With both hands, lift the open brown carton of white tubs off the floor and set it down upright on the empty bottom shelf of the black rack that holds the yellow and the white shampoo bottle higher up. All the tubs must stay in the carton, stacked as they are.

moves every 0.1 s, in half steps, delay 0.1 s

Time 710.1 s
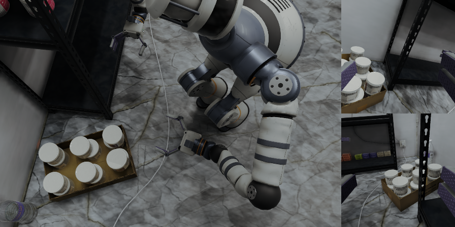C568 R449777433472507404404508528120e461706482 L489766337409507541536466587120e563711274

hold
R500506500 L500506500
R500518500e494518495 L500520500e511526497
R502534501501500498500e488534492 L500536500501500498500e517548493
R500546500e485548490 L502548501e516560490
R500554500e485558485 L500554500e510564494
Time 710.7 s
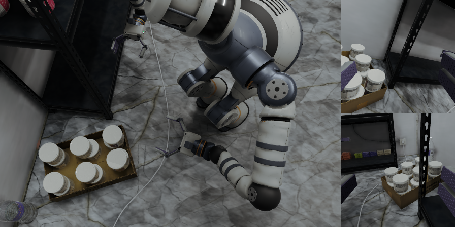C568 R450783433472508404404509528120e460710481 L489771337409508541536466587120e565717274

R500554500e487558486 L500552500e507562495
R498548499e488552489 L501548498e507556495
R498540499e488544492 L500540500e505550494
R500536500e490540493 L498536499e504546493
R500538500e490542493 L498536499e503546495
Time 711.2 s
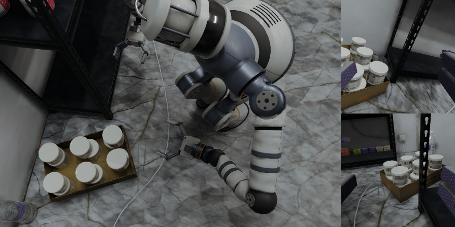C568 R449795433472507404404509528120e457724477 L489784337409508541536466587120e567732272

R498540499499500502500e491544491 L500538500499500502500e505546496
R498538499e491544491 L500538500e505544498
R500528500e492532494 L500528500e508536497
R501516498 L502514501e507520499
R502506501 L502506501
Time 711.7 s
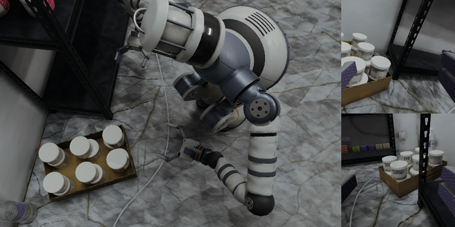C568 R449804433472507404404508528120e454734475 L489792337409507541536466587120e568743271

L500502500
hold
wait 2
L501504512498506499500
L500510534494516499500e487506502
L500516556489528499500e481512506
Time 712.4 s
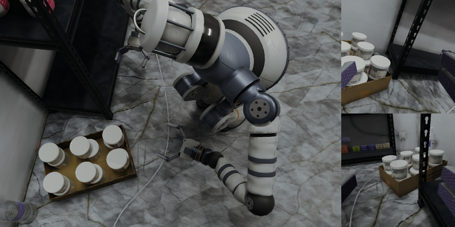C568 R450804433472507404404508528120e454735475 L489793338410507542538467586120e568744271

L503526576483538498500e477518510
L509538590477548497500e469520513
L515552598469554495500e458522516
L517564592458556494500e453524521
L515578580448556496500e449526525
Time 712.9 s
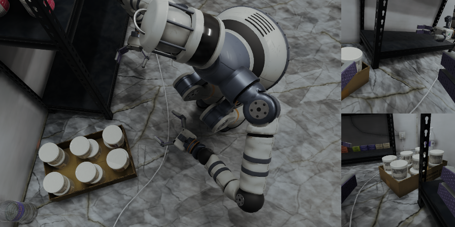C568 R449804433472507404404508528120e454735475 L491801358430518569566480573120e560749274

L504590558438552497500
L489596535431544498500e443528536
L469590507427532502500e448528540
L447578481423520505500e452528545
L427560462424508508500e453526548
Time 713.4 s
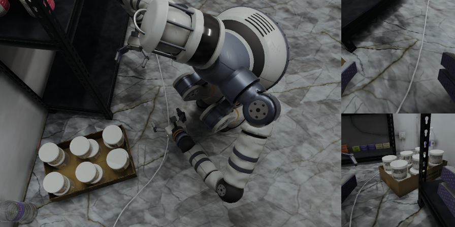C568 R449804433472507404404508528120e454735475 L489824371460559570590511542120e546756283

L417538448427496510500e457526548
L414518440434486511500e462524548
L418498437440480512500e464520547
L428484440447478511500e470516545
L442476447458478512500e475512539
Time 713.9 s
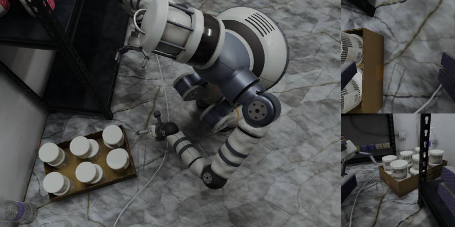C568 R449804433472507404404508528120e454735475 L469832359453585523587540528120e535762295

L456474459468480510500e482510531
L471478469476482508500e487510525
L484486483487488504500
L493496492
L498500499
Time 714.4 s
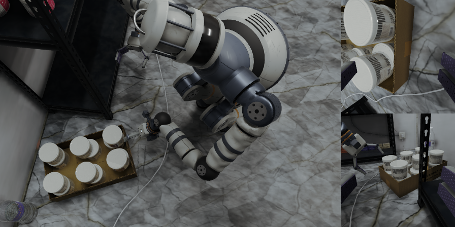C568 R449804433472507404404508528120e454735475 L458827349446584492579554529120e531764302

hold
hold
hold
L492514498500500500460
L481528497500500500460
L475536496500500500460
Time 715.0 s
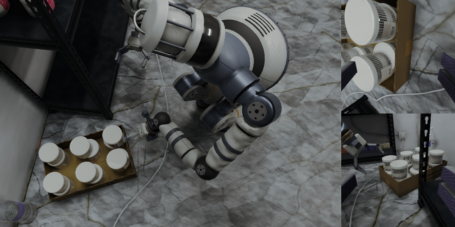C568 R449804433472507404404508528120e454735475 L457828348446584492579554529120e530764303

L475538496
L475540496500500500460
L475540496500500500460
L478538495500500500460
L479534496500502500460
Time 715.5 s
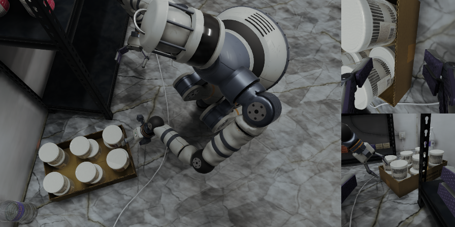C568 R449804433472507404404508528120e454735475 L450838347446584491579554529080e527765309

L479532496499502502460
L481532497500500500465
L482530500
L483526498
L490516497
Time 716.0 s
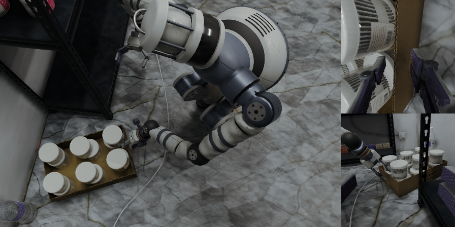C568 R449804433472507404404508528120e454735475 L445847347446584491579554529040e524766317

hold
hold
hold
hold
L498500499499500502487
hold
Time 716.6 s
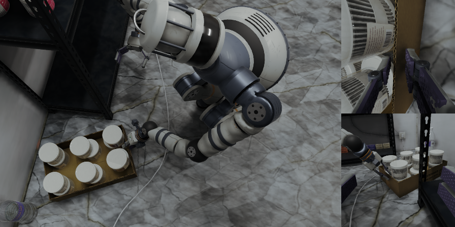C568 R449804433472507404404508528120e454735475 L444849346446584491579554529023e523767319

hold
hold
hold
hold
hold
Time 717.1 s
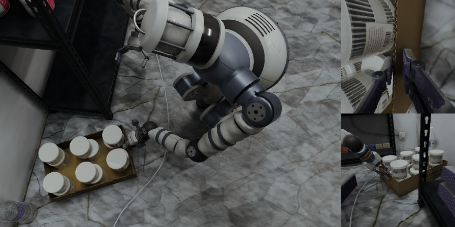C568 R449804433472507404404508528120e454735475 L444849346446584491579554528015e523767319

hold
L498496499500500500493
L497490501501500498500
L496482500501500498500
L494476499502498501500
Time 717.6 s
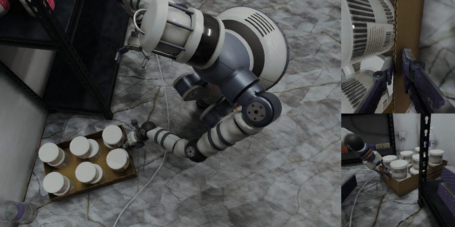C568 R449804433472507404404508528120e454735475 L444848346449585492581551528014e523766319

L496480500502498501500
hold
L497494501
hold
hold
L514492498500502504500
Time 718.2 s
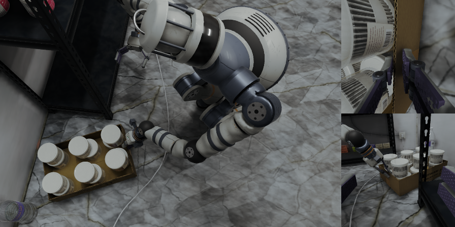C568 R449804433472507404404508528120e454735475 L443846346450586493582550529014e521764318

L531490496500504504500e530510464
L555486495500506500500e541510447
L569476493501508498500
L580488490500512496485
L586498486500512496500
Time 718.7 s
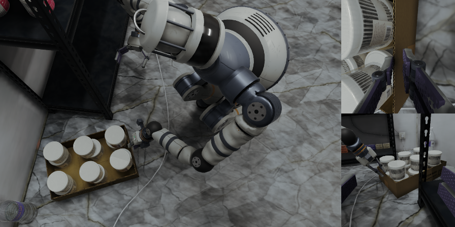C568 R449804433472507404404508528120e454735475 L453842345449586495583550526015e528765307

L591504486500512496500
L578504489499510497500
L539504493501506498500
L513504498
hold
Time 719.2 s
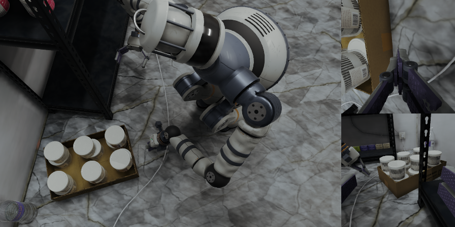C568 R449804433472507404404508528120e454735475 L471841343450587500585549518000e540765295

hold
L484498505502498492517
L468496510506494485500
L453492516507492477500
L445492519509490473500
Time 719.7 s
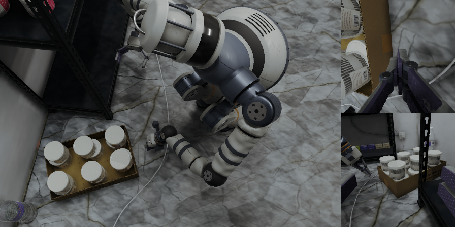C568 R449804433472507404404508528120e454735475 L468841343455589501587544520000e536764297

L441490519509490473500
L443492513507492477500
L448494505506494485500
L453500496
L463508494501500498500
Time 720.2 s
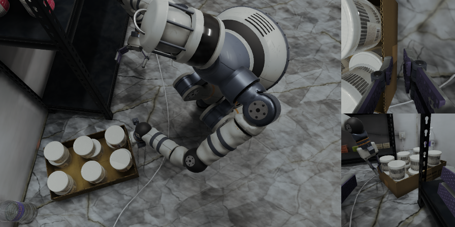C568 R449804433472507404404508528120e454735475 L453840347474597505593523530017e519758309

L475514496
L488512498
hold
hold
hold
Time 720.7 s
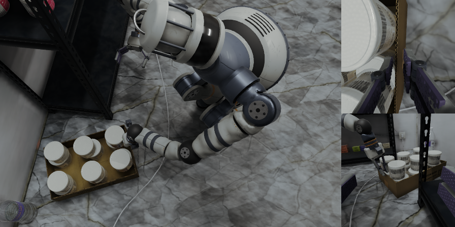C568 R449804433472507404404508528120e454735475 L447842346476597505593522530017e516757315

L500508500
L497516501
L495524502
L495526502
L495526502
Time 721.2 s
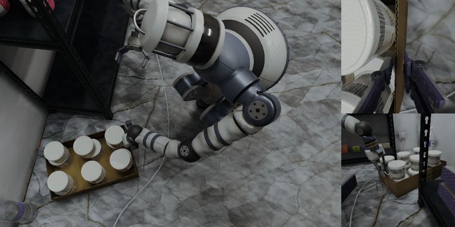C568 R450804433472507404404508528120e454735475 L447845346475597505593522530017e516758318

L493524501
L495520502
L497514501
L497508501
hold
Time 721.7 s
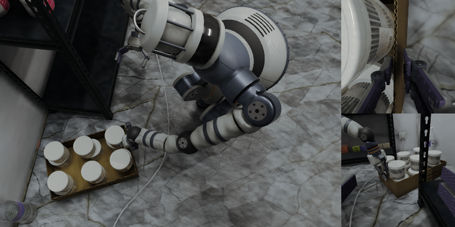C568 R449804433472507404404508528120e454735475 L446850347475597505593522530017e515760325

L500500500
L500500500500500500483
hold
L500500500
hold
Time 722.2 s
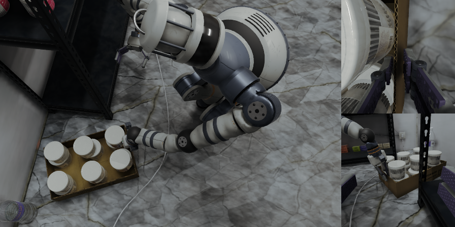C568 R449804433472507404404508528120e454735475 L445851346475597505593522530017e514760326

hold
hold
hold
L498496499
L496494500499498502500
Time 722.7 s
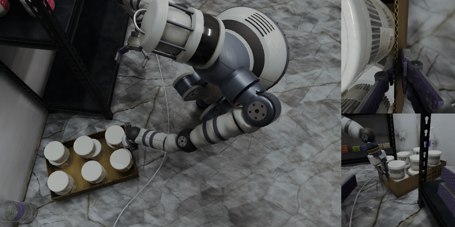C568 R449804433472507404404508528120e454735475 L446851347477597506593521529009e514760327

L494490499499498502500
L491484500
hold
hold
L494490499499498506500
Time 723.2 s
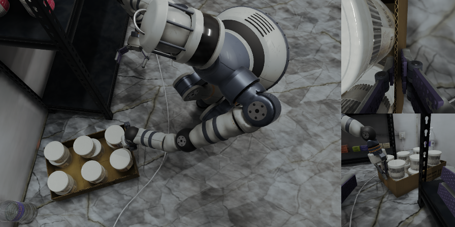C568 R449804433472507404404508528120e454735475 L446849347479598506594518530008e513759327

L495490497498498508500
hold
hold
hold
L494496499498498508500
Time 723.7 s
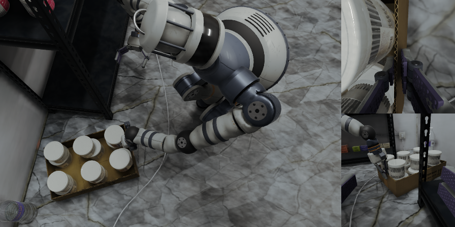C568 R449804433472507404404508528120e454735475 L446848347478597506594519530009e514759325

L496496498
L505496498
L518496496499502506500
L534494495499504506500
L550492494500506504500
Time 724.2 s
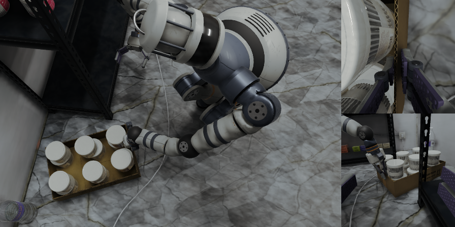C568 R449804433472507404404508528120e454735475 L448848346477597506594520529009e515759321

L565490496500508504500e540516435
L573490493501510503500e547514436
L582492490501512503500e549512435
L583494487501512503500e548508437
L582492486500512504500e549504444
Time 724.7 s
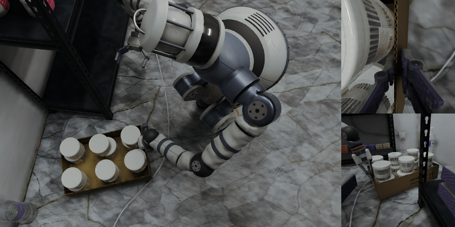C568 R449805433472507404404508528120e454735475 L467847344478597508596520521009e526761304

L581492483498514504500e553498446
L581492479499514502500e553496451
L578494475499514502500e553494455
L577492473498514504500e554490456
L576492470498514504500e558488458
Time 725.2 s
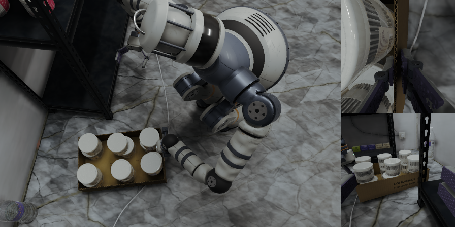C568 R449804433472507404404508528120e454735475 L488846339480598510598519510009e540760290

L575492464499514502500e557484460
L574492462499516502500e558480462
L572490461498516504500e559476465
L570488457498514504500e559470465
L568488452498514504500e559470470
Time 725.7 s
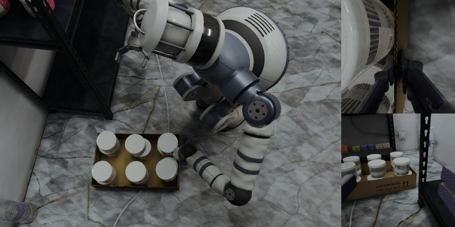C568 R449804433472507404404508528120e454735475 L507845329483598513598517496009e554755280

L567490449499516502500e562466471
L565488448499516502500e557466478
L563488447499516502500e556462479
L564490445498514504500e560464484
L560492445500514504500e558464487
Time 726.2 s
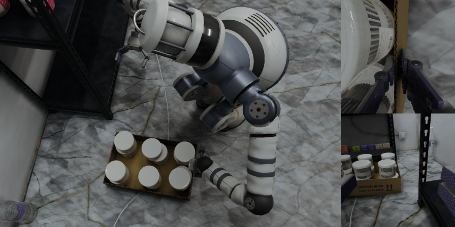C568 R449804433472507404404508528120e454735475 L525844316487598515597515481009e568745272

L556494448500514504500e554468492
L550494452499512506500e546470494
L540496462499508506500e535478498
L529498470499506506500e530488502
L520504479499504506500e525496504
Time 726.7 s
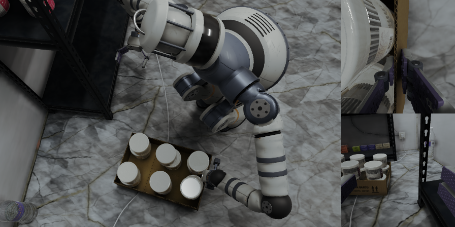C568 R449804433472507404404508528120e454735475 L537844305489598516594516471009e579737269

L517508484500504509500e520502506
L513510489502502510500e515506506
L514512491502502510500e511508506
L510510494502500510500e511508506
L509510496503500508500e511508506
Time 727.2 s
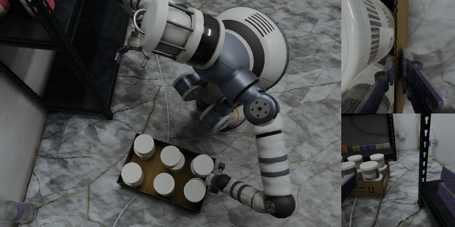C568 R449804433472507404404508528120e454735475 L541848301486597517593519469009e581737269

L506508497501500507500e511508506
L506506497501500507500e511508506
L504502497e511508506
Le512504504
Le510504503
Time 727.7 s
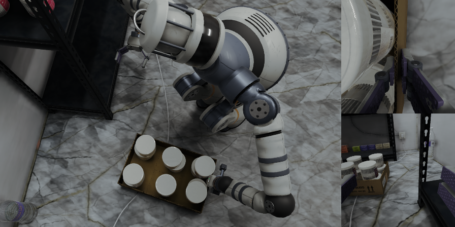C568 R449804433472507404404508528120e454735475 L542850301484597519593522469008e582738270

Le508502502
Le510504503
Le510504503
Le510504503
R501502494503502499460 L501502498501502503510e507504504
R504506479511504497460 L501504498501502503509e507506504
R507512465519508494460 L501506498501500503500
R511516454527512491500
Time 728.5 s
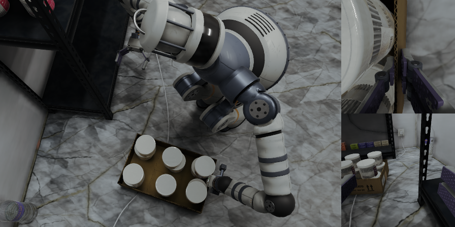C568 R450805430470512405405508531120e454733476 L542851301484597519593521469013e582739270

R512518446532512490460
R513518439535512489460
R512520438533512488460
R512522434533510488460
R507524425532508490460 L501490498
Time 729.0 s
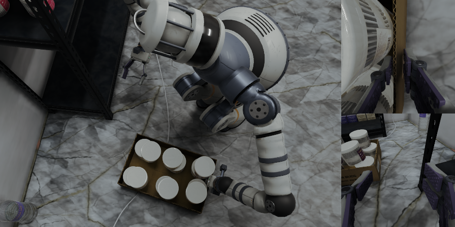C568 R452810415462540417410506544078e456725480 L542851301483597519592522469017e583739270

R503526416529504488460 L505472496499500502500
R499528414524498488460 L508458493
R495528414519496490461 L511452492498498504500
R491528417514494491500 L522456493491506504500
R486528418511492492500 L538468493478520504500
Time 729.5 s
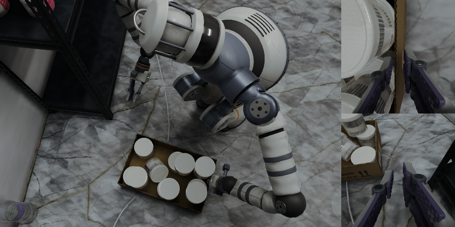C568 R452817393465560428411504546002e450730472 L544842299481597517592524469017e588733270

R482528421509490491500 L541482494465530502500
R480528422505488491500 L535496498461532502500
R478528421502488492500 L526502502460532504505
R478528421501488494500 L521506504460532504500
R477528423501486494500 L517508507460532504509
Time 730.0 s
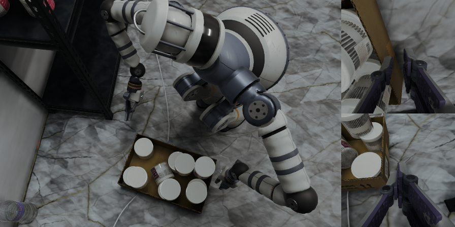C568 R447825372477565428407509537000e440736455 L552840299479597492579512440017e597732272

R475528422501484494500e488522440 L513510509458534503500
R474530424501486494500e494524443 L511512510460532504513
R476532425499486493500e499530441 L511514510461532502500
R478530430498486495500 L511514510461532502505
R481528441500488496500 L509514509458532503500e483558525
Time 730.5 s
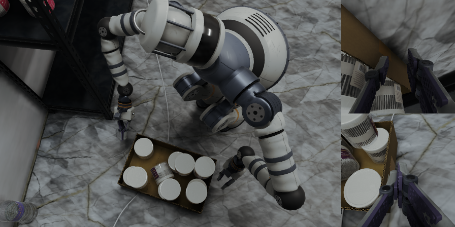C568 R441833351491566425404514524000e438743439 L556843301470589465558488419033e593744275

R482526448500490496500 L507514508460532504504e486558531
R485524454499492497500 L505516507461534502500
R488524462499492497500 L503518508461534502500
R487524464499492497500 L501520507459532501500
R485528468501494498500 L496520507460532504500
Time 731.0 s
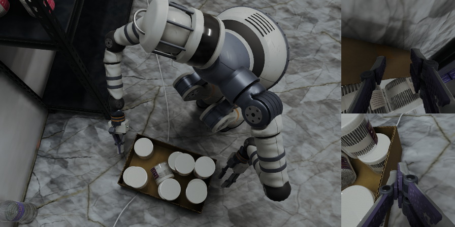C568 R437839338501565424403518515000e443754431 L557847303454571447533458415039e588759283

R487532469501494498500 L495522506460532504500
R488534471499494497500 L491524504461532502500
R491538475499494497500 L487526502461532502500
R491538478500496500500 L486524502465528502500
R494532481500496500500 L488520501470522500500
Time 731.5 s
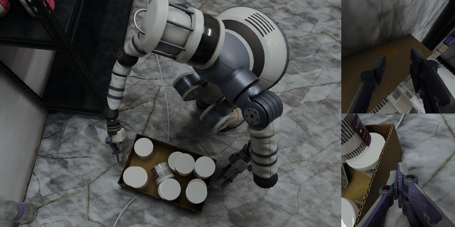C568 R434847330508565424403522508000e454767421 L555853304434548441512430429039e583772295

R498522487 L493512501480514499500
L497506501
R500504500 L498502499498502499500
hold
hold
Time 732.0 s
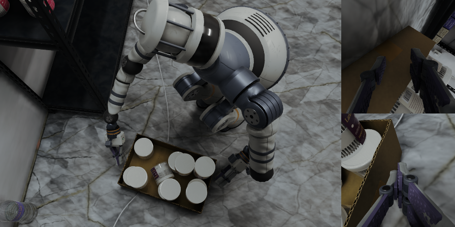C568 R434851327509565424403522507000e458770413 L553855304429540443506422438039e581776302

R497480501499494506510
R496460503498488512512
R496438503497480519500
R497426501498476521524
R503420499498472521500
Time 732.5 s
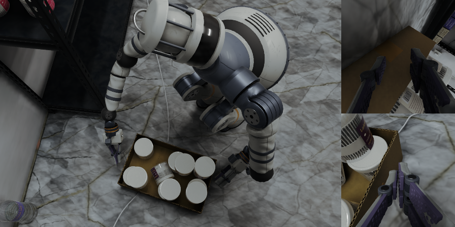C568 R433842328509565425401511497009e453766419 L553855304429541443506422437039e581776301

R512420495497472519540
R524418488498470512540
R537420481499470506540
R546430472499472502540
R552442464500474500537
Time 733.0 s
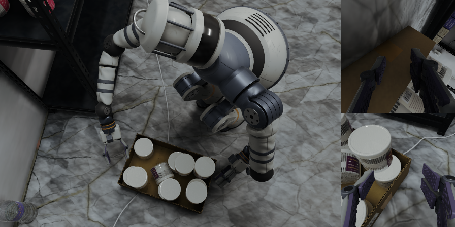C568 R439822325519566427404499473078e442753425 L553855304429541442506422437039e581776301

R553460458500480500500
R552476452500488500500e495486457
R549494449e502494449
R545508449498498499500e510504446
R536518456e516512456
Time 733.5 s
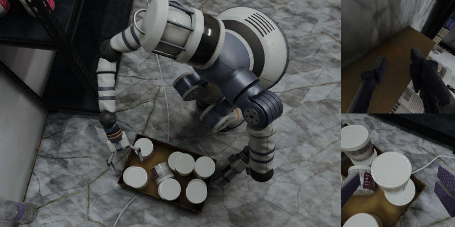C568 R452815313528566430408498462112e440749416 L553855304429541442506422437039e581776301

R526522466500500500500
R519526476
R513530484
R508532488
R505532491
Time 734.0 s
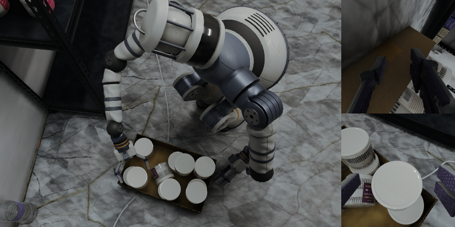C568 R458822306529565430408499461112e444753407 L553855304429541442506422437039e581776301

R502534492
R501536494
R503534495
R503530495
R499518497
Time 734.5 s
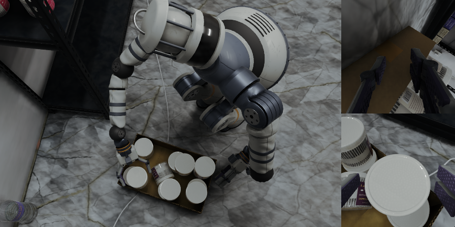C568 R459830304529565430408499461112e451759403 L553855304429541442506422437039e581776301

hold
R498500499
hold
hold
R500500500500500500477
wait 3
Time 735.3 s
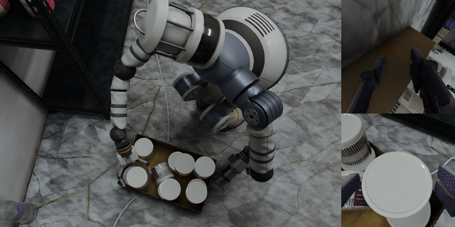C568 R459832304528565430408499461112e452761402 L553855304429541442506422437039e581776301

hold
hold
hold
hold
R495500502500496500500
R487496507500490500500
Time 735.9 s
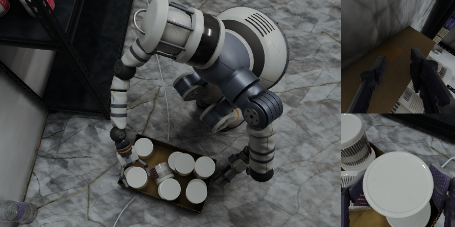C568 R459832304528565430408499461092e452761402 L553855304429541442506422437039e581776301

R480494512502484501500
R473496517502476501500
R476500517500476500500
R483502511499484497500
R493504505500492500500
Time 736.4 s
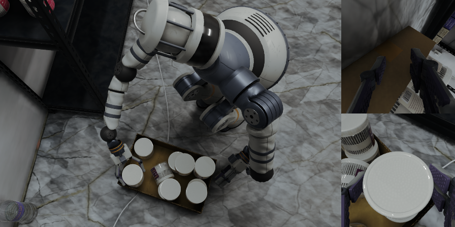C568 R453831307539566435415499447092e454760399 L553855304429541442506422437039e581776301

hold
hold
R498500499500500500518
hold
hold
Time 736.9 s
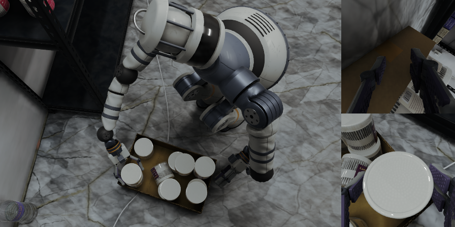C568 R452832308542566437417499444092e455760397 L553855304429541442506422437039e581776301

hold
hold
hold
R500498500
R499482502
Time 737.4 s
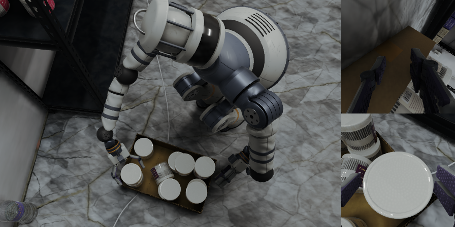C568 R452832308541566437417499444110e455760396 L553855304429541442506422437039e581776301

R498464504
R497450505
R501444507
R512444508501496498500
R528452510501492498500
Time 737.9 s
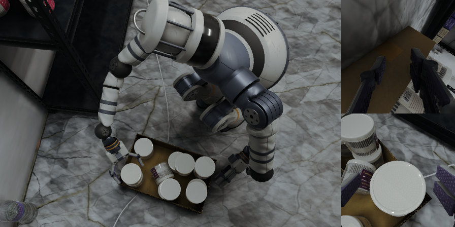C568 R452822309541566437417498445110e448756403 L553855304429541442506422437039e581776301

R545460512500488500500
R558468514500484500500
R578478518501478498500
R595482520501474498500
R603486522501472498500
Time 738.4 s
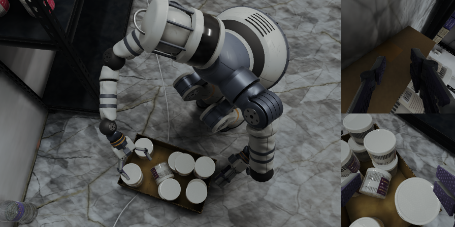C568 R465812312548566442424499435110e443751409 L553855304429541442506422437039e581776301

R607492524501472498500
R608500522501472498500
R606504521501472498500
R591510516501476498500
R572512513501480498500
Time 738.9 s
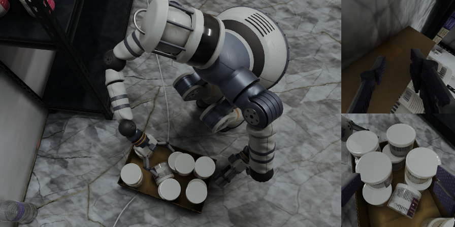C568 R492811318560566456441499419110e444752406 L553855304429541442506422437039e581776301

R556514509501486498500
R544516507500490500500
R536522505500492500500
R529526504500492500500
R524534501500494500500
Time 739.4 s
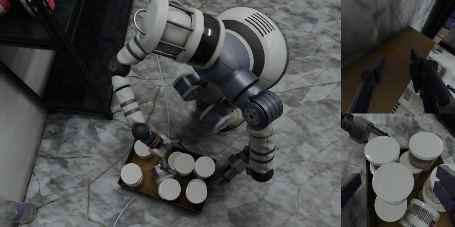C568 R507815320566566464452500412110e448755401 L553855304429541442506422437039e581776301

R518536500
R512540499
R508540497500500500500
R506542497
R506540497
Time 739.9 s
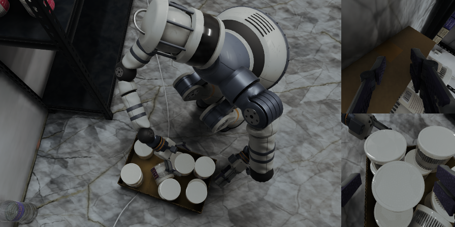C568 R511825320567566466454500411110e454761399 L553855304429541442506422437039e581776301

R506536497
R504532497
R501520498
R500508500
hold
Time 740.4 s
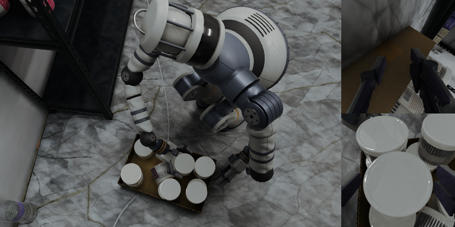C568 R512833319567566466454500411110e459765398 L553855304429541442506422437039e581776301

hold
R500500500500500500480
hold
hold
hold
hold
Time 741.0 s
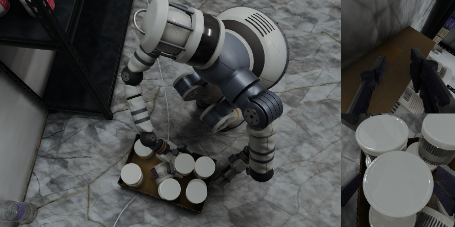C568 R512833319567566466454500411109e459765398 L553855304429541442506422437039e581776301

hold
hold
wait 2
R497498505500506500500
R494494511500514500500
R488494519499524502500
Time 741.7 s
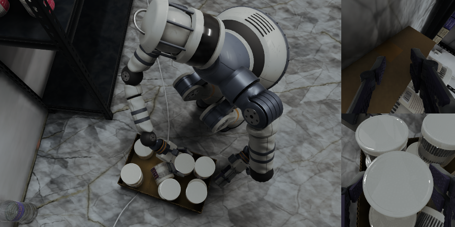C568 R512833320566566465453500412091e459765398 L553855304429541443506422437039e581776301

R486498527499530502500
R485498528498532499500
R489498526499528497500
R493500519499520497500
R496506512501512498519
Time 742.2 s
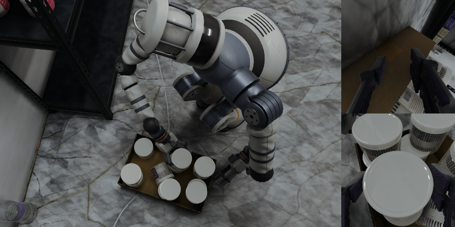C568 R509833325555566449433499426091e452763409 L553855304429541442506422437039e581776301

Re498498504
R500502500500500500500
R500500500
hold
hold
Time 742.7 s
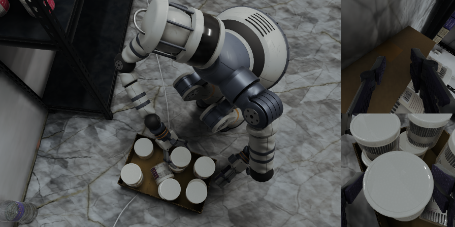C568 R508833327553566446429499429107e452763411 L553855304429541442506422437039e581776301

hold
hold
R497482501 L508492497501500498500
R496464503 L514484494504502497500
R495450504 L521472490505504496500
R495446506 L523464490505506494500e520466456
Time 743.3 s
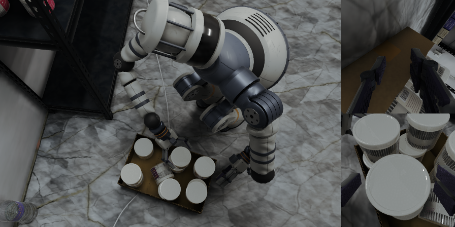C568 R508830327553566446429499429110e450762412 L555854304429542443505423437039e582774299

R491444509500502500500 L527456487505506494500
R484450514 L525452486505506494503
R472456519500504500500 L519448485504506493500
R464464526502504501500 L513444484504508493519
R450470535502506501500 L509438482505508496500
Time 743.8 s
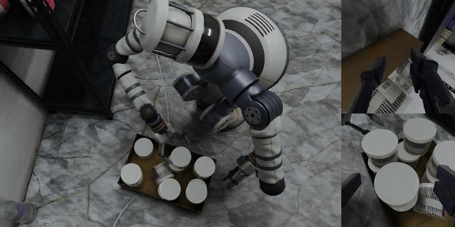C568 R504817330551566445428499431110e444757418 L561842300430550449497426433039e587763287

R439472543502508501500e478466560 L505432482505506496524
R429474551502510501500 L502432483505506496500
R419478557502512501500 L498430481505506496516e538414466
R412482560504514502500 L497430480505506496500e549408476
R413484559504514502500 L496432482502506496515e562404489
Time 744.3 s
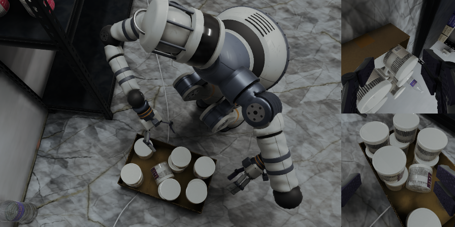C568 R487809342545568442422499437110e439746435 L562825296431557455488430430083e593744275

R424488551502512501500 L497442485502506496500e573406506
R437492544502510501500 L498450487504504497500e593412533
R441494539502508501500 L496456491504504500508e630414579
R434490545502510501500 L495456493503504499500
R428490548504510502500 L501454489502506496504
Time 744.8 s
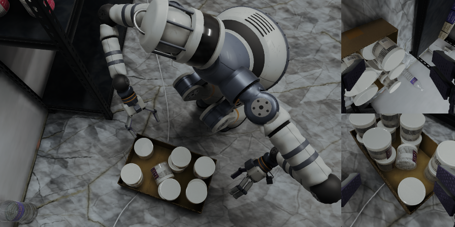C568 R469806355538569439416499446110e439736451 L561811292432561460483433428106e616720281

R439492540504508502500 L501462489
R458494530502506501500 L502474492
R478498516 L500486496500502500500
R493500505500502500500
hold
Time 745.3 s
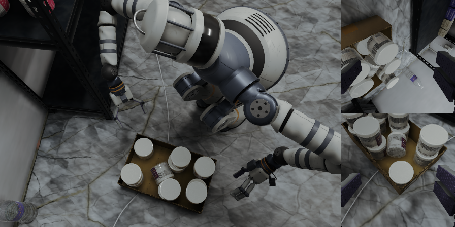C568 R456804365534571438413499451110e441731460 L561802291432563462479434428110e630708296

R500500500
hold
L497500501502500501500
L482504504507502504500
L454508510517510511500
L425510519528518515500e481526472
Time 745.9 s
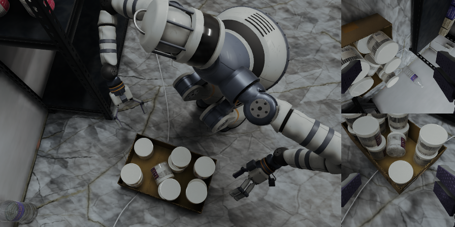C568 R455804365533571437412499452110e441731460 L559803291431563464480436426110e629708296

L400510527539524516500e474534464
L384508532548530511500
L378504536553536503500
L380498532551536488500
L391490520541532474500
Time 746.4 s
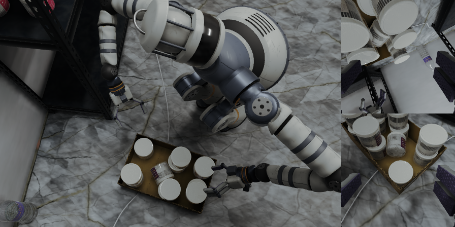C568 R455804364533571437412499452110e441731460 L533805298421561504467462414110e619717284

L403482504529526466500
L415474485515516458500
L429468468501506455500
L439462457493496458500
L450460458489490465500e431480478
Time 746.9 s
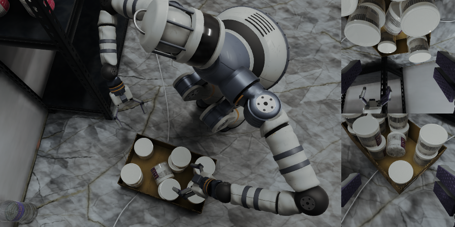C568 R455804364533571437412499452110e441731460 L509800298446578533445497417110e596718269

L460464464486488475500
L474472473488490485500
L485484485493494492500
hold
L500500500
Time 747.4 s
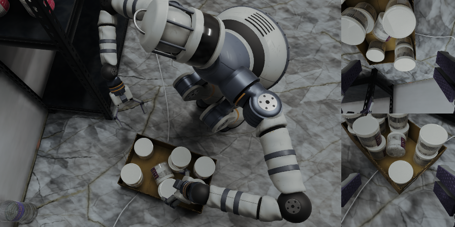C568 R455804364533571437412499452110e441731460 L500792290462590521451500413110e583713266

hold
hold
L497518501500504500500
L494538503498508499500
L491560504497514496500
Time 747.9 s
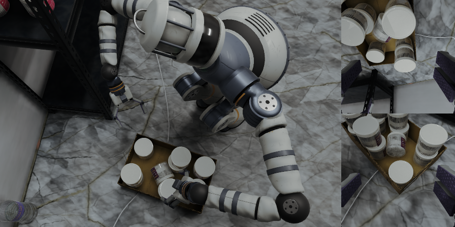C568 R455804365533571437412499452110e441731460 L499794290462590522450500414110e582714265

L488574505497518496500
L487582504496518498500
L487580504496516498500
L489566503496512498500
L492552503498508499500
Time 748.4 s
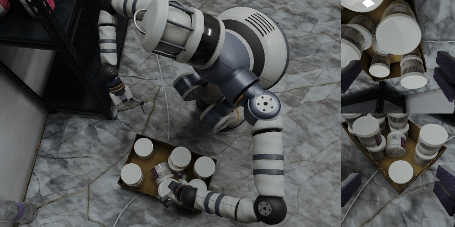C568 R455804365533571437412499452110e441731460 L496813291468591525437500422110e569720265

L496542500498504499500
L497540501498504499500e487524504
L497538501
L497538501
L497536501
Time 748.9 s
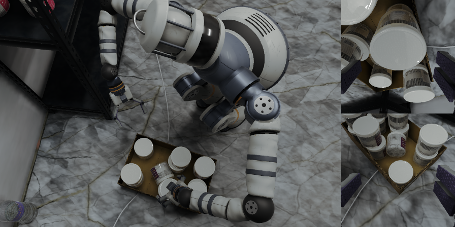C568 R455804365533571437412499452110e441731460 L495825292470592526434500425110e562727266

L499538502
L497536501
L497530501
L500518500
hold
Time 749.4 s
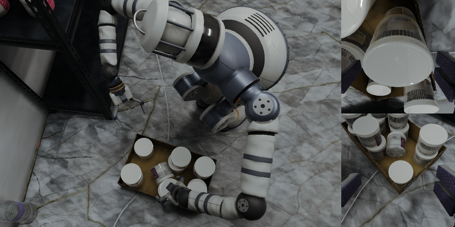C568 R455804364533571437412499452110e441731460 L494833292470592526434500425110e558732268

hold
hold
L500500500500500500479
hold
hold
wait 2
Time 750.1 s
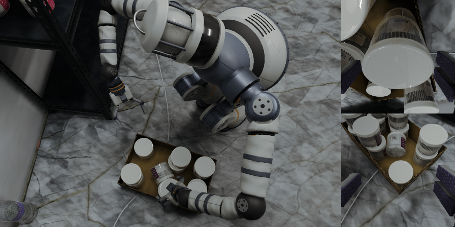C568 R455804365533571437412499452110e441731460 L494834292470592525434499425106e558733268

hold
L500496500
L499480502
L499458502
L500438504e523466490
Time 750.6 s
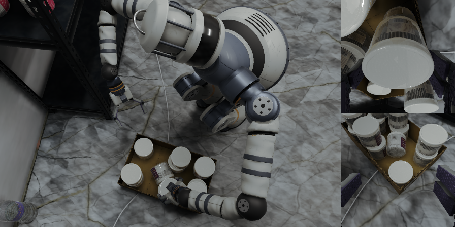C568 R455804364533571437412499452110e441731460 L494831292470592525434499424091e559731268

L502426505
L502422505
L503422506
L519430503
L538444497
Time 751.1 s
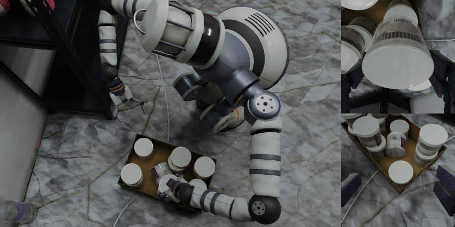C568 R455804364533570437412499452110e441731460 L495812293470592525435499424091e565721265

L556468491
L569490488
L577502486
L577504486
L571504485
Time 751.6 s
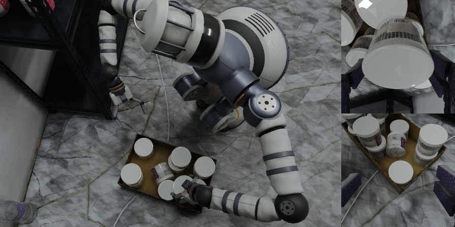C568 R455804364533570437412499452110e441731460 L512807290470592525435499424091e583717266

L560506488
L542510493
L524514497
L511518497
L504518497
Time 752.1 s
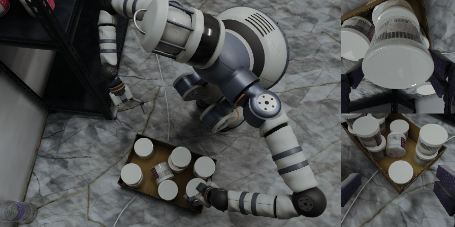C568 R455804364533571437412499452110e441731460 L523809288470592525434499424091e596717269

L502520501
L500518500
L500510500
hold
hold
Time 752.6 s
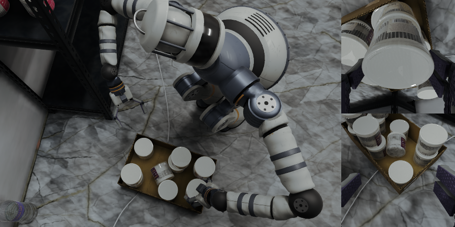C568 R455804364533571437412499452110e441731460 L523813288470592525434499425091e593718268

hold
L500502500500502500519
hold
L500502500500500500500
hold
L500500500
hold
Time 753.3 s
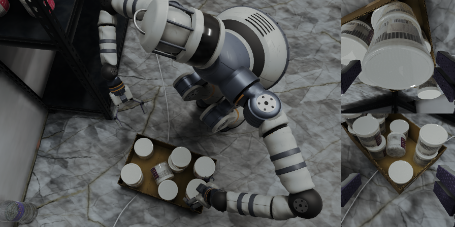C568 R455804365533571437412499452110e441731460 L523813288470592526434499425110e593718268

L500488500
L498468499
L497450501
L495438502500502500500
L482440509500510500500
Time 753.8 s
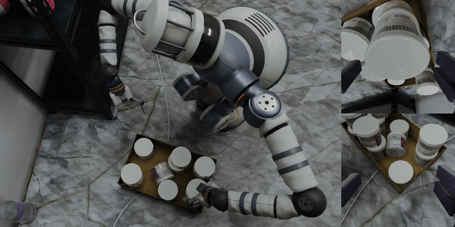C568 R455804364533571437412499452110e441731460 L523807288470592525434499425110e596717270

L462452521500520500500e472496490
L446472531500530500504e435494478
L437490535498536499500e410494474
L431500537498538499506
L433504537500540500500
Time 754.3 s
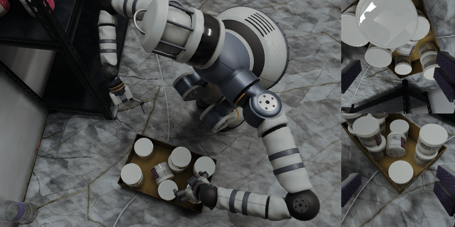C568 R455804364533571437412499452110e441731460 L513797294476592530421499439110e587714266

L434506536499540502500
L432506535499538502500
L432514535497538501504
L437530535497538501500
L446548531499530502500
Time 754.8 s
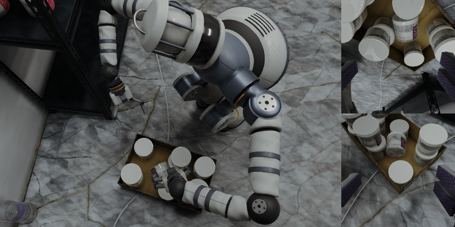C568 R455804365533571438412499452110e441731460 L496800303488593536404499471120e559715265

L461568523499520502500
L477584513498512504500e459554519
L491590504e477562518
L498592499499500502500
L501592498
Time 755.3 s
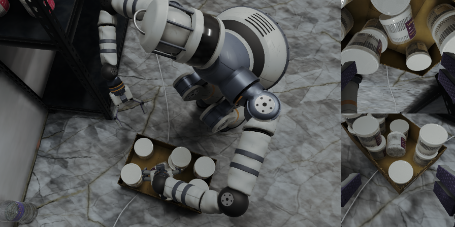C568 R455804365533571437412499452110e441731460 L487817309495593537401499489120e544727271

L504592497
L502592496
L502580496
L502564496
L502540496
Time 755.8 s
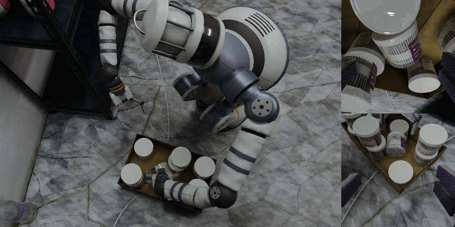C568 R455804364533571437412499452110e441731460 L486840309495593538401499489120e539741278

L501520498
hold
hold
hold
hold
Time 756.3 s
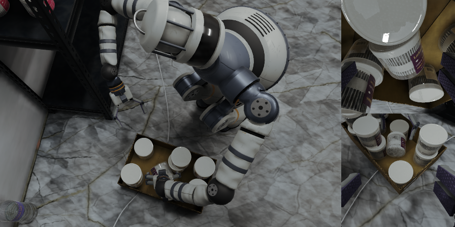C568 R455804364533571437412499452110e441731460 L487845309494593537401498488120e538745280

L500510500488500498500
L500520500475500496500e474492511
L500528500469500495500e460492520
L500532500468500497500e458494525
L497532501474500498500
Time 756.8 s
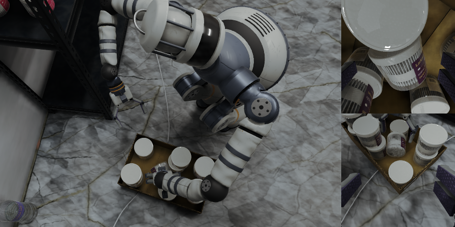C568 R455804364533571437412499452110e441731460 L487850309496598521401499488120e533744282

L497532501483500498500
L498532499491500500500
L500532500496500500500
L500528500
L500524500
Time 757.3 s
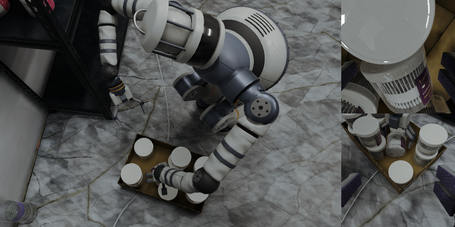C568 R455804365533571437412499452110e441731460 L486858309497599510401499488120e527747289

L495514497
L490506497
L488500498
L490500497
hold
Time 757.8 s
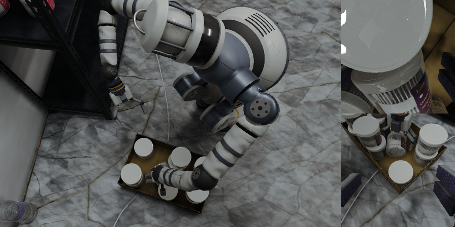C568 R455804365533571437412499452110e441731460 L484861309497600510401499488120e527751292

hold
hold
L498500499500500500483
hold
hold
hold
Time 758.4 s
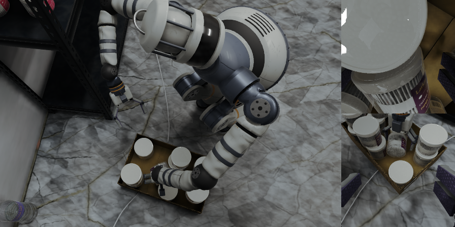C568 R455804364533571437412499452110e441731460 L484861308497600510401499488120e526751292

hold
hold
hold
hold
L498500499
L496500500
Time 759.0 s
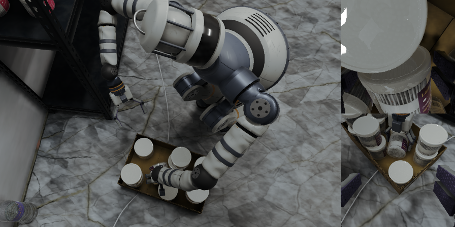C568 R455804364533571437412499452110e441731460 L484861308497600510401499488103e526751292

L492500498
L490500497
L490500497
L492500498
L492500498
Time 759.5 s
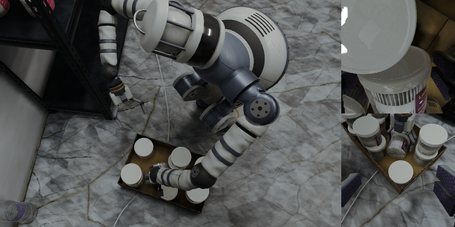C568 R455804364533571437412499452110e441731460 L482861308497599510401499488103e526751293

hold
hold
hold
L500500500499500502491
hold
hold
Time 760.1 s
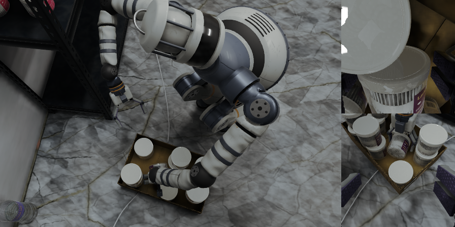C568 R455804364533571437412499452110e441731460 L481861308497600509401498488103e525752294

hold
hold
hold
hold
hold
L500500500500500500506
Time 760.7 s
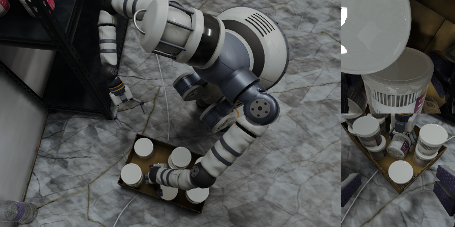C568 R455804364533571437412499452110e441731460 L481861308497600509401498488094e525751294

hold
hold
hold
hold
hold
L501500503504500500500
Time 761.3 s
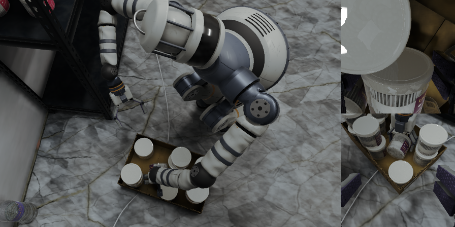C568 R455804364533571437412499452110e441731460 L481861308497600509401498488100e525751294

L501500507513500500500
L501500512521502502500
L501500512525504504500
L501500512525504504500
L501500512521502502500
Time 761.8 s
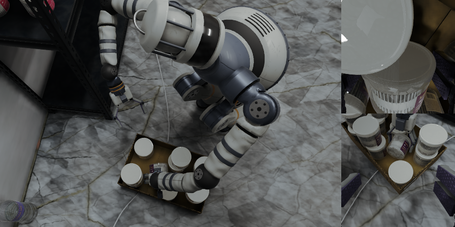C568 R455804365533571437412499452110e441731460 L481860310496597524401498490100e529754293

L502500510517500502500
L500500504
hold
hold
L500500500500500500487
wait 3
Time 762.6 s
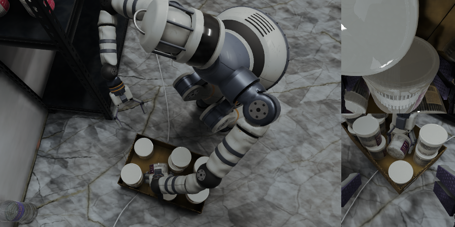C568 R455804364533571437412499452110e441731460 L481860312495594534400498490100e531758294

hold
hold
hold
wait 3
L497494501
L494484503
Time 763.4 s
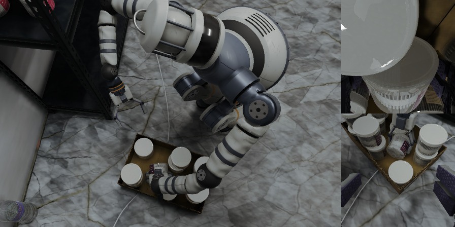C568 R455804364533571437412499452110e441731460 L481860312495594534400498490090e531758294

L495468502
L499452502
L500432500e511450452
L502418501e515442449
L502412501e513438453
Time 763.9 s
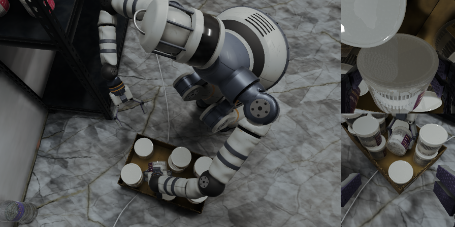C568 R455804364533571437412499452110e441731460 L480848312494594533401498490090e532749286

L502412501e514440460
L502412501
L502412501
L502412501501502498500
L502412501501500498500
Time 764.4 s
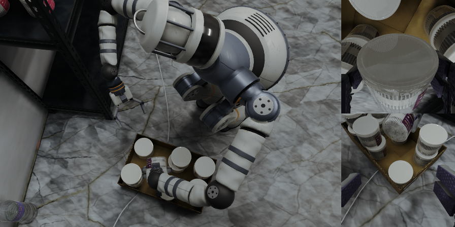C568 R455804364533570437412499452110e441731460 L481826312494594533401497490090e536733276

L502420501504494497500
L499432502506486497500e519468485
L497458505508478493500
L496482507512470490500
L495496509512466490500
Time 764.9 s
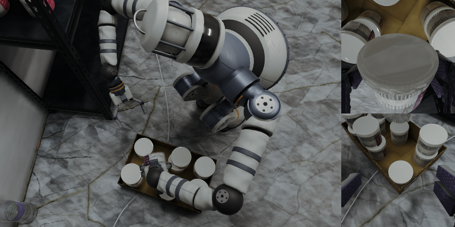C568 R455804364533571437412499452110e441731460 L481809313493593535402501478090e540722272

L495500509512464490500
L495500509512466490500
L496500507512466490500
L498500508514466491500
L498500508514466489500
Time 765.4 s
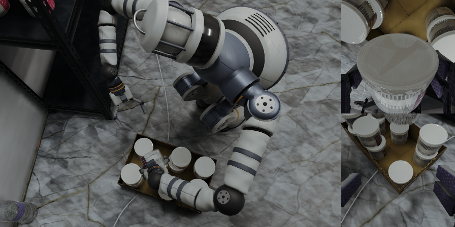C568 R455804364533571437412499452110e441731460 L480809315489590542415513450090e541723271

L495500509513466489500
L495500509513466489500e508508497
L496498507513468489500e513514498
L496498507513468489500e510512498
L496500507515468488500e507508499
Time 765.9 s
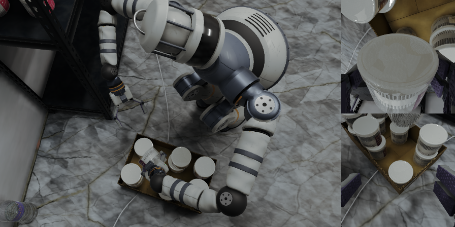C568 R455804365533571437412499452110e441731460 L479809317484586549436529429090e543725271

L495500509515468488500
L496500507516468486500
L498500508515468485500
L496500507515470485500
L495498509516470486500
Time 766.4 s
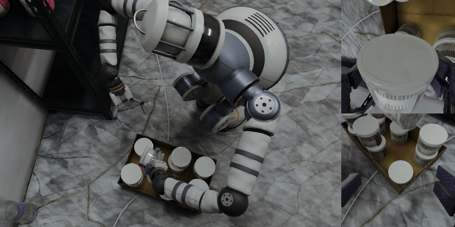C568 R455804364533571437412499452110e441731460 L478810319480581555463545419090e544727270

L496500507516470486500
L498500508517470484500
L496500507517470484500
L496500507517472484500
L498500508516472481500
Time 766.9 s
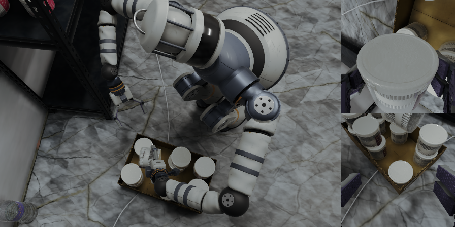C568 R455804364533571437412499452110e441731460 L477810321475576561493561421090e545728270

L496500507518472482500
L496498507518472482500
L496498507518472482500
L495500509518472482500
L496500507518474482500e509514500
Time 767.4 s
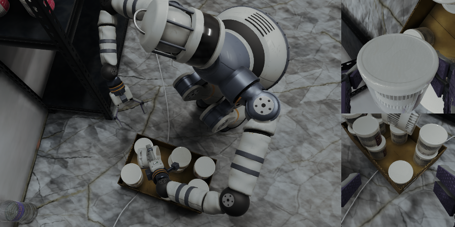C568 R455804365533571437412499452110e441731460 L476810323471570566523571434090e546730271

L496500507517478484500e509512500
L497500505514482487500e506510501
L500500504509488491500
hold
hold
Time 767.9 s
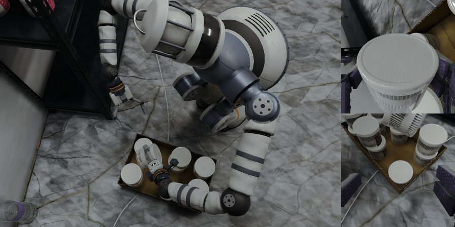C568 R455804364533571437412499452110e441731460 L476810325468566569541575448090e547733271

hold
L499500502505494494500
L497500505511484488500
L496500507518478482500
L496498507519478481500
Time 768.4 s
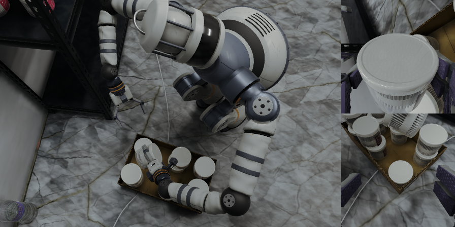C568 R455804364533571437412499452110e441731460 L475810325467564570549575455090e547733271

L496498507519478481500
L496500507520478479500
L496500507522476480500
L496500507522478480500
L498500508520478479500
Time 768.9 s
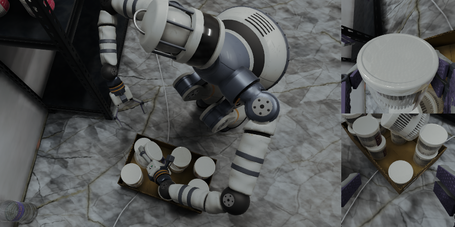C568 R455804364533571437412499452110e441731460 L474810327464557574570569481090e548736272

L498500508521480477500
L498500508523480478500
L496500507523480478500
L496500507523480478500
L496500507523480478500
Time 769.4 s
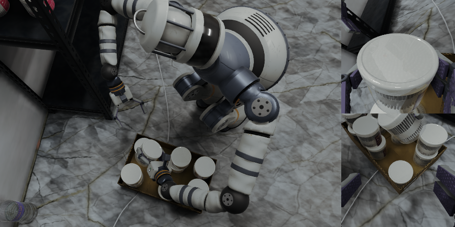C568 R455804364533571437412499452110e441731460 L473810329461550577584554508090e548739273

L496500507523482478500
L495498509521484477500
L495498509524484476500
L496500507524482476500
L497500505524482476500
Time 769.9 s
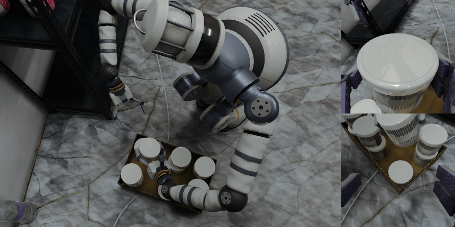C568 R455804364533571437412499452110e441731460 L472810331458542580590532531090e547741274

L498500508524484476500
L494506512524486476500e496522512
L487516520521486477500
L479530527515490485500
L474540534509494491500
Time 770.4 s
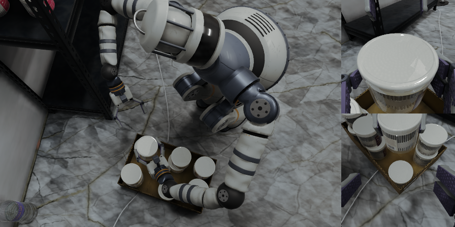C568 R455804365533571437412499452110e441731460 L470812335455535582588505547090e546746277

L473548535
L474548534
L480544526
L485538517
L493536510
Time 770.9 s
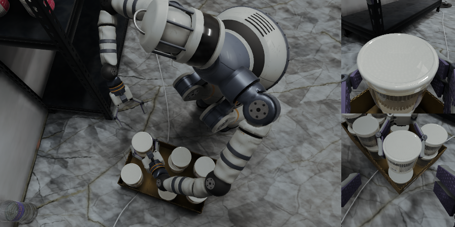C568 R455804364533571437412499452110e441731460 L464824343455533583588501548090e538756287

L495534504
L497534501
L499530502
L499518502
L500508500
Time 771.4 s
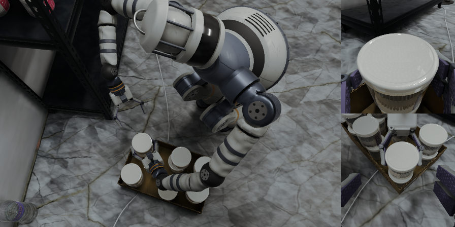C568 R455804365533571437412499452110e441731460 L463832344454533583588501548090e534762296

hold
hold
hold
L501508498
L501516498
L500516500
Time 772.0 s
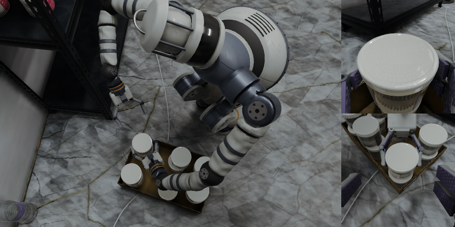C568 R455804365533571437412499452110e441731460 L463833344454534582588502548090e534763297

L499514502
L500510500
L500508500500500500520
hold
hold
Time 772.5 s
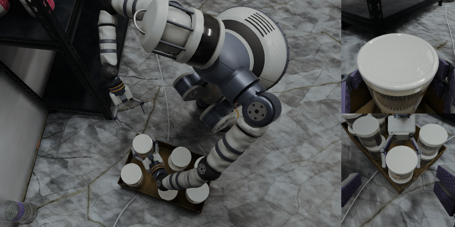C568 R455804364533571437412499452110e441731460 L463836344454533582588501548090e533765302

hold
hold
hold
L500498500
L500486500
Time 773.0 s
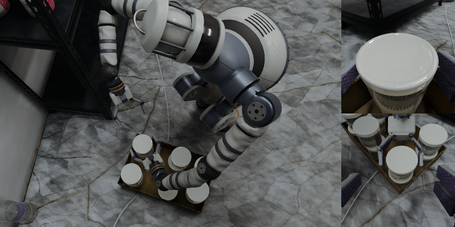C568 R455804364533571437412499452110e441731460 L463836344454534582588501548110e532765302

L501468498
L502454496
L502442496
L505428496
L507418490498504499500
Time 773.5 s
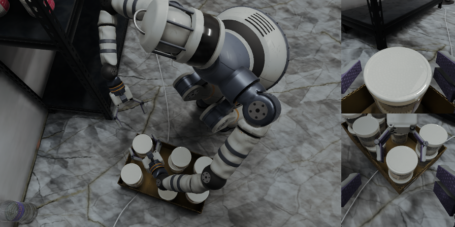C568 R455804364533571437412499452110e441731460 L463828343454534582588502548110e536759292

L518426478488510498500
L526442466477516497500e508418446
L533462458471520496500
L531476458469522495500
L530486455469524495500
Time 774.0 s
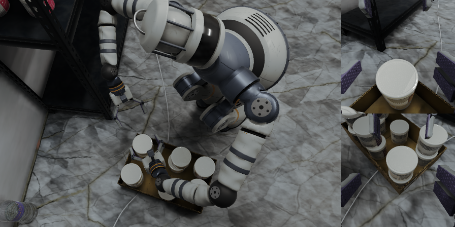C568 R455804364533570437412499452110e441731460 L469811337462547580591506540110e539740277

L529490452469524495500
L530496450467522494500
L528500449467522494497
L526504446467522494497
L525506448467522494500
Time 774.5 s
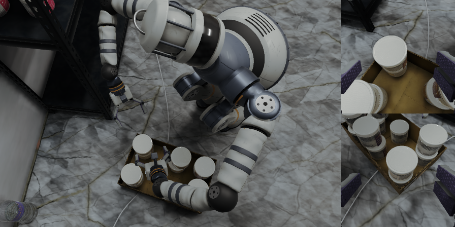C568 R455804364533571437412499452110e441731460 L476809325478569569597511520110e536722273

L524508445465522493500
L524508445467522494500
L525508443467522494500
L523510442465522493500e477462518
L521514441464522495500
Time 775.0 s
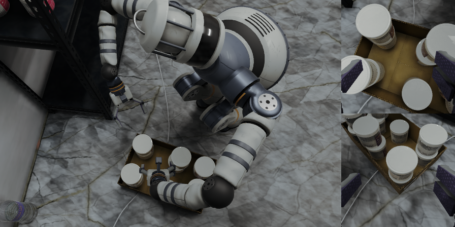C568 R455804364533571437412499452110e441731460 L483811311492587549599510499107e531709276

L521520441466522496497
L523534447469520495500
L520548452473516495500
L517562464481510497500
L511570479
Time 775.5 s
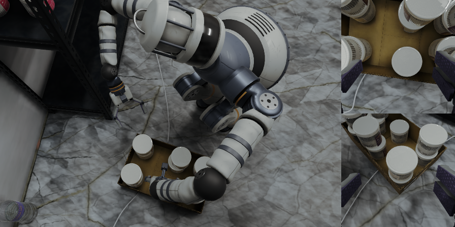C568 R455804364533571437412499452110e441731460 L489818297502597525598504480105e525705281

L508572488
L507572490
L505562494
L505548496
L501524498
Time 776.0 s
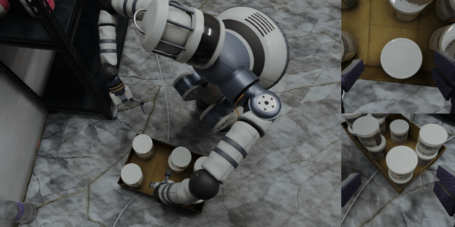C568 R455804365533571437412499452110e441731460 L491835294503598522597502478104e523721282

hold
L498500499
hold
hold
L500518500
L503536499
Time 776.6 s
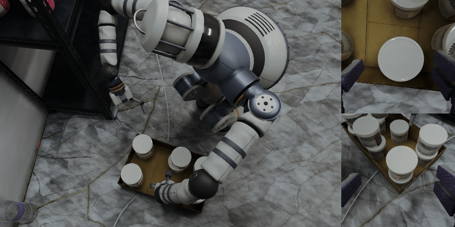C568 R455804364533571437412499452110e441731460 L491839293502598521597502478104e523723283

L504546500
L504546497
L501542498
L500534500
L500528500
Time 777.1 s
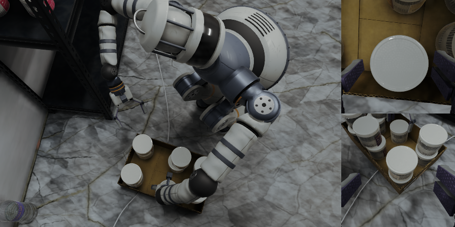C568 R455804365533571437412499452110e441731460 L492849293503598522597502477104e523734285

L500524500
L500516500
hold
hold
L500500500500502500486
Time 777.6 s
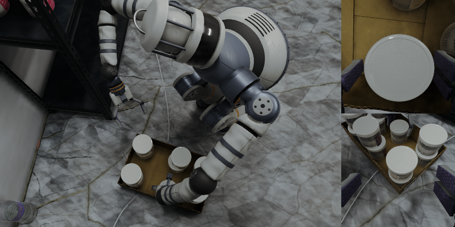C568 R455804364533571437412499452110e441731460 L492854293503598521597502478104e524740287

hold
hold
hold
hold
hold
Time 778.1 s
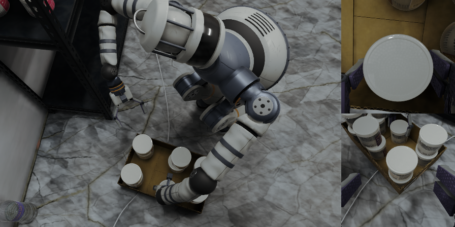C568 R455804365533571437412499452110e441731460 L492854293503598521597502477091e524740287

L500498500
L497496505
L493494510
L488496519
L486498522
L489500517
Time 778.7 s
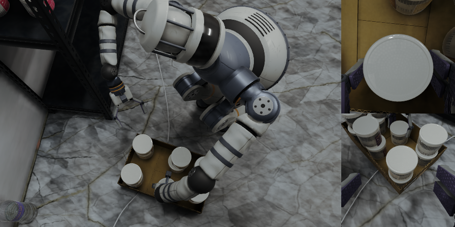C568 R455804364533571437412499452110e441731460 L490853296503598521597502477091e523739288

L493504510500500500513
hold
hold
hold
hold
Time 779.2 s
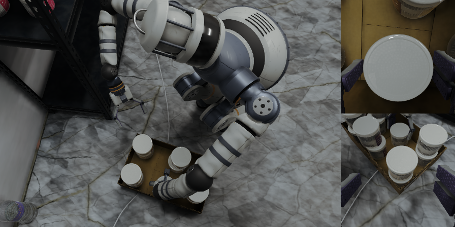C568 R455804364533571437412499452110e441731460 L489854298503598521597502477104e521739290

hold
L500498500
L500482500e502482488
L500464500498500499503
L495448502
L487436504502498501506
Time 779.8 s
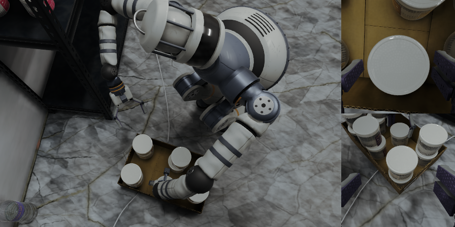C568 R455804365533571437412499452110e441731460 L489849298503598521597502477104e521735288

L479424510507492499500
L478418511513488500500
L480420512520480501500
L483424511526476502500
L486430509528474503500
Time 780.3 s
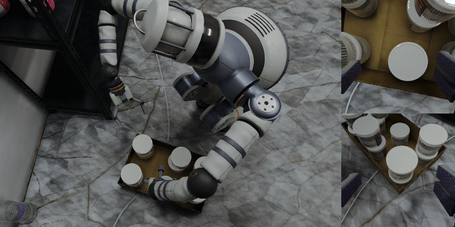C568 R455804364533570437412499452110e441731460 L484829300499595530599505488110e522719283

L490432506528472503500
L497432505528472503500e559484461
L505432503529472504500
L521430495528472503500
L535428489528472503500
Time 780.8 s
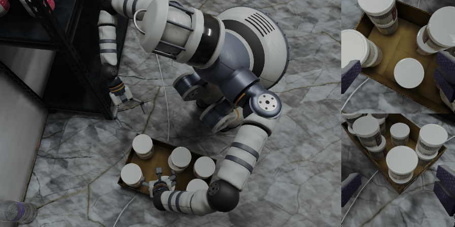C568 R455804364533570437412499452110e441731460 L484812302486586549599508514110e535713273

L549428483528474503500
L560432479528474503500
L571448476525476504500
L580466472521482502500
L585486470515486501500
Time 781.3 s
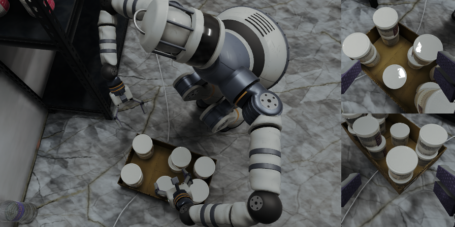C568 R455804365533570437412499452110e441731460 L498795296470573561592505538110e561706265

L588500469512490499500
L585506470511492501500
L583508471509492500500
L567508474507494499500e565518513
L550506481505496498500
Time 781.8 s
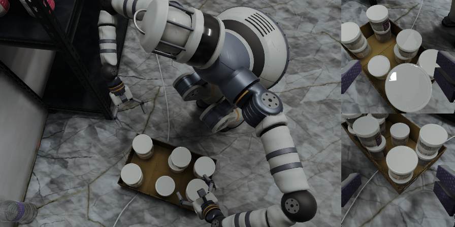C568 R455804364533570437412499452110e441731460 L520795289463567565588503547110e585709266

L526504489
L509502496
hold
hold
hold
L499516502
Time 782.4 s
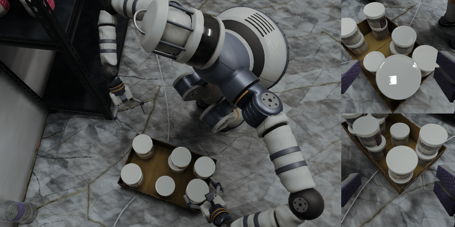C568 R455804364533571437412499452110e441731460 L524796287463566565588501548110e591711268

L498532504
L498542504
L496544503
L497542501
L497534501
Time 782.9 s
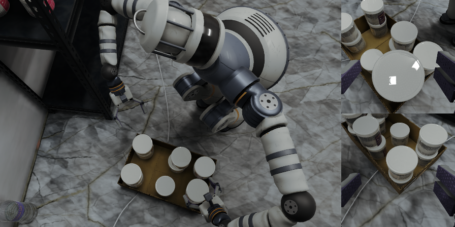C568 R455804365533571437412499452110e441731460 L524803288463566566588501548110e585714266

L498528504
L498524504
L499524502
L499522502
hold
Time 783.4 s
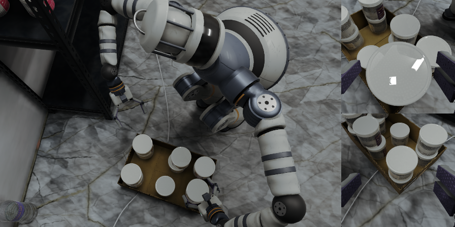C568 R455804365533571437412499452110e441731460 L523811288463566566588501548110e581718265

L500504500
hold
L500500500500500500479
hold
hold
hold
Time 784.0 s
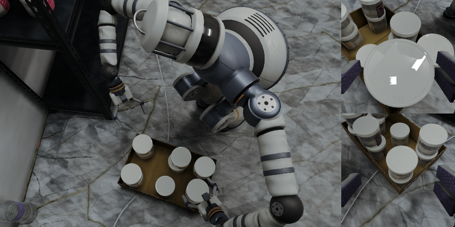C568 R455804365533571437412499452110e441731460 L523813288463566566588501548110e580719265

hold
hold
L500494500
L497484501
L482480504
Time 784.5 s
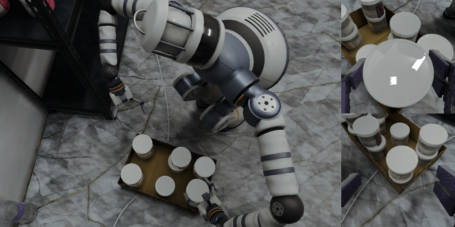C568 R455804364533571437412499452110e441731460 L523812288463566566588501548091e580719265

L461486509
L441492514
L426496520
L416496522
L415496521
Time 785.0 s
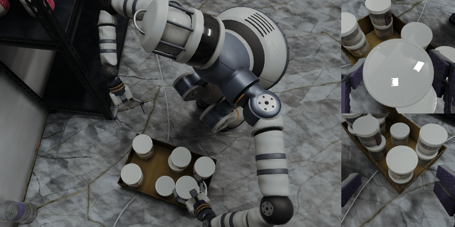C568 R455804364533571437412499452110e441731460 L510809292464566566588501548091e572718265

L416500522
L419508521
L435522516
L456540511
L474556507
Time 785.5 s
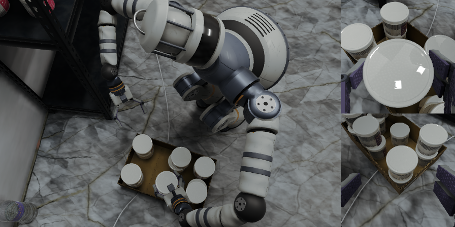C568 R455804364533571437412499452110e441731460 L490812297464566566588501547091e555721266

L484564505
L489562503499498502500
L492558503
L496546500
L498530499
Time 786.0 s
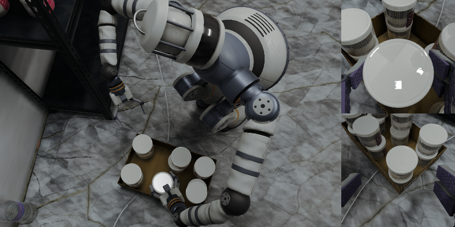C568 R455804365533571437412499452110e441731460 L487827299463565566588501548091e547735271

L500518500
L500514500
L500514500
L498514499
L500510500500500500519
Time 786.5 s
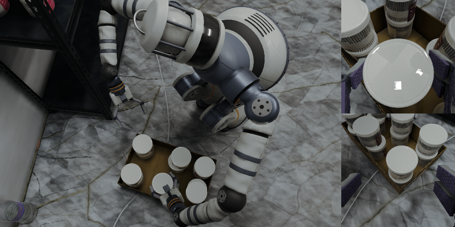C568 R455804365533571437412499452110e441731460 L486832299463566566588501548091e546740274

hold
hold
hold
hold
hold
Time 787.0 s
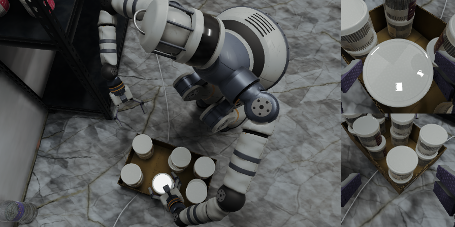C568 R455804364533571437412499452110e441731460 L486833299463566566588501548110e545741274

hold
hold
R502502496507508495500 L502490496
R503504490516518490500 L503478495
R505504487522524489500 L505470491
R505504487523526487500 L506468492e516476486
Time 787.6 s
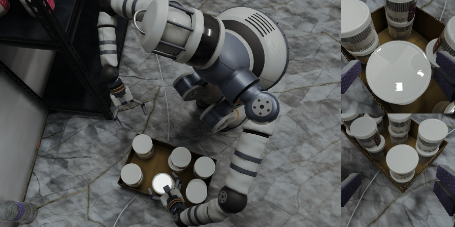C568 R456804363532574440409506459110e440731458 L487830298463566566588502548110e546739273

R505504487523528487500 L506462492e519472485
R505504487523528487500 L505456491
R505504487523530487500 L507452490
R505504487522530489500 L510450489500502500500
R505504487522530489500e493512474 L513450493496508498500
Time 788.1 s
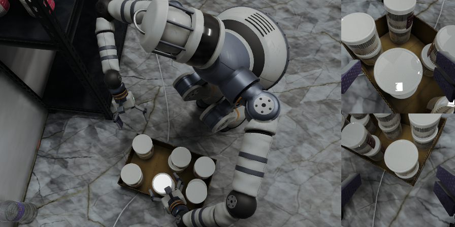C568 R457805360527581448404523486110e437731452 L488819295463566565588502548110e551730269

R505504487522530489500 L518456496493514496500
R505504487521532490500 L521470499490520497500
R505504487520532492500 L521482502488524498497
R506504488520532492500 L521490507488526498500
R505504487520532492500 L522492509487526495500
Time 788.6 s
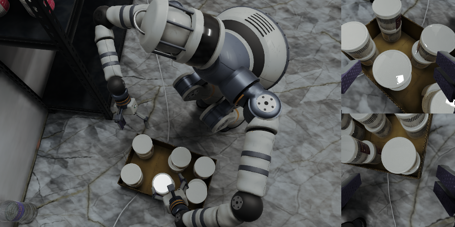C568 R458807356521588458407531519110e435733444 L493811295474572564594504534110e552719267

R505504487520532492500 L522496509487526495500
R505504487519534494500 L522496509486526497500
R506504485518534496500 L521498507486526497500
R506504485518532496500 L521498507486524497500
R505504487518534496500 L523496507487524495500
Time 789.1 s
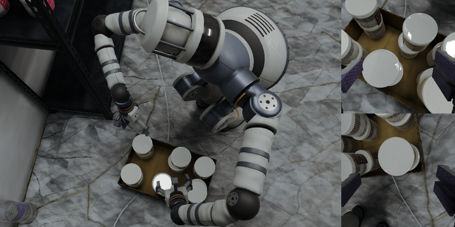C568 R460808353515594468419531550110e434735435 L499810297490580559599504512107e548712268

R505504487518534496500 L520496508487524495497
R505504487517534498500 L517498507488522496500
R506504488516534499500 L513498505490518497500
R506504488516536499500 L509498505
R505504487516536499500
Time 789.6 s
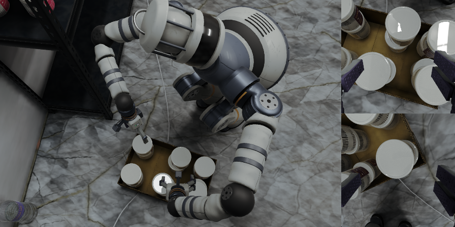C568 R461809349510597479440522577110e434737425 L504809299502586551600502493104e543705270

R505504487515536501500e508514463
R505504487512536502500
R505504487512536502500
R505504487514534503500
R507504486513534505500
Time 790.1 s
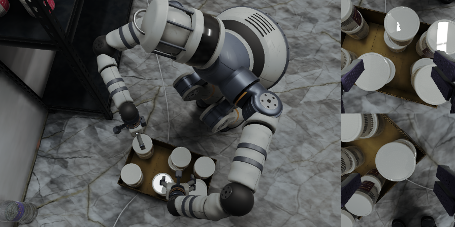C568 R462810346504599490468511594110e436740415 L504809299502586551600502493104e543705270

R506506485512536506500
R505514487511534506500
R504522488512530504500
R503532495507520504500
R501536498
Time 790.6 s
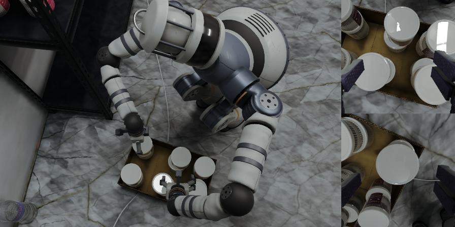C568 R463813342499600501497499600110e439743405 L504809299502586551600502493104e543705270

R500524500
hold
hold
R500500500e499498502 Le509506496
Re501504503 Le524520492
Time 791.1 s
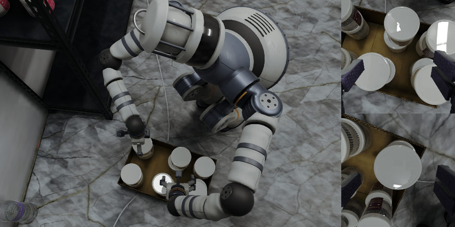C568 R464818342498600501498499600110e441745403 L504809299502586551600502493104e543705270

Le535534484
Le540540484
Le543544486
Le541546490
Le542550493
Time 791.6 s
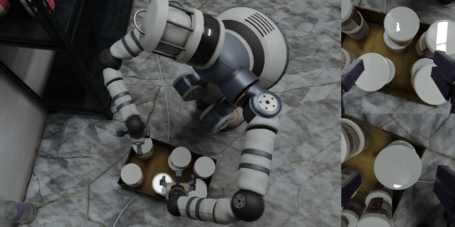C568 R463818342498600501498499600110e441745404 L504809299502586551600502493104e551713267

Le540552496
Le538554500
Le532552503
Le521538504
hold
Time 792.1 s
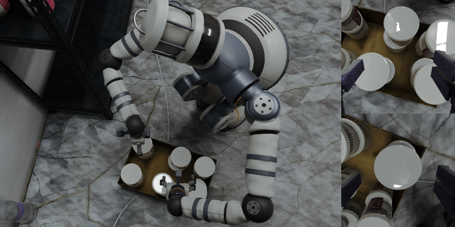C568 R463818342498600501498499600110e441745404 L504809299502586550600502493104e561726266

hold
L500500500
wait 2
R502516501
R502534501
R502544501
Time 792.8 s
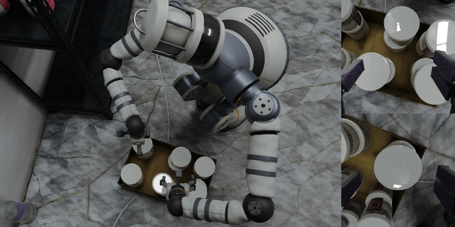C568 R464819342498600501498499600110e441746404 L504809299502586551600502493104e563728266

R502544501
R502538501
R502532501
R500526500
R500522500
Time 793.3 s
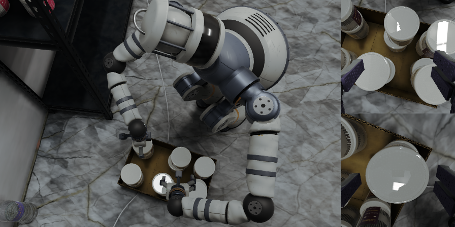C568 R464829343498600501498499600110e444750403 L504809299502586551600502493104e563728266

R500512500
hold
hold
R500500500500500500478
hold
hold
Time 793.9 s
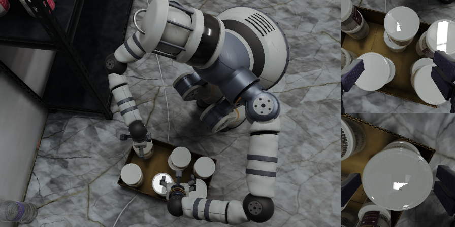C568 R464832343498600501498499600110e445752403 L504809299502586551600502493104e563728266

hold
hold
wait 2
R500496500
R503494499500498500500
R503494499500482500500
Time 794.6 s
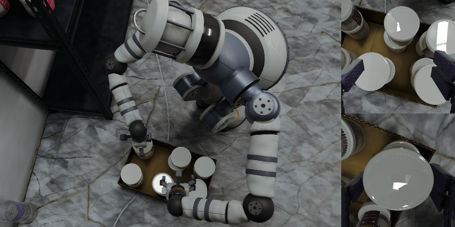C568 R464832343498600501498499600091e445751403 L504809299502586551600502493104e563728266

R501498498501460498500
R500500500501438498500
R500498500503422499500
R500498500503412499500
R500498500503410499500
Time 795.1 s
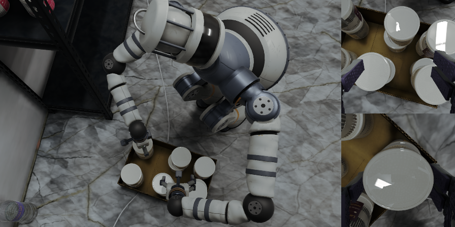C568 R464831343498600501459498591091e444749401 L504809299502586551600502493104e563728266

R500500500501410498500
R500498500501410498500
R500500500501408498500
R500498500502408501500
R500498500502408501500e497488492
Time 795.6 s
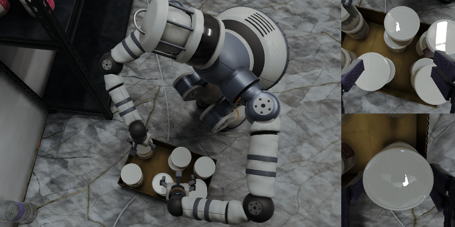C568 R464831343499600501405498531091e442743398 L504809299502586551600502493104e563728266

R500498500503410499500
R500500500501410498500
R500500500501408498500
R500500500503410499500
R498498499503414499500
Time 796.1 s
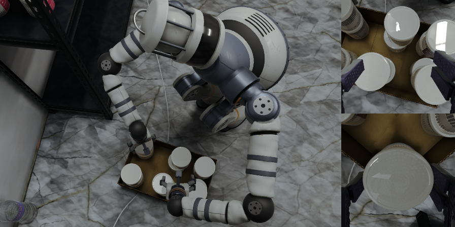C568 R464831343498600500413499451091e442740396 L504809299502586551600502493104e563728266

R500498500503424499500
R500498500500432500500
R500500500500448500500
R498500499500462500500
R500502500502480501500
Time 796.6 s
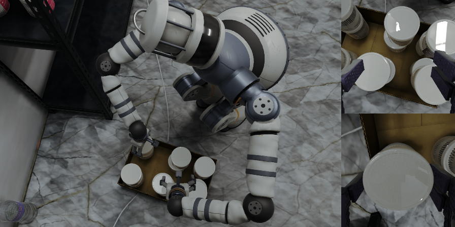C568 R464831343498600500460500408091e441736393 L504809299502586551600502493104e563728266

R500504500
R500504500500500500500
R500504500500500500519
hold
hold
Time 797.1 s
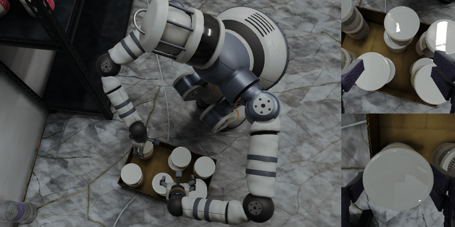C568 R464832342498600501469500405091e442736392 L504809299502586551600502493104e563728266

hold
hold
hold
R500498500
R500484500
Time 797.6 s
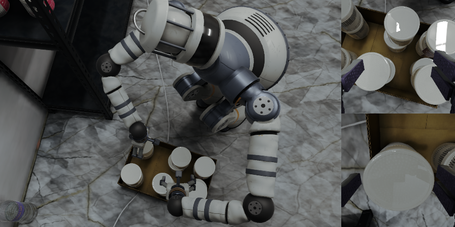C568 R464832343498600501469500405110e442736392 L504809299502586551600502493104e563728266

R502466501
R505448498
R509438496
R511444497501500498500
R508458497
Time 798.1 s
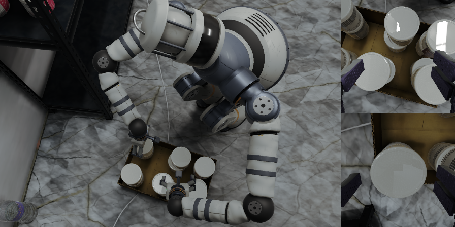C568 R465822342498600500469500405110e440730393 L504809299502586551600502493104e563728266

R505478498
R501492498
hold
R500500500
hold
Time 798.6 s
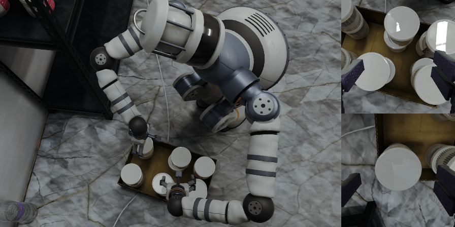C568 R466817342498600501469500405110e439727393 L504809299502586551600502493104e563728266

R508498497498500495500
R524494492495500484500
R540492487491500475500e493516521
R549490485489502469500e494522524
R552490482488502467500
R558490480489500465500
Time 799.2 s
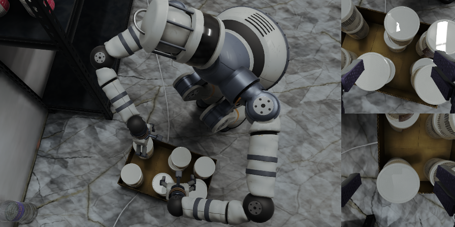C568 R474815339514599496468500405110e438729396 L504809299502586551600502493104e563728266

R559494481489500465500
R563498479488502467500
R567504476489502469500
R567508476491500470500
R567512476490500472500
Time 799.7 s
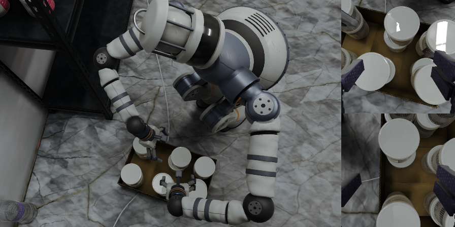C568 R489814334541590486468500405110e439737399 L504809299502586551600502493104e563728266

R566514478491502473500
R561512478492502476500
R549510483494502481500
R531506489495500488500
R513502496
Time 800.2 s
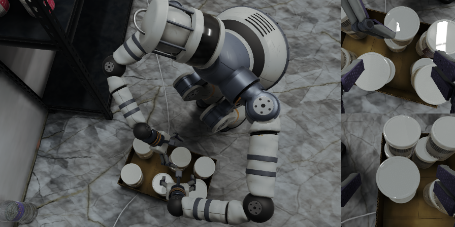C568 R505817328560577480467501406110e445748397 L504809299502586551600502493104e563728266

hold
R500500500
hold
R500504500
R503518499
R505536498
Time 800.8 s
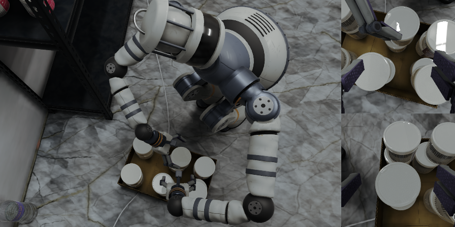C568 R507817327562576479467500405110e446749397 L504809299502586551600502493104e563728266

R508548497
R508550497
R505542498
R503534499
R501530498
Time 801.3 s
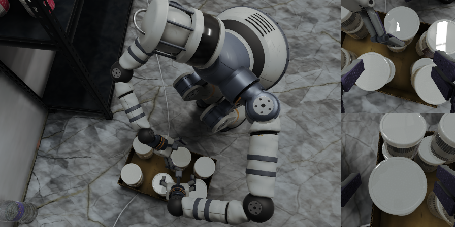C568 R509828327562576479468501405110e451755396 L504809299502586551600502493104e563728266

R503524499
R503514499
R500506500
hold
R500500500500502500479
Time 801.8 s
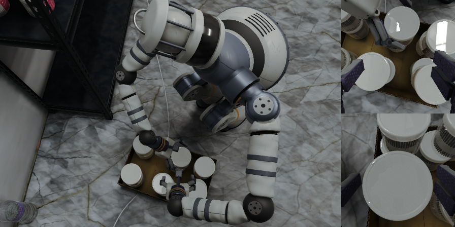C568 R509833327562576479468500405110e454758395 L504809299502586551600502493104e563728266

hold
hold
hold
hold
hold
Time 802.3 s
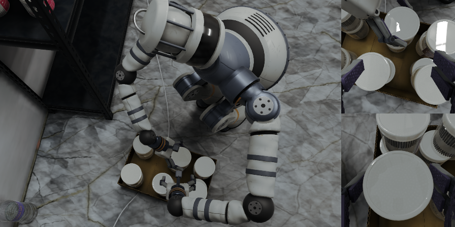C568 R509833327562576479467500406091e454758395 L504809299502586551600502493104e563728266

R500498500
R500488500
R500476500
R496466500
R492458503500502500500
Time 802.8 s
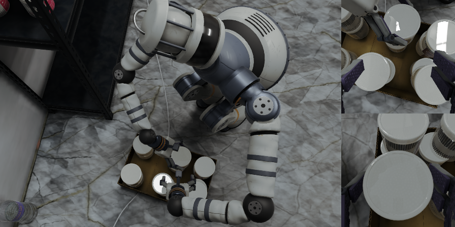C568 R509830327562576479467500406091e452757395 L504809299502586551600502493104e563728266

R484446505500508500500
R478432509498510499500
R469426511498512499500
R464428513501512498500
R453438516501514498500
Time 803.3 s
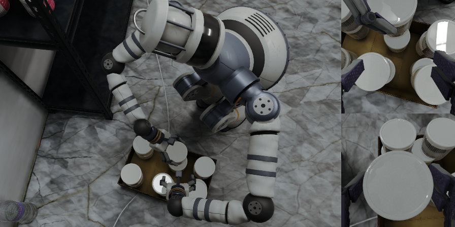C568 R503814329559576473459499409091e443748401 L504809299502586551600502493104e563728266

R440452521501516498500
R429470524500516500500
R424484526500516500500
R421492527499516497500
R424496526501514498500
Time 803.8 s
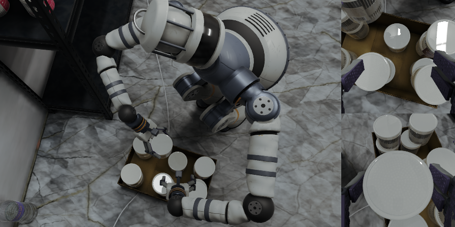C568 R486805335555576465446499416091e436739414 L504809299502586551600502493104e563728266

R440498521500512500500
R459498515500508500500
R478500509500504500500
R492500503
hold
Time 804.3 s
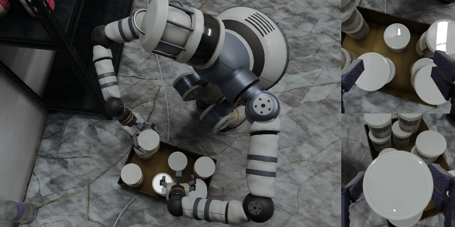C568 R474804339552575460440499420091e434738425 L504809299502586551600502493104e563728266

hold
hold
L500504518495506502500
L499510538487512504500
L496514559478516504500
L495516570473520504500e459498506
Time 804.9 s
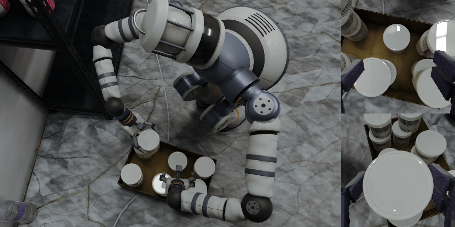C568 R475804339552576460440499420091e434737424 L504810304503589545599503487104e561727266

L494520576472522506500e447506511
L497528575474522507500
L498540564479518505500
L499550549485512503500
L501560532492506503500
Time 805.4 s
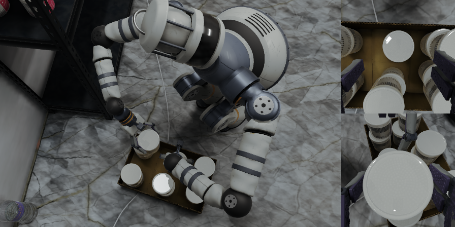C568 R475804339552576460440499420091e434737424 L503818322505597523595502469104e547729270

L503566520497504501500
L502568513e489546521
L503566508
L502558505
L502544505
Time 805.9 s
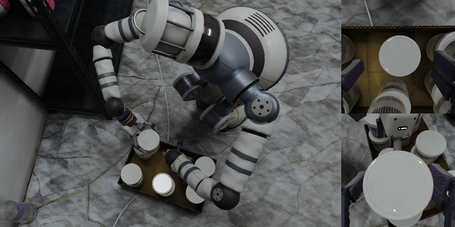C568 R474804339552576460440499420091e434737424 L503835326506598521594502467104e541740276

L501524503
hold
hold
hold
L500516500
L503534499
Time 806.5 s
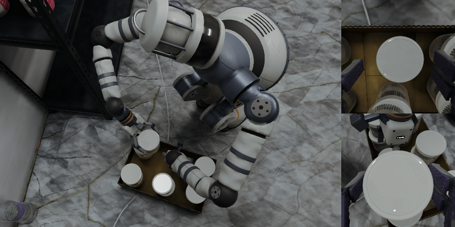C568 R475804339552576460440499420091e434737424 L504840327505598521594502467104e540743278

L504542500
L503540499
L502536501
L500530500
L500526500
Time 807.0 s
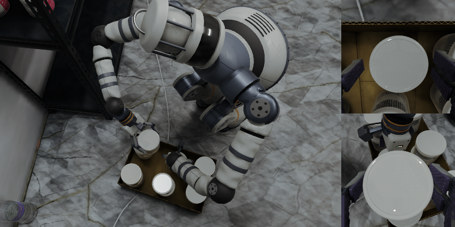C568 R475804339552576460440499420091e434737424 L504849327505598521594502467104e539748281

L498524499
hold
L501506498
L500500500
L500500500499500502486e507504499
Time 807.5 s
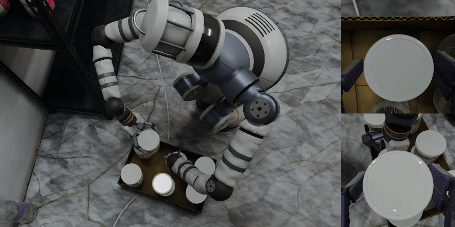C568 R475804339552576460440499420091e434737424 L504854327505598521594502467104e538751283

hold
hold
hold
hold
hold
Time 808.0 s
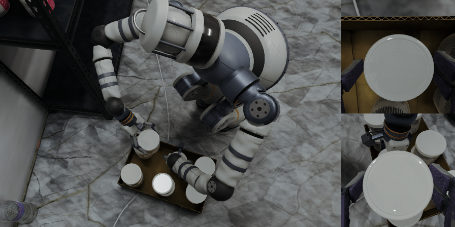C568 R474804339552576460440499420091e434737424 L504854327504598521594503467099e539752283

hold
L496496500
L492494503
L490498502
L493504501500500500513
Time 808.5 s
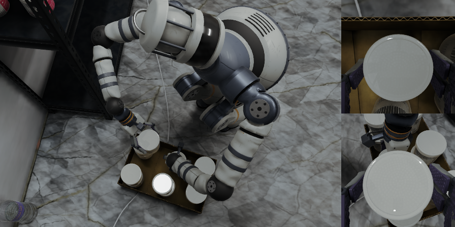C568 R475804339552576460440499420091e434737424 L503853327505598521594503467091e539751283

hold
hold
hold
hold
hold
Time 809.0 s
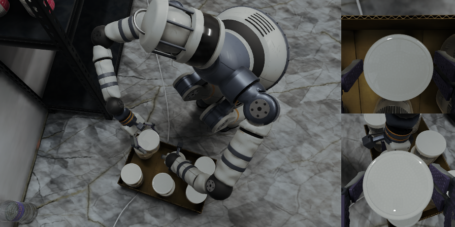C568 R475804339552576460440499420091e434737424 L502854327505598521594503467104e538752284

L500498500
L500484500
L500468500
L500456500
L503450499
L501436498
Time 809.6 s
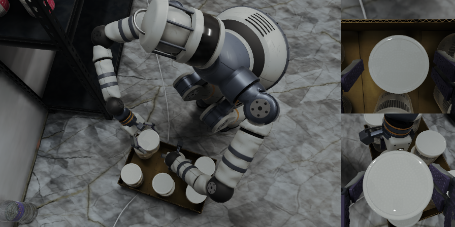C568 R475804339552576460440499420091e434737424 L502848327504598520594503467104e539748281

L502420496e513456471
L502412496501500498500e515454472
L505410496501500498503e517450473
L520418488e526450471
L536430478501500498506e543452468
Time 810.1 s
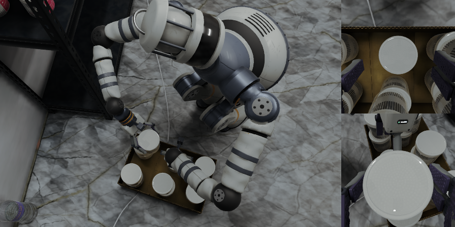C568 R475804339552575460440499420091e434737424 L503828326504598520594503467104e542736274

L557448469e564460468
L572464461e583468471
L584484456
L591494455502500496500
L594500454
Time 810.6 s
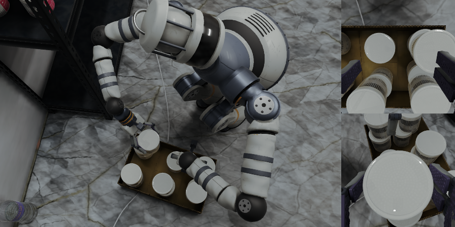C568 R475804339552575460440499420091e434737424 L518815318504598521594503467110e560727266

L592502453504500497500
L592504453
L595504452502500496500
L594506454
L591510455502500496500
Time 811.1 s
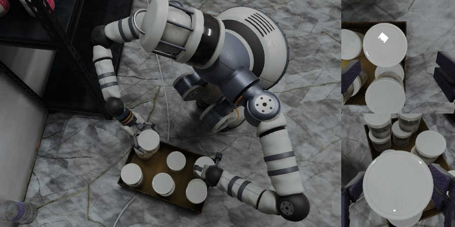C568 R475804339552575460440499420091e434738424 L541816306505597523594503467110e588721267

L586516457
L581520461
L566518469
L548514477
L527508487
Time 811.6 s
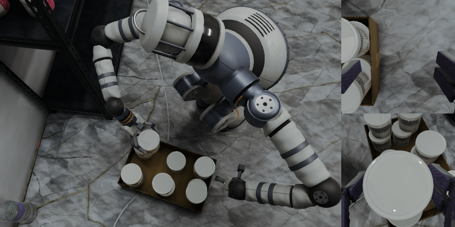C568 R475804339552575460440499420091e434737424 L562819295505597524594503467110e609719276

hold
hold
hold
R518500491
R539502482
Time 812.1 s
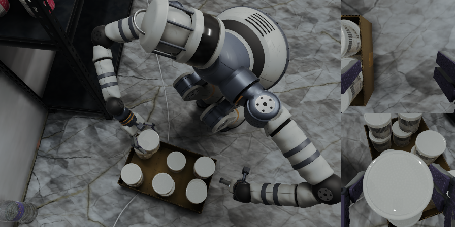C568 R475804339552576460440499420091e434737424 L565820294506597524594502467110e612719278

R560506470
R570508464
R573516464
R567528467
R549544476
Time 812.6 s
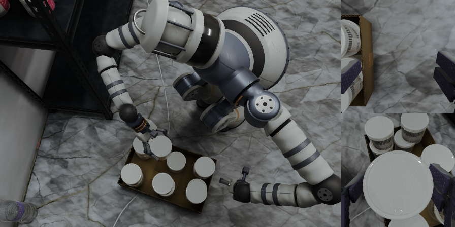C568 R489807331552576460440500420091e436740413 L565820294506597524594502467110e611719278

R531556484
R515566492
R507568495
R504564497
R503556499
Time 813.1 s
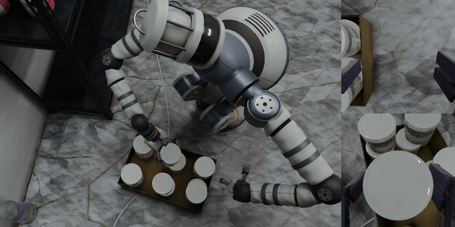C568 R497821327553575461440500420091e442749406 L565820294506597524594502467110e612719278

R500538500
R497524501
R498516499
R500514500
R500512500
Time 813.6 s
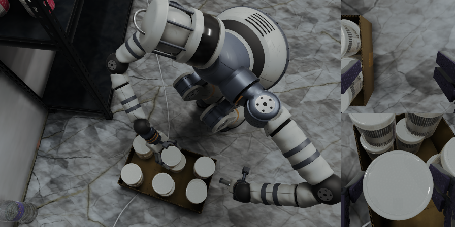C568 R498831327552575460440500420091e446754405 L565820294506597524594502467110e612719278

R500512500500500500518
hold
hold
R499500502
hold
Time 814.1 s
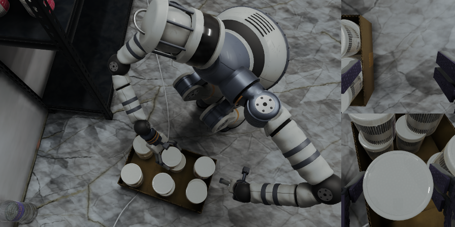C568 R498833327552575460440500420091e447756404 L565820294506597524594502467110e612719278

hold
R500498500
R500484500
R500466500
R498448499
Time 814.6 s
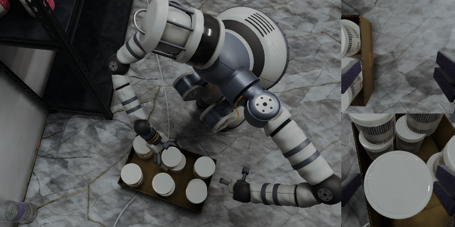C568 R498832327552575460440500420109e447755405 L565820294506597524594502467110e612719278

R503440499e479470505
R522444493500496500500e488478492
R546454485500490500497
R567472479501484498500
R578488475501482498500
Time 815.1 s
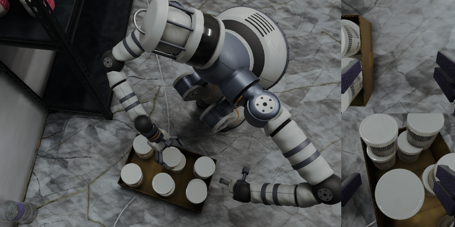C568 R502819326553576462442499418109e443748403 L565820294506597524594502467110e612719278

R584498474500480500500
R584500474500480500500
R584498474500480500500
R580498476500482500500
R566498480500484500500
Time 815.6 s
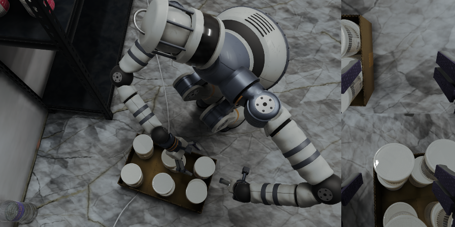C568 R523817319559576473458500409106e453751387 L565820294506597524594502467110e612719278

R549500485500488500497
R524500492
R506500497
hold
hold
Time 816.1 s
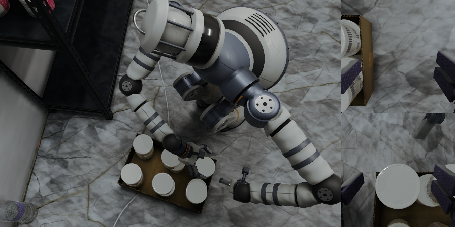C568 R534817316562576478466501406103e460752380 L565820294506597524594502467110e612719278

hold
R500500500
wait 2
R502514501
R503528499
R504540497
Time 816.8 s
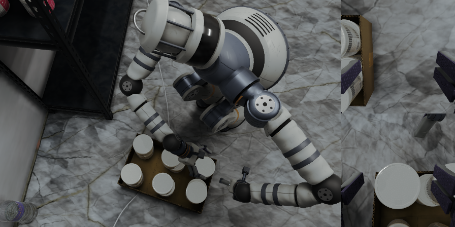C568 R534819316562576478466501406103e461752380 L565820294506597524594502467110e612719278

R503544499
R504540500
R503534499
R503528499
R503524499
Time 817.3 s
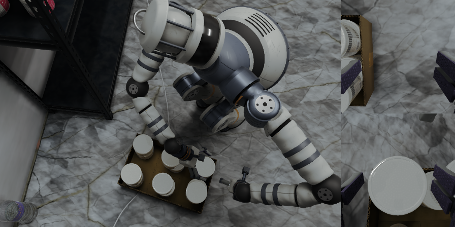C568 R535829315562576478466501406103e466758380 L565820294506597524594502467110e612719278

R503522499
R501520498
hold
R500504500
hold
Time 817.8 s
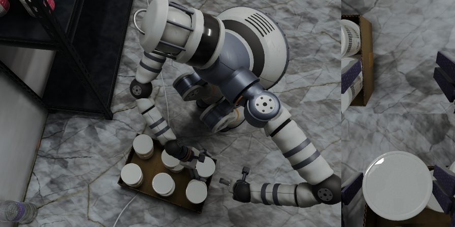C568 R535833315562576478465501406103e469761381 L565820294506597524594502467110e612719278

R500500500500500500485
hold
hold
hold
hold
hold
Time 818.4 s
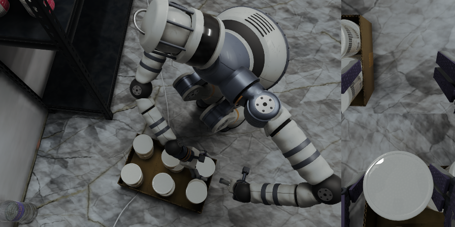C568 R535833315562576478465501406091e469761381 L565820294506597524594502467110e612719278

hold
R494494503
R485488508
R469490513
R459496517
R454498519
R462498516
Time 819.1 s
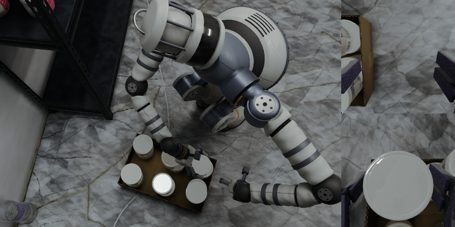C568 R530832317561576478465500406091e464759384 L565820294506597524594502467110e612719278

R477500510
hold
R500500500500500500500
hold
hold
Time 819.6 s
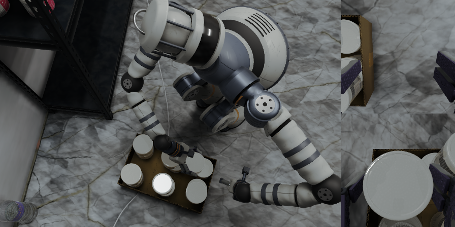C568 R525831320562576478465500406091e461759387 L565820294506597524594502467110e612719278

L487512504
L475524509
L464536513
L460542516
L461546514
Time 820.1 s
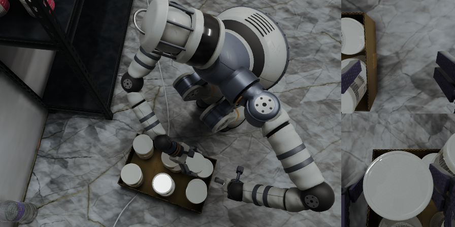C568 R525831320561576478465500406091e461759387 L560826296507597524594502467110e603720273

L469546511e444528482
L481548506
L491548504
L496542500
L498534499
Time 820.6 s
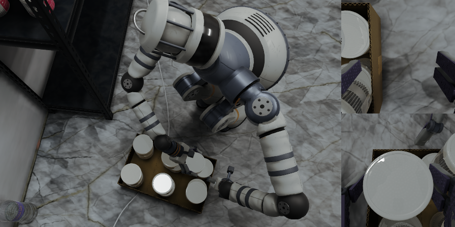C568 R525831320561576478465500406091e461759387 L554839298507597524594502467110e588728268

L500520500
hold
hold
hold
L497508501
L497518501
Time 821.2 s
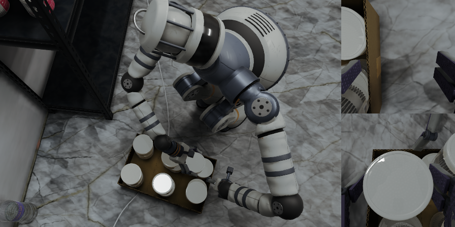C568 R525831320561576478465500406091e461759387 L554842298506597524594502467110e585730268

L499524502
L499526502
L499526502
L500528500
L500528500
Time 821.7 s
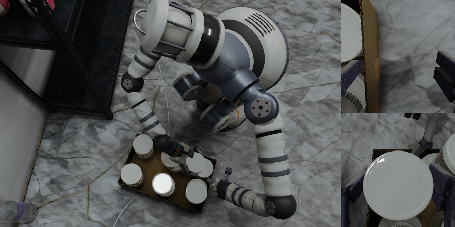C568 R525831320561576478465500406091e461759387 L554848298506597524594502467110e581734268

L500528500
L498526499
L500522500
L500514504
L501506507
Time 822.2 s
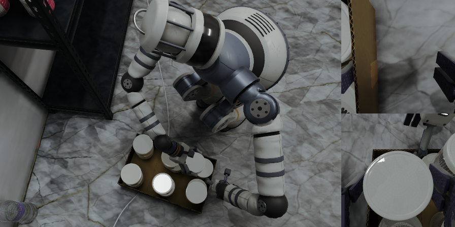C568 R525831320561576478465500406091e461759387 L554855299506597524594502467110e576739269

L500500509
L499498511
L502500510
L505500507
L506500505
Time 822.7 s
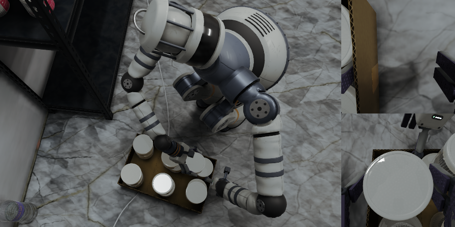C568 R525831320561576478465500406091e461759387 L554856301506597524594502467110e576740270

L504500505
L498500504
L494500503
L490500502
L489500499
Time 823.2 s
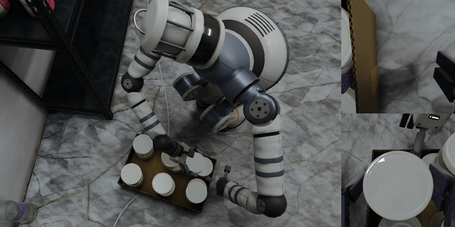C568 R525831320561576478465500406091e461759387 L554856302506597524595502467110e576740270

L489500499
L489500499
hold
L498498499
L503494495
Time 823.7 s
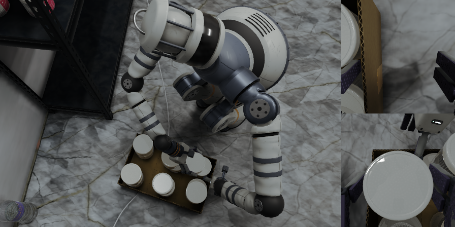C568 R525831320561576478465500406091e461759387 L551856302506597524594502467110e575741270

L506488492
L506480492
L505474496
L505464496
L503456499
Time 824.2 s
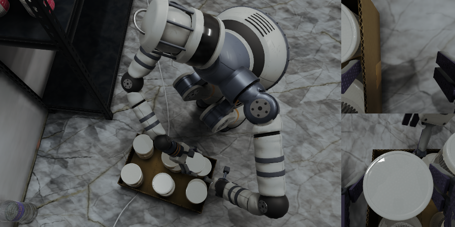C568 R525831320562576478465500406091e461759387 L553852300506597524594502467110e577737269

L501456498
L501462498
L503478499
hold
hold
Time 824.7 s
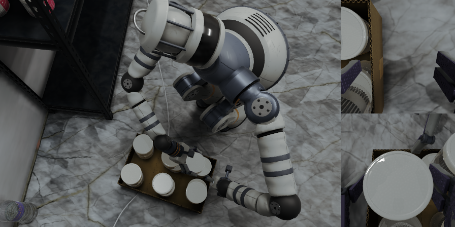C568 R525831320562576478465500406091e461759387 L553842300506597523594502467110e584731268

hold
L503482499
L506466497
L520460497
R502500501 L538464497500500500487
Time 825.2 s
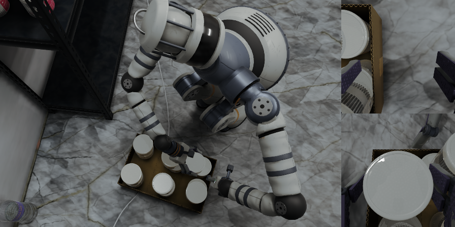C568 R525831320562576478465500406091e461759387 L554838299506597524594502467110e586728268

R513500496 L563472496
R530500491 L582482498500500500475
R539500486 L595486500
R541500485 L595486500501500498462
R536502487 L591486498
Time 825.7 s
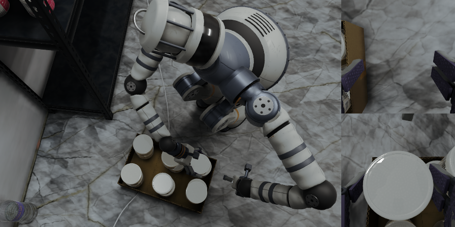C568 R531832318562576478465501406091e464759384 L573831299506597523594503467094e606721274

R530502491 L586486499501500498478
R519504494 L568490499
R506508497500500500513 L546494499e528484524
R500508500 L523498499
hold
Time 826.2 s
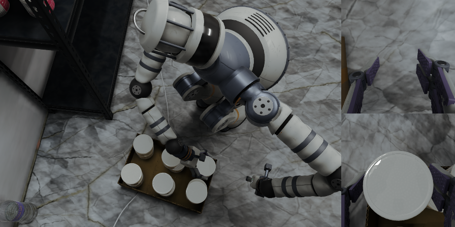C568 R536833316562576478466501406091e469760381 L590829298506597524594502467060e622716286

L500500500
R500500500
hold
hold
hold
R500482500
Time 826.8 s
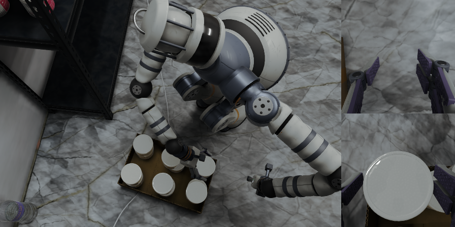C568 R536833316562576478466501406104e469760381 L590829298506597524594502467060e622715287

R497464501
R493446501
R489434503500500500460
R486424506500500500460
R483418507500500500460
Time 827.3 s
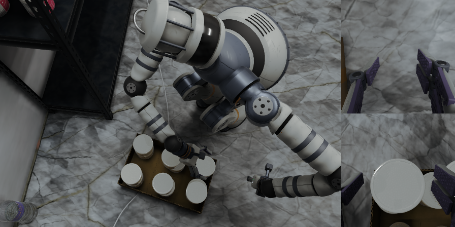C568 R535823316561576477465500406104e463755381 L590829298506597524594502467060e622715287

R484430505501498498460
R489450503501498498460
R496472503501498498460
R499490502500500500460
R500500500500500500460
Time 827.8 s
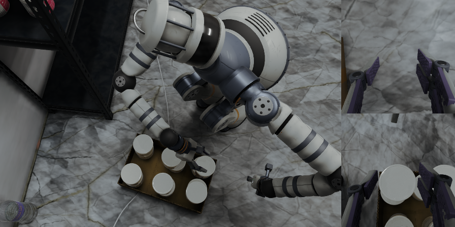C568 R531808317561576477466500406064e455746381 L590829298506597524594502467060e622715287

R500500500500500500460
R500500500501500498465
R500500500
R500500500500500500500
R500500500
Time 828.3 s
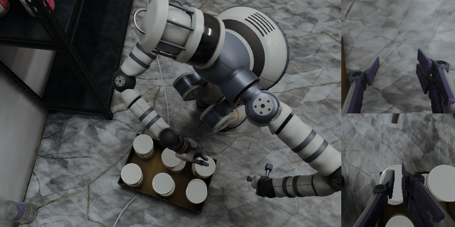C568 R531807317562576478465500406000e455746381 L590829298506597524594502467060e622715287

hold
hold
R498500499
R488498494500508496500
R463494485501524489500e483520534
R432492478502540483500e471532560
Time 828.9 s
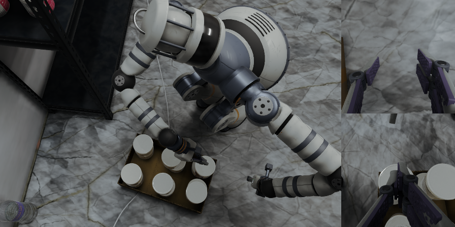C568 R529807317562574475461501408000e455746382 L590829298506597524594502467060e622715287

R399494477504554479500e467536582
R362500480506566476500e466536604
R329506495506574476500e468534623
R301514519504580479500e474528637
R287518545504582484500e482516644
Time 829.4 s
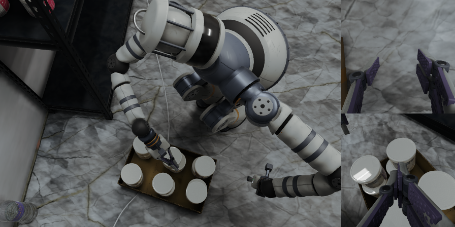C568 R496807313553565445421516441000e447755404 L590829298506597524594502467060e622716287

R286518569504578488500e490502641
R303514585505568496500e497492627
R332508589504556500500e503486607
R369502579504544502500e504482583
R410500557501530503500e505486555
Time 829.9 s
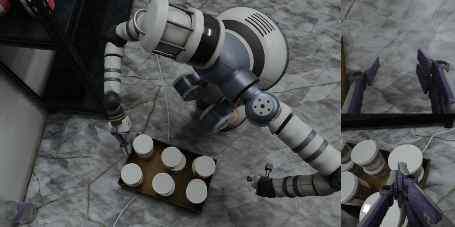C568 R447810332518565426403523497000e444755438 L590829298506597524594502467060e623716287

R452500531501516503500
hold
R497500501
hold
hold
hold
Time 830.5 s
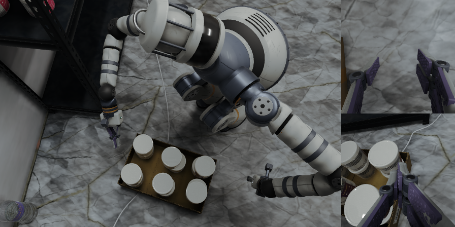C568 R438810338509565425403522507000e445753445 L590829298506597524594502467060e622716287

L498502499500504504500
L491508500502508510500
L484516501502514514500e484502483
L477522501502522522500e477506475
L468528501500528530500e472508472
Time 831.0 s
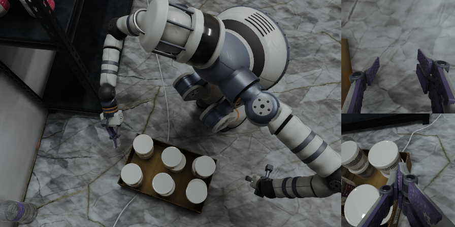C568 R438810338509565425403522507000e445753445 L588831298501597525591510460060e621716285

L462532500498532535500
L455536499492534541500
L450538497488538545500
L449540494480540548500
L447542488470540550500
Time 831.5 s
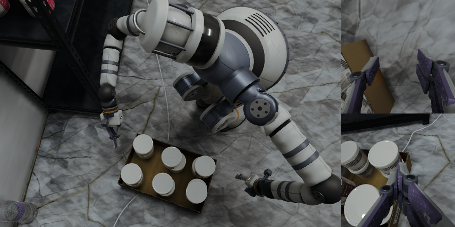C568 R438810338509565425403522507000e445753445 L577840298474594523566534434060e612721278

L450540488461538550500e468556492
L457538482451536547500
L464534483444534543500
L473528483435530538500
L484520487428526530500
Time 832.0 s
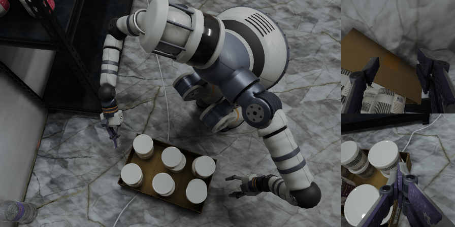C568 R438810338509565425403522507000e445753445 L565850295441581502525521406060e602737276

L498512490423520523500
L510504494425516515500
L521496499426512509500
L527488505429506502500
L531484509434502497500
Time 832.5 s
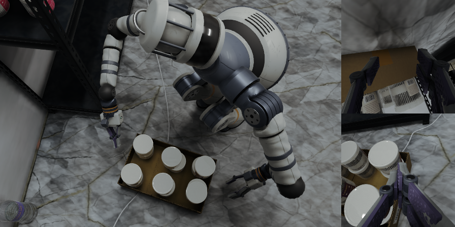C568 R438810338509565425403522507000e445753445 L567852293427559466510460409060e599755285

L533482510442500495500
L530482511454500494500
L526484511464498495500
L519488507475498496500
L509492505486498497500
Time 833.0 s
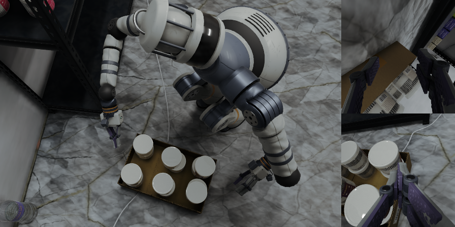C568 R438810338509565425403522507000e445753445 L574848296429543444507425434060e600765295

hold
hold
hold
R496518495 L492504503502500501497
R494538490 L484506505502500501495
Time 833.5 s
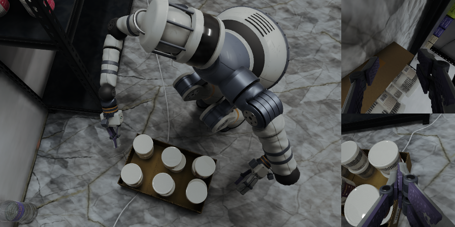C568 R438810338509565425403522507000e445753445 L575847296430541442506422437060e601766297

R492558485 L476510508500500500500
R490570479 L469512511500500500494
R489576478 L467514512
R489578478 L464514513500500500497
R488576480 L465512511
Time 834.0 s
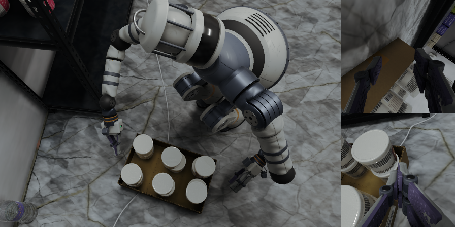C568 R436826333510565424403522506000e447759437 L567850299430541442507423437049e598768298

R488574480 L465512511500500500496
R490566484502502501500 L465514511
R493556487 L464514513501500498497
R496550491 L467514512
R497546492 L469512511
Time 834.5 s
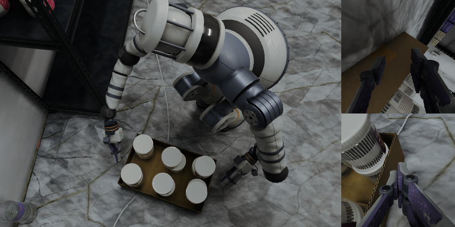C568 R434843329510565425403522507000e455768423 L558853302430541442506423437041e593772300

R499542493 L475510509
R501536494 L483506507
R500522496 L491504504
hold
hold
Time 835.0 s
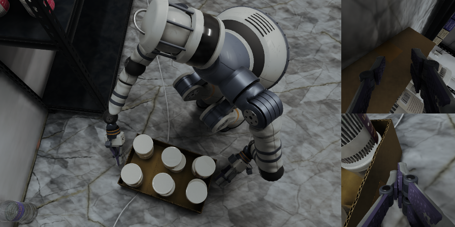C568 R434851327509565425403522507000e461772412 L553855304430542442506423437041e590774302

hold
R500500500
Re491494500
Re484488501
Re482486500
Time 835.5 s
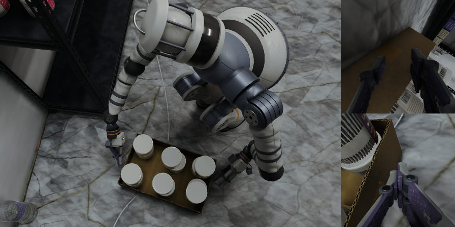C568 R434851327509565425403522507000e460771412 L553855304430542442506423437041e590774302

Re483486498
hold
Re490492497
hold
hold
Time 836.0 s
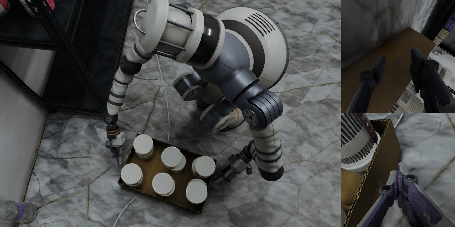C568 R434851327509565425403522507000e457768412 L553855304430542442506423437041e590774302

hold
R513500496 L487500504
R527500491 L473498509
R530498491 L470498509
R523496494 L477498506
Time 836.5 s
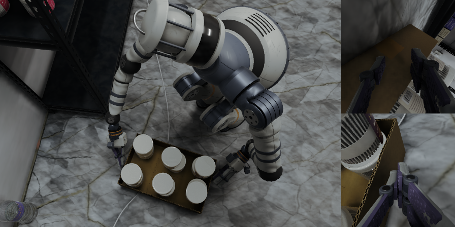C568 R437851326509565425403522507000e456768413 L550855305430542442506423437041e589774302

R518494496 L480498503
R521494495 L478498504
R526492493 L472496506500502504497
R531488492 L469492507
R532480490 L471484503
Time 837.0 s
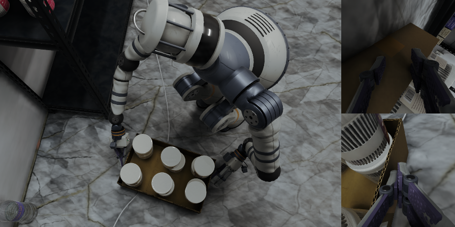C568 R438850326506566425402520510000e455767415 L548855306431543441505422437041e587775301

R532474490 L474476502500502504508
R532472490 L474472502
R532474490 L476474503
L477482501
hold
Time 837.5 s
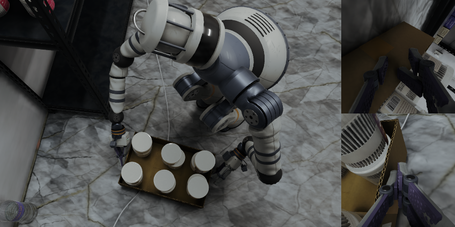C568 R439845326505566425402519510000e450763418 L547851306432543441505423437033e588773299

L479492501
hold
R526496493
L479494501501502507500
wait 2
R526502493
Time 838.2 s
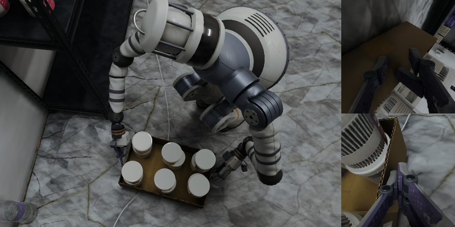C568 R439845326506566425402519510000e449763418 L547850306431544442504423437033e588772298

R526508493 L479496501
R526514493
R527516491 L480498499
R529516492 L479498501
R529514492 L479498501
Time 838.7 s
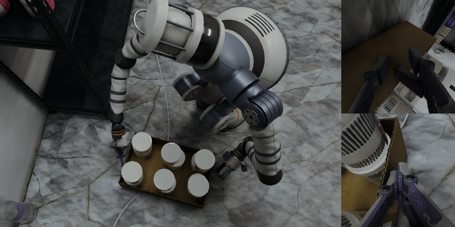C568 R439848326506566425402519510000e452765417 L547851306431544442504423437033e588772298

R528514494
R529510492 L479498501
R528508494
R527510496 L481496502
R522510496 L486496502
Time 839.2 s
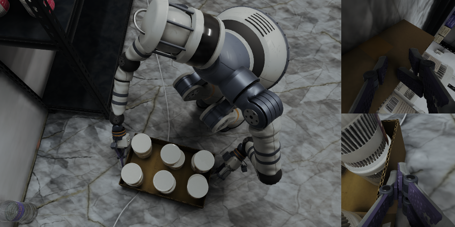C568 R439851325506566425402520510000e456768415 L547851306431543442504422437033e587773298

R515510497 L490496502
R508508497 L497498501
R502508501 L503498499
R494508503 L515498497
R487504502 L527498496
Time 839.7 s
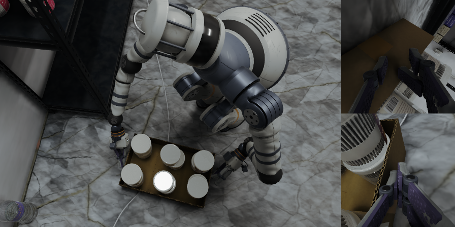C568 R438852325508565425403521508000e457769413 L548851306430542442506423437034e588773299

R485500503 L536500496
R487500502 L536500496
L524500497
R498500499
hold
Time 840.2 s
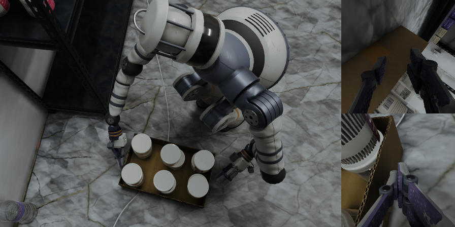C568 R436852326509565425403522507000e458769411 L555851305429541442506423437038e591772299

hold
hold
L504488500508496502461e514488489
L509476500516494504500
L512468502524492506500
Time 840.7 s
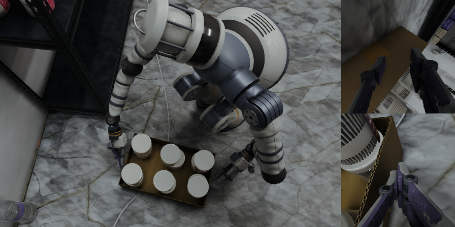C568 R436852326509565425403522507000e458769411 L555850305430542442507424435039e592771298

L512464502528490508500
L513462500527488509500
L513462500525488508500
L512468502523490507500
L509474500522490509500
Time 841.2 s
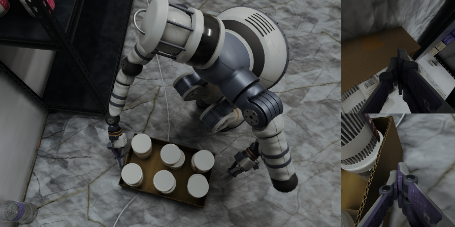C568 R436852326509565425403522507000e458769411 L559841305433552447518441421000e597762290

L504484500530482520500
L502494501542468531500
L500500500557454543500
L500500500565446552500e514498507
L500500500570442556500
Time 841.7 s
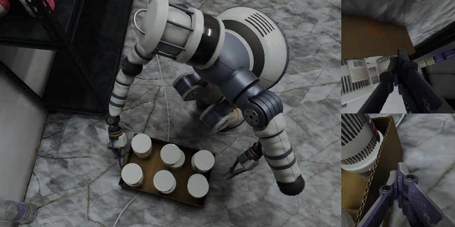C568 R436852326509565425403522507000e458769411 L560837306433555449546477414000e600757287

L500500500573440556500
L500500500573440556500
L500500500574440557500
L500500500573442556500
L500500500573442556500e513494505
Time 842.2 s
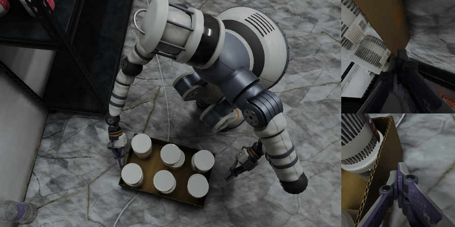C568 R436852326509565425403522507000e458769411 L560837306433554449574554461000e602757289

L502500501574440557500
L501500498573440556500
L500500500574440557500
L500500500573440556500
L500500500573440556500
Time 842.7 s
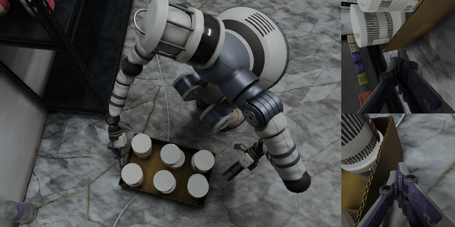C568 R436852326509565425403522507000e458769410 L560837306433555449536583542000e605756289

L500500500573440556500e512498506
L500500500573440556500
L500500500573440556500
L500500500567444553500
L499502502562450550500
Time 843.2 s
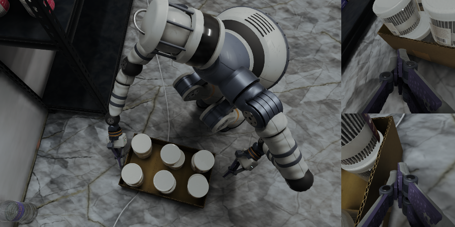C568 R436852326509565425403522507000e458769411 L560837306434555449466538586000e607755290

L495512504546462537500
L491526509531474523500
R498500499500498500500 L486536513525480517500
R497498501500496500500 L484540514524480519500
R496496500500496500500 L484542514526480520500
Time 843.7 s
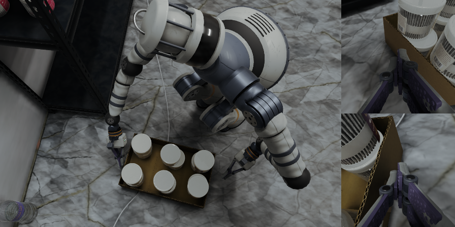C568 R436852326509565425403522507000e458769410 L558842307433554449435490575000e605759293

R496494500499496502500 L484542514525480517500e491528527
R496494498499494502500 L482536513520484513500
R496496500 L483530511514488507500
R496496498500496500500 L481526510509494505500
R496496498500496500500 L482520509
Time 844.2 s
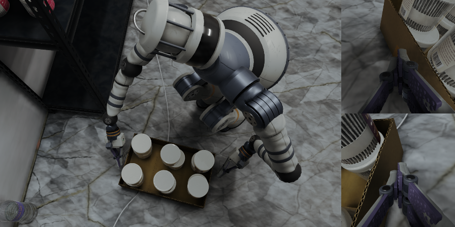C568 R435851326512565425402521503000e458768409 L554852311433554449427467560000e602767300

R498498499 L488512505
hold
hold
hold
R511502497 L489500503
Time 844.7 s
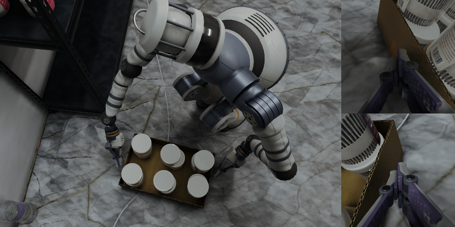C568 R434851326513565425402521501000e458768408 L551855312433554449427466559000e600769302

R523500494 L478500507
R525500495 L477498506
R520498497 L482496504
R517498498 L486496502499498502500
R524496497 L481494502
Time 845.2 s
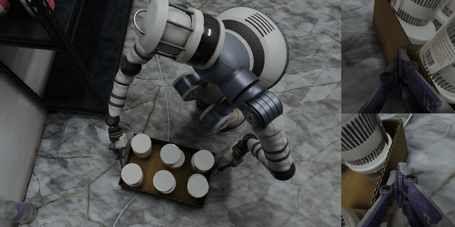C568 R438851325512565425402520502000e457768411 L548854313434555449427466559000e599770302

R529496497 L477492501500500504500
R532492494 L472486501
R531482492 L472478501
R530474491 L473472500
R531472492 L476470499
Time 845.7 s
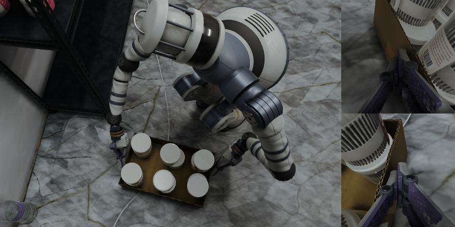C568 R439849325509566426402519504000e455767415 L547852313435556448425467558000e599770301

R531474493 L476470499
R531482493 L476478499
hold
hold
hold
R529490501498496495500 L474486498501504507500
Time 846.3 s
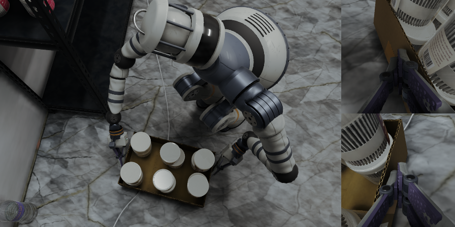C568 R439845325509566426402519504000e451764417 L547849313435556448425467558000e600768299

R528482515498500495500 L471480496501508507500
R528476528498504495500 L468472492501514507500
R529472535497508494500 L466468491501518507500
R530470542497510494500 L463464490498520508500
R531470545497510492500 L462466491498520508500
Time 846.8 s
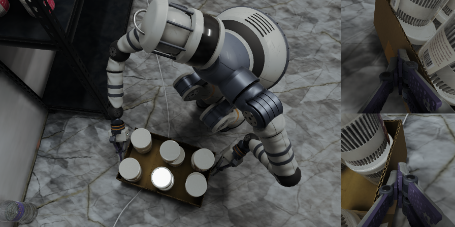C568 R438842332503566425402518512000e445758424 L546845312432556454430467563000e601764295

R532472546497510492500e477460535 L459466492498520508500
R532474546497510492500e485470537 L458466494499520506500
R534476547499510493500e489474539 L456468498499520506500
R534478547499510493500 L455470499500522509500
R534478547497512492500 L453468500500522509500
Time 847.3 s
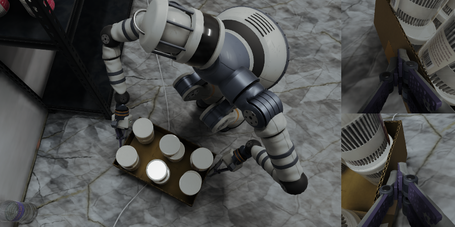C568 R439836346491565425406518527000e439748434 L542839309426557465440468574000e602756288

R533476549497512492500 L448466500498522508500
R534474556497514492500 L444464503498524508500
R536472561496516491500 L440464507500528509500
R538472569496518491500 L435464512501530507500
R537470571497520494500 L429462515501532507500
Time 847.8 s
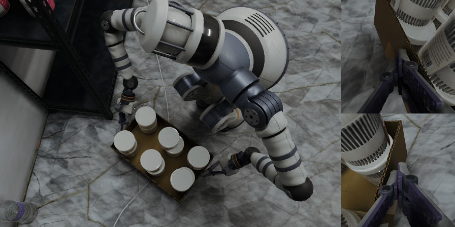C568 R441830364477565427413520545000e440742448 L534832308421557479456468584000e602748282

R537470576497522494500 L425462519500532509500
R538468578497522494500 L421462527502534510500e485494490
R537468580496522495500 L418462536503534508500
R534470578494522495500 L414462543503534508500
R529472578494520495500 L412464553503532508500
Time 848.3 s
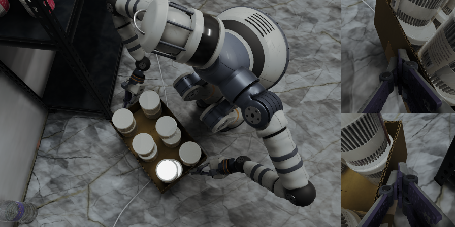C568 R445823388459565436428520566000e447736466 L521825310418558501479469593000e600742278

R526472584496520495500 L409466563504532509500
R522472584496518495500 L409468572505530507500
R518476582494516495500 L412470578503528506500
R515478580493516496500 L418470588503526506500
R514480582495516497500 L421472596505526507500
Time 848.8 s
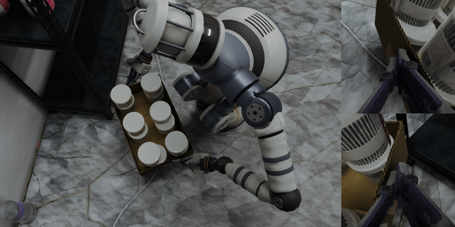C568 R448818415446565447445520581000e455726479 L502819320421557520501469595000e588745274

R514482582495514497500 L429474603506526505500
R516484583495512497500 L434476605506524505500
R516486583494510499500 L442478612506522505500
R516488583494508499500 L447480615506522505500
R514490582495508497500 L454480616506520505500
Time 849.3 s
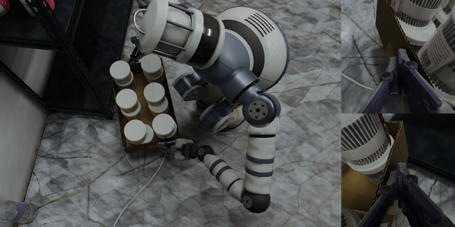C568 R450814442437565457460520589000e462716486 L486816340425558533517469594000e564749274

R513490583495508497500 L458480620508518506500
R514490582494508499500e501496498 L462480622508518506500
R512492581496506500500 L466480622507518504500
R510494582496504500500 L469480626507516504500
R507492582494504499500 L470482627507514504500
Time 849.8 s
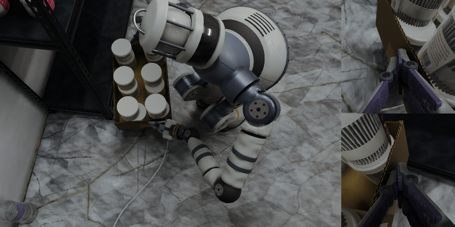C568 R453812469433565464470521593000e464712487 L477814363429557541528469591000e543754283

R503492581494504499500 L470482627507514504500
R498494582496504500500 L467480629509514505500e427518579
R489496582496502500500 L465482628509514505500
R481500576494502499500 L459484623
R457502566 L447486615
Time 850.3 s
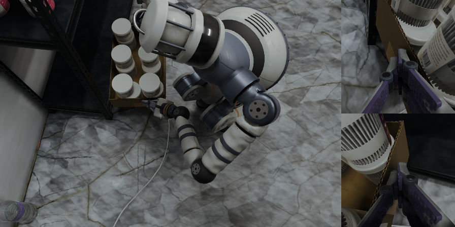C568 R452810496431565469477520595000e463719486 L469813389432557546535469589000e525758300

R435508547495496502500 L435488599
R420510524495492502500 L431492577507504504500
R417512504495492502500 L435494556507502504500
R423510487495492502500 L445494541509502505500
R437510478495492502500 L457494532509502505500
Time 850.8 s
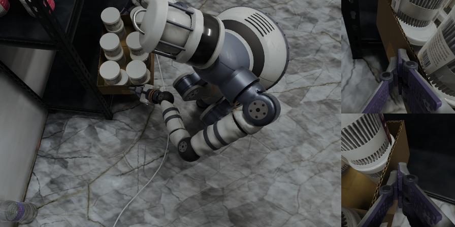C568 R436812512431566468477521595000e461727484 L452814404432557546534470589000e515758319

R452506475 L469492529508502502500
R465504475495494502500 L479490527
R481502476 L490486528
R494500477494494503500 L497486528
L500486530
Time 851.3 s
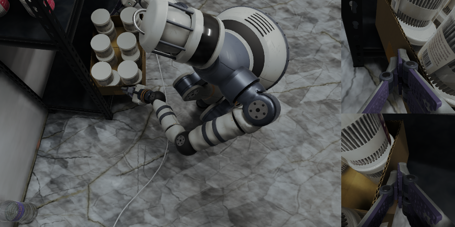C568 R425813512432566467475521595000e460727483 L444816404431557545533469589000e513757323

hold
hold
R490500477 L492486528
R478502473 L484488526507504504500
R466504471494492503500 L475488523505502503500
R459508470491492504500 L468490522504502505500
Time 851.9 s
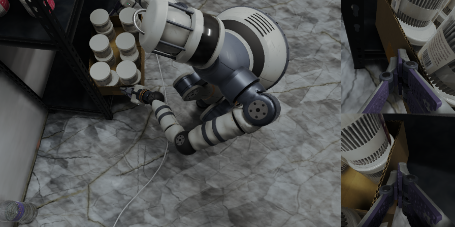C568 R423813511432566467475521594000e460727483 L442816404430556545532469589000e513757324

R456514468 L464492522
R456518468491494504500 L467496521504504505500
R459522470493492505500 L470502523504504505500
R466524471 L475508523
R474522473 L480510526
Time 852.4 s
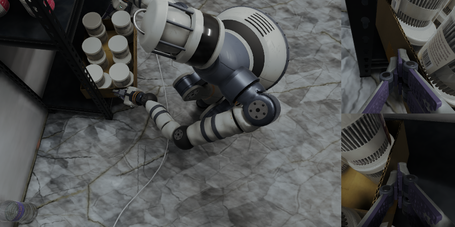C568 R412817509432564464472522593000e459735480 L433818402429556542531472591000e511756329

R483520476 L488508528
R491518478 L496506529
R496516478 L500502531
R499514479 L501500532
R501512480 L501498532
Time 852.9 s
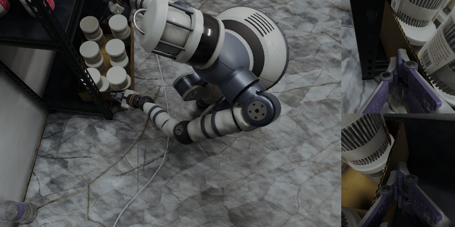C568 R408822508431563464471522593000e462743478 L430823401428556542531472591000e512759334

L501494532
L503492533506504501500
hold
hold
R501506485 L501494523504504500500
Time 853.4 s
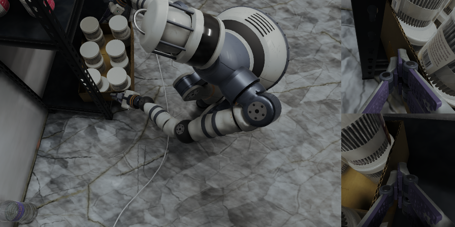C568 R408823508431562464471522593000e463745478 L430824401428555541530472591000e513759335

R500504491498498499500 L502496514
R501502498500500500500 L502498505502502501500
R502502505502502501500 L504500497500500500500
R508502515504504500500 L509496487
R519500524506506501500 L516492477
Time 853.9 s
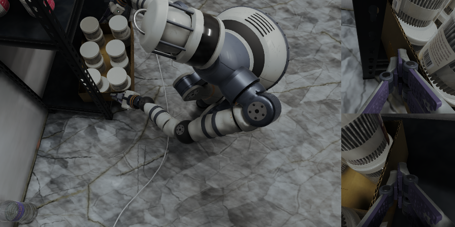C568 R409823508430563465472522594000e464745478 L430824400428556541530473591000e513759334

R546494524503502499500 L522486471
R574492518498498499500 L528476472e503490443
R590490513497496501500 L533470472e503484438
R597490512496498500500 L534468470500500500510e506484440
R602490512 L534470468500500500508e510484442
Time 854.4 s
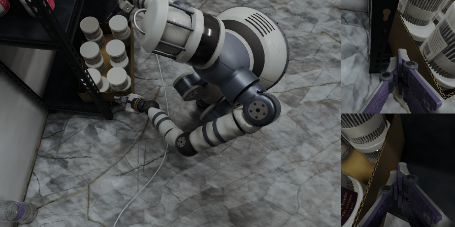C568 R423822513430563467474520594000e465743480 L437819394428555541530472591000e514758321

R603492510495502497500 L536468469500500500522
R605494505493506496500 L537468467
R604498495494508495515 L537466467500500500539
R588502465494512495500 L535470471
R571504433492514494540 L533472472500500500540
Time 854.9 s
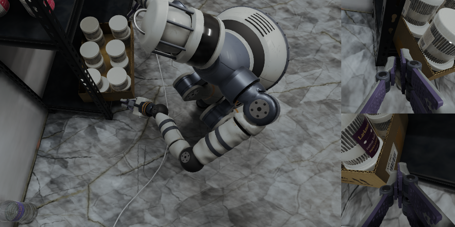C568 R449820515430563467478525594000e470744483 L446811385428556541530472591006e517754306

R545504409492514494500 L526476475500500500535
R527506397492512494540 L521480482500500500525
R514506390491510495540 L516486486
R508506389491508495540 L515486488500500500515
R503508394491506495538 L514488487
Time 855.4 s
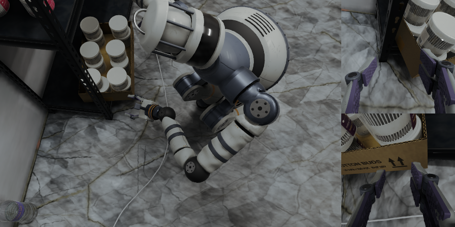C568 R461821493429565473492530595046e463735482 L453805380428555541530472591068e521750298

R501510399491506495500 L513490489
R499512407493506496500 L512492490
R497512415495504497500 L511492492
R495514419495504497500 L508492493
R490514418495504497500 L508492493
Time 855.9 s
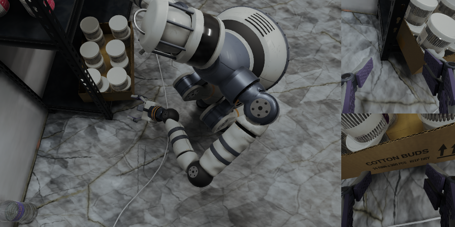C568 R461823468429566475500535594084e459733480 L456802377428555541530472591080e523749294

R491516421497504496500 L508492493
R490518423497504496500 L508492493
R491514439496504498500 L505496494
R494510454e497514492 L504498497
R498506474 L503498499
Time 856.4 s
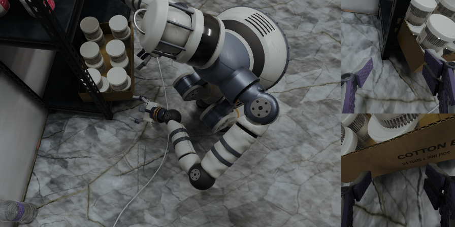C568 R459827449429567477505538593084e457738476 L458800375428555541530472591080e524747292

hold
hold
hold
R487502500
R476502499
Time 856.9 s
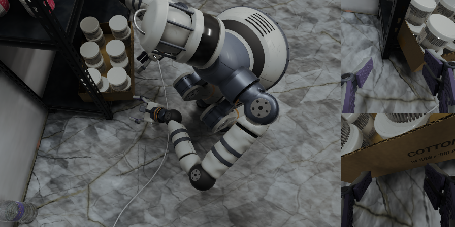C568 R458828446429567476505538592084e457739475 L459800375428555541530472591080e524747291

R474502498500502500500
R480500499
R482500500
R479500501
R474500502500502500500
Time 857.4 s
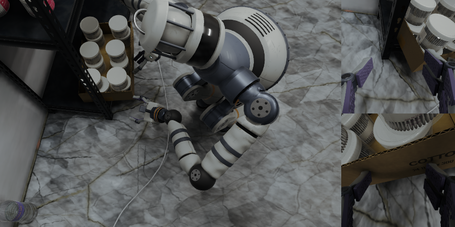C568 R453829445430567477506538592084e456737476 L459800375428555541530472591080e524747292

R468498501500504500500
R458498503500506500500
R449498503499506502500
R444498505501508503500
R444498505501508503500
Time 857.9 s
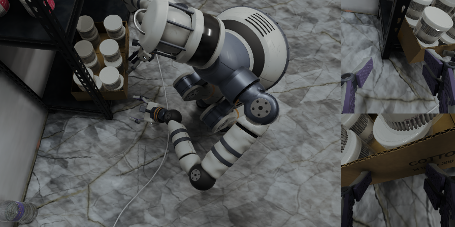C568 R445829446429567479509538592084e455732477 L459800375428555541530472591080e524747292

R444498503499508502500
R444496505499506502500
R444496505500506500500
R445496505502508501500
R444498503501508503500
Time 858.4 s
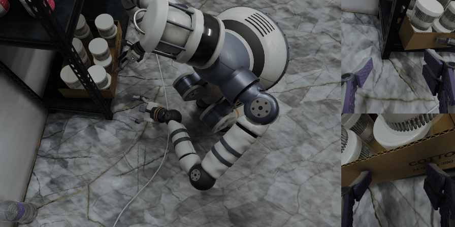C568 R431828446428568483515538591084e455728478 L459800375428555541530472591080e524747292

R446498504499508502500
R452498502499506502500
R462498503
R478498502502502501500
R490498502
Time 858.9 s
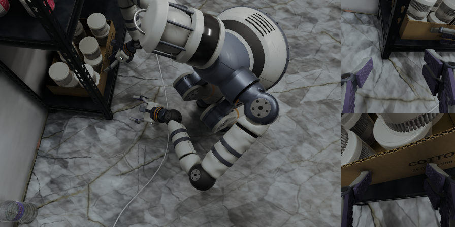C568 R419828447427567487519538590084e454726478 L459800375428555541530472591080e524747292

hold
hold
R513496500
R533494497
R557492494
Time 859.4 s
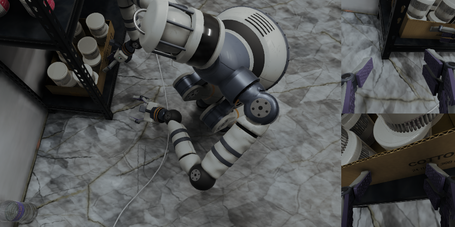C568 R418828447427567488520538590084e454726478 L459800375428555541530472591080e524747291

R572488492
R583482491
R587480489
R586480491
R582482493
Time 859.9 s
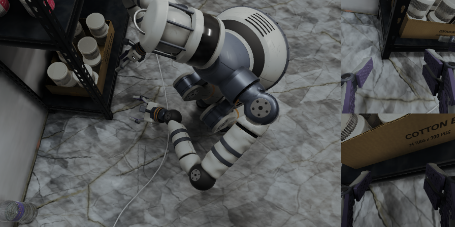C568 R436824445427567488520538590084e455727479 L459800375428555541530472591080e524747291

R564486495
R544492493
R522498496
R510500498
hold
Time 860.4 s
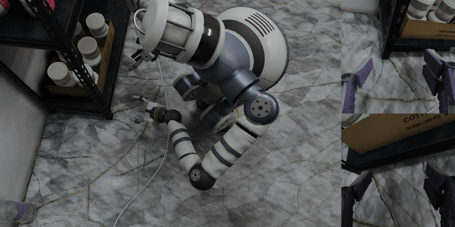C568 R451820444427567488520538590084e455732477 L459800375428555541530472591080e524747291

hold
hold
hold
hold
hold
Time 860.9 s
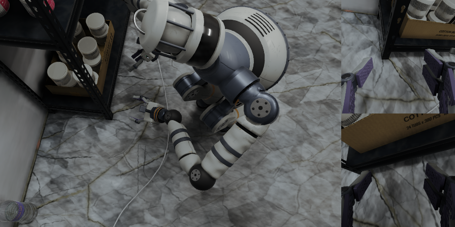C568 R451820444427567488520538590084e455732477 L459800375428555541530472591080e524747291

hold
hold
hold
hold
hold
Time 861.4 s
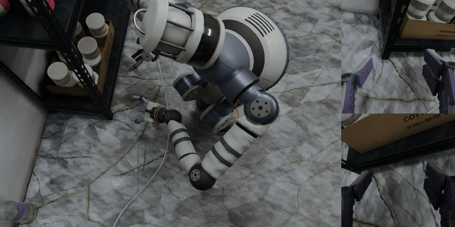C568 R451820444427567488520538590084e455732477 L459800375428555541530472591080e524747291

done
